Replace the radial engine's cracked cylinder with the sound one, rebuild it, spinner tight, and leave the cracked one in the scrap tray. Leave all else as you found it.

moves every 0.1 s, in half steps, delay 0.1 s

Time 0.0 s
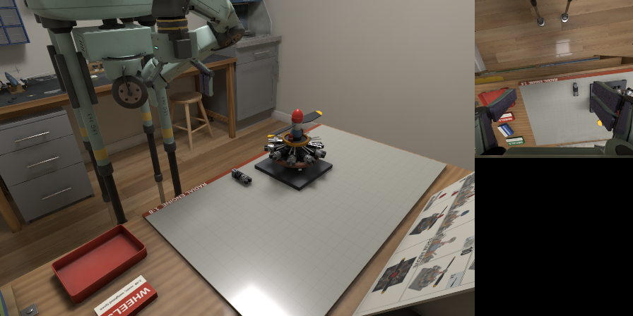C530 R466556414500600500582500558120e490526495

hold
B505500505
B517502516
B533504531
B547506543
B554506549
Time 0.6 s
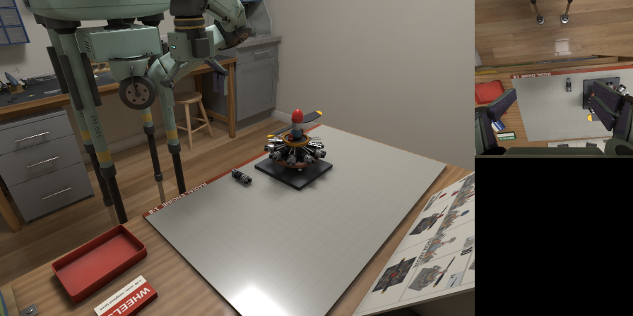C530 R479556412500600500578500563120e496526495

B552506548
B544505541
B530504528
B513502513
hold
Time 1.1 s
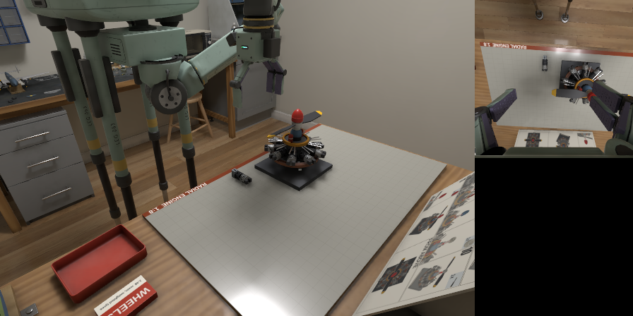C530 R511557411499600500568500573120e517526496

hold
hold
hold
hold
hold
E493500
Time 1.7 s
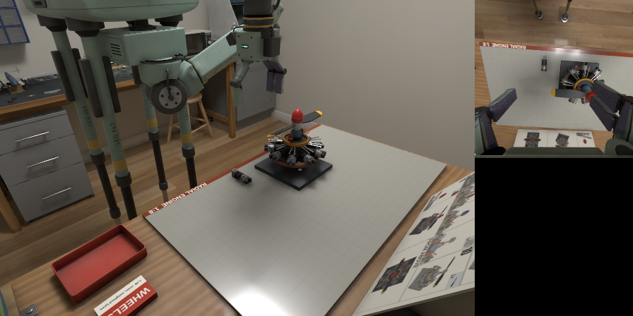C530 R510556412500600500568500573120e518526496

E471502
E438504
E406506
E385507
E382507
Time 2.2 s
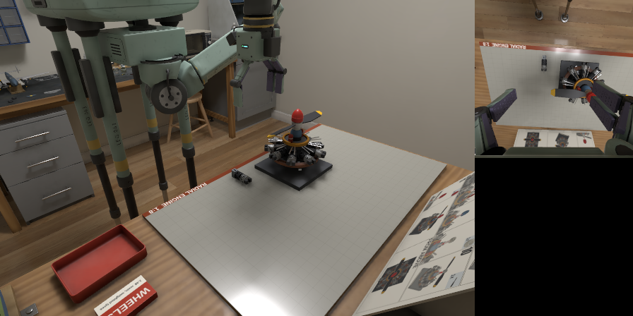C530 R510556412500600500568500573120e518526496

E398506
E430504
hold
hold
hold
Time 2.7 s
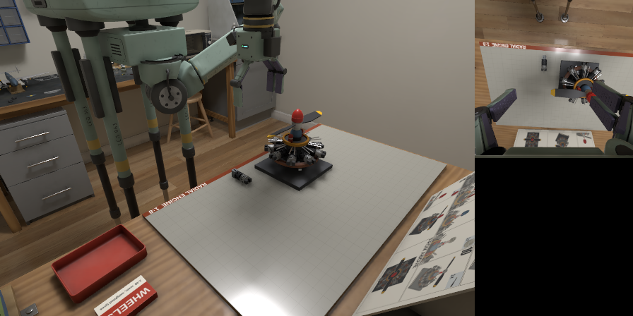C530 R510556412500600500568500573120e518526496

hold
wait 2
R512500507
R526500515500502500500
R549502528500504500500
R568502537500506500500
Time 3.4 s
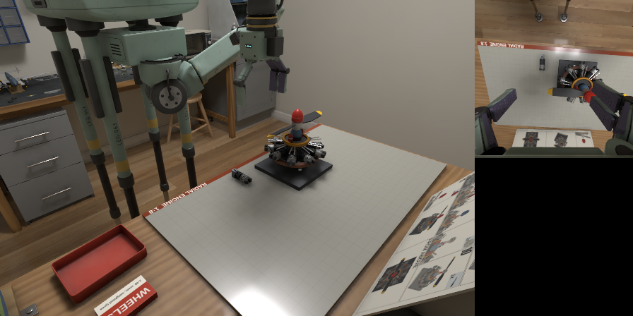C530 R513556413500600500569500573120e518527498

R575502540500506500500e501526528
R572502540500506500500e490508530
R557502531501504498500e481486525
R537502521501502498500e484486518
R518500509
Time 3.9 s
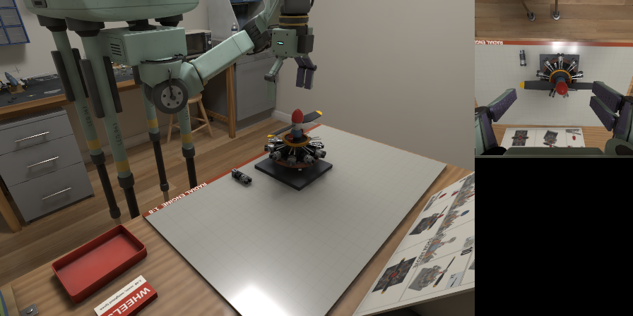C530 R531557423499600500572501569120e517531505

hold
hold
hold
hold
hold
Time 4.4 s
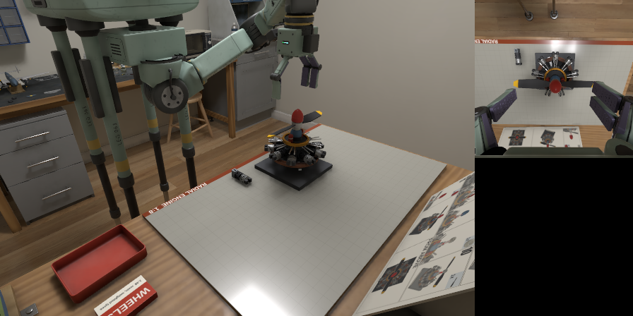C530 R533557424500600500573500569120e516530506

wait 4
R501504498500500500460
R504510498500500500460
R508518496500500500460
R510524493500500500460
R512528491500500500460
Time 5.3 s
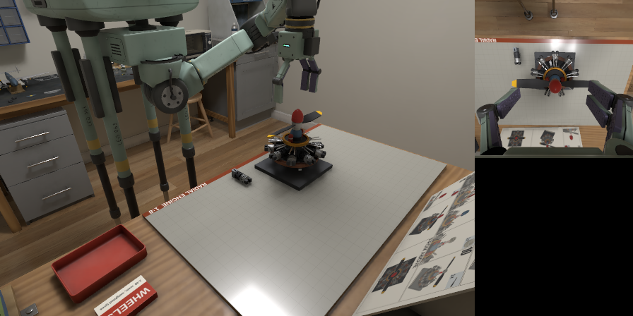C530 R534559423500600500573500569107e516531505

R512528494500500500460
R508526496500500500460
R504524498500500500462
R501522498
R500518500
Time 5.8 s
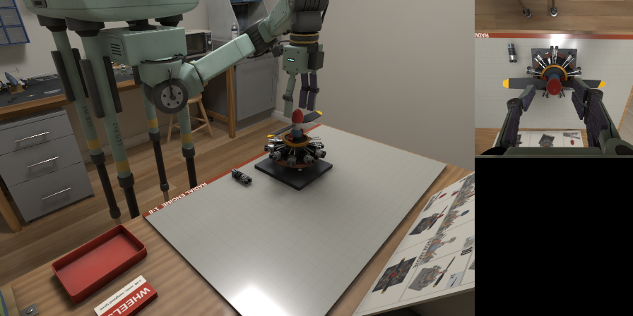C530 R536566422500600500573500569061e518535505

R500514500
R500510500
hold
hold
R500500500500500500478
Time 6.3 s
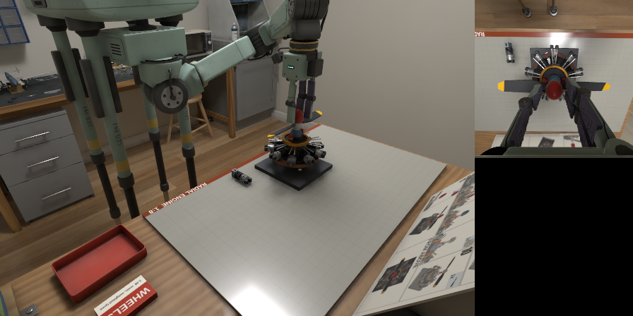C530 R537569422500600500573500569042e519537506

hold
hold
hold
hold
hold
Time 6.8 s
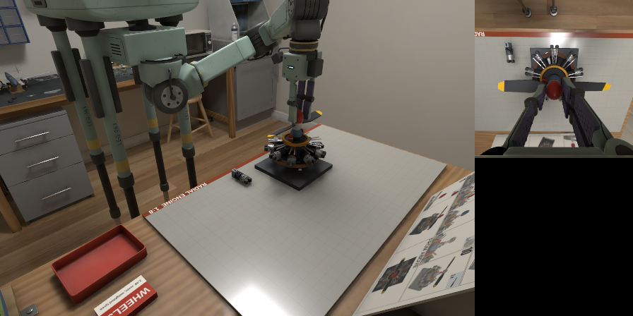C530 R536569422500600500573500569028e519537506

hold
hold
R502500501500502500490
hold
hold
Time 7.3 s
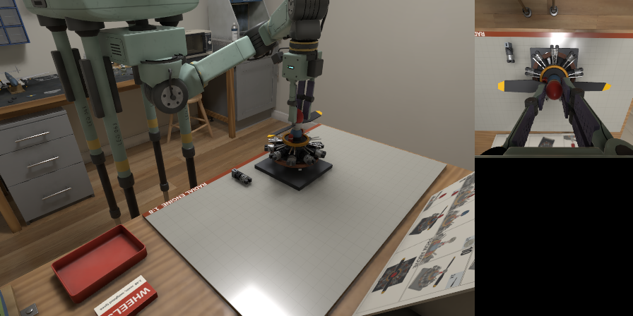C530 R536569422500600500573500569028e519537506

hold
hold
R500500500500454500500e486476505
R500500500500408500500
R502500501500390500500
R502500501500388500500e481466505
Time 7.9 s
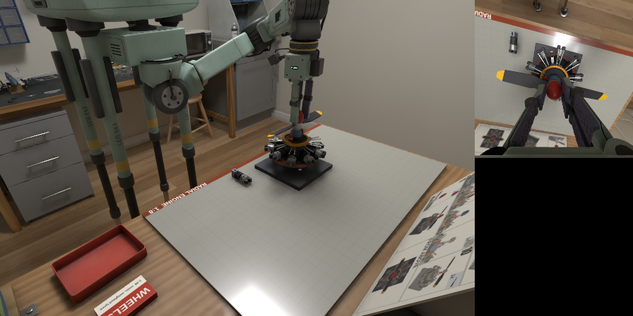C530 R536569422500600500547500588027e516533506

R502500501501386498500e490484503
R499500502500386500500e500500500
R499500502500388500500e503504500
R499500502500390500500e497494500
R499500502500388500500e500500500
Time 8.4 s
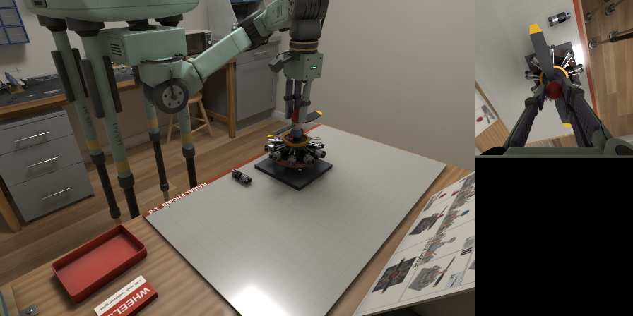C530 R537569422500600500448500585027e514529507

R499500502502388501500e498498499
R499500502500390500500e498498499
R499500502500386500500e500500500
R499500502500388500500e498496499
R499500502500388500500e500500500
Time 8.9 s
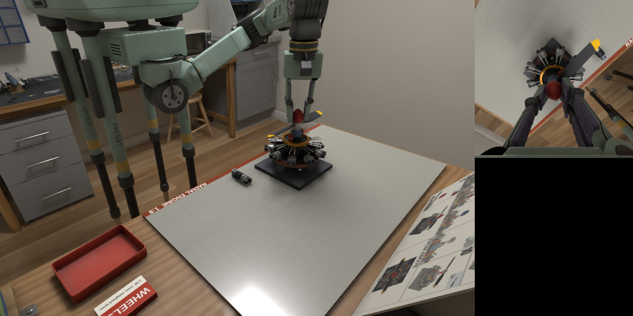C530 R537569422500600500400500498027e514528507

R497500500499390502500e506510499
R497500500500390500500e500500500
R498500499500388500500e501502498
R498500499499388502500e500500500
R498500499499386502500e500498500
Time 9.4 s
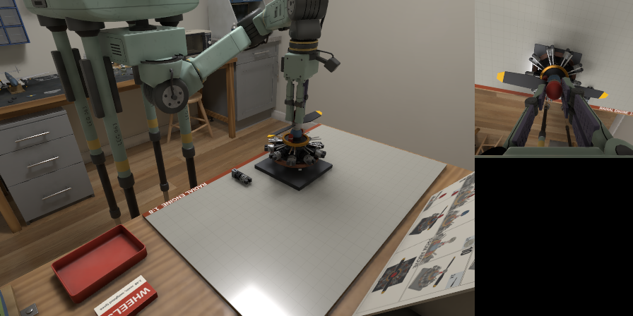C530 R537569422500600500450500413027e514528507

R498500499500386500500e500500500
R498500499500388500500e497498500
R500500500499392502500e500502500
R500500500498388499500e504508501
R500500500500388500500e502502501
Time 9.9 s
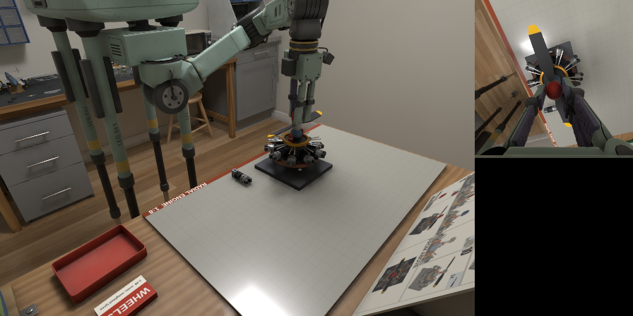C530 R537569422500600500550500413027e514528507

R500500500500390500500e502502501
R500500500498398499500e496494502
R500500500500436500500
R500500500500476500500
hold
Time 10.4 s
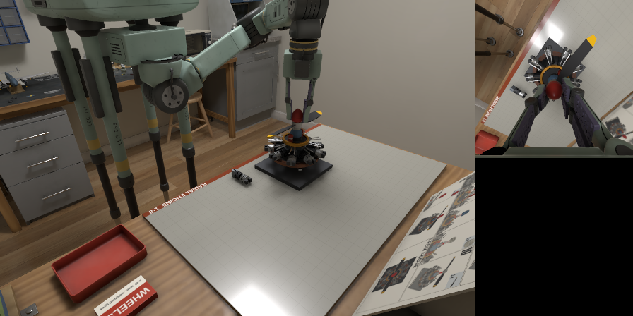C530 R536569422500600500599500485027e513527507

hold
R500500500500500500510
hold
hold
hold
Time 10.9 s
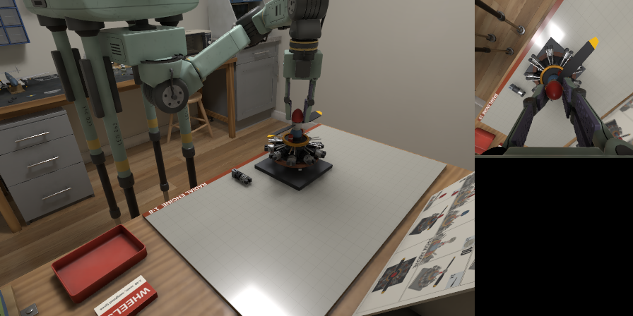C530 R536569422500600500599500487035e513527507

R500500500500508500500
R500500500500546500500
R501500498500586500500
R500500500500606500500e528550494
R500500500500612500500
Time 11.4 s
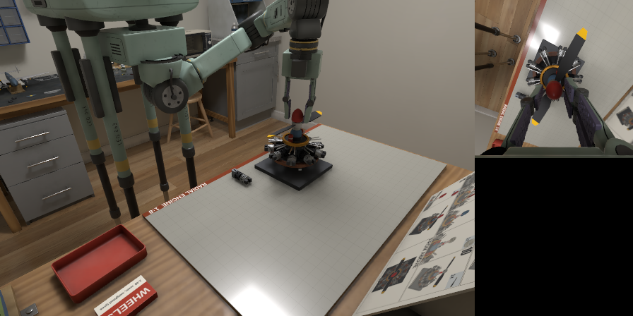C530 R537569422500600500590500456038e515531507

R500500500500610500500e510518497
R500500500500610500500e497492500
R500500500501610498500e499496502
R500500500500610500500e497496500
R500500500500612500500e499500502
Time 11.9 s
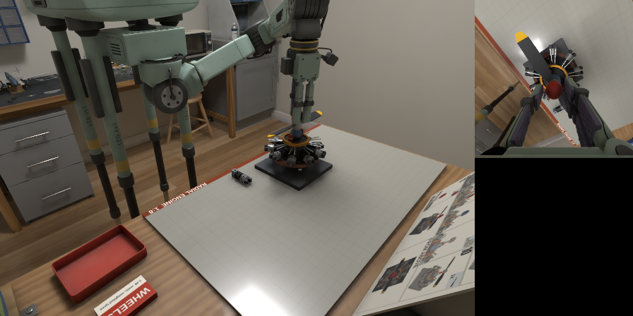C530 R537569422500600500509500400038e518536506

R500500500500612500500e499498502
R500500500500610500500e503506500
R500500500500610500500e502504501
R500500500500610500500e499498502
R500500500500610500500e499500502
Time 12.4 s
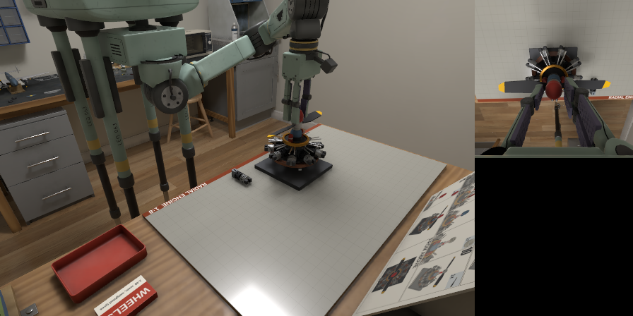C530 R537569422500600500418500442038e519536506

R500500500500610500500e496496502
R500500500500612500500e499498502
R500500500500610500500e499498502
R500500500500612500500e499498502
R500500500500608500500e500502500
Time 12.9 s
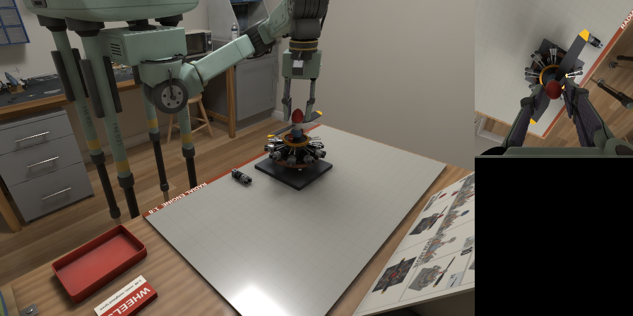C530 R537569422500600500409500541038e518536506

R500500500500610500500e501502498
R500500500500610500500e504506498
R500500500500610500500e500498500
R500500500500610500500e500498500
R500500500500610500500e497496500
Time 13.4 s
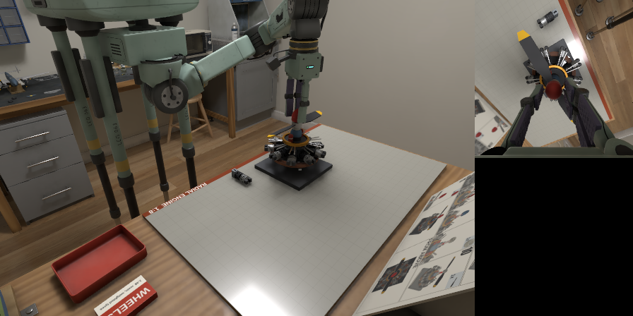C530 R537569422500600500487500599038e518536506

R500500500500612500500e497494500
R500500500500612500500e501502498
R500500500500610500500
R500502500500602500500
R500502500500562500500
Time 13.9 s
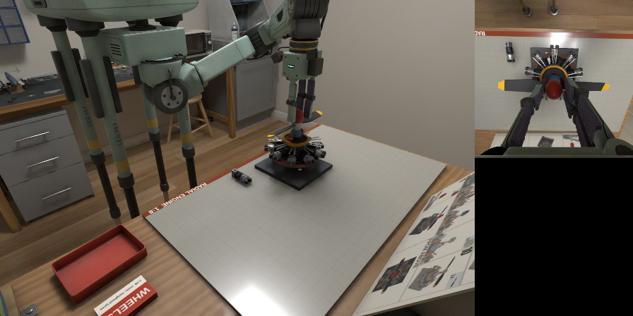C530 R536569422500600500579500561038e519538505

R498500499500524500500
hold
R500500500501500498483
R502500501
hold
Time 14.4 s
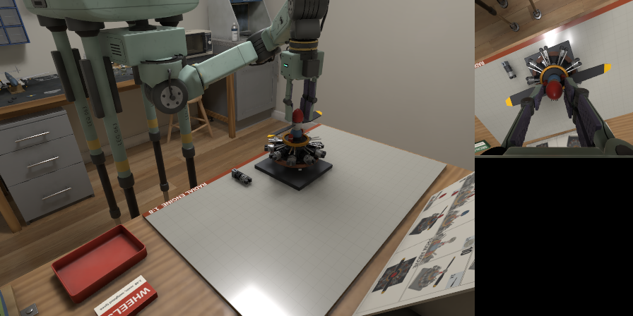C530 R536569422500600500593500537036e521542504

hold
hold
hold
R500500500500492500500
R500500500500454500490e488478509
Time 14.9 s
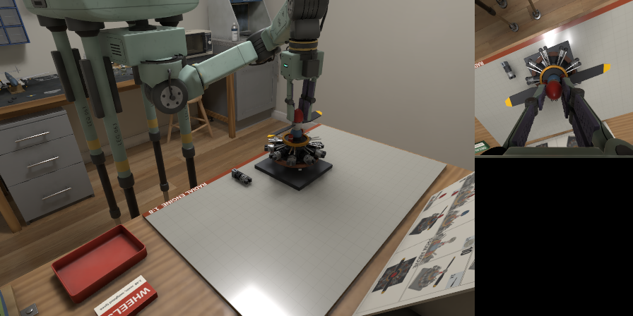C530 R536569422500600500593500537028e521541504

R500500500500412500500
R500500500500390500500
R500500500500388500500e471450511
R500500500500388500500
R500500500500386500500e484474505
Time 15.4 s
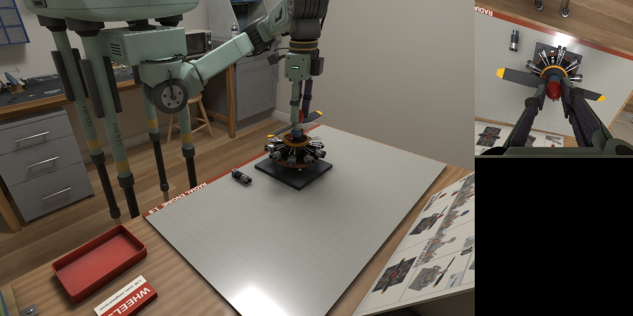C530 R536569422500600500543500590027e516532506

R500500500500390500500e493490502
R500500500500390500500e496496502
R500500500500390500500e500502503
R500500500500390500500e502504501
R499500502500386500500e502504501
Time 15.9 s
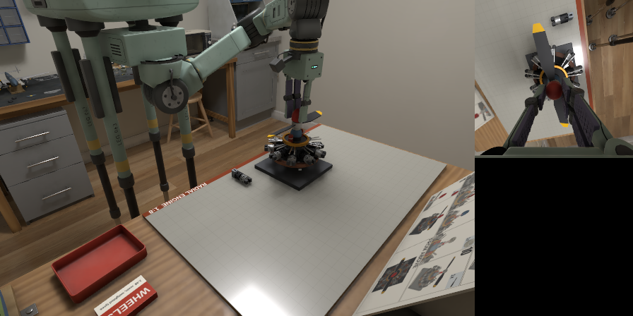C530 R537569422500600500444500583027e514528507

R499500502500388500500e502504501
R499500502500386500500e498496503
R499500502500388500500e499500502
R499500502500386500500e497498500
R499500502500388500500e499500502
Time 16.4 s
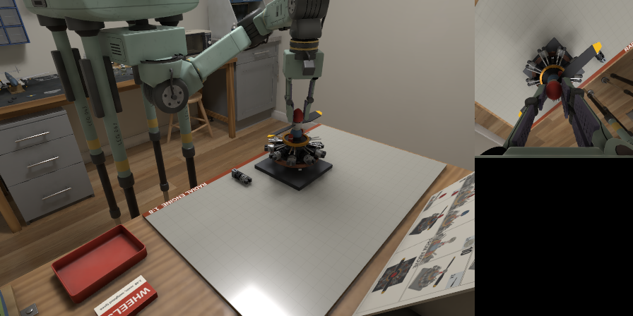C530 R537569422500600500400500492027e514528507

R499500502500388500500e500500500
R499500502500386500500e500500500
R499500502500386500500e501502498
R498500499500390500500e503504500
R498500499500390500500e498496499
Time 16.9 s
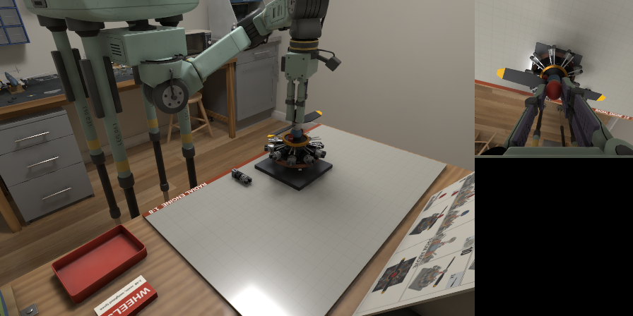C530 R537569422500600500457500410027e514528507

R498500499500386500500e501500498
R500500500500388500500e498496499
R500500500500386500500e498496499
R500500500500386500500e504506498
R500500500500388500500e504504498
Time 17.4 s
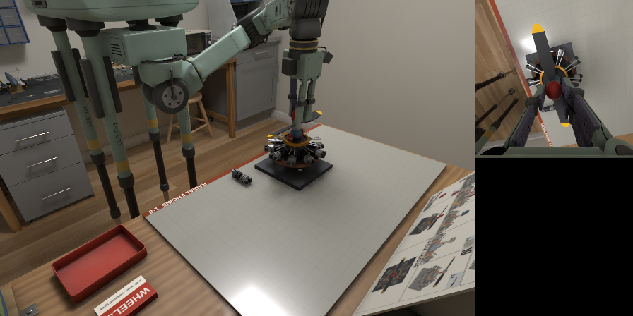C530 R537569422500600500556500417027e513528507

R500500500500390500500e501500498
R500500500500396500500e498496499
R500500500500432500500
R500500500500476500500
hold
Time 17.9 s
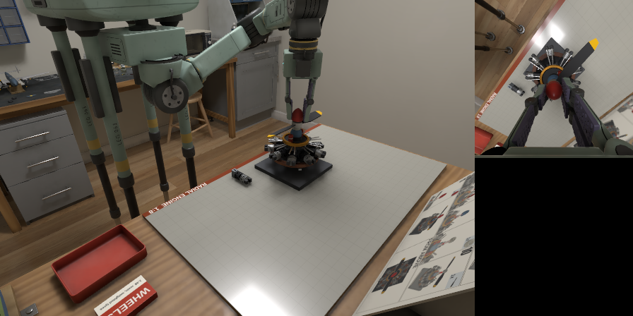C530 R537569422500600500600500492027e514528507

hold
R500500500500500500510
hold
hold
hold
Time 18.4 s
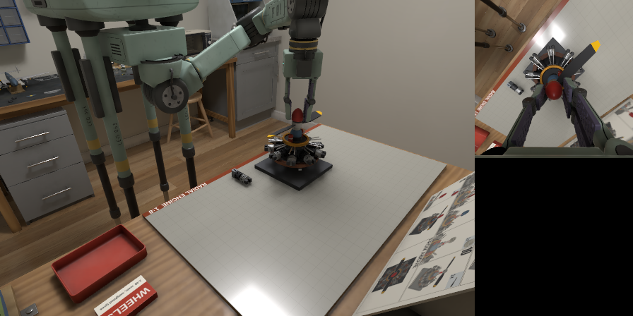C530 R537569422500600500600500494037e513527507

R500500500500524500500e510516497
R500500500500564500500
R500500500500592500500
R501500498500602500500
R500500500500604500500e512520494
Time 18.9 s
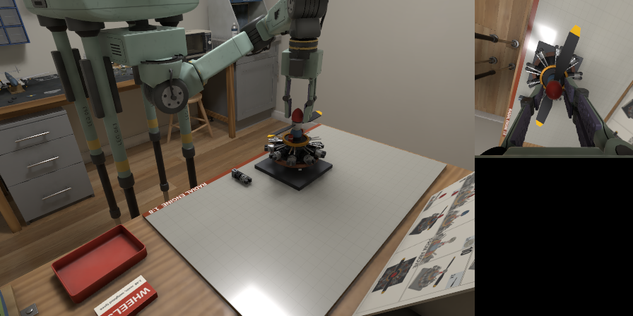C530 R537569422500600500585500447037e517533507

R500500500500606500500e501502498
R499500502500606500500e498496499
R500500500500604500500e501502498
R500500500500606500500e502502497
R500500500500606500500e497494500
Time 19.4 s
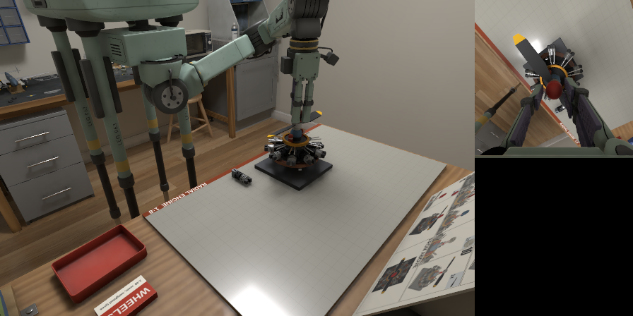C530 R537569422500600500504500400037e518536506

R500500500500606500500e501500498
R500500500501606498500e500500500
R501500498500604500500e501500498
R500500500500604500500e496494502
R500500500500604500500e502504501
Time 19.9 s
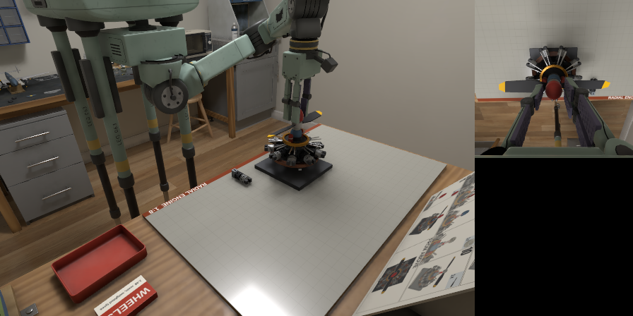C530 R537569422500600500419500441037e518536506

R500500500500606500500e502502501
R500500500500606500500e499498502
R499502502500604500500e498498503
R500500500500604500500e502506501
R501500498500604500500e503506500
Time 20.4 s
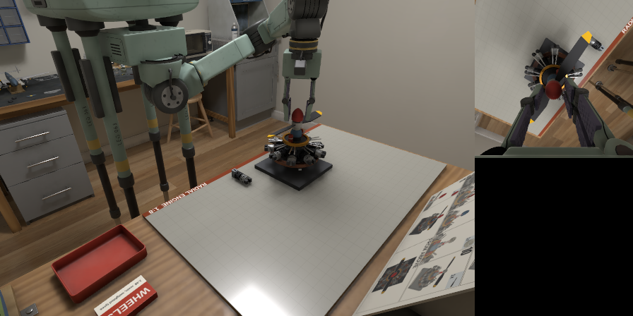C530 R536569422500600500406500534037e518535506

R500500500500604500500e496494502
R500500500500604500500e500500500
R500500500500604500500e500498500
R500500500500606500500e501502498
R499500502500602500500e497494500
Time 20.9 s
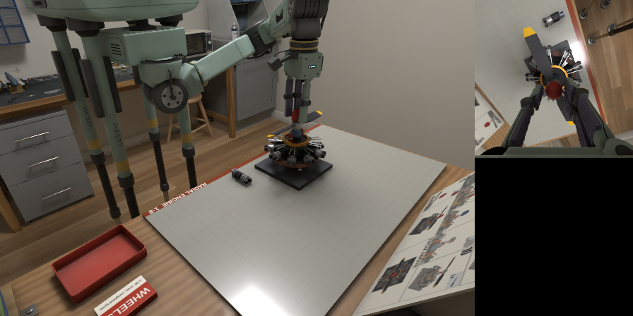C530 R537569422500600500475500597037e518536506

R500500500500604500500e501502498
R500500500500604500500e501500498
R500500500500604500500e507514498
R500500500500604500500e504504495
R500502500500604500500e504508498
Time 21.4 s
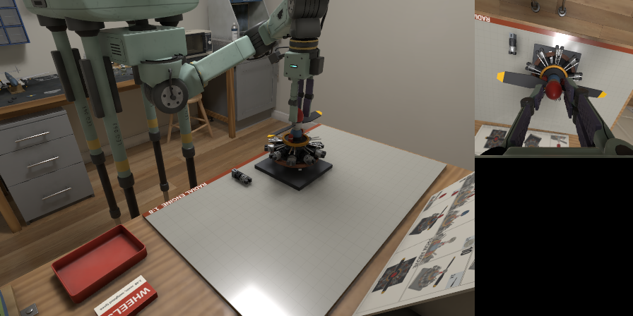C530 R536569422500600500567500575038e519537506

R500500500500580500500
R500500500500540500500
hold
hold
R500500500500500500483
hold
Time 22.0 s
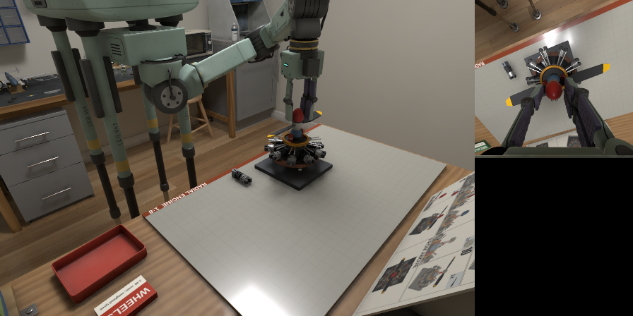C530 R537569422500600500593500537038e520539505

hold
hold
hold
hold
hold
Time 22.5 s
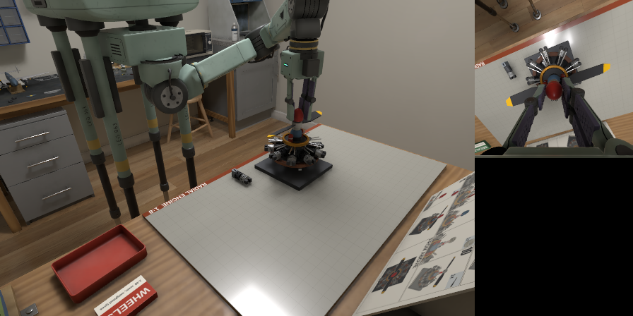C530 R536569422500600500593500537028e520539505

R500500500500500500490
R500500500500474500500
R500500500500430500500e482466507
R500500500500400500500
R500500500500390500500
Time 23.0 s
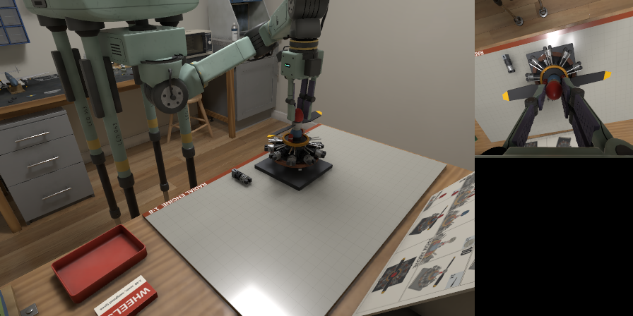C530 R536569422500600500582500558028e518536506

R500500500500388500500e479462504
R500500500500388500500e486476502
R502500501500388500500e498496499
R502500501500390500500e498498499
R502500501500388500500e500500500
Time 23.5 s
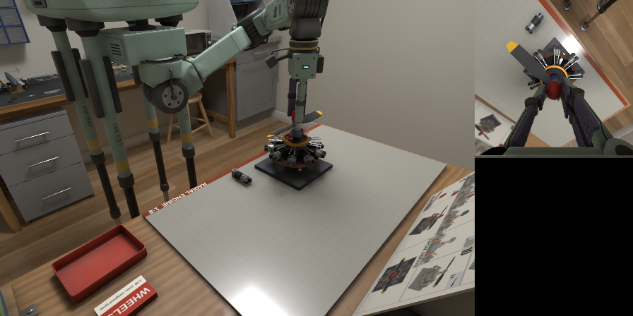C530 R536569422500600500492500600028e514529507

R500500500500388500500e500500500
R500500500500386500500e497496500
R499500502500390500500e500500500
R499500502500388500500e503506500
R499500502500386500500e502502501
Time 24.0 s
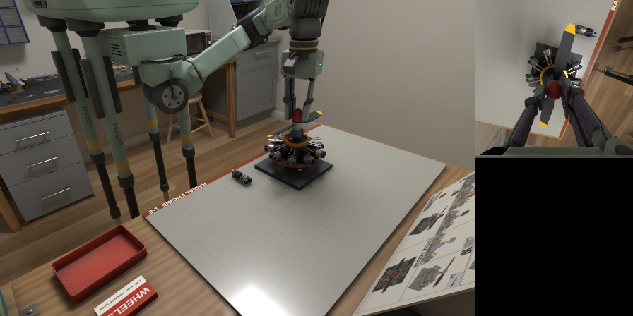C530 R537569422500600500410500544028e514528507

R499500502500386500500e503504500
R499500502500388500500e497496500
R499500502500388500500e499500502
R499500502500388500500e499498502
R499500502500386500500e499500502
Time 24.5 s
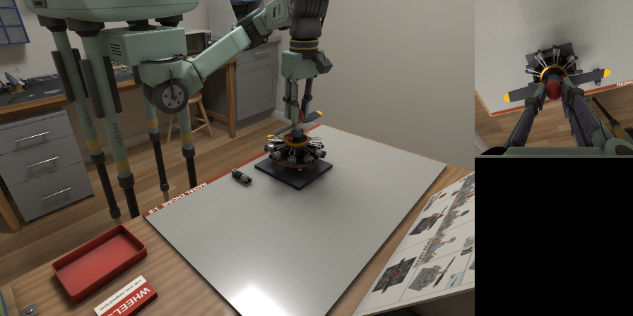C530 R537569422500600500417500445028e514528507

R497500500500388500500e503506500
R497500500500388500500e503504500
R497500500500388500500e499498502
R498500499500386500500e500500500
R498500499500390500500e497496500
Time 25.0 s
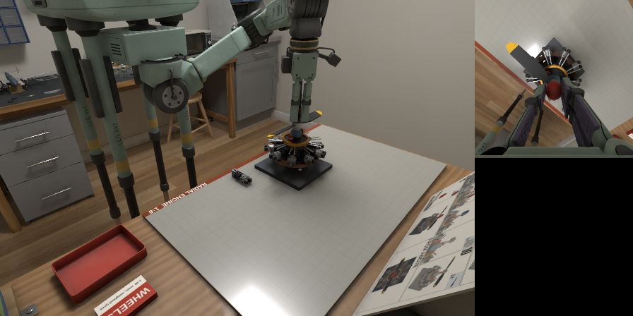C530 R537569422500600500507500400028e514528507

R498500499500388500500e499500502
R498500499500386500500e504508501
R500500500500388500500e502502501
R500500500500388500500e494492501
R500500500500412500500e497496500
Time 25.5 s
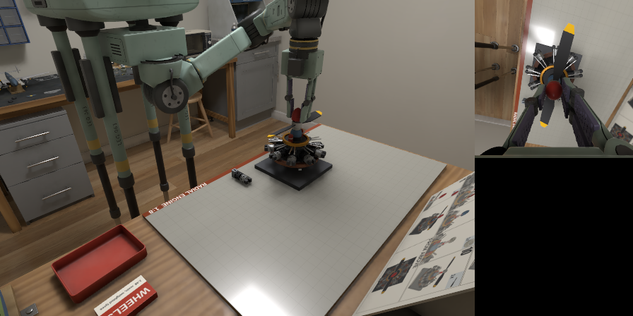C530 R537569422500600500589500455028e514528507

R500500500500458500500
R500500500500488500500
hold
hold
R500500500500500500510
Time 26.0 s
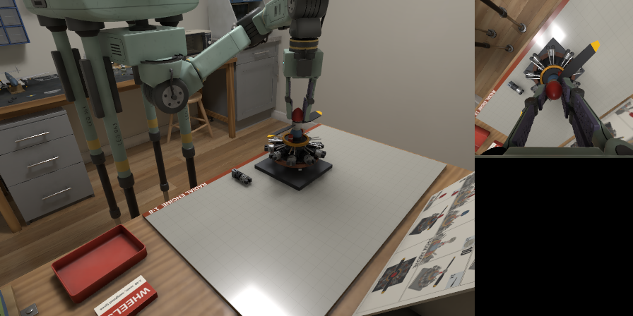C530 R537569422500600500600500494028e513527507

hold
hold
hold
R500500500500524500500
R500500500500564500500
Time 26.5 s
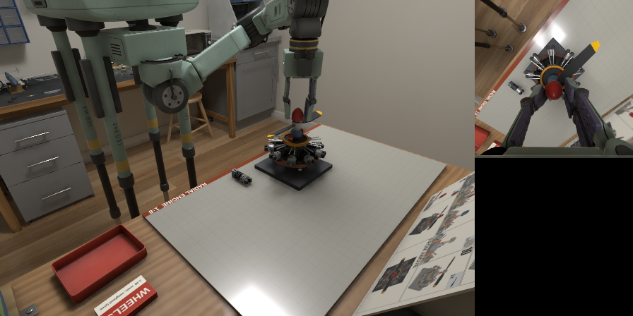C530 R537569422500600500600500492038e513527507

R501500498500594500500
R501500498500604500500
R500500500500606500500e512524497
R500500500500606500500e508514496
R500500500500604500500e500500500
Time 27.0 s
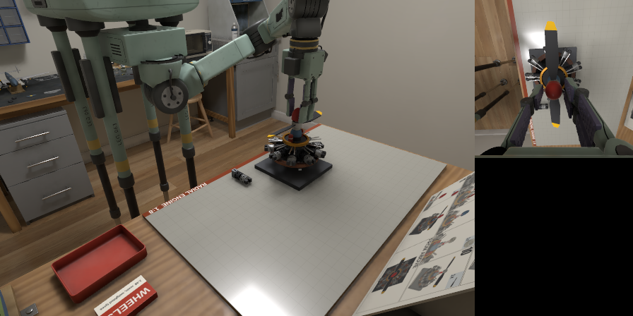C530 R537568422500600500557500418038e518535506

R500500500500604500500e499498502
R499500502500604500500e499498502
R498500499500606500500e500500500
R500502500500606500500e501502498
R500500500500606500500e497496500
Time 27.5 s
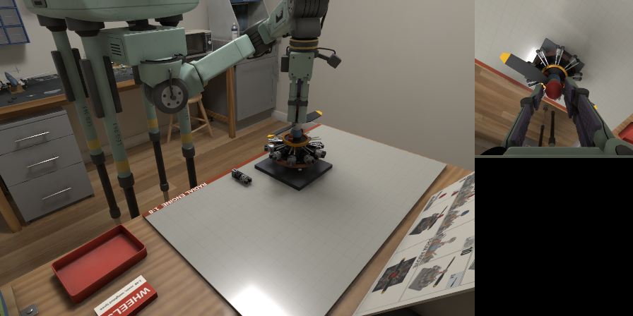C530 R536569422500600500465500406038e518536506

R500500500500604500500e500500500
R500500500500602500500e500500500
R500500500500604500500e503504500
R500500500500604500500e499498502
R500500500500604500500e503506500
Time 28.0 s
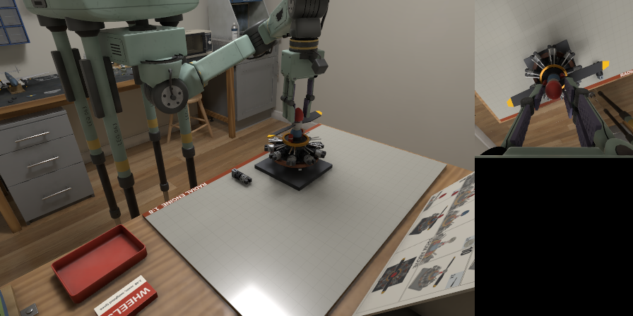C530 R537568422500600500403500476038e518536506

R500500500500606500500e499498502
R500500500500606500500e497494500
R500500500500604500500e499498502
R500500500500604500500e501502498
R500500500500604500500e501502498
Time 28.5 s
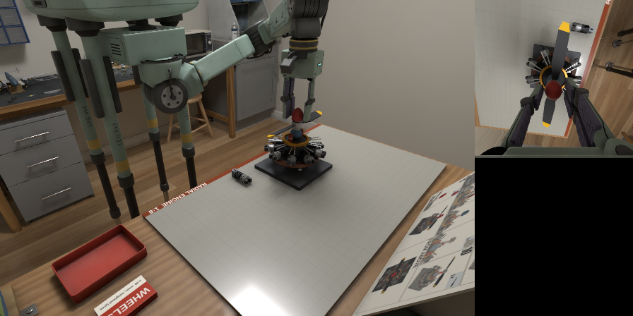C530 R537569422500600500426500568038e518536506

R500500500500604500500e496494502
R500500500500604500500e500500500
R500500500500604500500e500500500
R500500500500606500500e503506500
R500500500500604500500e497496500
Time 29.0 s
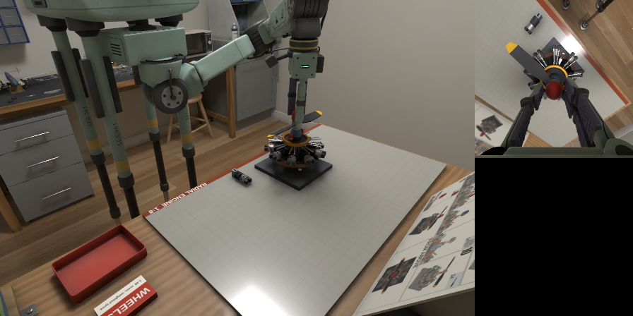C530 R537569422500600500513500599038e518536506

R500500500500606500500e504508498
R500500500500604500500e508514496
R500500500500604500500e505508496
R500500500500582500500
R500500500500542500500
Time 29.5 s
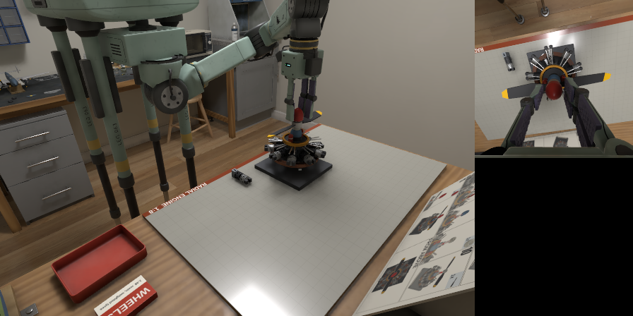C530 R537569422500600500589500546038e519538505

hold
hold
R500500500500498500482
hold
R500500500500500500500
hold
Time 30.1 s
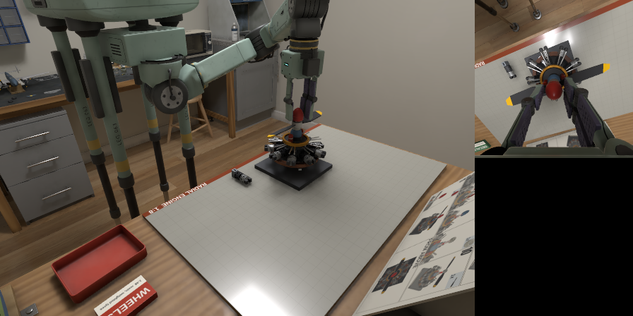C530 R537569422500600500593500537033e520539505

hold
hold
hold
hold
R500500500501476498490
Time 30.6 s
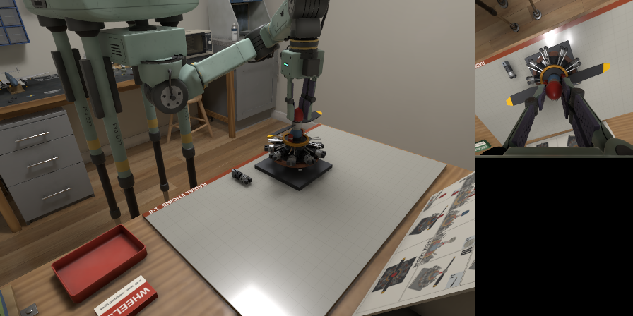C530 R536569422500600500593500537028e520539505

R500500500501430498500e482466507
R500498500500398500500
R500498500500388500500e470448510
R500498500500390500500e478460506
R500500500500388500500e488478503
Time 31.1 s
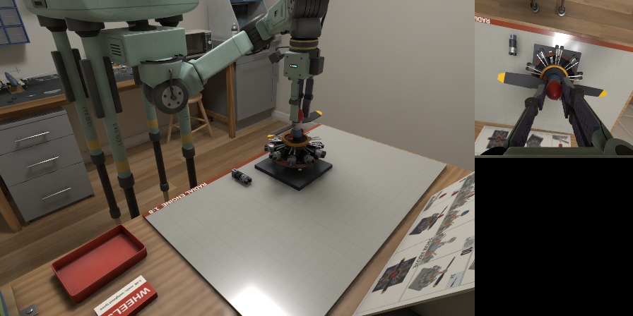C530 R537569422500600500552500586027e515531507

R500500500500388500500e498496499
R500500500500390500500e497496500
R500500500500390500500e500500500
R499500502500388500500e506510499
R499498502500388500500e501502498
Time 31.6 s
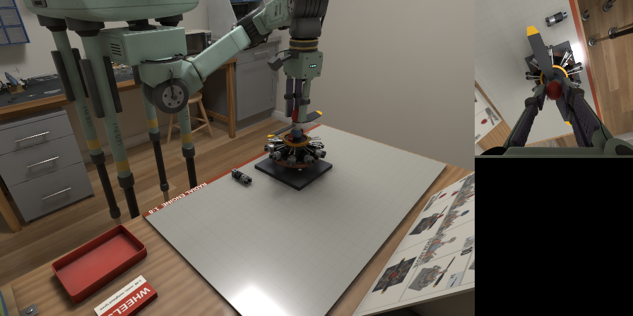C530 R537569422500600500452500588027e514528507

R499498502500388500500e500500500
R499498502500388500500e498496499
R499498502500388500500e497494500
R499498502500386500500e500500500
R499498502500390500500e503504500
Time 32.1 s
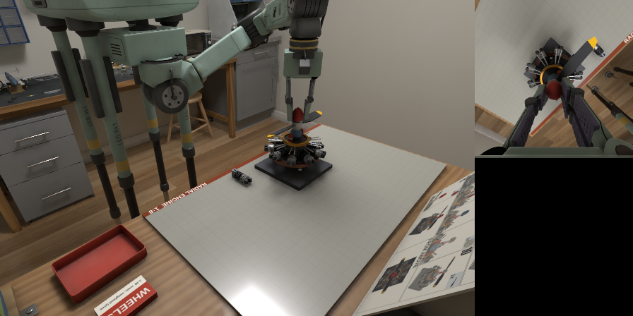C530 R537568422500600500400500503027e514528507

R500498500499390502500e500500500
R498500499500388500500e501502498
R498500499500390500500e497498500
R500500500499388502500e499500502
R500500500500388500500e499498502
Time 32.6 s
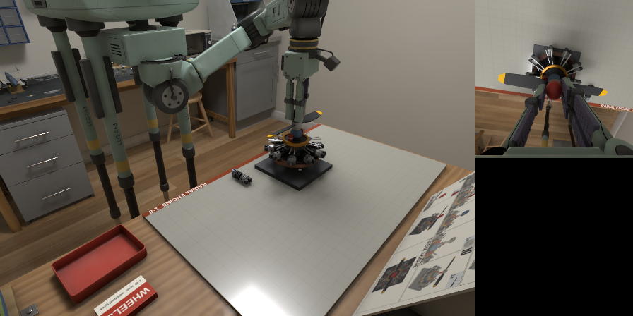C530 R537568422500600500447500415027e514528507

R500500500500388500500e502502501
R500500500500386500500e504508501
R500498500500388500500e502504501
R500498500498386499500e497498500
R500498500500388500500e500500500
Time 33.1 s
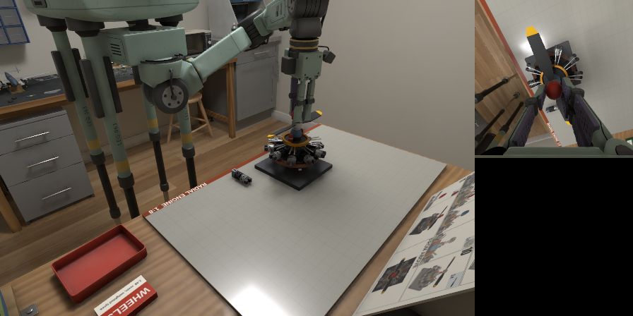C530 R537568422500600500547500411027e514529507

R500498500500388500500e497494500
R500498500498388499500e496494502
R500498500500412500500e497494500
R500500500500456500500
hold
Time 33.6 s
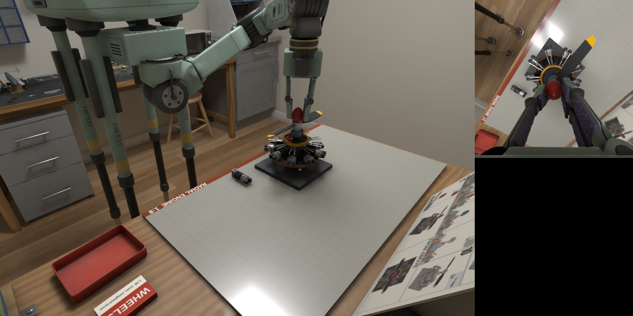C530 R536568422500600500599500489027e514527507

hold
R500500500500500500510
hold
hold
hold
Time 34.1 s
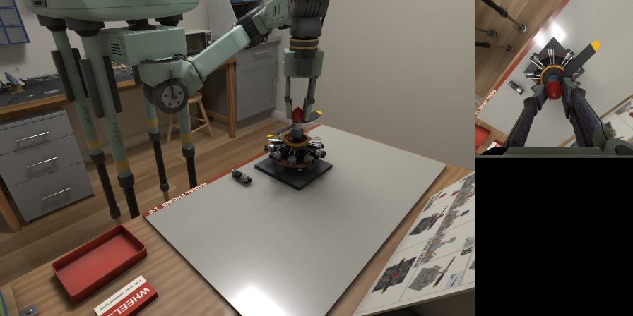C530 R536568422500600500600500494033e513527507

R500500500500508500500
R500500500500544500500
R500500500500584500500
R500500500500602500500e528548494
R500500500500602500500e516530495
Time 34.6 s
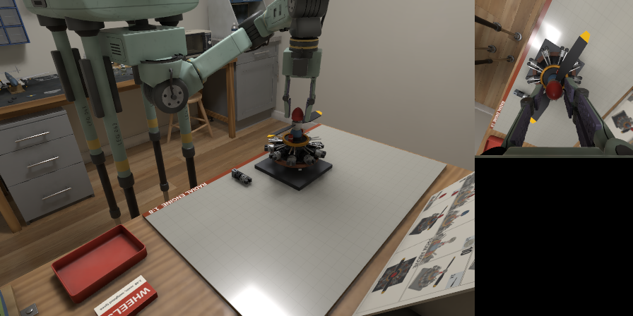C530 R536568422500600500593500462038e516531507

R500500500500604500500e507514498
R500500500500606500500e501502498
R500500500500606500500e503504500
R500500500500604500500e497494500
R500500500498604499500
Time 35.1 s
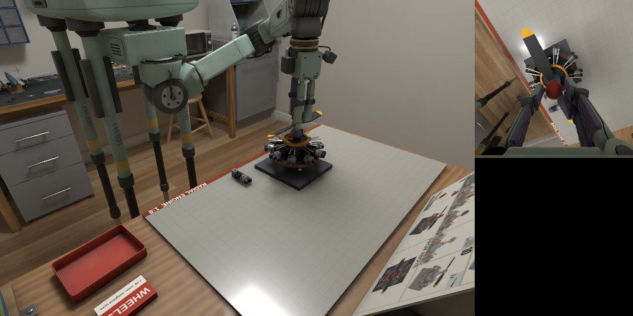C530 R537568422500600500520500402038e518536506

R500500500498604499500e499500502
R500500500500606500500e497494500
R500500500501606498500e497492500
R500500500500604500500e504506498
R500500500500598500500e500500500
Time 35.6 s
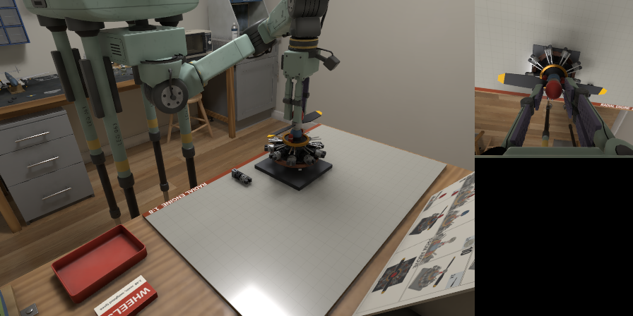C530 R536568422500600500430500428038e518535506

R500500500500562500500
hold
R500500500500504500500
R500500500500500500483
R500500500
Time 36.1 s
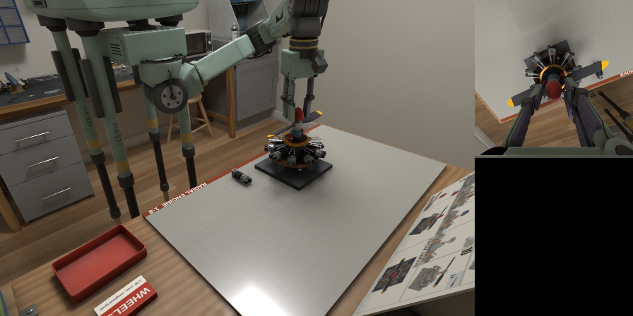C530 R537568422500600500405500468038e518536506

hold
hold
hold
hold
R500500500500492500500
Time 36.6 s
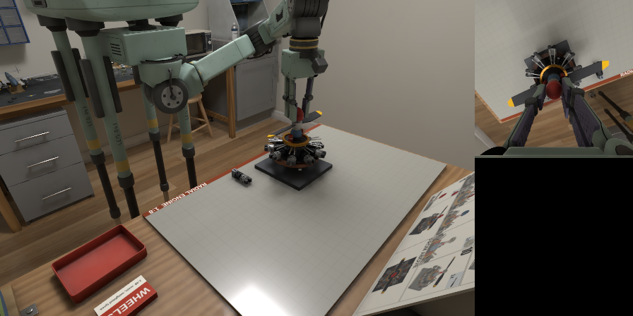C530 R537568422500600500405500468028e518536506

R500500500500456500490
R500500500500418500500
R500500500500400500500
R500500500500394500500e485474503
R500500500500394500500e492488501
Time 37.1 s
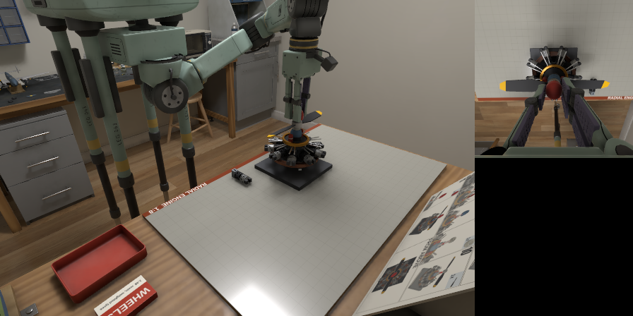C530 R537568422500600500433500426027e515529507

R500500500500394500500e498498499
R500500500500394500500e503504500
R500500500500392500500e500498500
R500500500500392500500e502502501
R500500500500394500500e500500500
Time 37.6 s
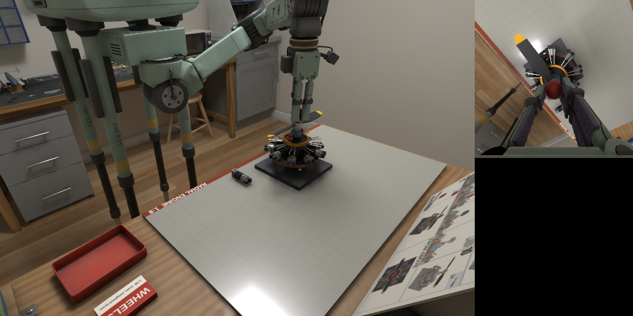C530 R537568422500600500524500403027e514528507

R500500500500394500500e500502500
R500500500500396500500e502504501
R500500500500394500500e499498502
R500500500500402500500e496494502
R500498500500440500500
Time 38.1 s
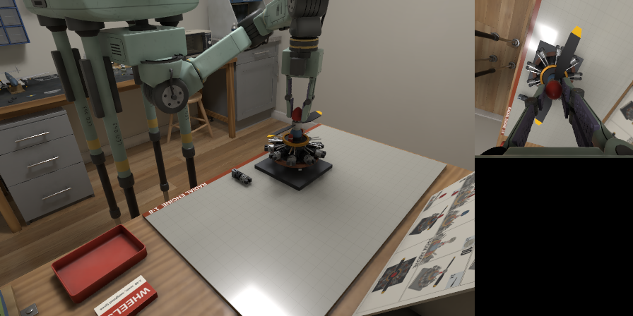C530 R537568422500600500594500467027e514528507

R500496500500476500500
R500496500
hold
hold
R500492500
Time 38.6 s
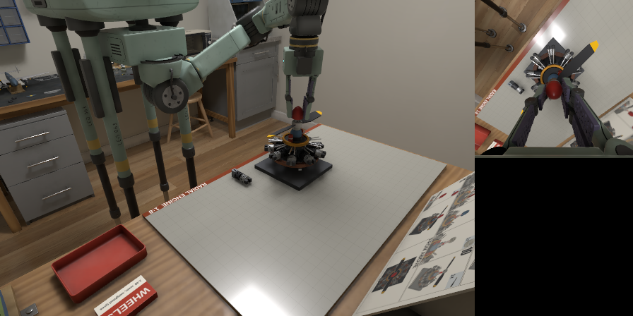C530 R536567422500600500600500494027e513527507

R502484501500502500500
R504474508500510500500
R508470519500522500500
R518476539500546500500
R529488558500566500500e505542529
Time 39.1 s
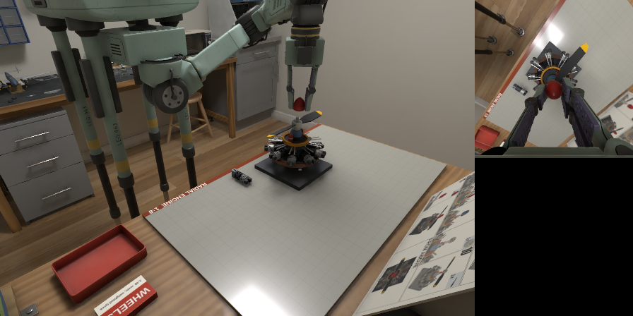C530 R538562425500600500598500481027e513526507

R535496570500580500500e494534538
R535502572500586500500e483520542
R536510575501588498500e473510545
R536524575501590498500e467506546
R533546568501584498500e469514544
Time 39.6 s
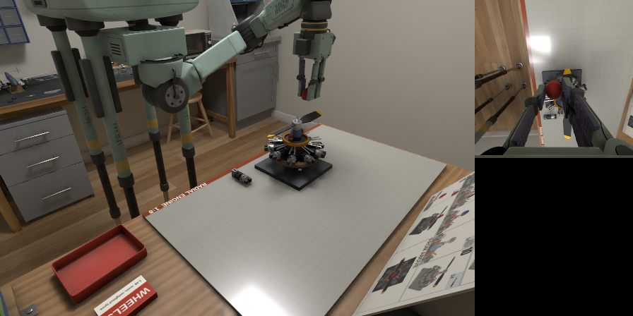C530 R547562444500600499558500419027e510534518

R532564567501582498500e473526545
R533576566500580500500e472526544
R531578564500576500500e477534540
R529580560501572498500e478534536
R526582555501566498500e478530531
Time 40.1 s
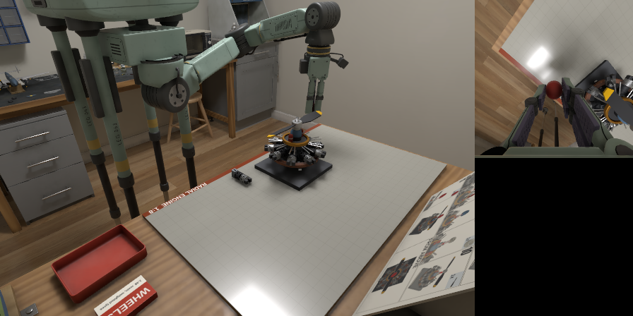C530 R556581461500600500488499401027e502540530

R518588542500550500500e485538526
R512588524500530500500
R507576510501514498500
R502554504
R500532500
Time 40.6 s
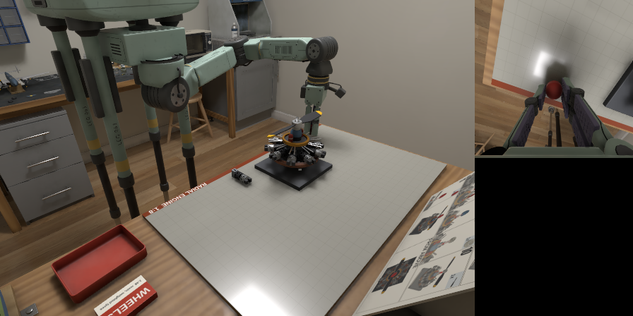C530 R560603469500600500457500410027e500550535

R498514499
hold
R500500500
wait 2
R500500500500500500516
hold
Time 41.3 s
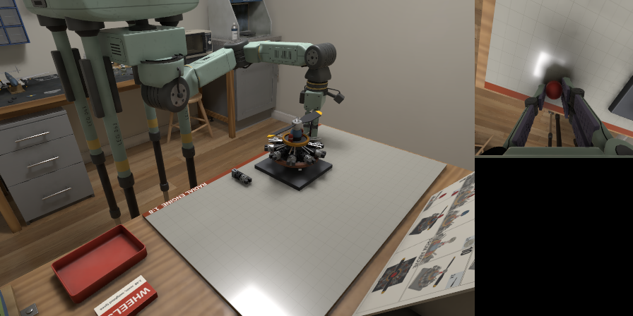C530 R560605469500600500457500410027e499553536

hold
hold
hold
hold
R500492500
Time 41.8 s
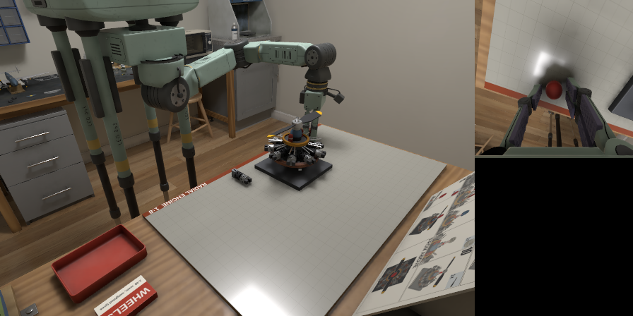C530 R560606469500600500457500410044e499553536

R500476500
R500452497500502500500
R498428493500508500500
R492414481500522500500
R481410465500542500500
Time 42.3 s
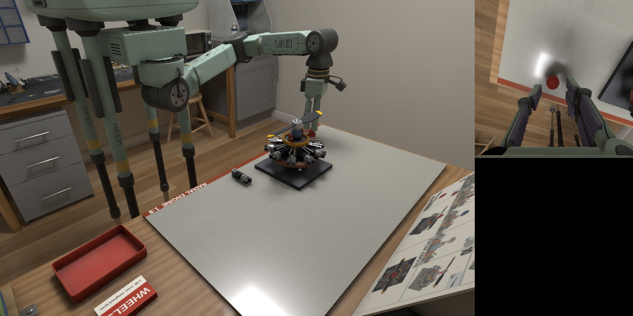C530 R559593468500600500453500412044e499548535

R475412451500560500500
R471416440500572500500e516450462
R470424434502576501500e517448458
R468424433502576501500e526466457
R466432429499582502500e533480454
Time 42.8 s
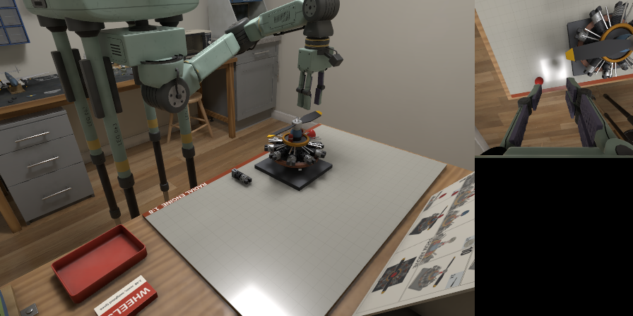C530 R552571453501600500411501454044e503536527

R465452430499584502500
R465472428500586500500
R464488425500588500500e529488452
R464502425500588500500e525488454
R465512428500584500500e534508453
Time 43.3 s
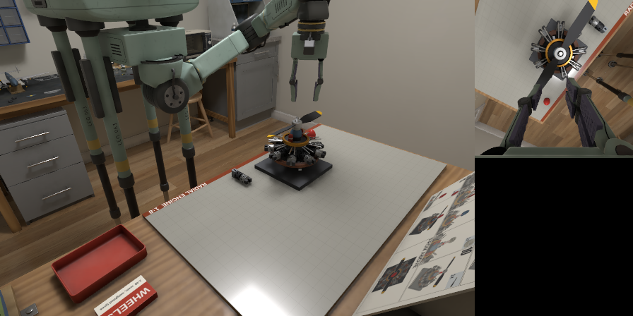C530 R542561434501600500405500532044e512532514

R471518440499570502500e534522458
R480520457499552502500
R490514477500530500500
R495506491
hold
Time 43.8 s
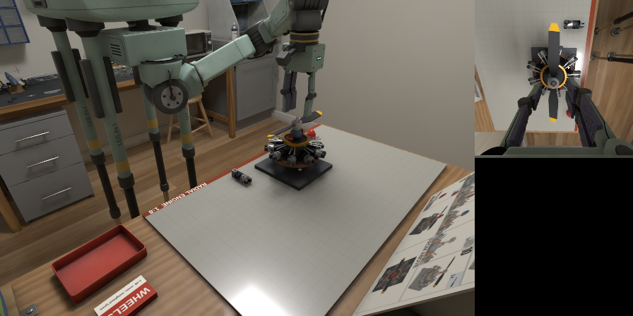C530 R537565422500600500432500573044e519536505

R500500500
hold
R500504500
R500512500e495494506
R500524500e489486511
R500536500e490492513
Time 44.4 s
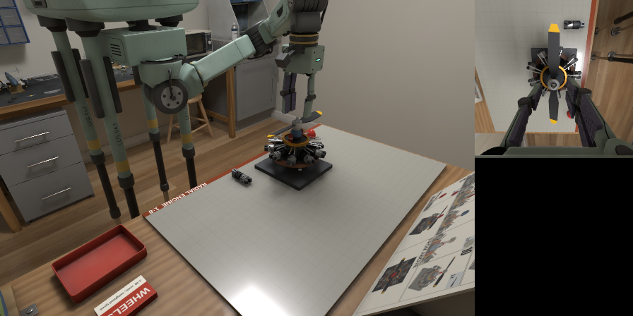C530 R536566422500600500431500573044e518535505

R502546501e497510513
R502550501e503522512
R500544500e504520508
R500534500
R500526500
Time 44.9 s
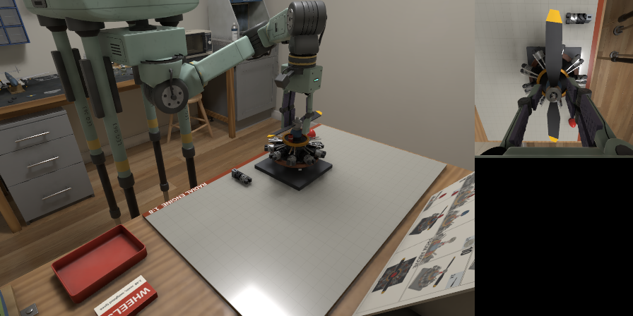C530 R537578422500600500431500573044e518537508

R500516500
R500506500
R500502500
R500500500499500502460
R500500500499500502460
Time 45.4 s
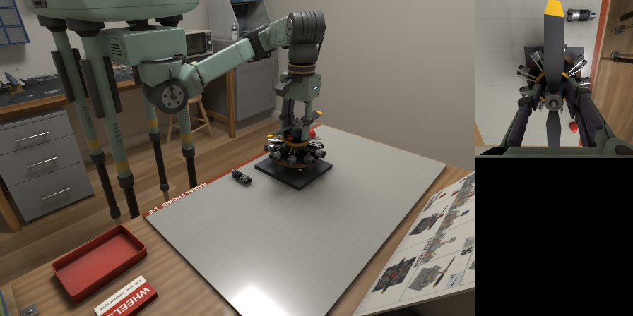C530 R537582422500600500431500573044e518539508

R500500500500500500460
R500500500500500500462
hold
hold
hold
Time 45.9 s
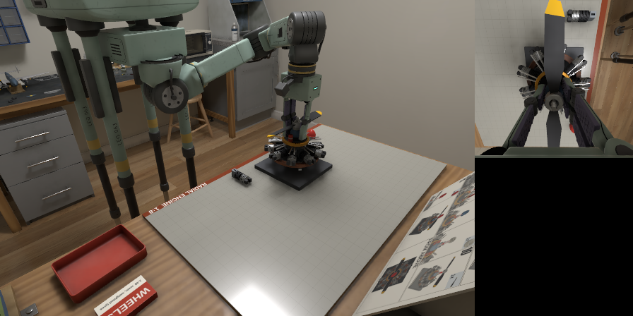C530 R537582422500600500431500573029e518539508

hold
hold
hold
R500492500
R500482500
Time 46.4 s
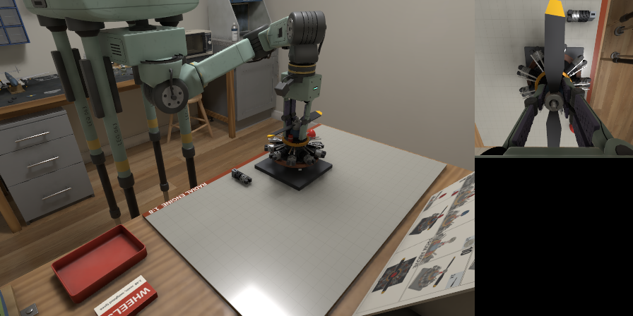C530 R537582422500600500431500573028e518539508

R500466500
R500454500
R500446500
R500444500
R500444500
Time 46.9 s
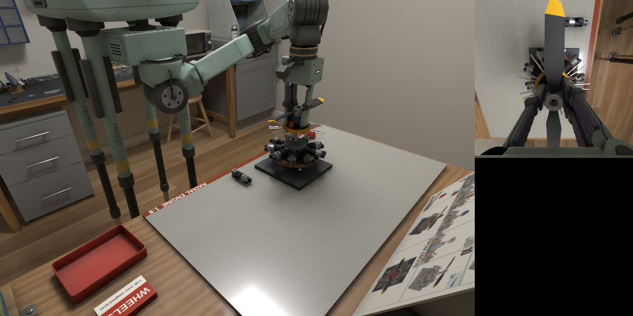C530 R537571422500600500431500573028e517535507

R503446502
R513452510
R527464521
R550478536
R569490548
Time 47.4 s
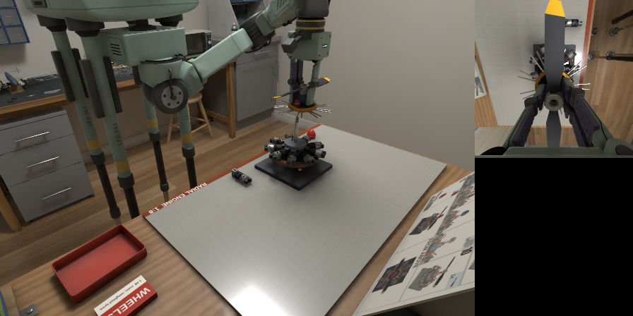C530 R541558425499600500431500573028e516530505

R580498557501500498500
R583504559
R577518557e496510515
R571534552e488494516
R568552550e491504518
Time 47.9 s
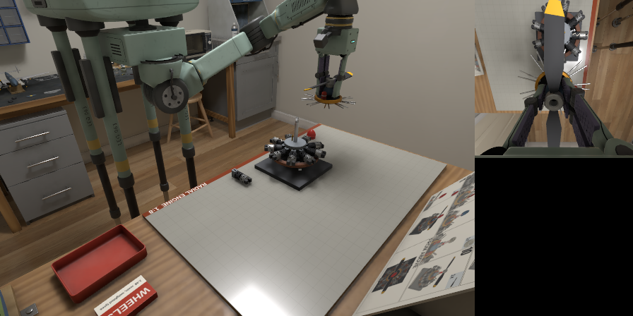C530 R562560440499600500431500573028e516533509

R563566546e502526517
R563574543
R558574539
R550580536
R539582528
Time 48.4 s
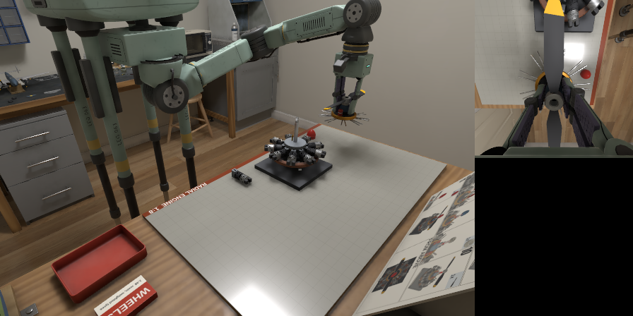C530 R578578451499600500431500573028e516540512

R524588518
R511590509
R503574502
R501552498
R498528499
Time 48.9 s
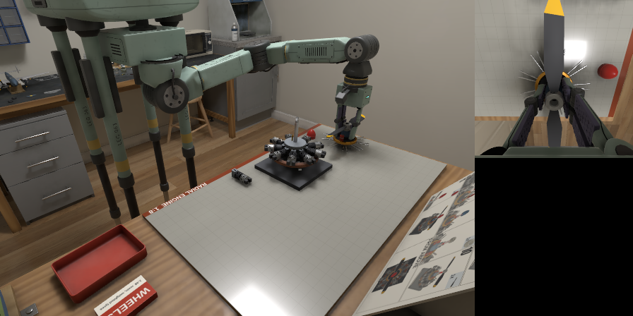C530 R583600455500600500431500573028e518551516

R498512499
R500502500
R500500500
hold
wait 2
R500500500500500500514
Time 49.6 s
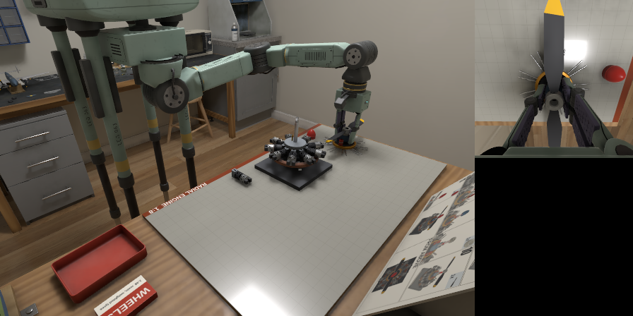C530 R583603455500600500431500573028e518553516

hold
hold
hold
hold
hold
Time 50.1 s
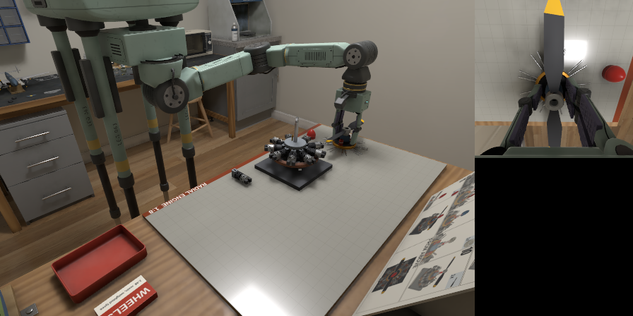C530 R583603455500600500431500573042e518553516

R500498500
R500486500
R500466500
R498440499
R495416496500500500530
R483408487
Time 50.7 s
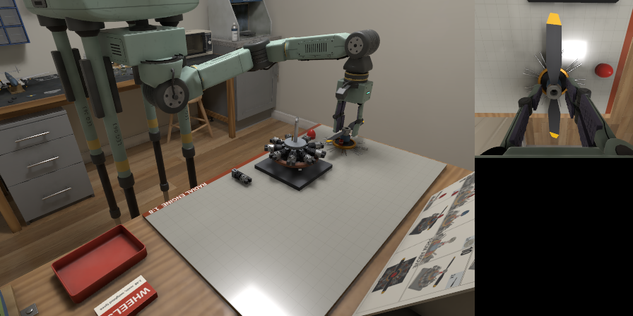C530 R583593454500600500431500573042e517550515

R467414477
R453420466
R443428459
R437432454
R432434450
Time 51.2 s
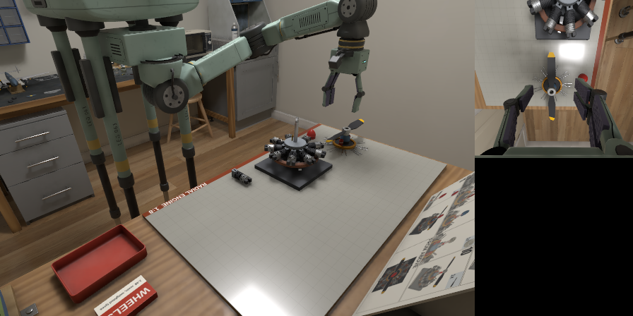C530 R571571446501600500431500573072e515538512

R428450450
R423468446
R418484442
R416498438
R421512442
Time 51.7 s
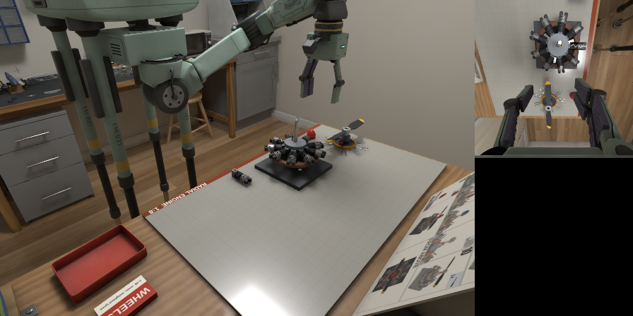C530 R551561432501600500431500573072e513530509

R432522450
R450526464e503496492
R470524477
R487514490
hold
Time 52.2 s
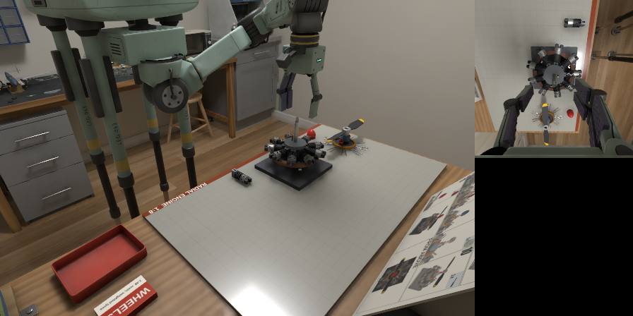C530 R537566422501600500431500573072e514528506

R500500500
hold
R500502500
R500510500
R500520500
R500536500
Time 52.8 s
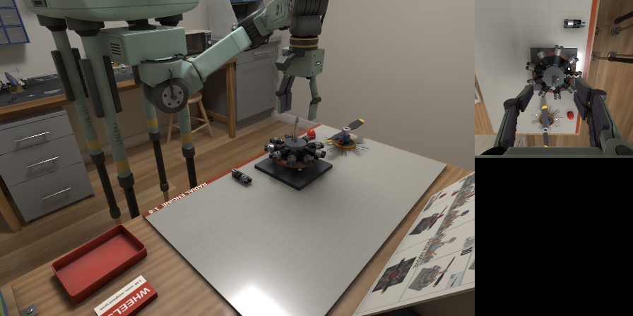C530 R537568422500600500431500573072e514529507

R500552500
R500562500
R500560500
R500554500
R500542500
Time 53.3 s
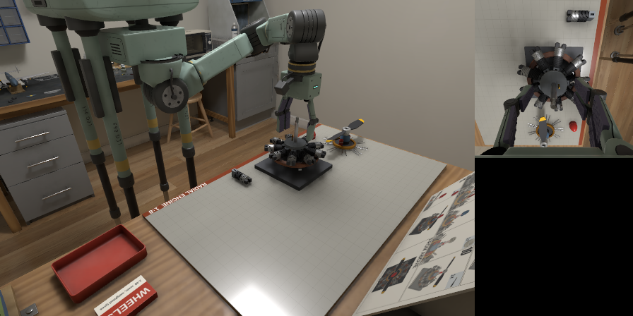C530 R537582422500600500431500573072e516535509

R500528500
R500514500
hold
hold
R500500500500500500460
R500500500500500500460
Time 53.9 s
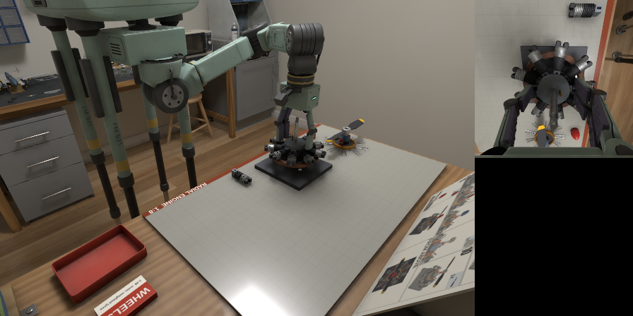C530 R537588422500600500431500573072e517538509

R500500500500500500460
R500500500500500500460
R500500500500500500460
R500500500500500500490
R500500500500500500490
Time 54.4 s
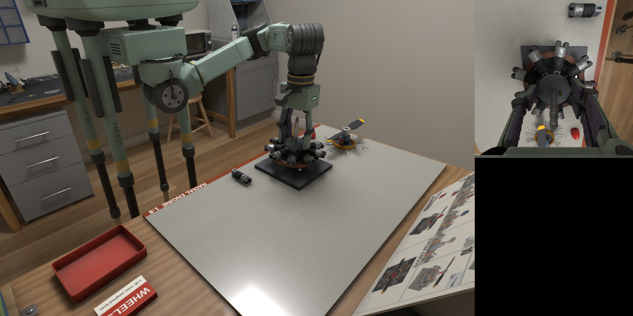C530 R537588422500600500431500573057e517538509

R500500500500500500490
hold
hold
R500490500
R500480500
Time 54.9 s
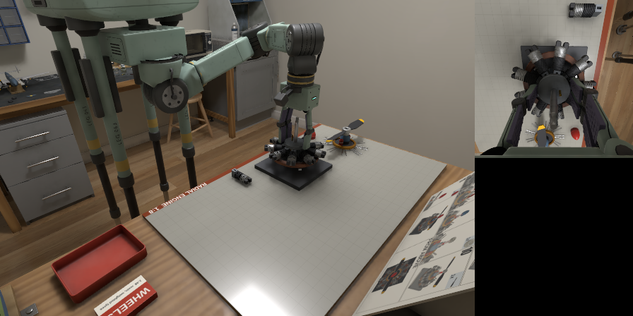C530 R537588422500600500431500573057e517538509

R500464500
R500452500
R500444500
R500442500
R500440500
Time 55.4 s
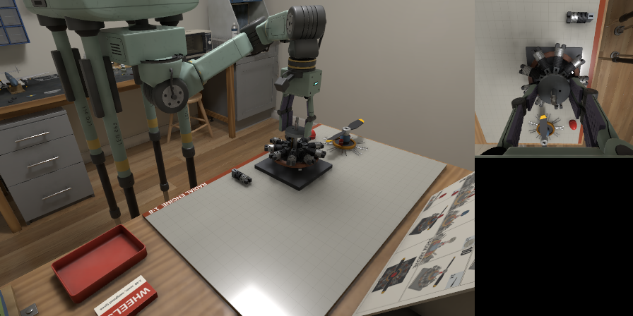C530 R537577422500600500431500573057e516533508

R500442503
R505448514
R509458527
R520480553e478498531
R527504574
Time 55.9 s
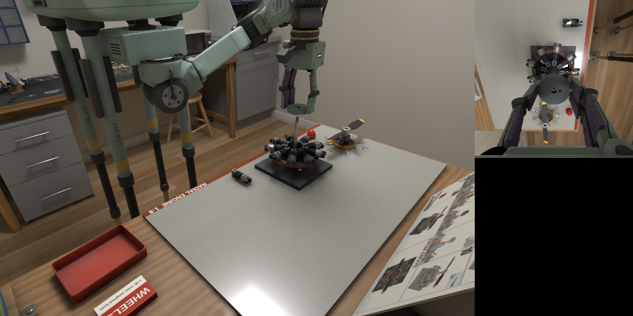C530 R538563425500600500431500573057e513528508

R529532580
R529556580
R529572578
R525576569e474544553
R521584559e465520546
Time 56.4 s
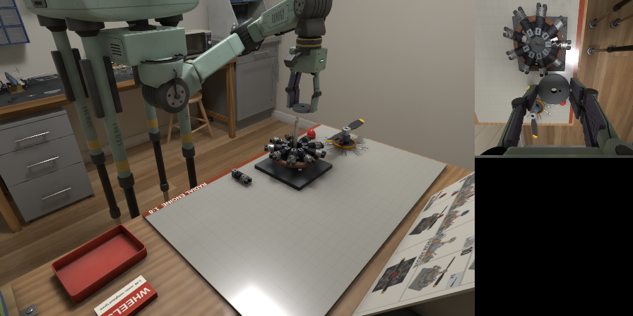C530 R545573445500600500431500573057e507537523

R516590545e469516537
R510596530500500500500
R505596514
R500580503
R498560499
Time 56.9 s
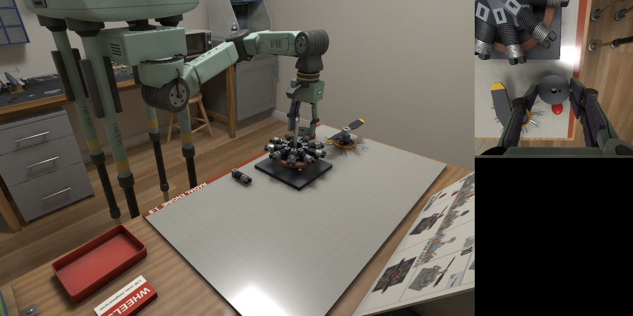C530 R549597456500600500431500573057e502546532

R500532500
R500514500
hold
hold
hold
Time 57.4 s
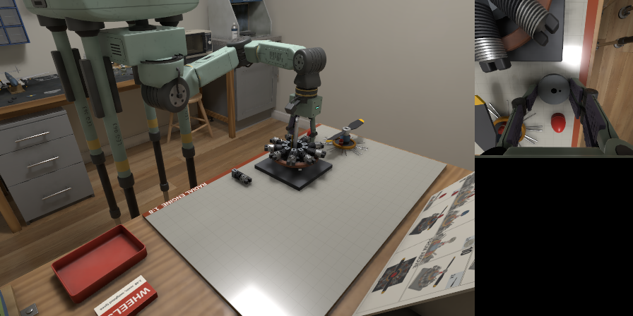C530 R549606456500600500431500573057e502551533

R500500500500500500515
hold
hold
hold
R500498500
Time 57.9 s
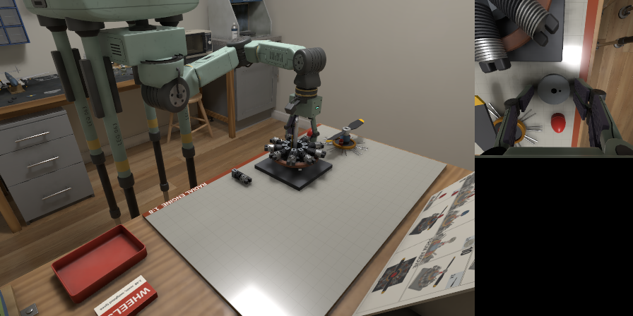C530 R549606456500600500431500573072e502551533

R500486500
R500466500
R500438500
R500416500500502500460
R492412494500514500460
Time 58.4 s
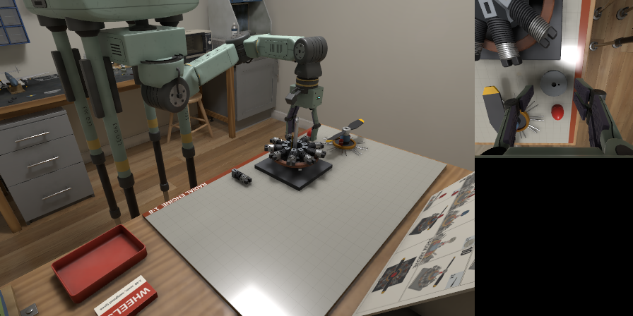C530 R549596456500600500431500573072e502547533

R484424485500530500460
R474444475500552500461
R462468468502572501500
R454482462502586501500e509486485
R453492459500586500500e507486488
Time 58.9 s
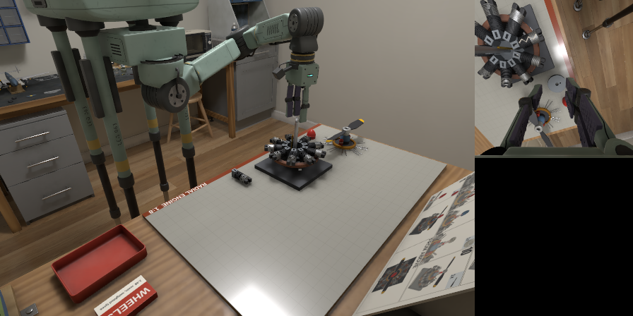C530 R542581450500600500470500595037e503542529

R452498458500588500500e518502483
R453502459499586502500e517500481
R455502460499586502500e513494483
R455502463500584500500e520504480
R463510469500568500500e525518481
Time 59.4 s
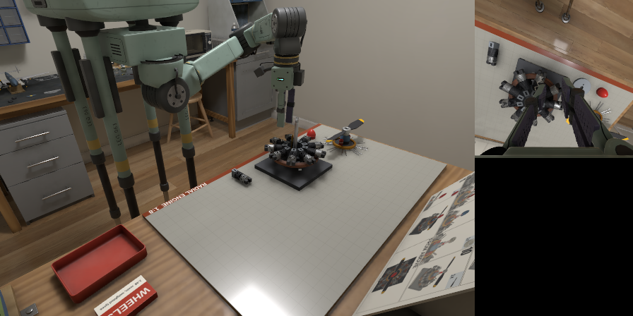C530 R529580439500600500548500587028e506539525

R474520478499550502500e519520485
R487520487499526502500e512520494
R495516496500508500500
R500510500500502500500
hold
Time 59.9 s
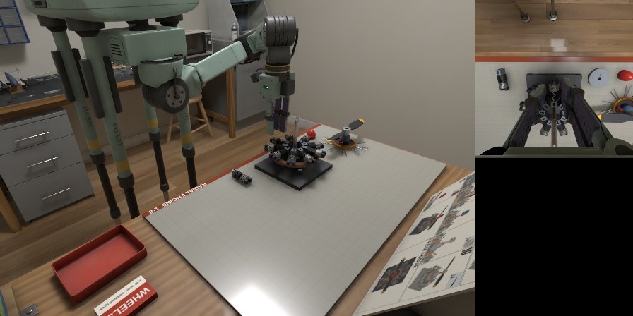C530 R524585435500600500573500568028e511544522

R500500500
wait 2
R500504500
R500510500
R500520500
R499526502
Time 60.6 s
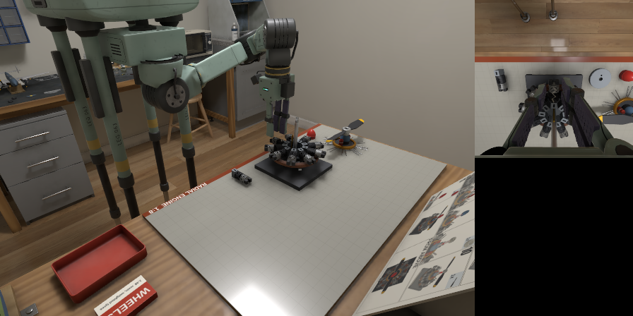C530 R524586435500600500573500568028e511545522

R499526502
R500522500
R500516500
R500510500
hold
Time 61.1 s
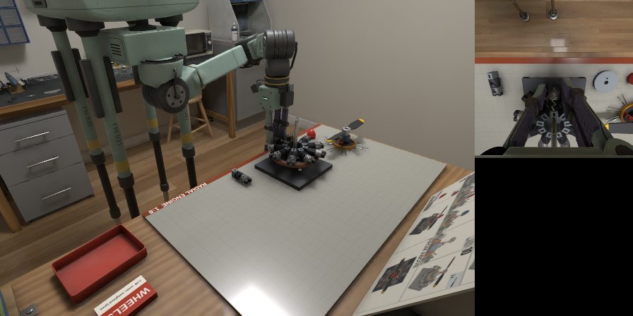C530 R524592435500600500573500568028e511548523

hold
R500500500500500500472
hold
hold
hold
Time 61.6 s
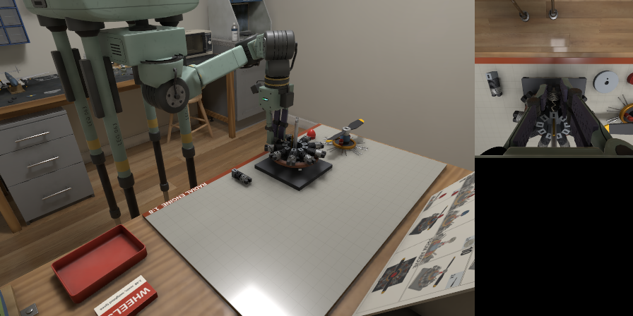C530 R524592435500600500573500568022e511548523

hold
hold
hold
hold
R500492500
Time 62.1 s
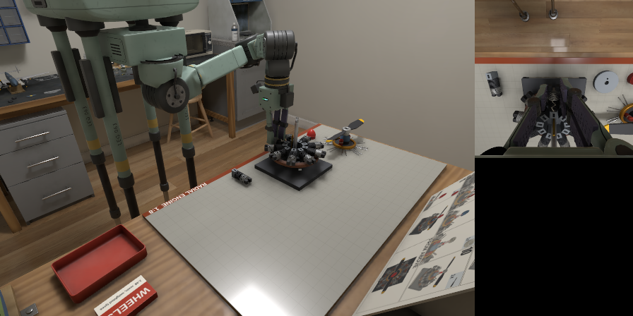C530 R524592435500600500573500568021e511548523

R500482500
R500468500
R500458500500498500500
R496456495500490500500
R491460488502478501500
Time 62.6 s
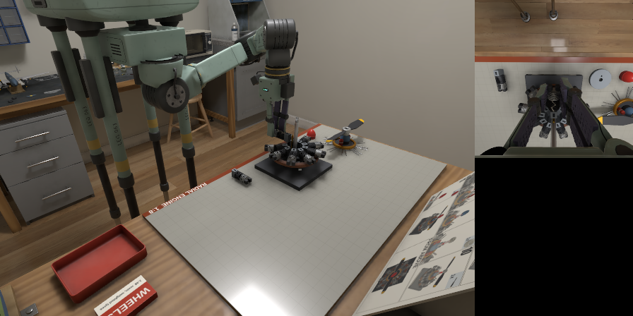C530 R524585435500600499572500569021e511545522

R484474478502456501500e493448482
R476486466500434500500
R469496461500420500500
R466500459500414500500e505466471
R467500457498410499500e521494466
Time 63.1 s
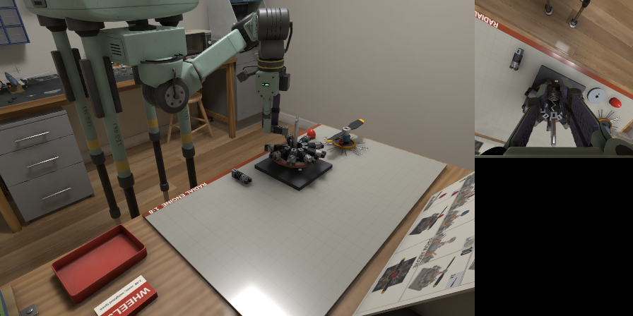C530 R518580427500600501526499597021e509532517

R468498456497410500500e529508462
R466498456499408502500e530506458
R467500457500410500500e528504456
R467502457500410500500e527504455
R467502457499410502500e525506454
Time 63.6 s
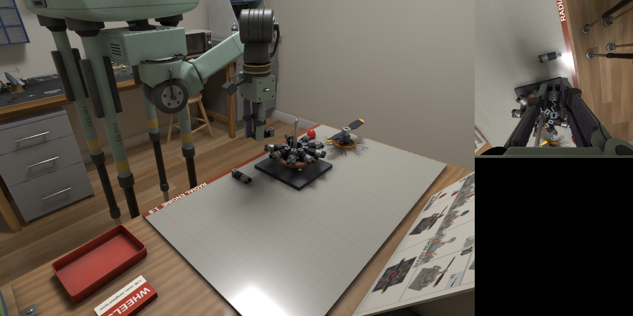C530 R509580416500600500446500584021e516531506

R467506457500410500500e521500456
R467512457500410500500e520500455
R467520457498410499500e522508449
R467524457498412499500e525518448
R466528456500408500500e521512446
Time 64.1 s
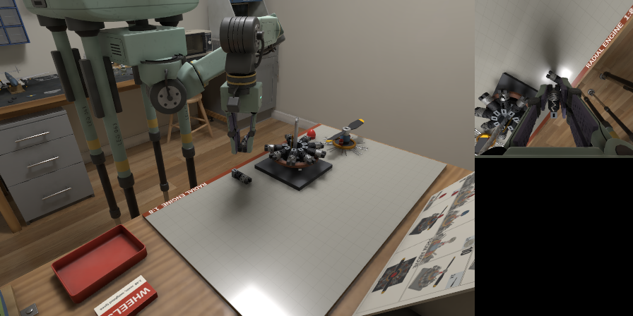C530 R500583404500600500401500516021e522532492

R466528456499408502500e518512443
R469530458500412500500e520520445
R471536462500420500500e513512450
R479550471498440499500e515526461
R485562481498460499500e519542472
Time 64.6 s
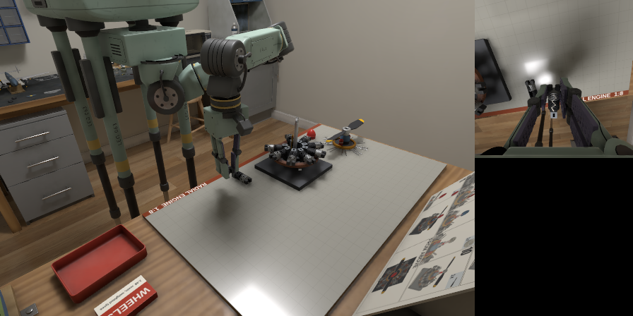C530 R492592393500600501419501442021e527535477

R493562492499480502500
R498550499
R499530502
R500512500
R500504500
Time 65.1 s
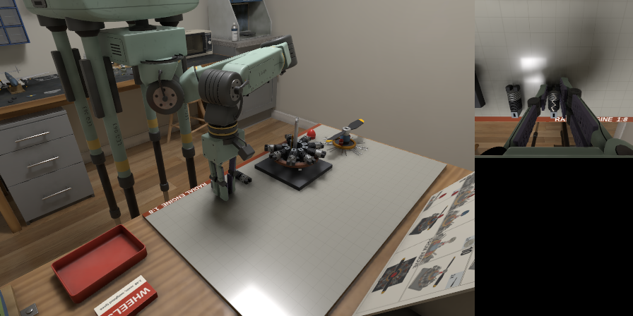C530 R490605391500600500427500432021e530543473

hold
hold
R500500500500500500513
hold
hold
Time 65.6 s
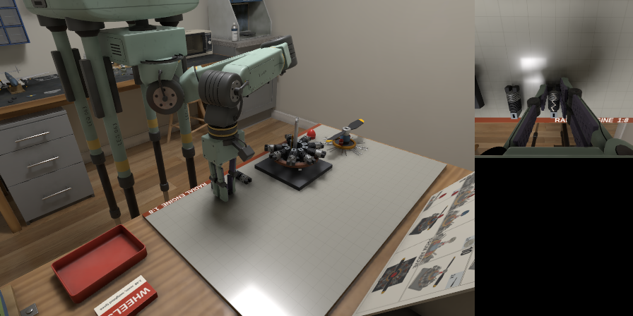C530 R490605391500600500427500432024e530543473

hold
R500498500
R500488500
R502474501
R504456505
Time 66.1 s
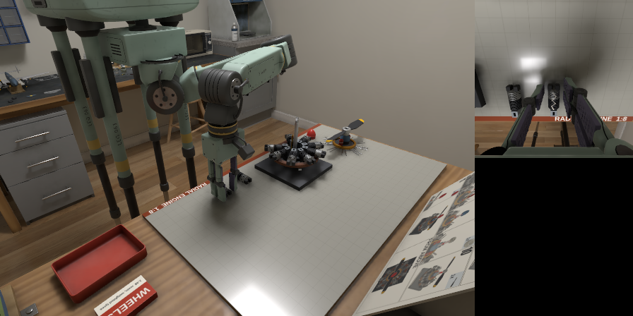C530 R490603391500600500427500432034e530543473

R508446509500500500504
R525452524
R541470542500498500500
R550490553
R547506551
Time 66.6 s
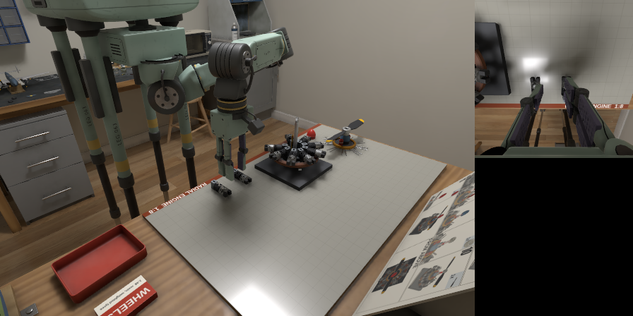C530 R497593398500600499428499431038e528539481

R533514536
R518514519
R507508508501498498500
hold
hold
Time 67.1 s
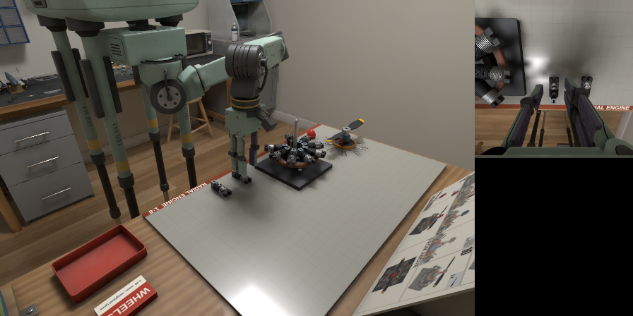C530 R503595405500600500428500431038e526543492

hold
R500508500
R500518500
R502530501
R502536501500502500500
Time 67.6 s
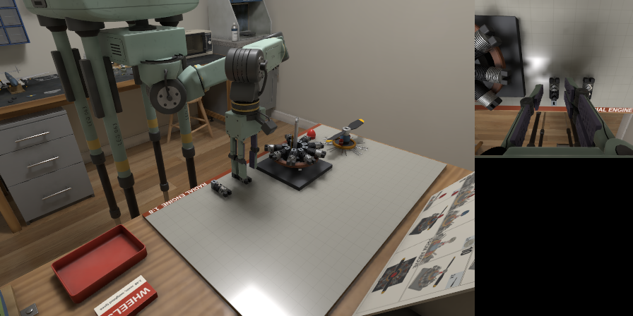C530 R503598405500600500428500430038e526543492

R502536501e506524502
R500526500
R500516500
R500508500
R500504500
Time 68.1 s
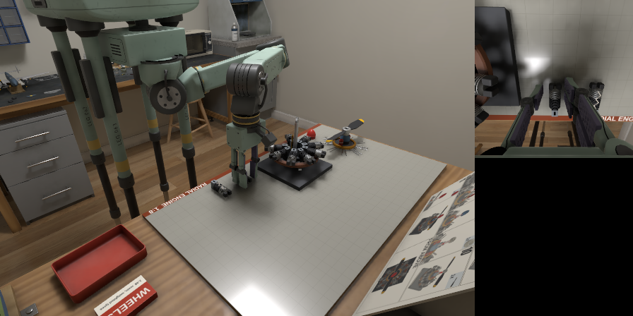C530 R503605405500600500428500431038e528548492

hold
R500500500500500500462
hold
hold
hold
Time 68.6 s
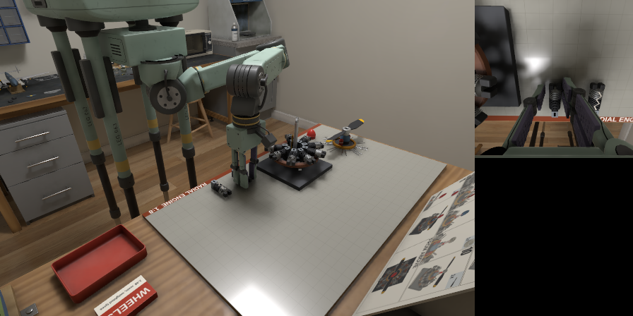C530 R503605405500600500428500431027e528548492

hold
hold
hold
hold
hold
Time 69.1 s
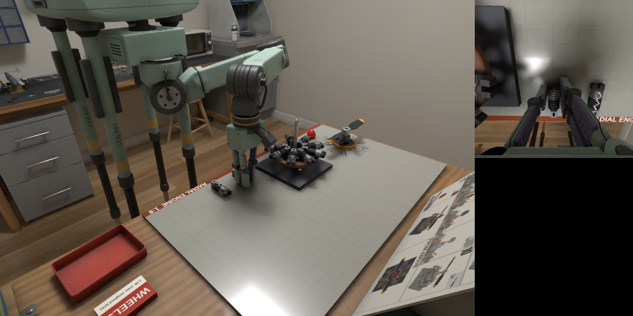C530 R503605405500600500428500431021e528548492

hold
R500488500
R500472500
R500448500
R502430501
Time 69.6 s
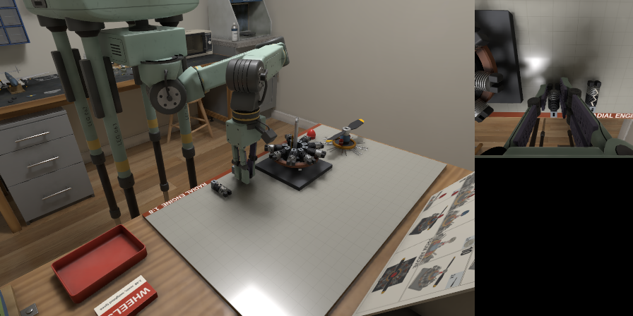C530 R503601405500600500428500431021e527546492

R502422501500504500500
R502426504500512500500
R508442509502530501500
R513460515502552501500
R517478523500570500500e497510520
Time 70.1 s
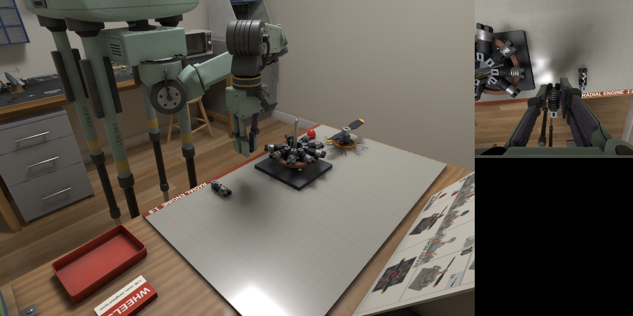C530 R505583407500600500417500444021e525540493

R519490527500580500500e487494533
R521494529500588500500e487498533
R521494529500590500500e486496532
R519494527500588500500e479484534
R519494527501586498500e483492532
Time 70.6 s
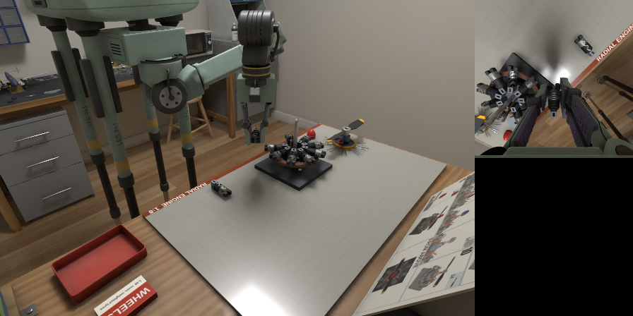C530 R510580414500600500402500518021e523541500

R521496529501586498500e485498529
R521498529500588500500e484500531
R521498529500588500500e486504527
R521500529500588500500e485502529
R519500527500588500500e485500526
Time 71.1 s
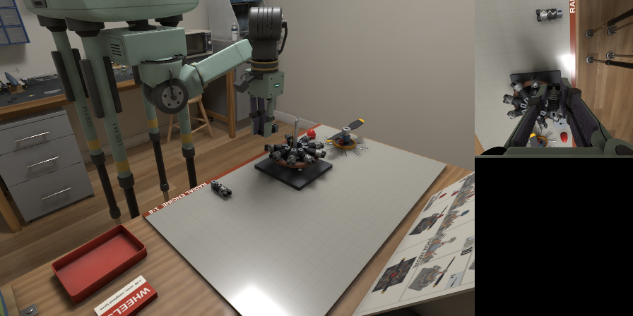C530 R515579422500600499445500583021e518540509

R518500529501588498500e482496527
R520500530501588498500e479494527
R521500529500590500500e478492526
R521500529502590501500e485502523
R519502527501586498500e483498522
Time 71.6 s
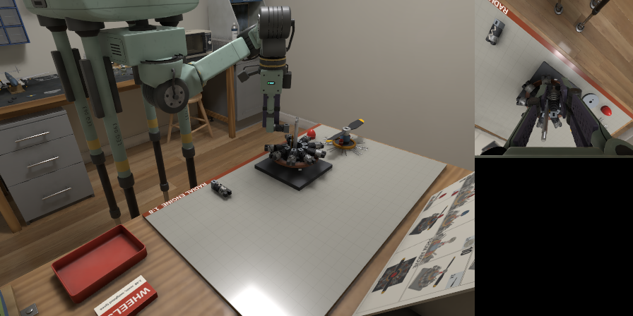C530 R521579429500600500524500597021e513539516

R517506523500576500500e488506519
R513510520500564500500e491512518
R510522513500540500500e488500516
R505528506501520498500e491496508
R500526503501508498500e498506506
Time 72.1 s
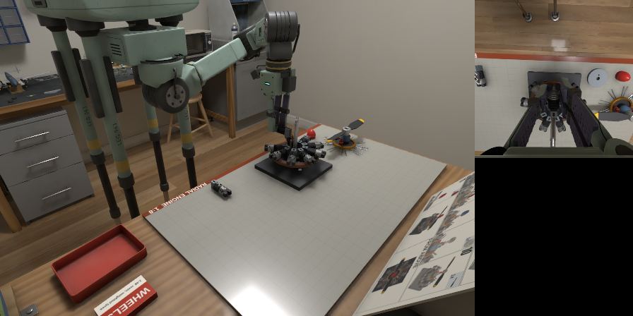C530 R525583435500600500572500570021e510541521

R500518500e499506504
R500508500
hold
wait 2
R500500500
R500504500
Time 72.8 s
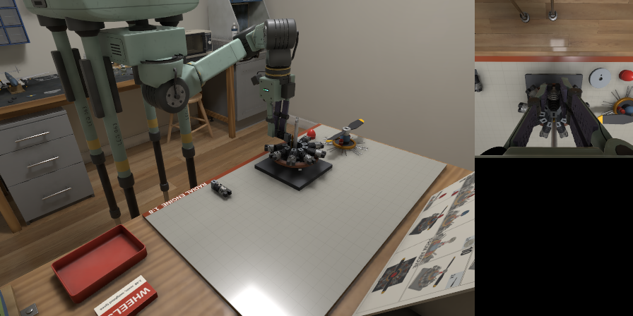C530 R525586435500600500573500568021e510541522

R500506500
R500508500
R500510500
R500508500
R500506500
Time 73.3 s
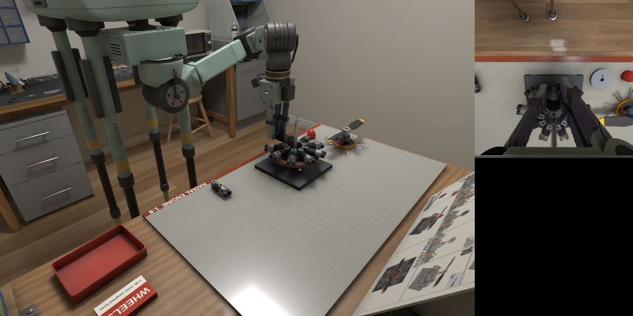C530 R525588435500600500573500568021e510542522

R500506500
hold
R500502500
R500504500
R500506500
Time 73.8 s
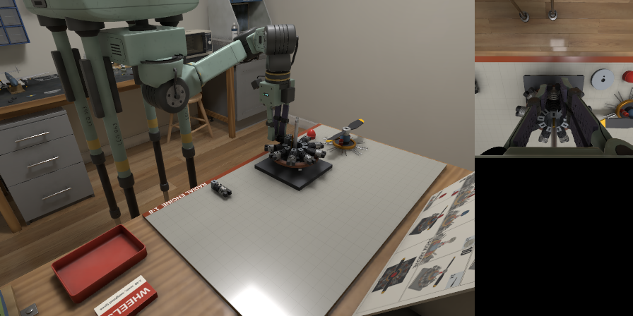C530 R525589435500600500573500568021e510543522

R500508500
R500508500
R500508500
R500508500
R500508500
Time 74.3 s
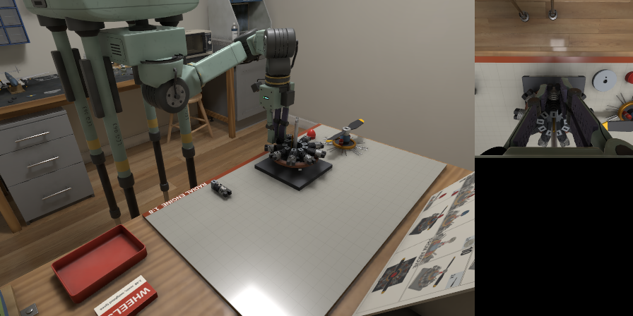C530 R525591435500600500573500568021e510544523

R500506500
R500504500
hold
hold
R500502500499500502510
R500502500499500502505
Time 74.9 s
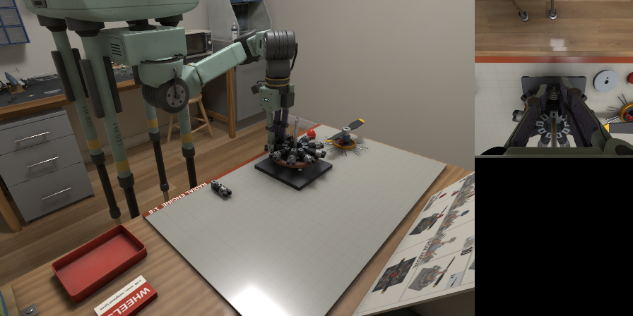C530 R525592435500600500573500568021e510545523

hold
hold
R500494500
R500486500
R500474500
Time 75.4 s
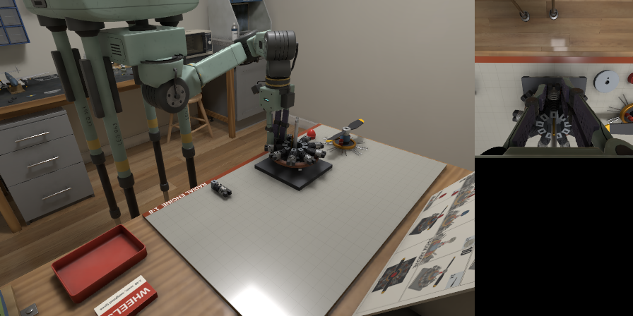C530 R525592435500600499573501568026e510545523

R500458500
R505452504500492500540
R511458511500478500540
R524470521502458501540
R535484530500436500540e471468515
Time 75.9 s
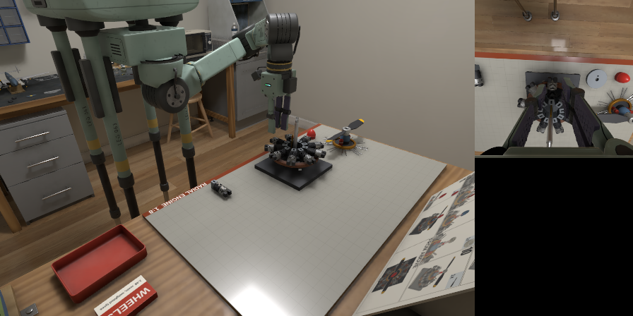C530 R526582436500600499568500574031e509540523

R543496536500420500537e464466520
R545500540500414500500
R547500541500412500500e473480515
R547500544501410498500e486502515
R547500541501410498500e489502511
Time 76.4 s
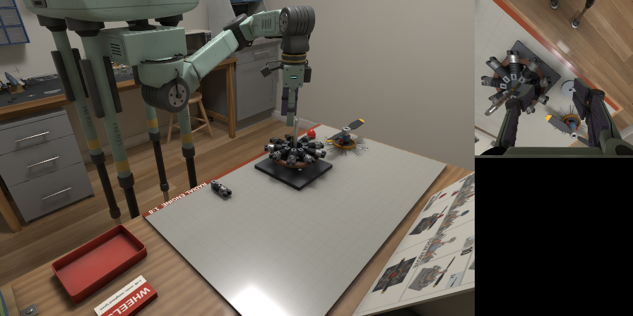C530 R537580445499600500503500600074e501533527

R545504540500414500500e485494509
R540512536500424500500e495512509
R531530526501444498500e504528511
R519550515501466498500
R508562506
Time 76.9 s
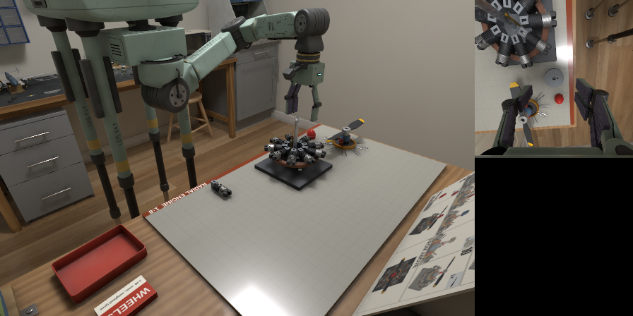C530 R548583455500600500436500577076e500536530

R500558503500496500500
R498544499
R498526499
hold
hold
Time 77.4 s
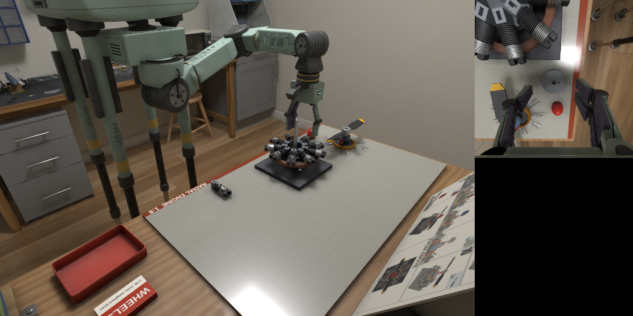C530 R549596455500600500431500573076e501541532

hold
R500508500
R500518500
R500530500
R500536500
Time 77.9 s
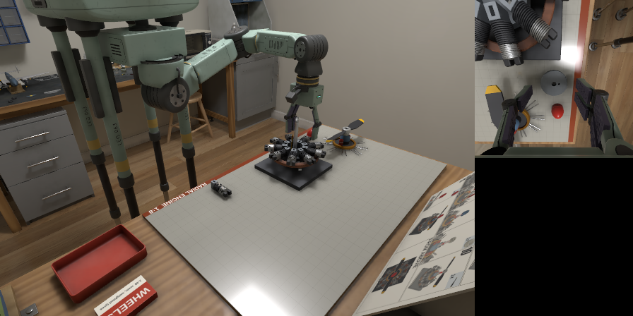C530 R549599456500600500431500573076e501542532

R500534500
R500526500
R500518500
R500508500
hold
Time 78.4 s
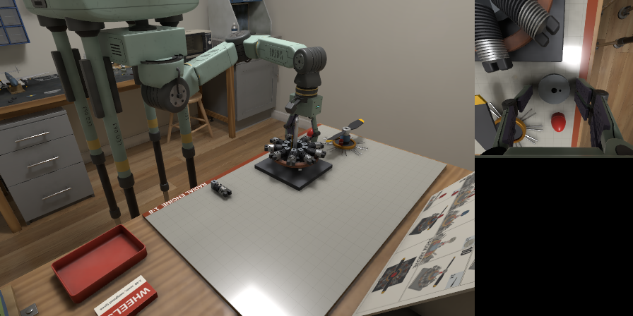C530 R549606455500600500431500573076e501546533

hold
R500500500500500500460
R500500500500500500460
R500500500500500500460
R500500500500500500460
R500500500500500500460
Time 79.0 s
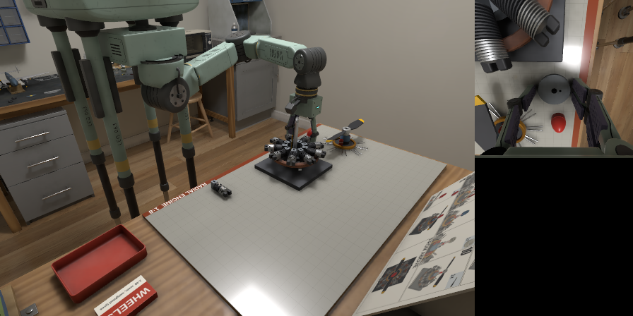C530 R549606455500600500431500573062e501546533

R500500500500500500460
R500500500500500500490
R500500500500500500490
R500500500500500500490
hold
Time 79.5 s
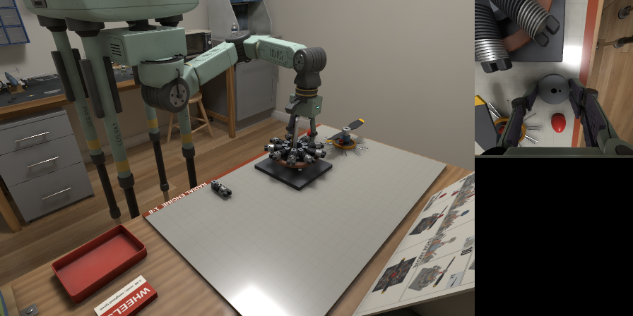C530 R549606455500600500431500573057e501546533

hold
hold
R500488500
R500472500
R500450500
R500432500
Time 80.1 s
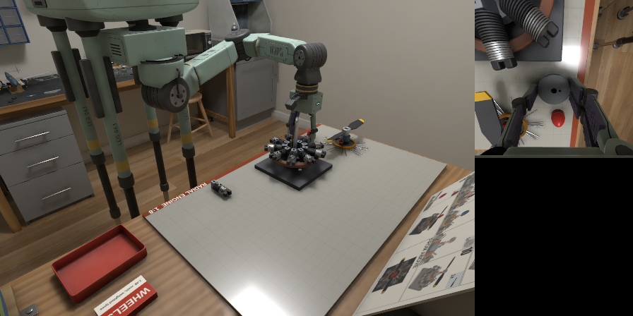C530 R549602455500600500431500573057e501545532

R500420497
R496420489
R491420473
R486424456
R481426443e530478458
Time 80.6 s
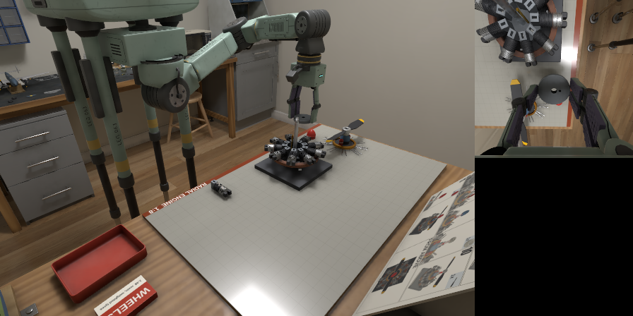C530 R547581452500600500431500573057e501535529

R477428435e538488454
R475434431e539486446
R475444428e537484442
R473462424e535486441
R473482424
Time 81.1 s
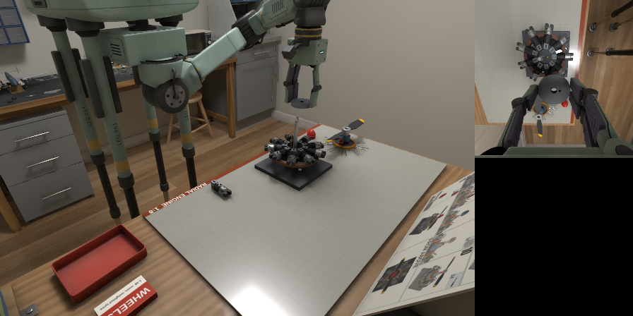C530 R541563434500600500431500573057e509530516

R479504439
R486518459
R493520480
R498516496
R500510500
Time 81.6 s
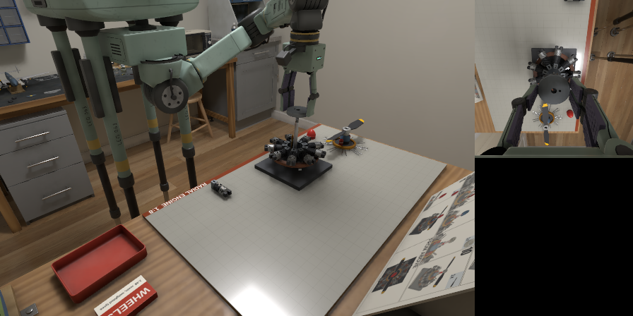C530 R537565422500600500431500573057e515528506

hold
R500500500
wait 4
R500504500
R500506500
R500510500
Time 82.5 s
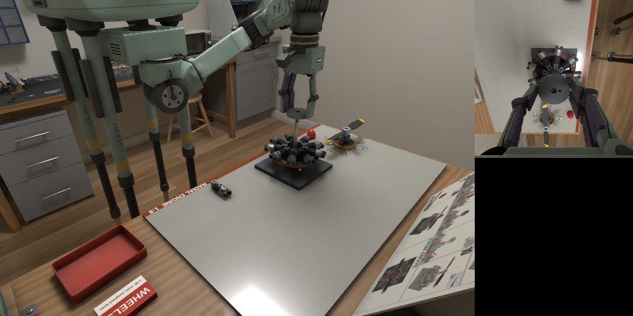C530 R537566422500600500431500573057e515529506

R500510500
R500510500
R500510500
R500512500
R500512500
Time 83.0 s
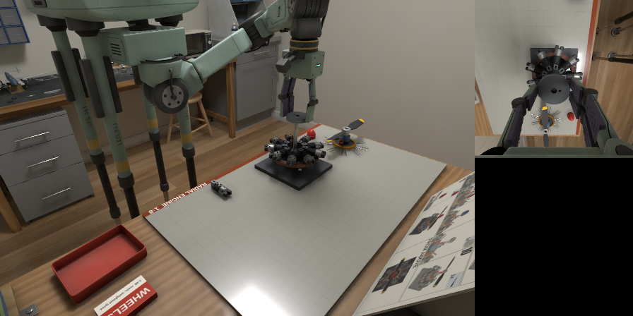C530 R537569422500600500431500573057e515530507

R500510500
R500510500
R500510500
R500512500
R500512500
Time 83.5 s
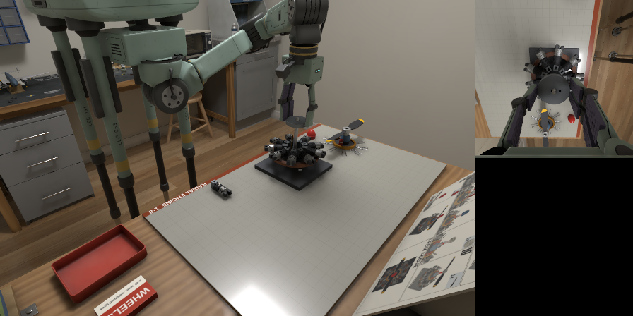C530 R537572422500600500431500573057e516531507

R500510500
R500510500
R500512500
R500512500
R500510500
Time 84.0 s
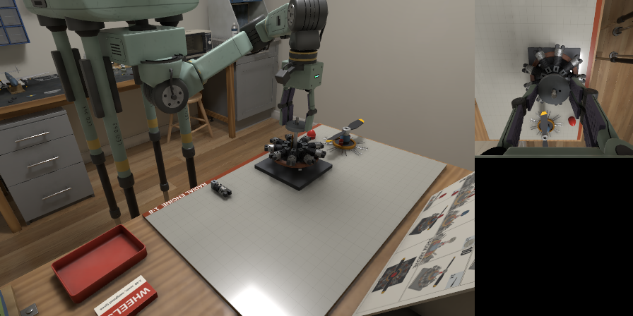C530 R537575422500600500431500573057e516533508

R500510500
R500510500
R500510500
R500510500
R500512500
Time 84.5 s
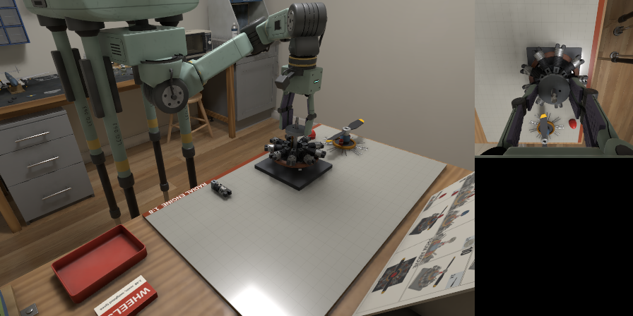C530 R537578422500600500431500573057e516534508

R500512500
R500510500
R500510500
R500512500
R500512500
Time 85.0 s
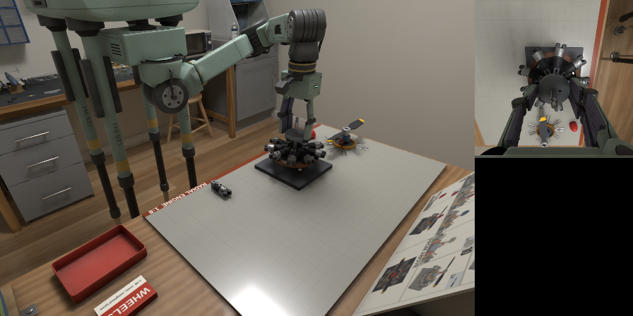C530 R537581422500600500431500573057e517536509

R500510500
R500510500
R500510500
R500510500
R500510500
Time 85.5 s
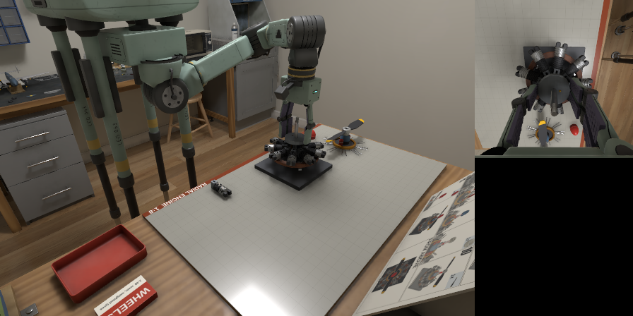C530 R537584422500600500431500573057e517537509

R500512500
R500512500
R500510500
R500508500
hold
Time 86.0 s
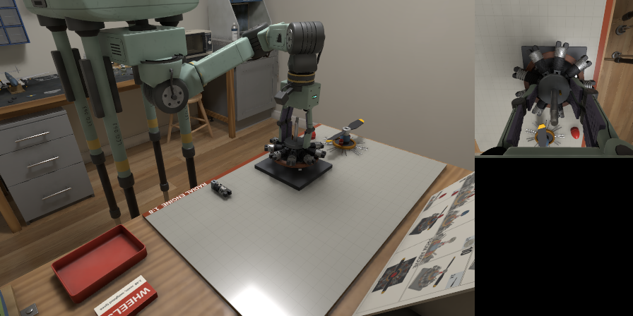C530 R537587422500600500431500573057e517538509

hold
hold
R500500500500500500515
hold
hold
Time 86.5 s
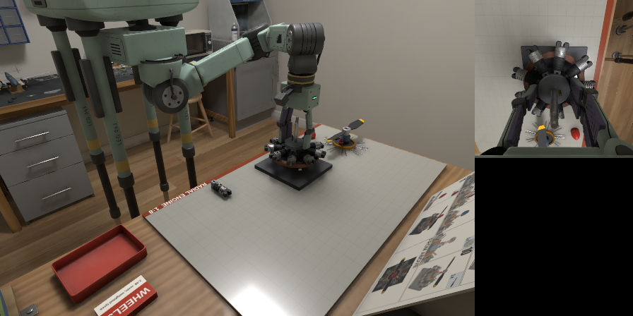C530 R537587422500600500431500573057e518539509

hold
hold
hold
hold
R500488500
R500474500
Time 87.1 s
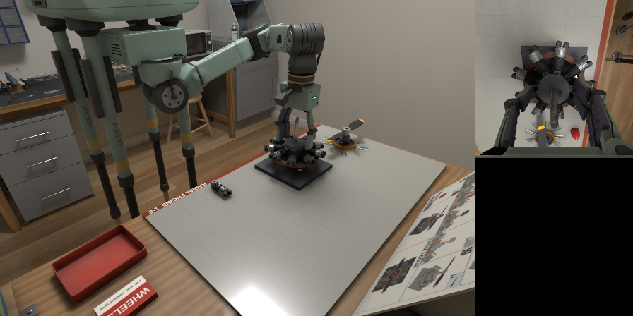C530 R537587422500600500431500573072e517539509

R500452500
R500434500
R500422500
R502422501
R511430509
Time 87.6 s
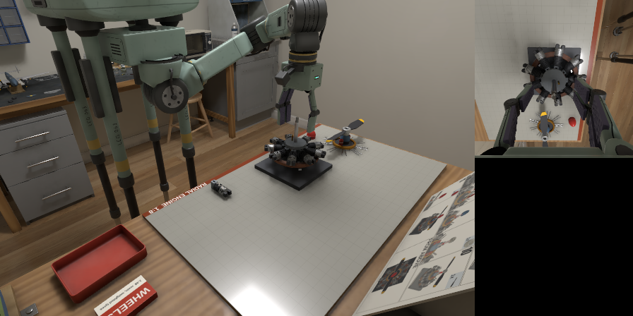C530 R537573422500600500431500573072e516532508

R522442517500500500474
R546462533
R564484544e493502512
R574502552
R574514554
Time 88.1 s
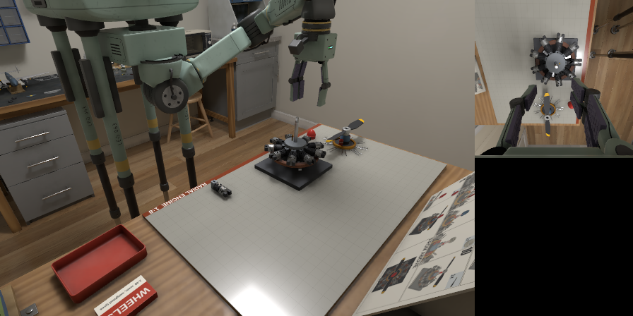C530 R546560428500600499431500573057e514529508

R576530556
R573542553
R569550548
R569554548
R567556547
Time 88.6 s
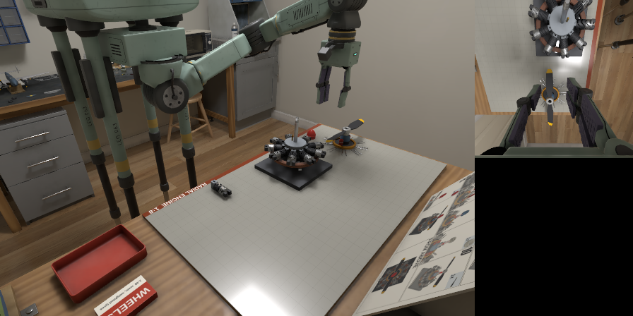C530 R565568442499600499431500573046e515536512

R565556547
R557556541
R546554533
R527542518
R512530507
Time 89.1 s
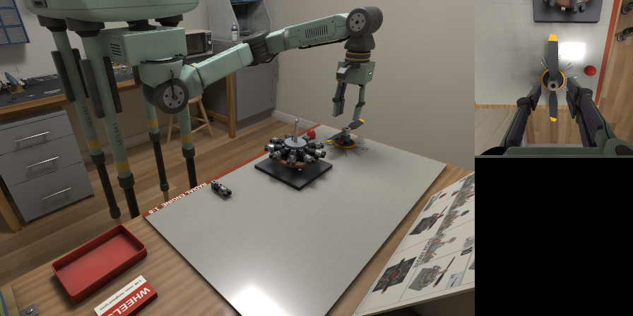C530 R581583454499600499431500573046e517545513

R504516501
hold
hold
hold
hold
R500510500
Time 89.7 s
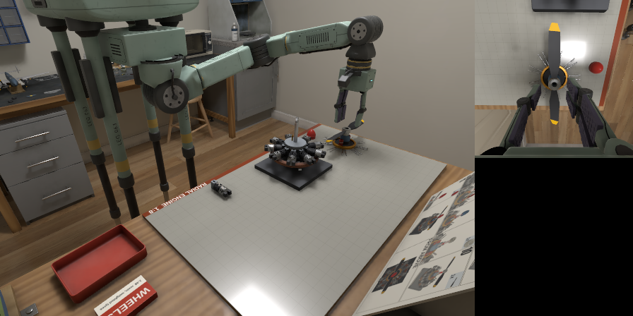C530 R583587454500600500431500573046e518547514

R500524500
R500544500
R500556500
R499556502
R500546500
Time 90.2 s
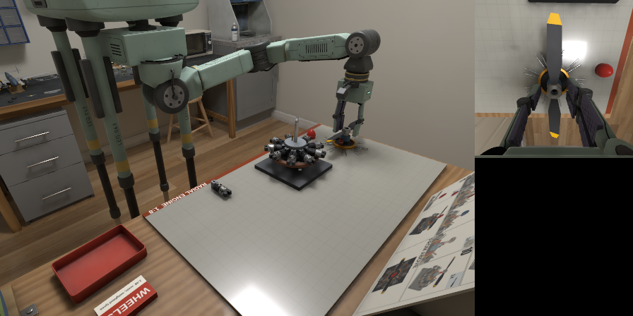C530 R583597455500600500431500573046e518551515

R500528500
R500514500
R500504500
hold
R500500500500500500460
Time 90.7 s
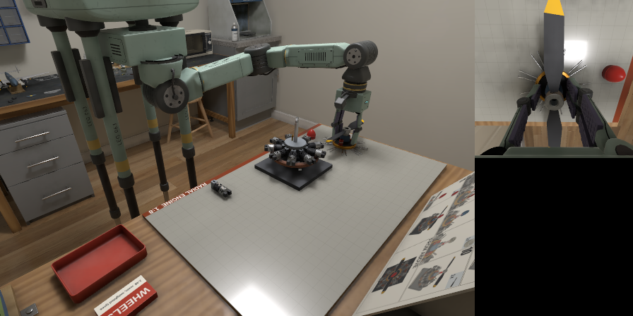C530 R583603455500600500431500573046e518555516

R500500500500500500460
R500500500500500500460
R500500500500500500462
hold
hold
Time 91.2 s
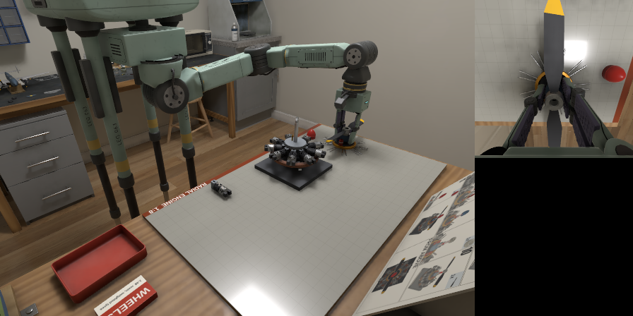C530 R583603455500600500431500573029e518555516

hold
hold
hold
hold
R500486500
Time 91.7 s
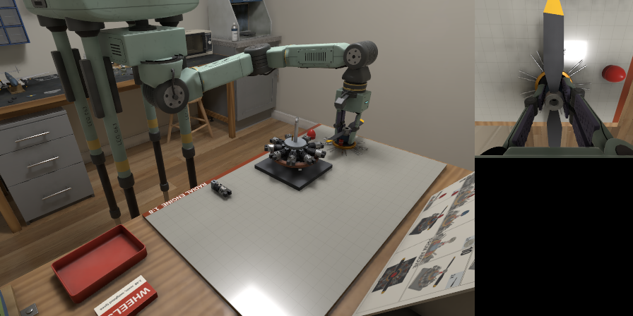C530 R583603455500600500431500573028e518555516

R500468500
R500444500
R497426498
R489416491
R478414483
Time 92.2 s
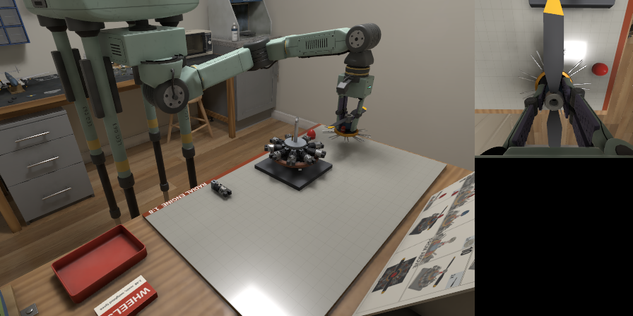C530 R582590454500600499431500573028e518549515

R461416472
R448418463
R440422459
R437424454
R432436450
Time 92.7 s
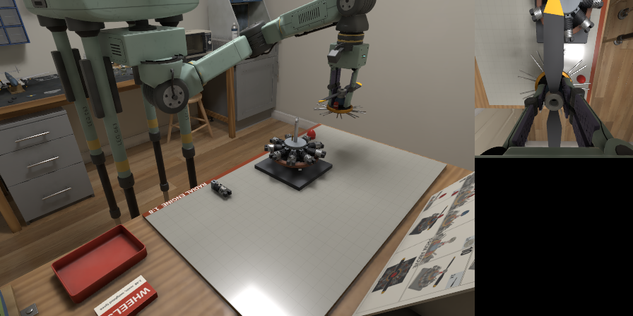C530 R570567445501600500431501573028e515537512

R426448448
R420470443
R416488438
R415498437
R420504443e498480483
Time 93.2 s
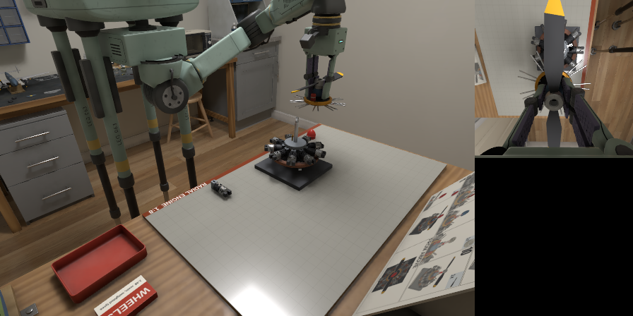C530 R549558430501600500431500573028e514529508

R436512456
R458520470
R479522484
R495518494
R500510500
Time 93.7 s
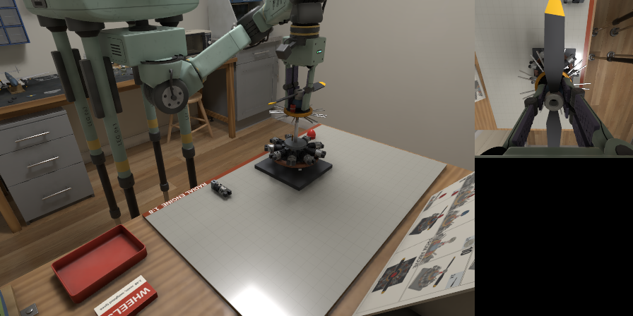C530 R537562422500600500431500573028e514527505

hold
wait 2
R500500500
R500502500
R500506500
R501510498
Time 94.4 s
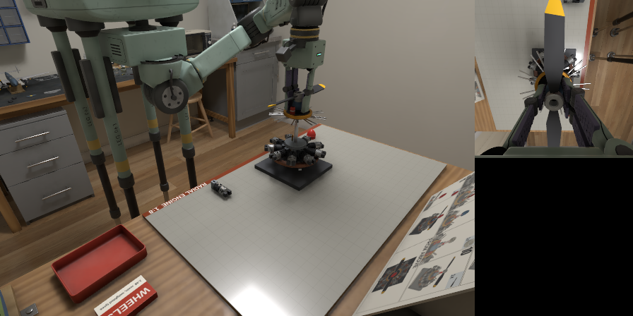C530 R536563422500600500431500573028e514528506

R501510498
R500510500
R499510502
R500510500
R500512500
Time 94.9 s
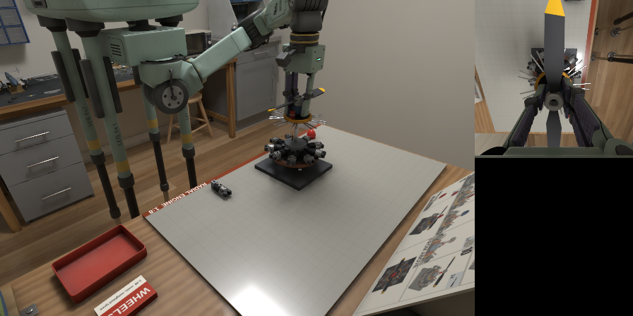C530 R537566422500600500431500573028e514529506

R500512500
R500510500
R500510500
R500510500
R500510500
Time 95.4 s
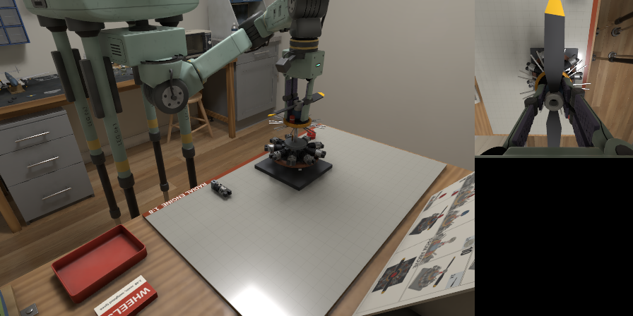C530 R537569422500600500431500573028e515530507

R500510500
R500510500
R500510500
R500510500
R500510500
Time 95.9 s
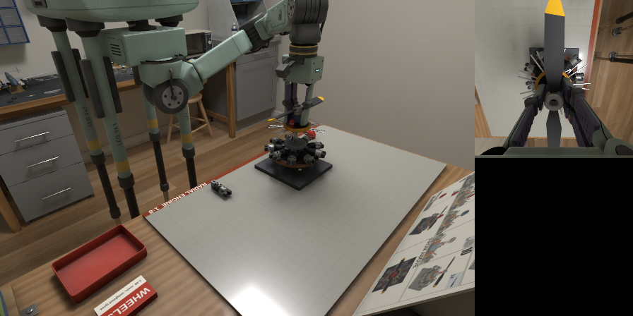C530 R537572422500600500431500573028e515532507

R500510500
R500512500
R500512500
R500510500
R500508500
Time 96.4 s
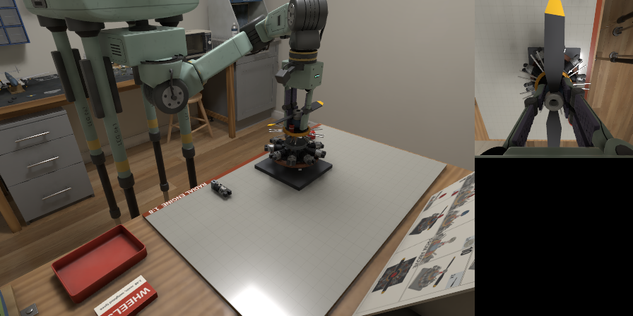C530 R537575422500600500431500573028e516533508

R500510500
R500510500
R500510500
R500510500
R500512500
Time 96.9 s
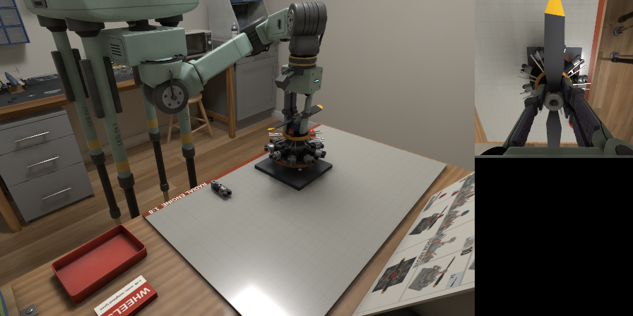C530 R537578422500600500431500573028e516534508

R500510500
R500510500
R500510500
R500510500
R500508500
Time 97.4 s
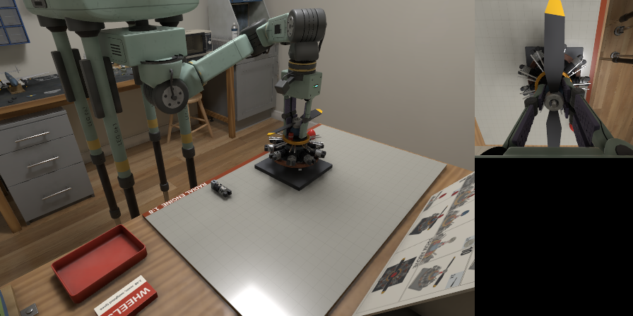C530 R537581422500600500431500573028e517536509

hold
hold
hold
R500500500500500500513
hold
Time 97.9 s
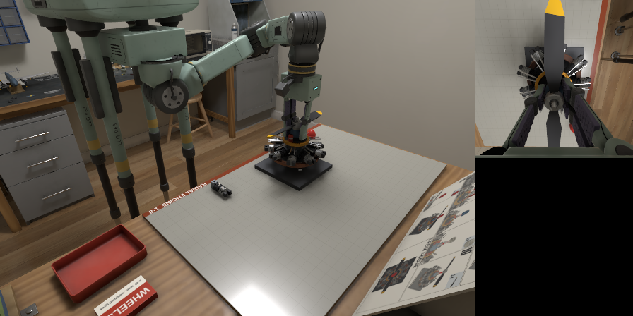C530 R537582422500600500431500573028e517536509

hold
hold
hold
hold
R500498500
R500488500
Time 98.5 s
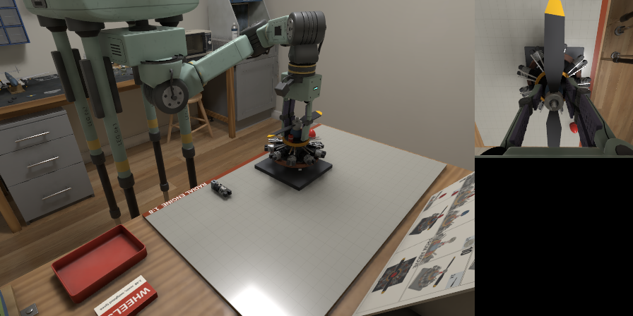C530 R537582422500600500431500573041e517536509

R500474500
R500452500
R499432502
R501426506500494500500
R506430512500486500507
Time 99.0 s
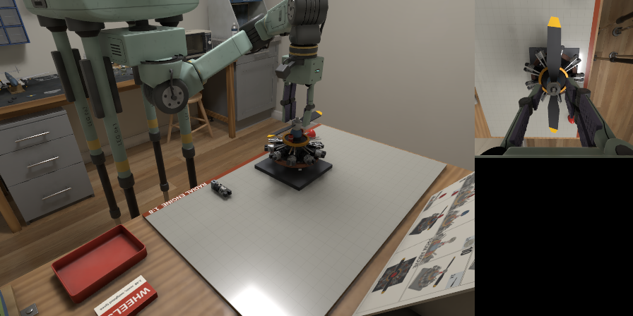C530 R537570422500600500431500572041e515532508

R515450529500466500500e492490507
R523472545502446501500e487500523
R531488562502428501500e480504535
R534496571500418500500e478510541
R535504572500414500500e474510543
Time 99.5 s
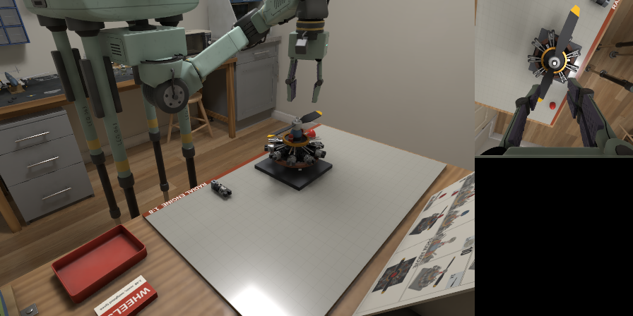C530 R542560433500600500406500534048e512529511

R534514571500416500500e474510541
R532530567503422500500e474512541
R531548564503424500500
R531566564500424500500
R529572560500428500500
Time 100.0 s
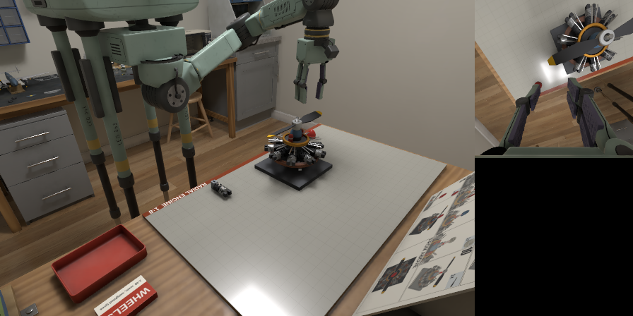C530 R551568452500600500408500460048e504532523

R529574560500428500500
R528574559501430498500e480530533
R524574551501440498500e485536529
R521568541500452500500e490532523
R512548524500472500500
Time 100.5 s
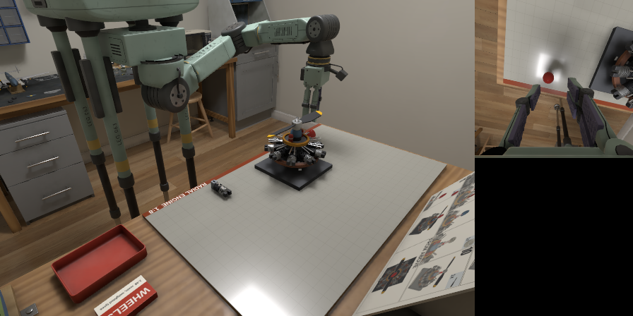C530 R559588467500600500448500414048e499539532

R505532514501486498500
R500516503
hold
hold
hold
R500508500
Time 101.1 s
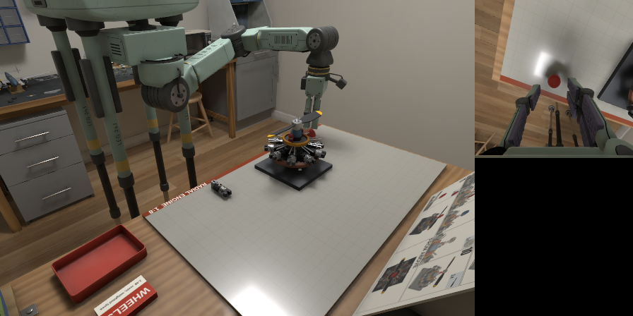C530 R560594469500600500457500410048e498542534

R500520500
R500534500
R500542500
R500540500
R500532500
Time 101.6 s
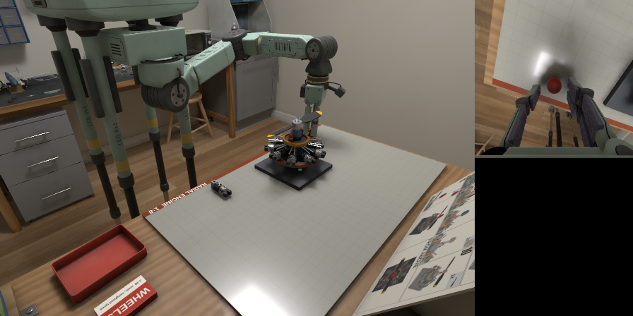C530 R560602469500600500457500410048e498545535

R500518500
R500508500
R500504500
hold
hold
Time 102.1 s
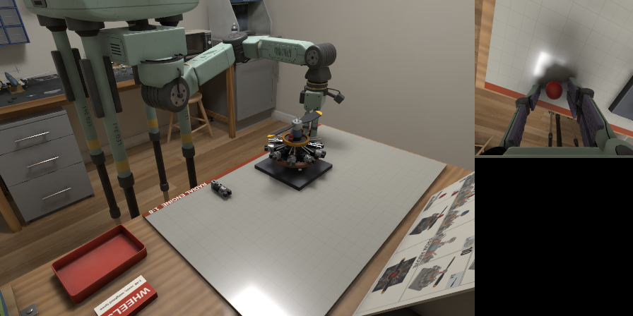C530 R560606469500600500457500410048e498547536

R500500500500500500472
hold
hold
hold
hold
hold
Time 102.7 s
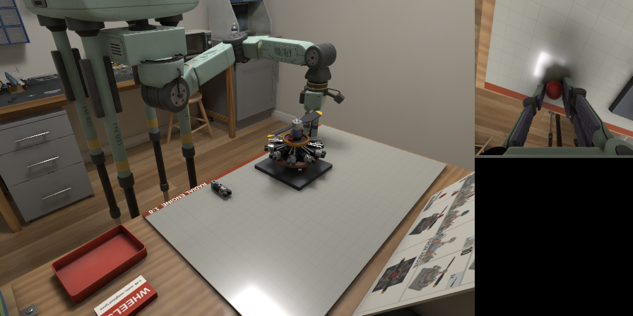C530 R560606469500600500457500410028e498547536

hold
hold
R500500500500500500490
hold
hold
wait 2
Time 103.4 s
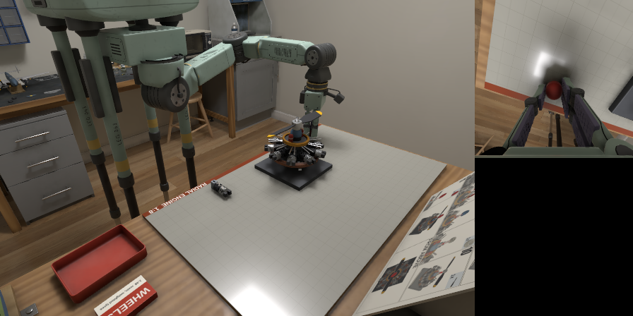C530 R560606469500600500457500410028e498547536

hold
hold
hold
R500488500
R500472500
R498448499500498500500
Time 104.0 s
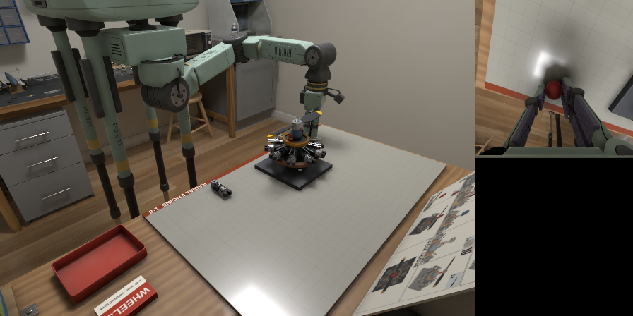C530 R560605469500600500457500410028e498547535

R498432496500494500500
R492422484500482500500
R486420472499468502500
R478422456499450502500
R474422445500434500500e514462468
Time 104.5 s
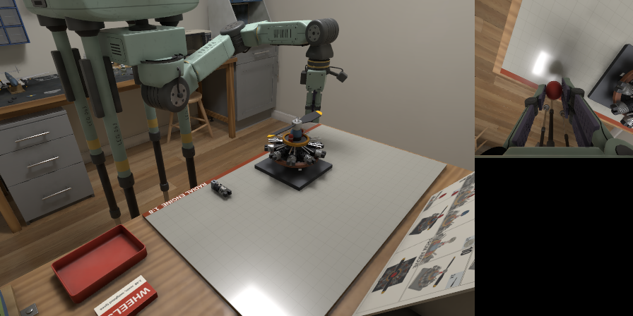C530 R558587466500600500469500405028e498537532

R471422440500428500500e527482465
R472426438499428502500e534496466
R470430437499426502500e536496460
R470442437502426501500e536494457
R467458434502420501500e534494456
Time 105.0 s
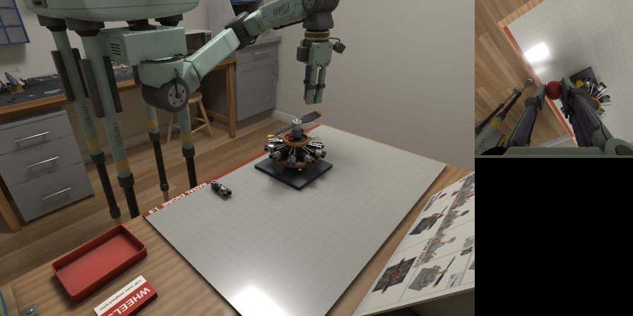C530 R550566450500600499533499406028e504531523

R465476430500416500500e531492456
R465490428500414500500e527490458
R466498429499416502500e524490458
R468504433499422502500e519490462
R471508440498428499500e518492463
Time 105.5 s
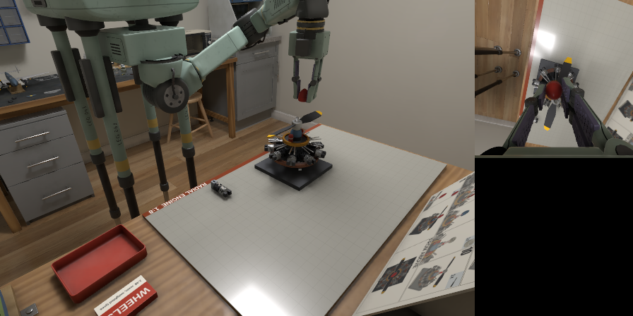C530 R541560432500600501589500454027e511528511

R479516459498448499500e512496474
R488524476499468502500
R496522489499486502500
R500516497
hold
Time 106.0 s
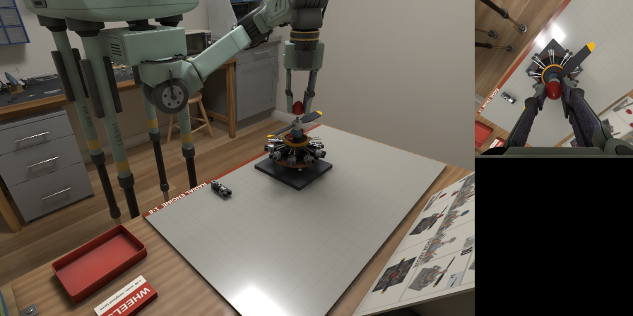C530 R536565422500600500600500494027e514527506

hold
R500500500
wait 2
R500502500
R500504500
R500506500
R500508500
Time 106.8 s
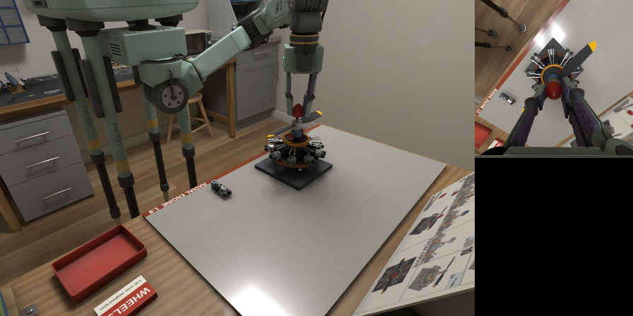C530 R537566422500600500600500494027e514528506

R500508500
R500508500
R500506500
R500504500
hold
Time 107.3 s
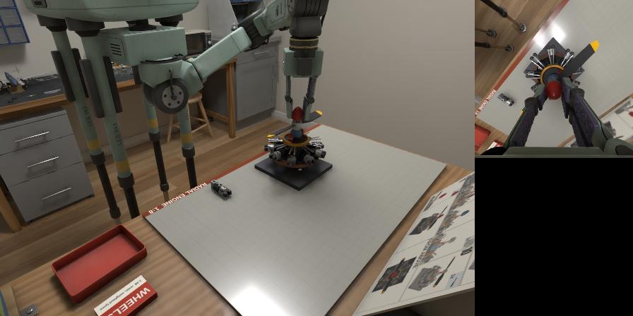C530 R537568422500600500600500494028e514529507

hold
R500502500
R500502500500508500500
R500502500500546500500
R500502500500586500500
R500502500500608500500e518532496
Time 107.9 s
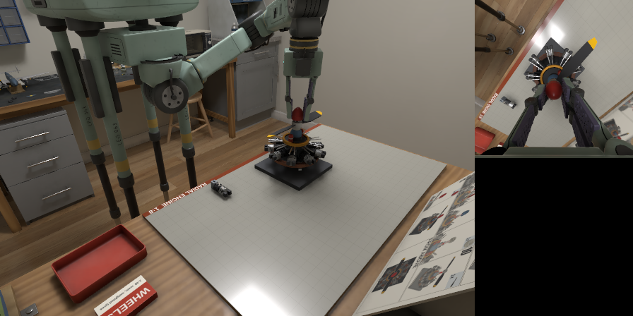C530 R537568422500600500598500480028e515530506

R500502500500614500500e512524497
R500502500500612500500e506512499
R500502500500610500500e503508500
R500502500500612500500e499498502
R500502500500610500500e499500502
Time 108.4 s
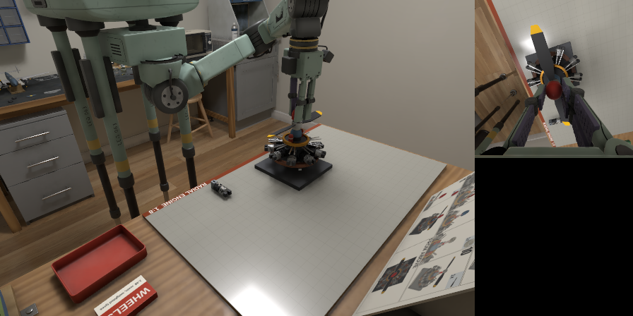C530 R537568422500600500534500406027e518536506

R500502500500610500500e499498502
R500502500500610500500e497494500
R500502500500612500500e502504501
R500502500500612500500e500500500
R500502500500610500500e504506498
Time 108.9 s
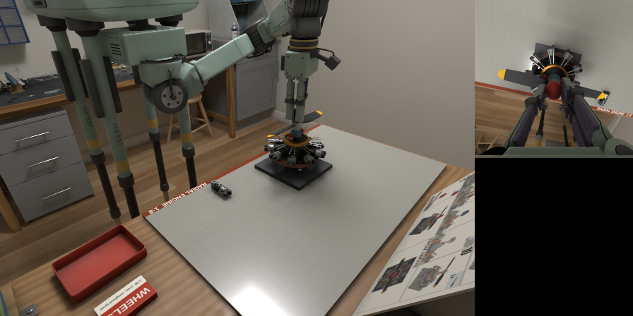C530 R537568422500600500436500423027e518535506

R500502500500612500500e500502500
R500502500500614500500e501504498
R500502500500610500500e500500500
R500502500500610500500e499496502
R500502500500610500500e500500500
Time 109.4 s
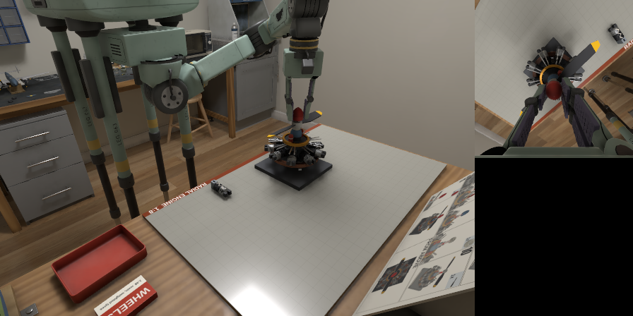C530 R537568422500600500401500516027e518536506

R500502500500612500500e499500502
R500502500500610500500e500502500
R500502500500612500500e499500502
R500502500500610500500e497494500
R500502500500612500500e502502501
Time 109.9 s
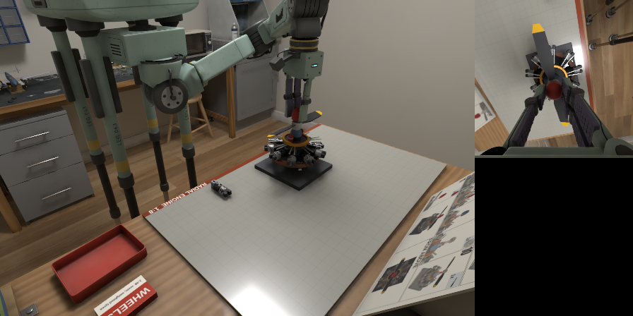C530 R537568422500600500462500593027e518536506

R500502500500614500500e503506500
R500502500500614500500e504508498
R500502500500612500500e499500502
R500502500500612500500e504508498
R500502500500604500500
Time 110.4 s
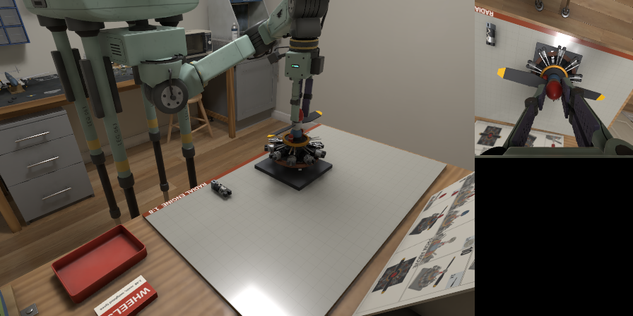C530 R537568422500600500561500579027e518536506

R500502500500568500500
R500502500500526500500
hold
hold
R500502500500500500510
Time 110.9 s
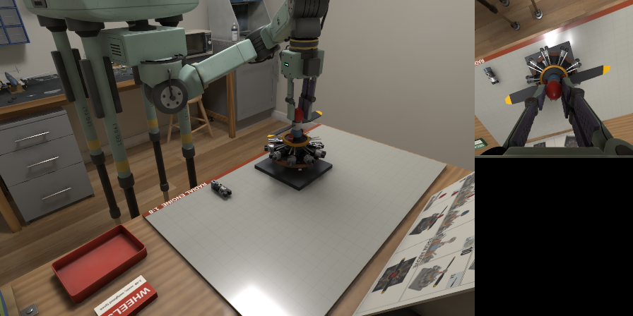C530 R537568422500600500592500540028e520540505

hold
hold
hold
R500500500500492500500
R500500500500454500500
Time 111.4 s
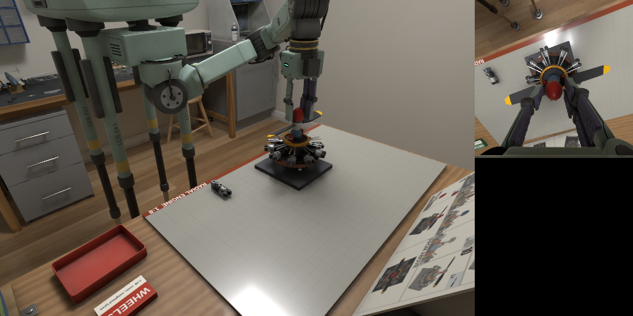C530 R537569422500600500592500540038e520540505

R500500500500412500500e480460510
R500498500500394500500
R500498500500392500500
R500500500500390500500
R500500500500388500500e484476505
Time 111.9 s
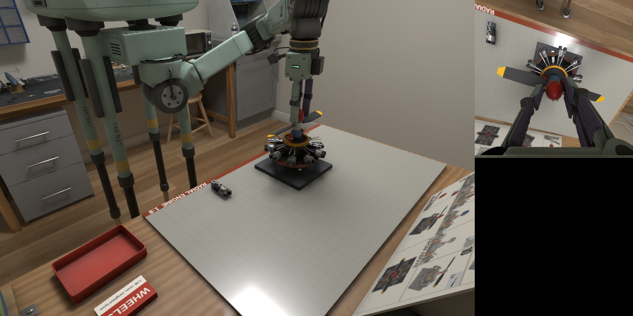C530 R537569422500600500541500591038e516531506

R500500500498388499500e496496502
R500500500498390499500e502504501
R500500500500390500500e503506500
R500500500500390500500e503506500
R500500500500390500500e497496500
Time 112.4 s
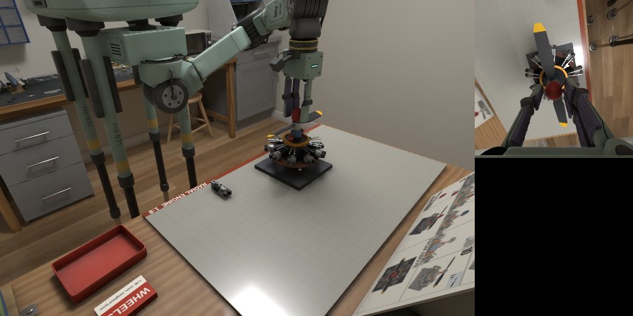C530 R537569422500600500442500582038e514528507

R500498500500390500500e500500500
R500498500500388500500e500498500
R500500500500388500500e500500500
R500500500500390500500e500500500
R500500500500390500500e496496502
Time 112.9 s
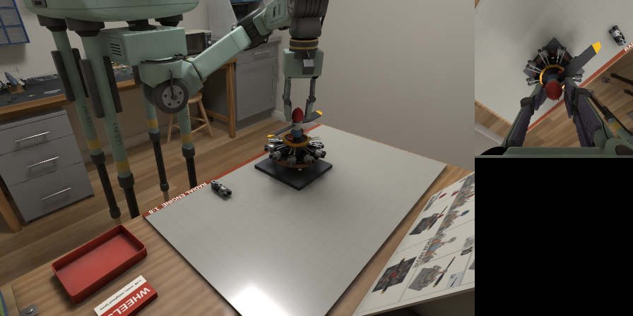C530 R537568422500600500400500493038e514528507

R500500500500390500500e499498502
R500500500500388500500e504508501
R500500500500388500500e502504501
R500500500500390500500e502504501
R500500500500388500500e499498502
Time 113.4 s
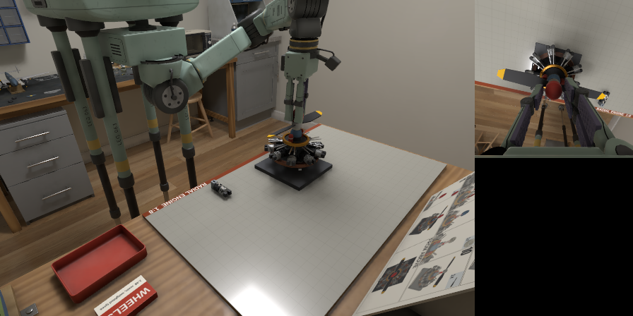C530 R537569422500600500454500411038e514528507

R500500500500390500500e499498502
R500500500500388500500e500500500
R500500500500392500500e497496500
R500500500500390500500e500500500
R500500500500388500500e506508499
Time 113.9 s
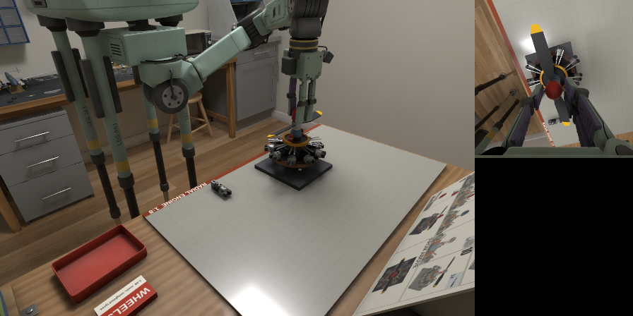C530 R537569422500600500553500415038e514528507

R500500500500388500500e500500500
R500500500500396500500e496494499
R500500500500436500500
R500500500500476500500
hold
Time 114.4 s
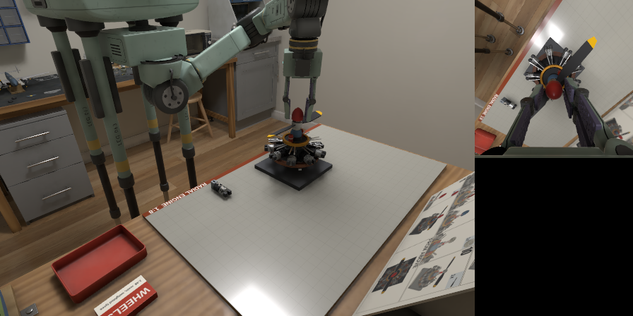C530 R537568422500600500599500488038e513527507

R500500500500500500483
hold
hold
hold
hold
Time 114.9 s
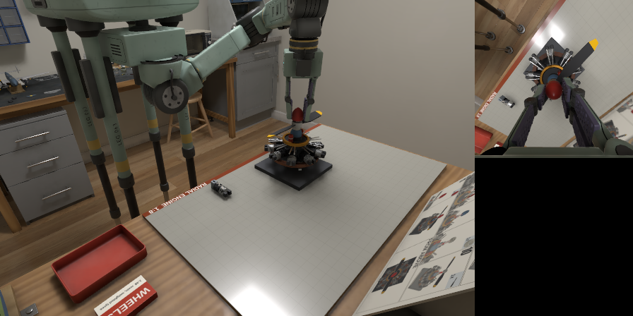C530 R537568422500600500600500490028e513527507

hold
hold
R500500500500500500490
R500500500500508500500
R500500500500546500500
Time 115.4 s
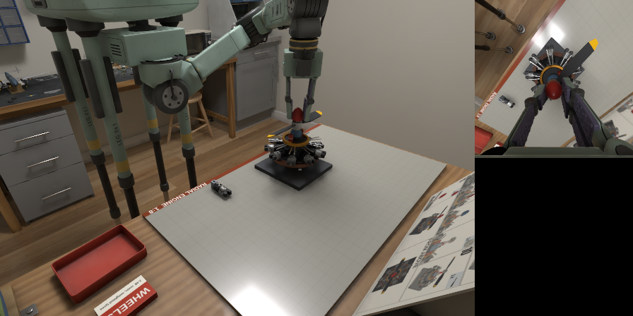C530 R537568422500600500599500490028e513527507

R500500500500588500500
R500500500500610500500e530552493
R500500500500612500500e522538494
R500500500500614500500e511518496
R500500500500612500500e499498502
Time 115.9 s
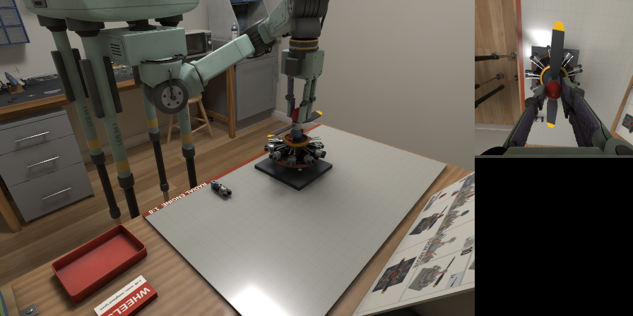C530 R537569422500600500566500425028e518536506

R500500500500610500500e499498502
R500500500500612500500e498496499
R500500500500612500500e497496500
R500500500500612500500e500502500
R500500500500614500500e498496499
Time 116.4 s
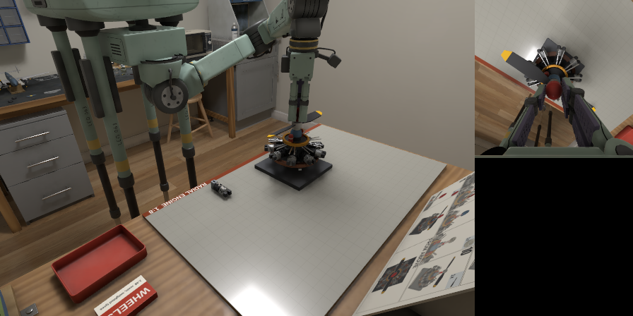C530 R537569422500600500469500405028e518536506

R500500500500610500500e500498500
R500500500500610500500e500498500
R500500500500612500500e498496499
R500500500500612500500e501502498
R500500500500614500500e504504495
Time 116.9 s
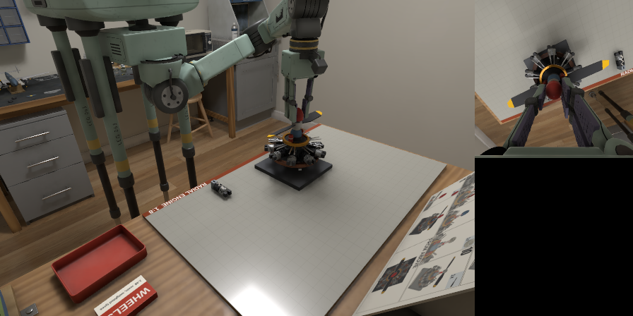C530 R537569422500600500402500479028e518535506

R500500500500614500500e504508498
R500500500500612500500e500500500
R500500500500612500500e500498500
R500500500500612500500e499498502
R500500500500614500500e497496500
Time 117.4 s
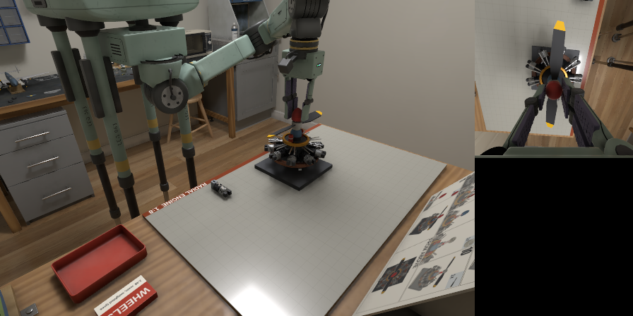C530 R537569422500600500432500574028e518536506

R500500500500614500500e500500500
R500500500500612500500e499498502
R500500500500614500500e500500500
R500500500500614500500e499498502
R500500500500610500500
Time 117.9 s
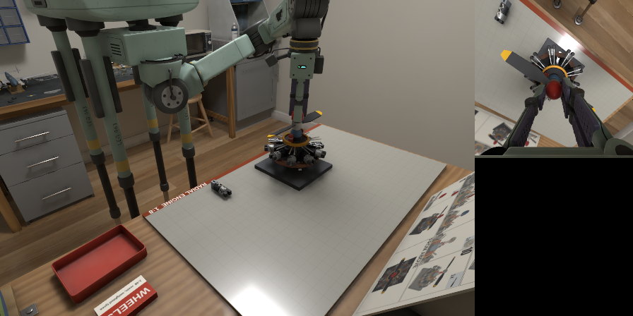C530 R537569422500600500531500595028e518536506

R500500500500612500500e507514498
R500500500500606500500e503508500
R500500500500568500500
hold
hold
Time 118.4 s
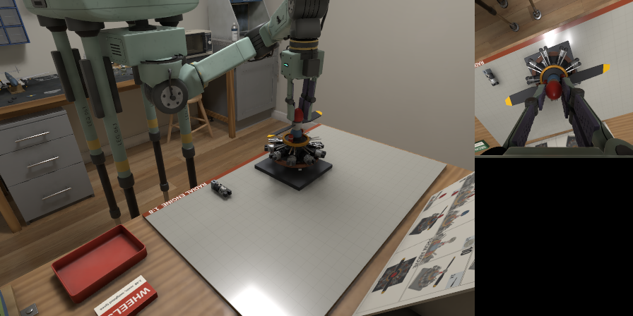C530 R537569422500600500594500535028e520538505

hold
R500500500500500500510
hold
hold
hold
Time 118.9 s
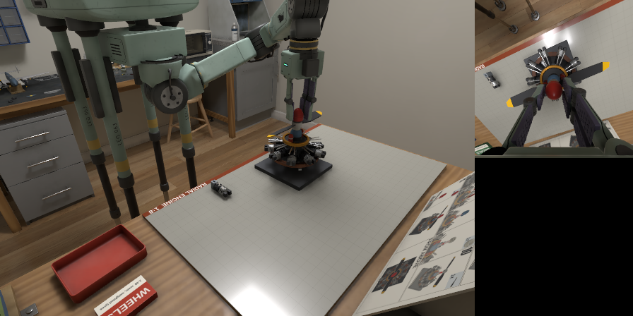C530 R537569422500600500594500534035e520538505

hold
hold
R500500500500476500500
R500500500500436500500
R500500500500406500500e476456512
R500500500500394500500
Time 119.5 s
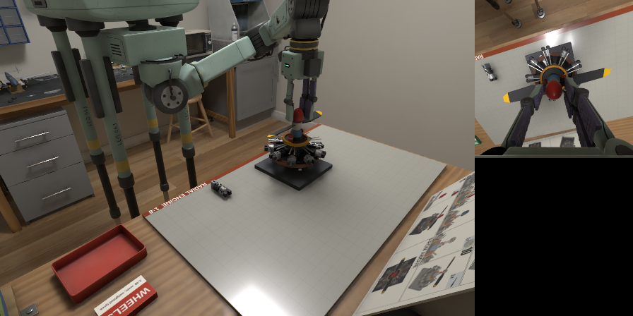C530 R537569422500600500585500553038e519536505

R500498500498394499500
R500500500498396499500e486482505
R500500500500396500500e498500503
R500500500499396502500e500502500
R500500500500398500500e502504501
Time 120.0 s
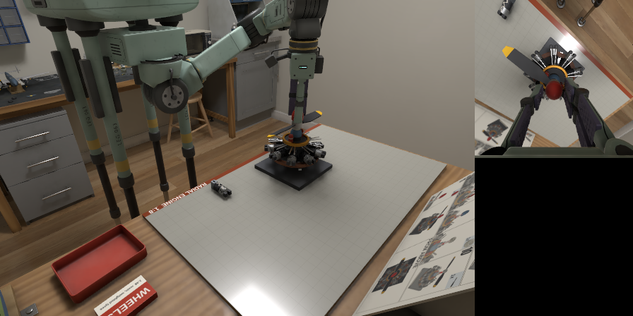C530 R537569422500600500503500600038e514528507

R499500502500394500500e500500500
R500500500500396500500e502502501
R500500500500398500500e502502501
R500500500500396500500e500500500
R500500500500396500500e503504500
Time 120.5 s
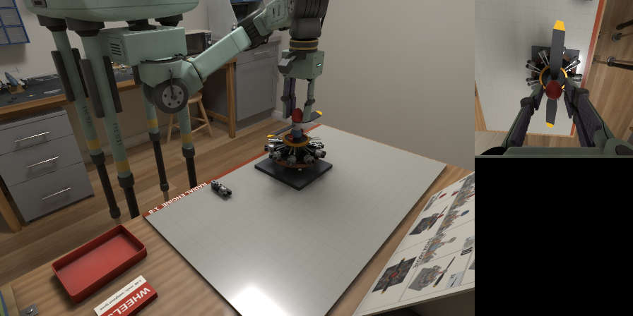C530 R537569422500600500419500559038e514528507

R500500500500394500500e497496500
R500500500500396500500e497498500
R500500500500396500500e496494502
R500500500500394500500e502502501
R500500500500396500500e502502501
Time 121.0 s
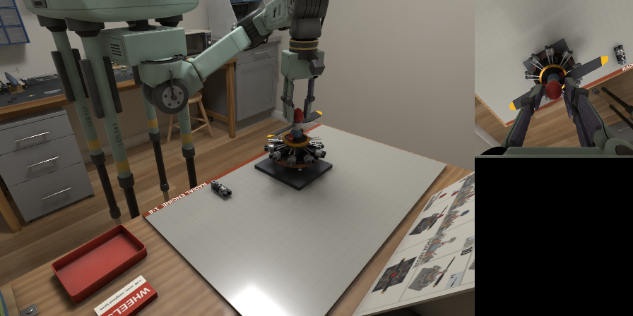C530 R537569422500600500406500466038e514528507

R500500500500396500500e500500500
R500500500500398500500e501504498
R500500500500396500500e498500503
R500500500500396500500e500500500
R500500500500396500500e503502500
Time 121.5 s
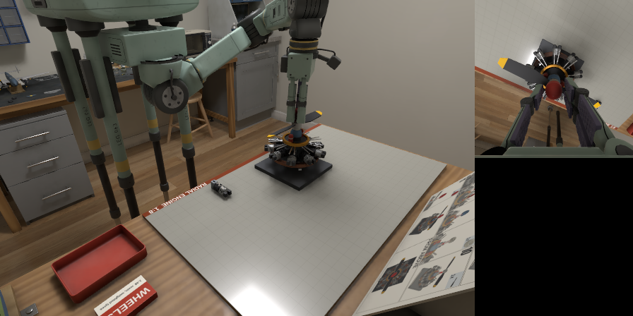C530 R537569422500600500474500403038e514528507

R500500500500394500500e500500500
R500500500500394500500e501502498
R500500500500396500500e500500500
R500500500500398500500e503504500
R500500500500396500500e501502498
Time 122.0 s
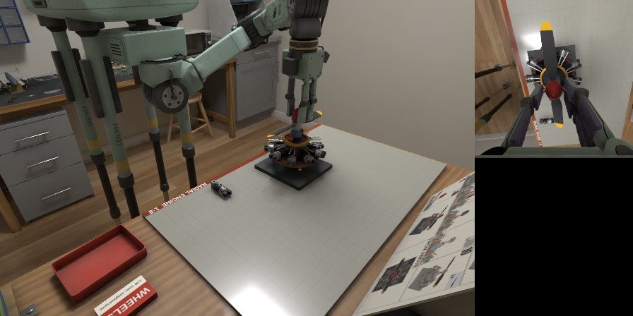C530 R537569422500600500566500425038e514528507

R500500500500394500500e500500500
R500500500500418500500
R500500500500462500500
R500500500500490500500
hold
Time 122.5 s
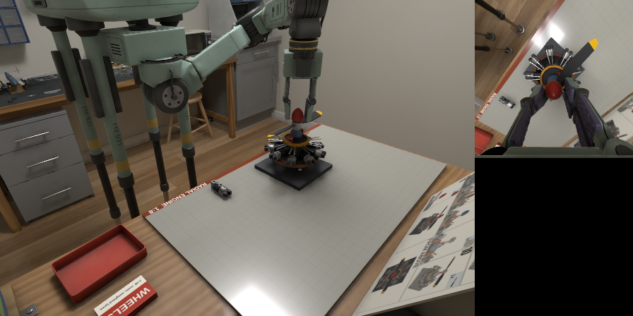C530 R537569422500600500600500490038e513527507

R500500500500500500483
hold
hold
hold
hold
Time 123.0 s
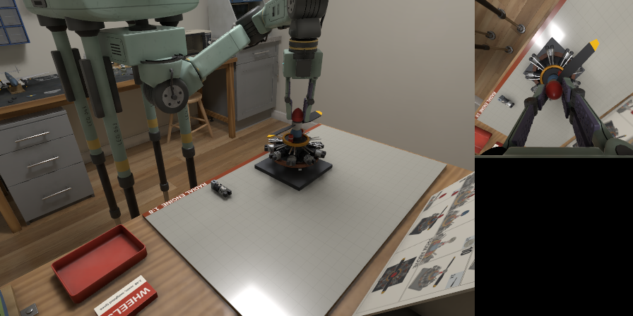C530 R536569422500600500600500491029e513527507

hold
hold
R500500500500500500490
R500500500500526500500
R500500500500570500500
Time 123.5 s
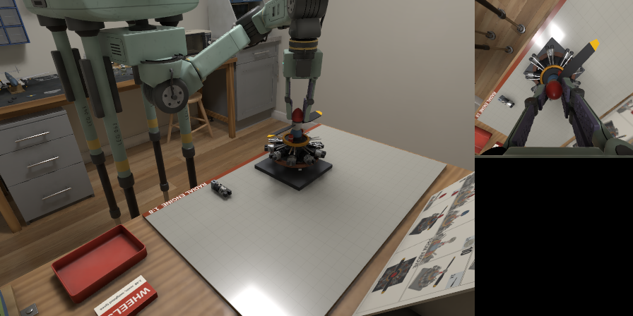C530 R536569422500600500600500491028e513527507

R500500500500600500500e528548494
R500500500500612500500
R500500500500610500500e514524495
R500500500500610500500e501502498
R500500500500612500500e500500500
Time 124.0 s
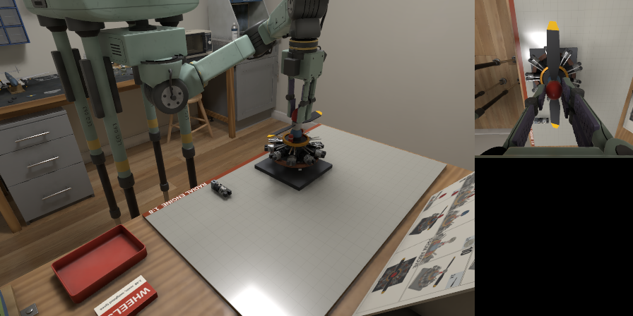C530 R537569422500600500558500419028e518536506

R500500500500610500500e497494500
R500500500500614500500e501500498
R500500500500612500500e498496499
R498500499500610500500e504506498
R498500499500612500500e501502498
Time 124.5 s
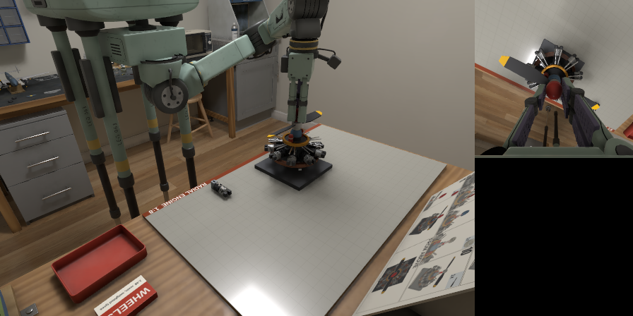C530 R537569422500600500460500408028e518536506

R498500499500612500500e501498496
R500500500500612500500e501500498
R500500500500614500500e497494500
R498500499500612500500e500500500
R498500499500610500500e500500500
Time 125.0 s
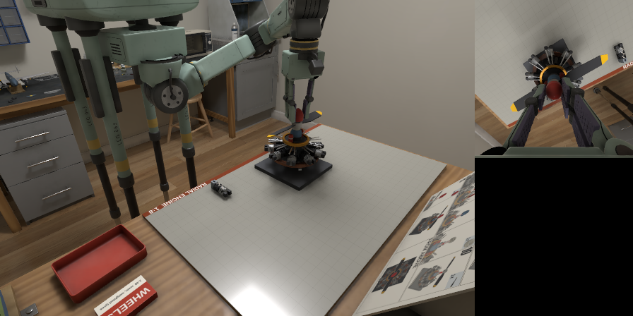C530 R537569422500600500401500490028e518536506

R499500502500612500500e498496499
R499500502500612500500e500500500
R499500502500612500500e499498502
R499500502500612500500e501502498
R499500502500610500500e497496500
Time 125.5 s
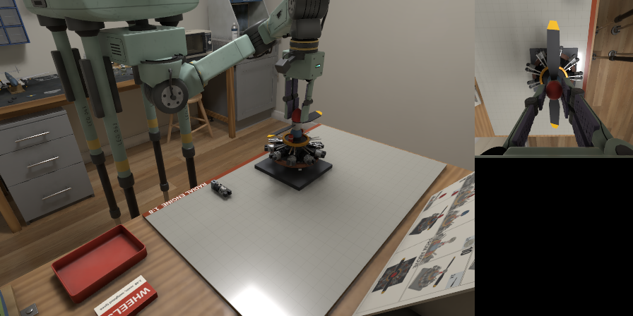C530 R537569422500600500441500581028e518535506

R499500502500612500500e503508500
R499500502500612500500e503504500
R500500500500614500500e500500500
R500500500500614500500e500500500
R500500500500612500500
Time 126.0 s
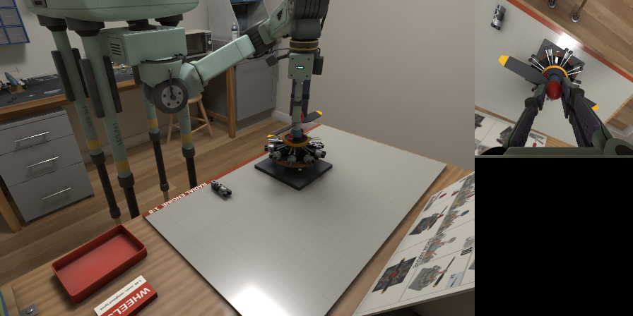C530 R537569422500600500540500592028e518536506

R502500501500612500500e507514498
R502500501500584500500e499498502
R500500500500542500500
hold
hold
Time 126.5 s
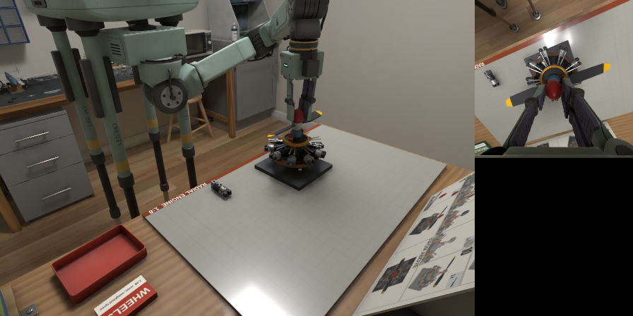C530 R536569422500600500594500535028e519538505

R502500501500500500510
hold
hold
hold
R498500499500492500500
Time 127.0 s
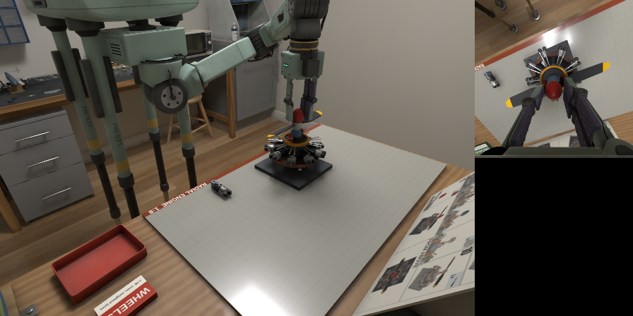C530 R537569422500600500594500534038e519538505

R498500499500454500500
R500500500500412500500e478460509
R500500500500392500500
R500498500500390500500
R500500500500388500500e486480505
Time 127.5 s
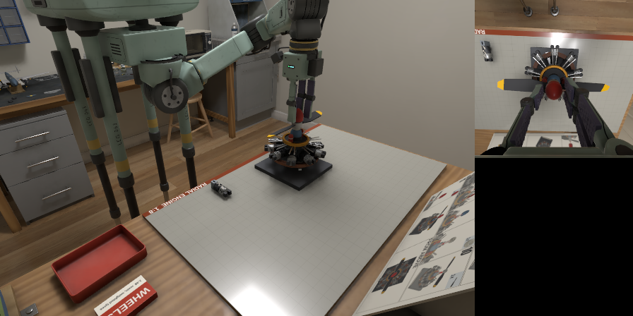C530 R537569422500600500563500578038e516531506

R500500500498388499500e499500502
R500500500498390499500e499500502
R500500500500386500500e500500500
R500500500500388500500e498496499
R500500500500388500500e498498503
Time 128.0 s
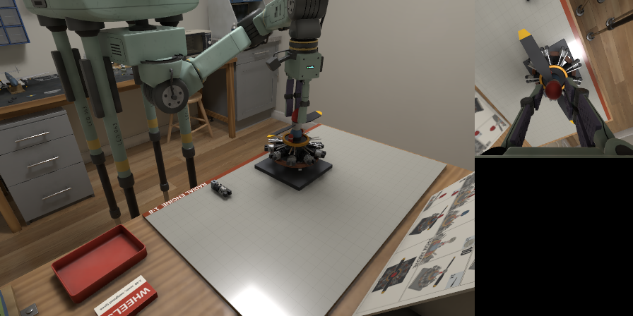C530 R537569422500600500464500593038e514528507

R500500500500388500500e500500500
R500500500500386500500e502504501
R500500500500388500500e503504500
R500500500500388500500e502504501
R500500500500388500500e497496500
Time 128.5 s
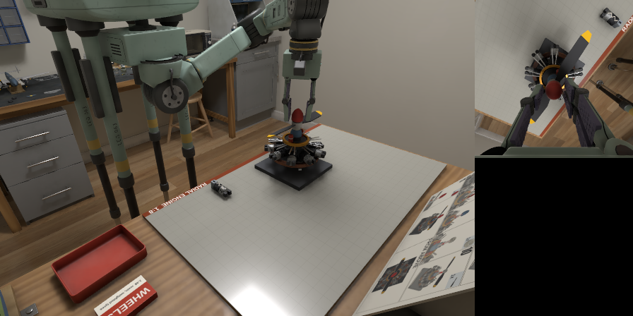C530 R537569422500600500401500517038e514528507

R500500500500388500500e500500500
R500500500500388500500e499498502
R500500500500388500500e499500502
R500500500500388500500e504508501
R500500500500388500500e502504501
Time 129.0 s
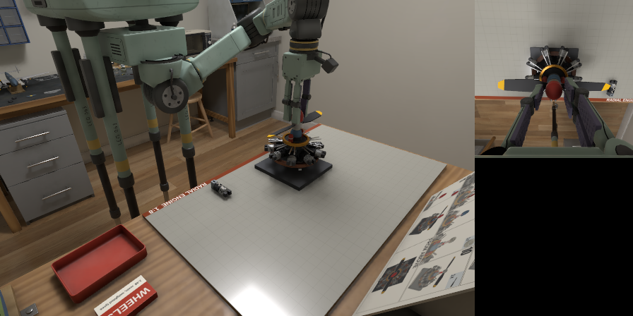C530 R537569422500600500436500423038e514528507

R500500500500388500500e500500500
R500500500500388500500e500500500
R500500500500388500500e497494500
R500500500500388500500e500500500
R500500500500386500500e498496499
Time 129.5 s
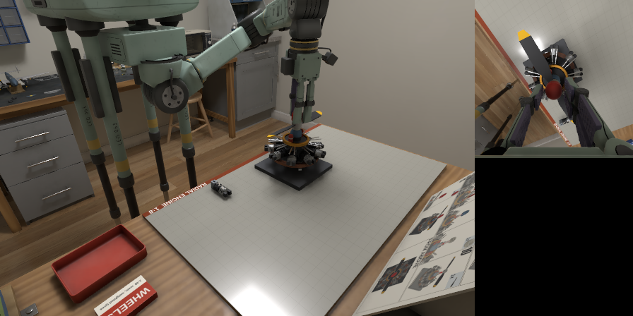C530 R537569422500600500534500406038e514528507

R500500500500386500500e498498499
R500500500500388500500e504508498
R500500500500396500500e500500500
R500500500500434500500
R500500500500474500500
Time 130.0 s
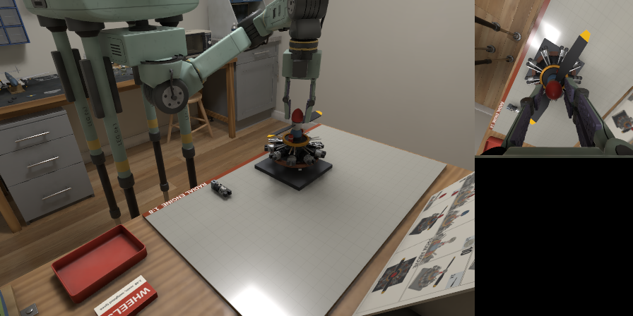C530 R537569422500600500598500480038e514528507

R500500500
R500500500500500500483
hold
hold
hold
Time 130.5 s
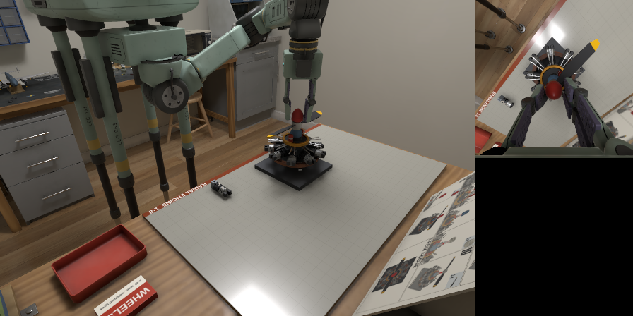C530 R536569422500600500600500491033e513527507

hold
hold
hold
R500500500500500500490
R500500500500508500500
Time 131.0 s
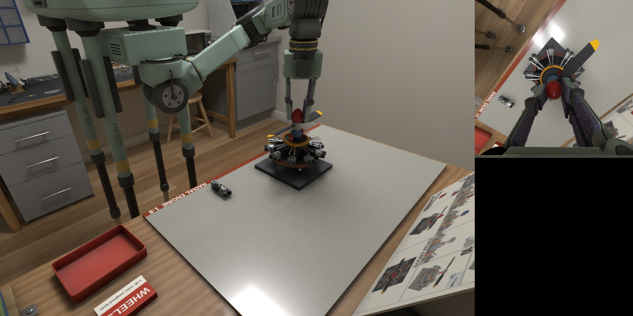C530 R537569422500600500600500491028e513527507

R500500500500548500500
R500500500500588500500
R500500500500606500500e529550492
R500500500500610500500e519534495
R500500500500612500500e508514496
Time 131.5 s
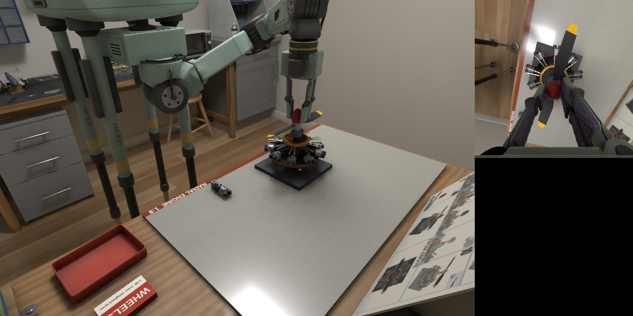C530 R537569422500600500581500441027e517534506

R500500500500614500500e500500500
R500500500500612500500e500500500
R500500500500614500500e500500500
R500500500500612500500e504506498
R500500500500614500500e501502498
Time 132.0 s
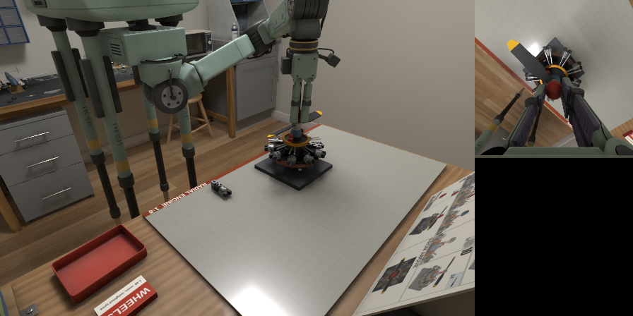C530 R537569422500600500490500401027e518536506

R500500500500614500500e498496499
R500500500500610500500e500502500
R500500500500610500500e499498502
R500500500500612500500e500500500
R500500500500614500500e500498500
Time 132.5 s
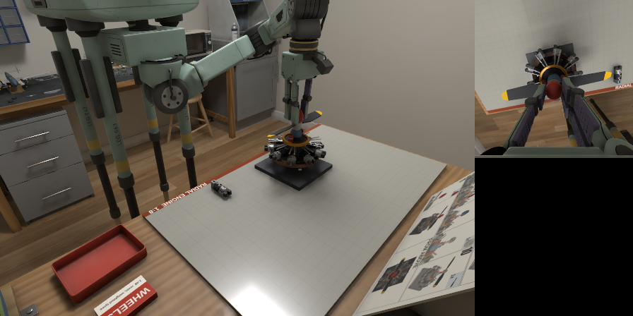C530 R537569422500600500409500459027e518536506

R500500500500614500500e497496500
R500500500500612500500e500500500
R500500500500610500500e503504500
R500500500500612500500e504506498
R500500500500614500500e499498502
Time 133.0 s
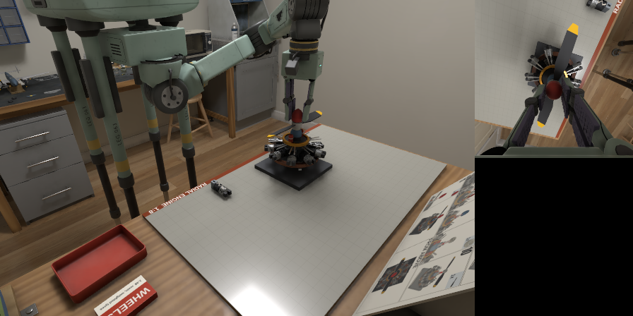C530 R537569422500600500418500558027e518536506

R500500500500612500500e499500502
R500500500500610500500e499500502
R500500500500610500500e497496500
R500500500500610500500e500500500
R500500500500614500500e499496502
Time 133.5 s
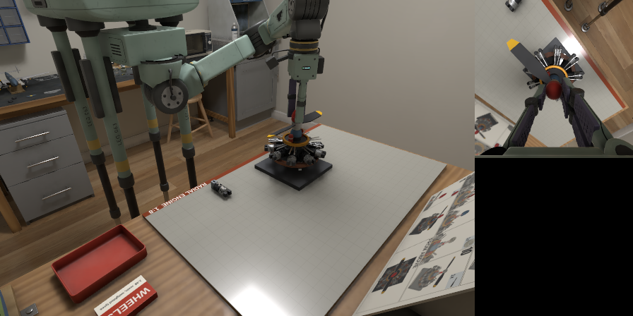C530 R537569422500600500509500600027e518536506

R500500500500612500500e504508498
R500500500500612500500
R500500500500604500500e507514498
R500500500500564500500e495490504
R500500500500524500500
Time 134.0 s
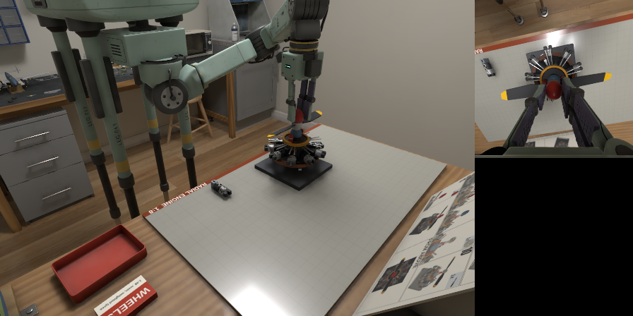C530 R537569422500600500590500544027e520539505

hold
hold
R500500500500500500510
hold
hold
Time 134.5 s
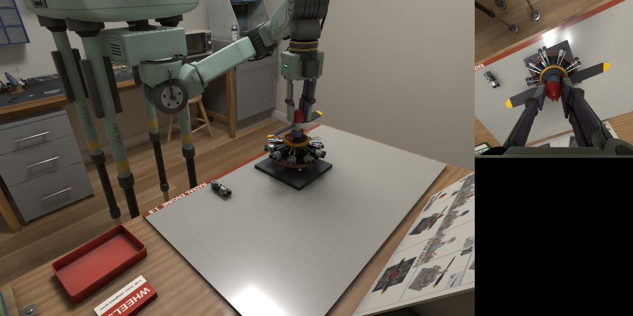C530 R537569422500600500594500534029e519538505

hold
R500500500500494500500
R500500500500458500500
R500500500500420500500
R500500500500400500500e474454511
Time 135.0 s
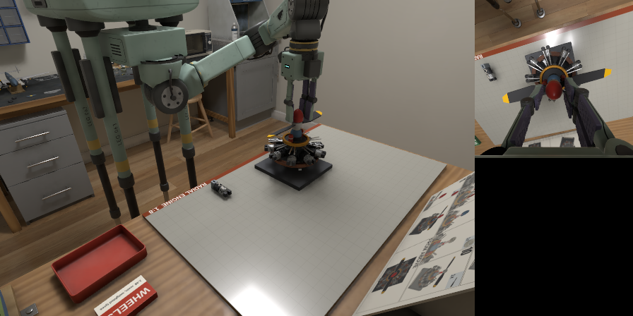C530 R537569422500600500585500553037e519536506

R500500500500398500500
R500500500500398500500e486480505
R500500500498400499500
R500500500498398499500e499498502
R500498500500398500500e502502501
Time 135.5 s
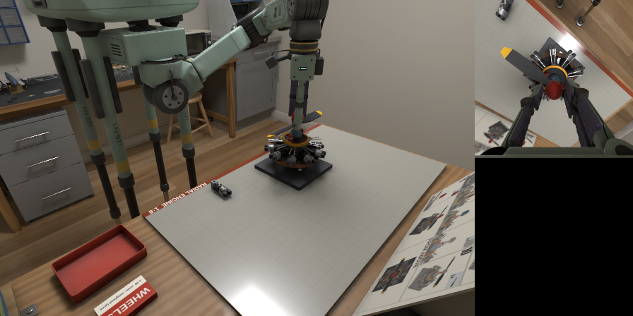C530 R537569422500600500506500600038e513528507

R500500500499398502500e503506500
R500500500500398500500e503506500
R500500500500400500500e500500500
R500500500500396500500e503504500
R500500500500398500500e497494500
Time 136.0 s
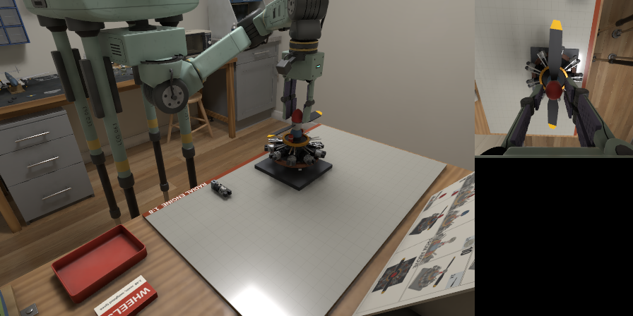C530 R537569422500600500423500563037e514528507

R500500500500398500500e500498500
R500500500500398500500e499498502
R500500500500408500500e503506500
R500500500500442500500
hold
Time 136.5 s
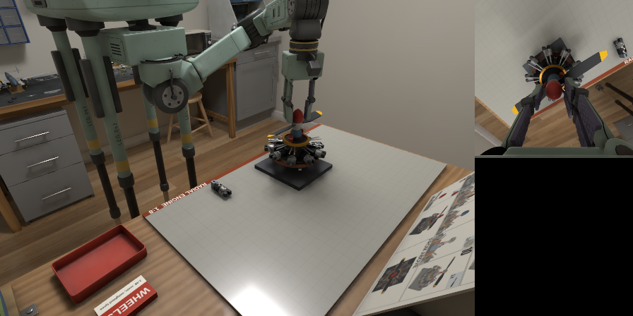C530 R537569422500600500402500480037e514528507

hold
R500500500500500500483
hold
hold
hold
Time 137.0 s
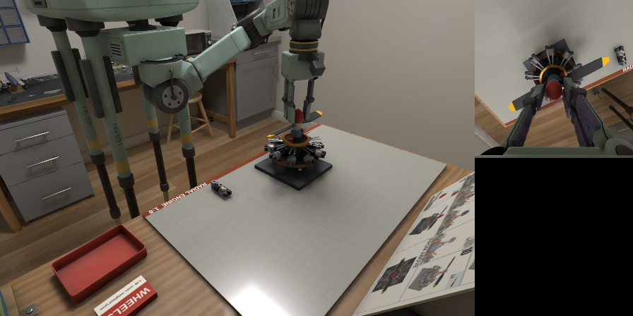C530 R537569422500600500403500475030e514528507

hold
hold
hold
R500500500500500500490
R500500500500508500500
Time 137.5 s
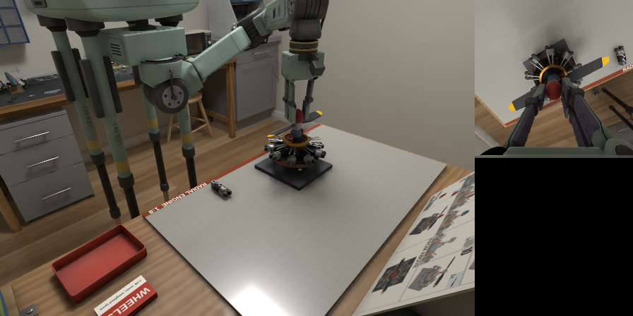C530 R537569422500600500403500475028e514528507

R500500500500542500500
R500500500500578500500
R500500500500596500500
R500500500500598500500e515528497
R500500500500600500500e507512498
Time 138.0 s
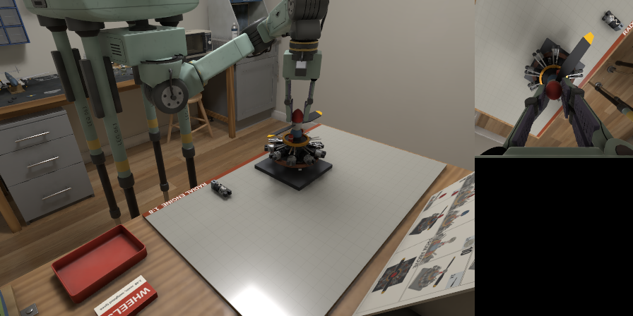C530 R537569422500600500405500533028e517534506

R500500500500594500500e500500500
R500500500500574500500e496492502
R500500500500554500500
R500500500500542500500
R500500500500540500500e504510498
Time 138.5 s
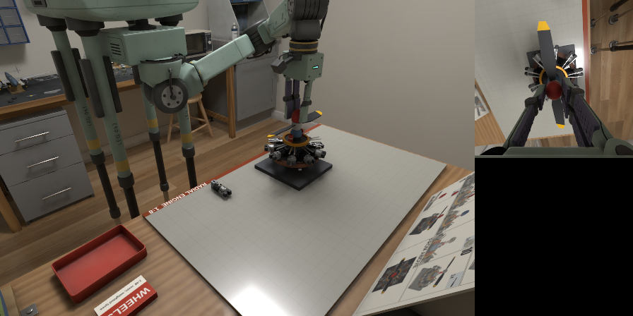C530 R537569422500600500448500585028e518536506

R500500500500538500500e493488502
R500500500500538500500e492486504
R500500500500540500500
R500500500500540500500
R500500500500540500500e503504500
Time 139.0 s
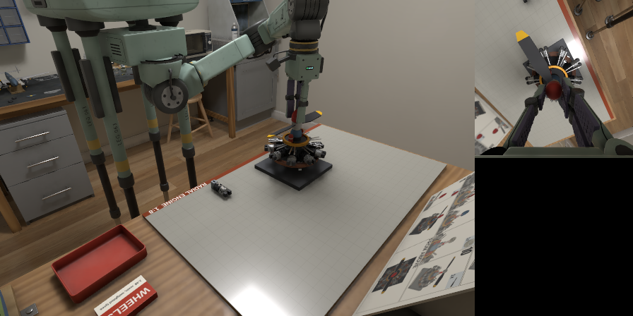C530 R537569422500600500482500598028e518536506

R500500500500538500500e492484504
R500500500500530500500
R500500500500520500500
R500500500500498500500
hold
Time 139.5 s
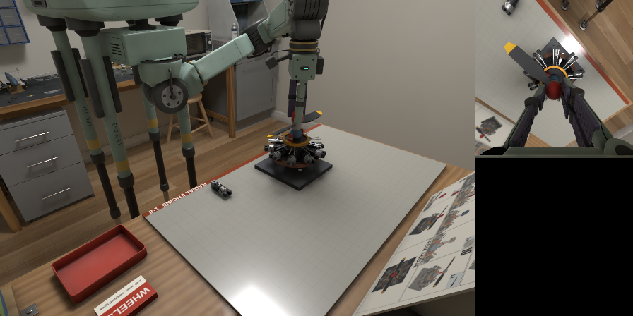C530 R536569422500600500505500600028e518535506

hold
hold
hold
R500500500500510500500
R500500500500520500516
R500500500500518500500
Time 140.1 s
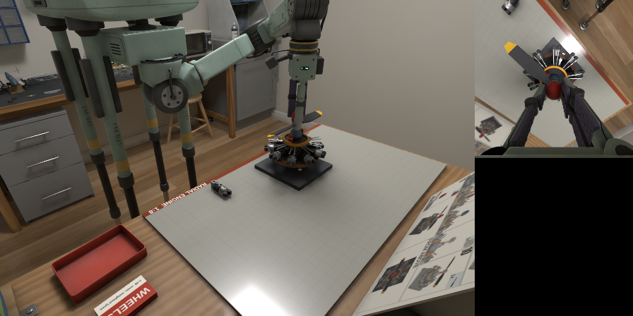C530 R536569422500600500506500600028e518535506

hold
hold
R500498500500502500500
R500490500
R500478500
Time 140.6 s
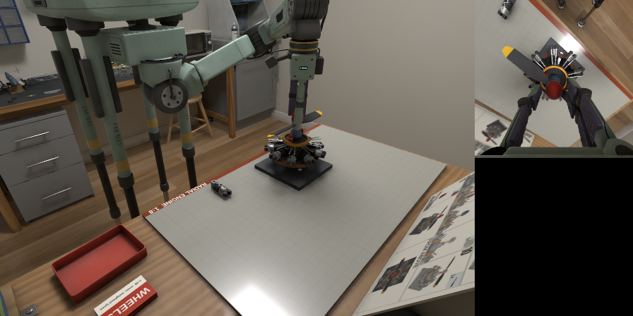C530 R537569422500600500513500599044e518536506

R495464496500502500500
R488454493500504500494
R466460482500512500500
R443474466500520500500
R425488453500528500500e506480466
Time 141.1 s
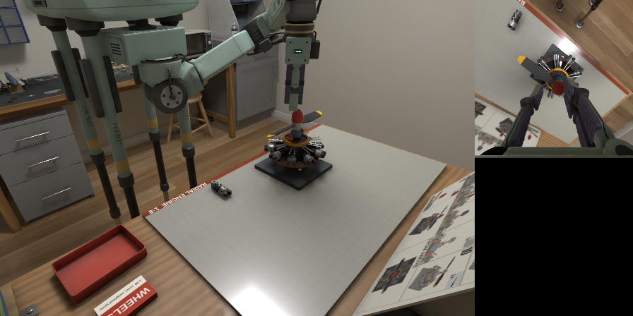C530 R531560419500600500519500598038e518532503

R415498450500532500500
R411504449500534500500
R412514447500534500500
R421532452499532502500
R427552457499530502500
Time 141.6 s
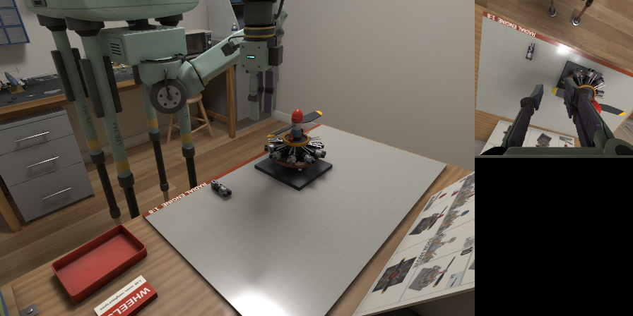C530 R509561405501600500547500588038e521528492

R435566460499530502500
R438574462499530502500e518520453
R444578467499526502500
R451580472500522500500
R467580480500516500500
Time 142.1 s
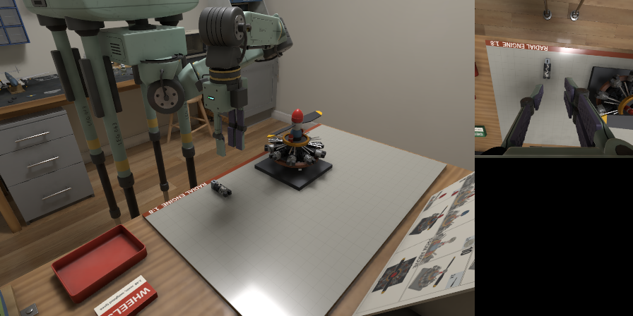C530 R492580396501600500569500573038e526533479

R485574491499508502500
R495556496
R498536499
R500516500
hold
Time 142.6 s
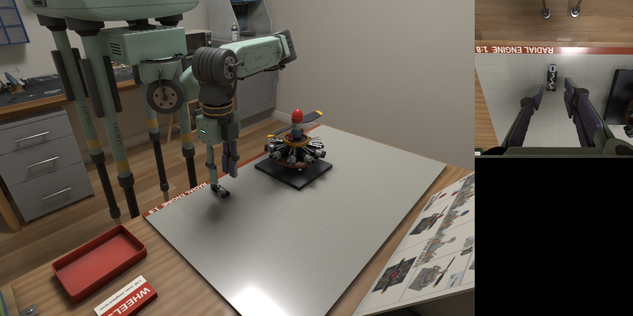C530 R488595393500600500573500569038e529540474

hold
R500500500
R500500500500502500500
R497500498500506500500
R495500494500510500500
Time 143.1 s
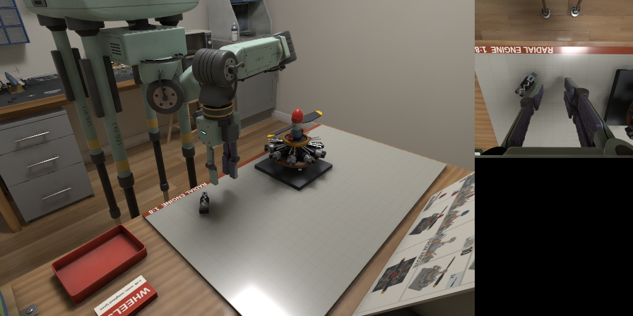C530 R488595393500600500573500568038e529541474

R493500490500516500500
R491500485500520500500
R490500487500518500500
R493500492500514500500
R498500496
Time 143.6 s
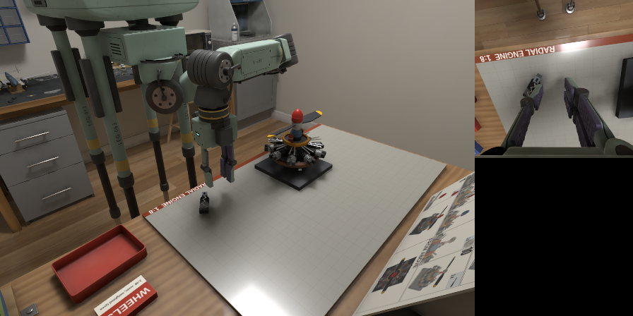C530 R486595391500600500582500557038e530542470

R500500497500502500500
hold
hold
R496500495500508500500
R491500488500518500500
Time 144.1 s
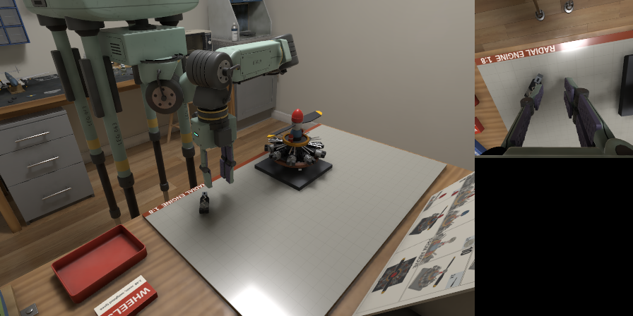C530 R486595390500600500584500554038e530542469

R483500477500532500500
R477500467500544500500
R474500462500550500500
R475500463500548500500
R481500473500536500500e496504462
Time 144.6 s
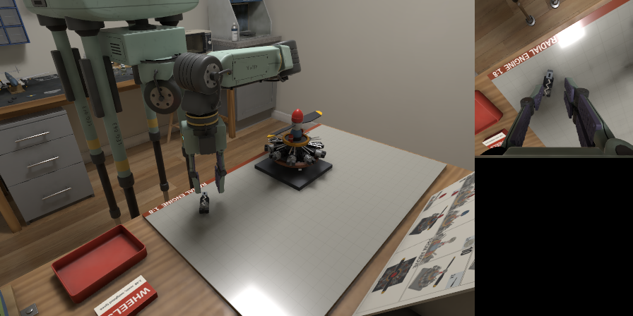C530 R480595382500600500598500522038e530544459

R488500483500524500500e497500478
R493500492498512499500
hold
hold
hold
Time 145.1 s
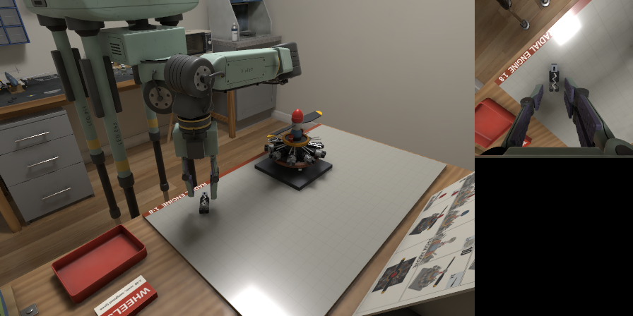C530 R478595379500600500600500506038e530545453

R500508500
R500518500
R500530500502502501500
R500536500
R500536500500502500500
R499528502
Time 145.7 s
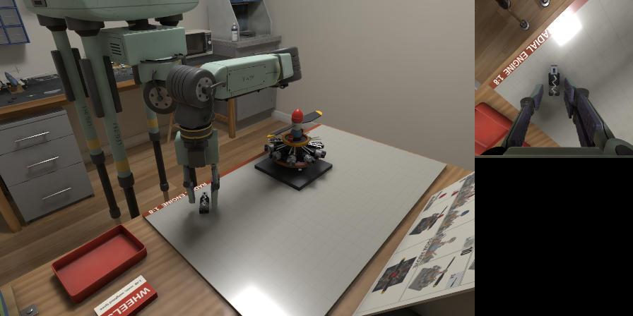C530 R478601379500600501600500505038e530548452

R500518500
R500508500
hold
hold
R500500500500500500474
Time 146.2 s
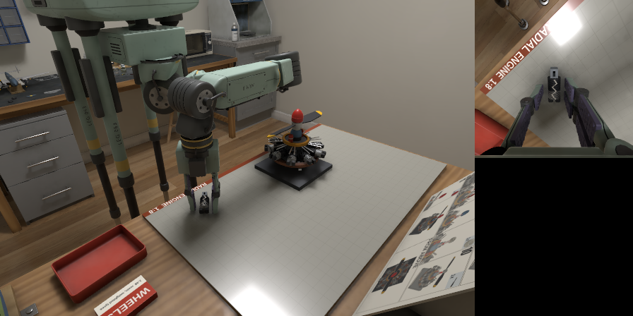C530 R478605379500600500600500505038e531550452

hold
hold
hold
hold
hold
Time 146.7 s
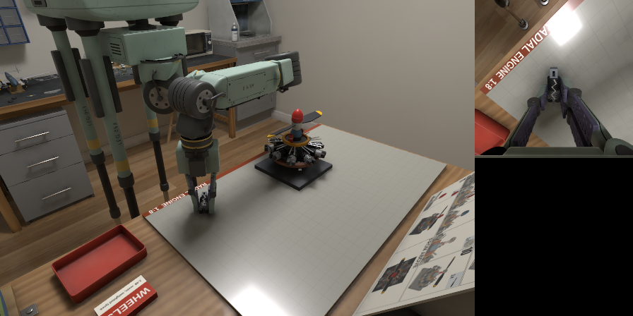C530 R478605379500600500600500505021e531550452

hold
hold
hold
hold
R500484500
R498466499
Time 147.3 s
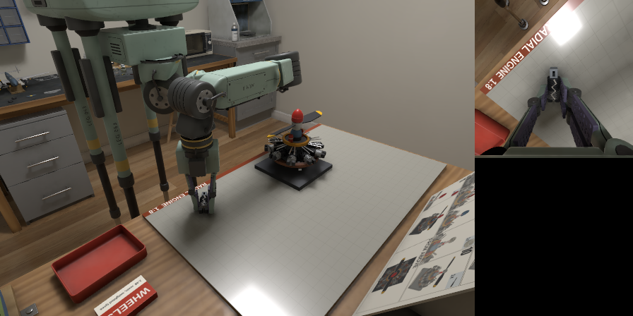C530 R478605379500600500600500505021e531550452

R490440493
R482422484
R468416473
R458424463500498500500
R445442453500494500500
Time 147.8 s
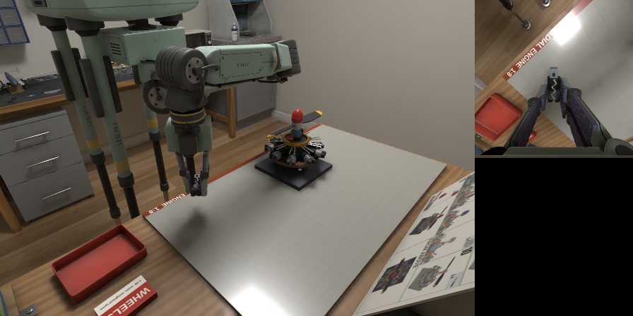C530 R474589376500600500600500505021e528542448

R434464444500490500500
R424484434500486500500e452464418
R420496431499482502500
R420502431497482500500
R420506431497484500500e446506413
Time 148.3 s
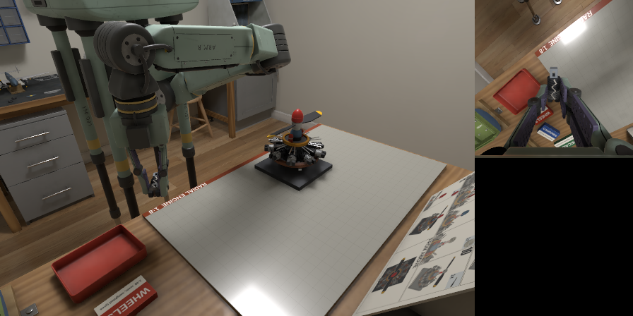C530 R456580361500600501599500515021e516532427

R428520440497488500500e455530417
R439536448499490502500e460532431
R450550457e468526450
R461556465e473526459
R473548476e484524472
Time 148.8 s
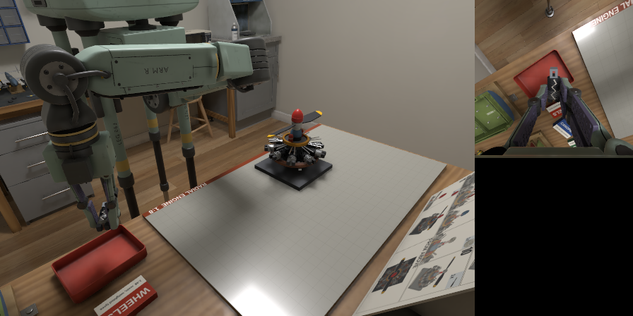C530 R438587345500600501597500526021e503536407

R481532485
R492514494498500499500
hold
hold
R501500498
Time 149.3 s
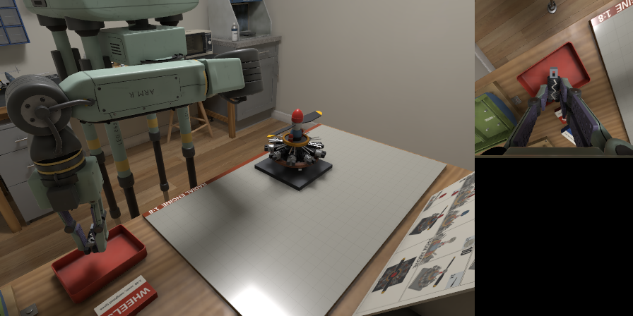C530 R433594342500600500597500526021e500540402

R501502498
R500508500500496500500
R500516503500492500500
R500528503500484500500
R502538501500480500500
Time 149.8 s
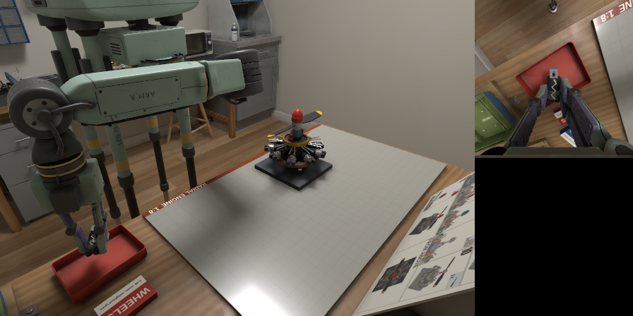C530 R433596342500600500596500528021e500540402

R502542501500478500500
R499538502499480502500
R500530503500488500500
R499520502500494500500
R500510500
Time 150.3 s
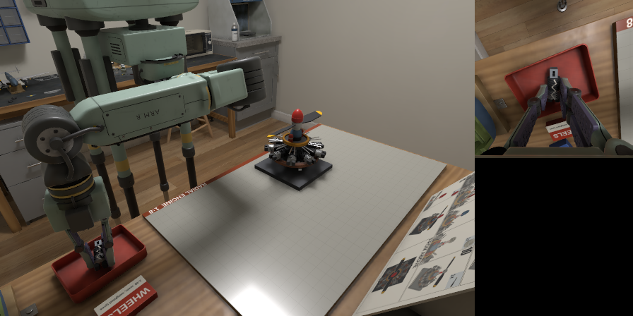C530 R434606342500600500590500544021e501544402

R500506500
hold
R500502500
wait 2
R500502500500500500511
hold
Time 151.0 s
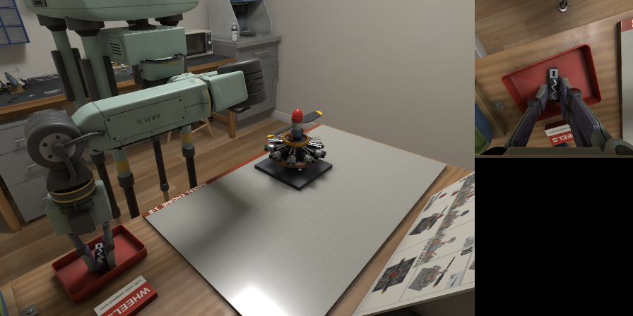C530 R434607342500600500589500545021e501544402

hold
hold
hold
hold
R500494500
R500488500
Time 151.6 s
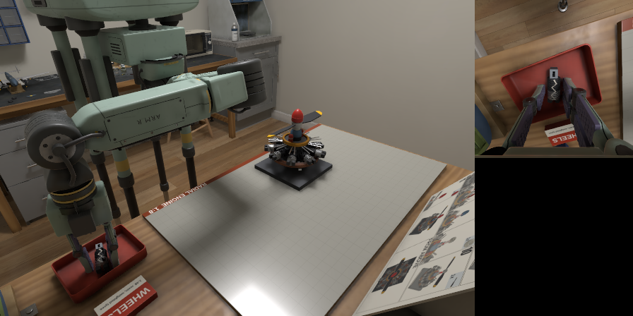C530 R434607342500600500589500545032e502544402

R500474500
R500460500
R501448506500500500538
R501442518
R503438532
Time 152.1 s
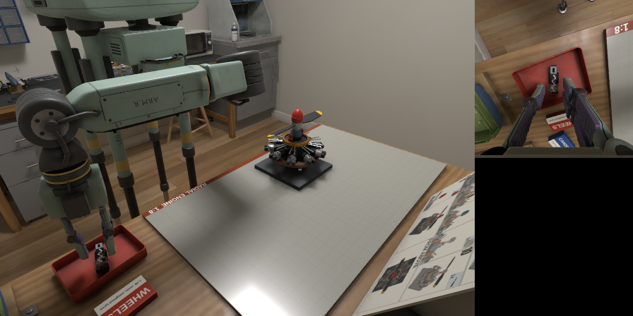C530 R434597343500600500589500545035e501541403

R505434546
R506434555
R505438556
R502448547
R502462534
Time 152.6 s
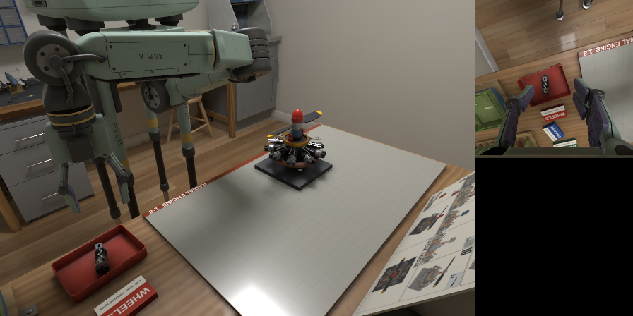C530 R435580356500600499589500545070e505532411

R503478520
hold
hold
hold
hold
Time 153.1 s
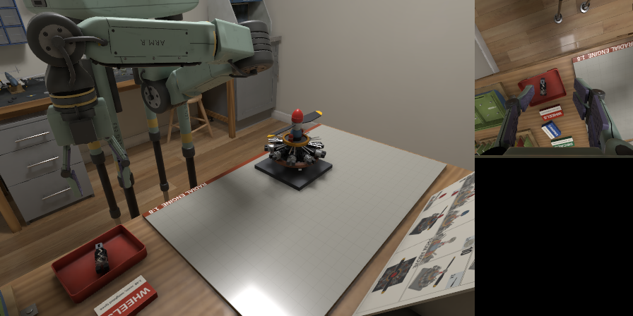C530 R435576360500600500589500545070e506529414

hold
hold
hold
hold
hold
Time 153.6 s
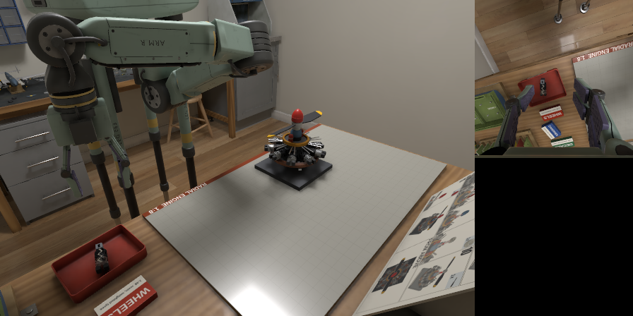C530 R435576360500600500589500545070e506529414

hold
hold
hold
hold
hold
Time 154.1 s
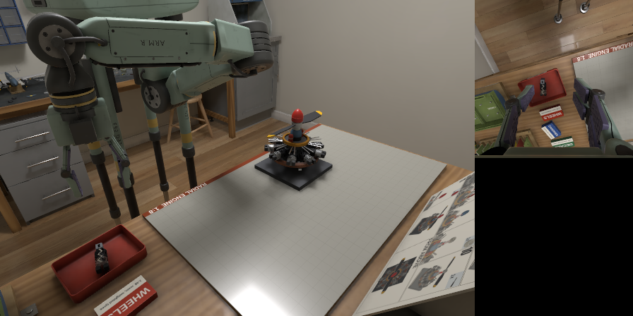C530 R435576360500600500589500545070e506529414

done
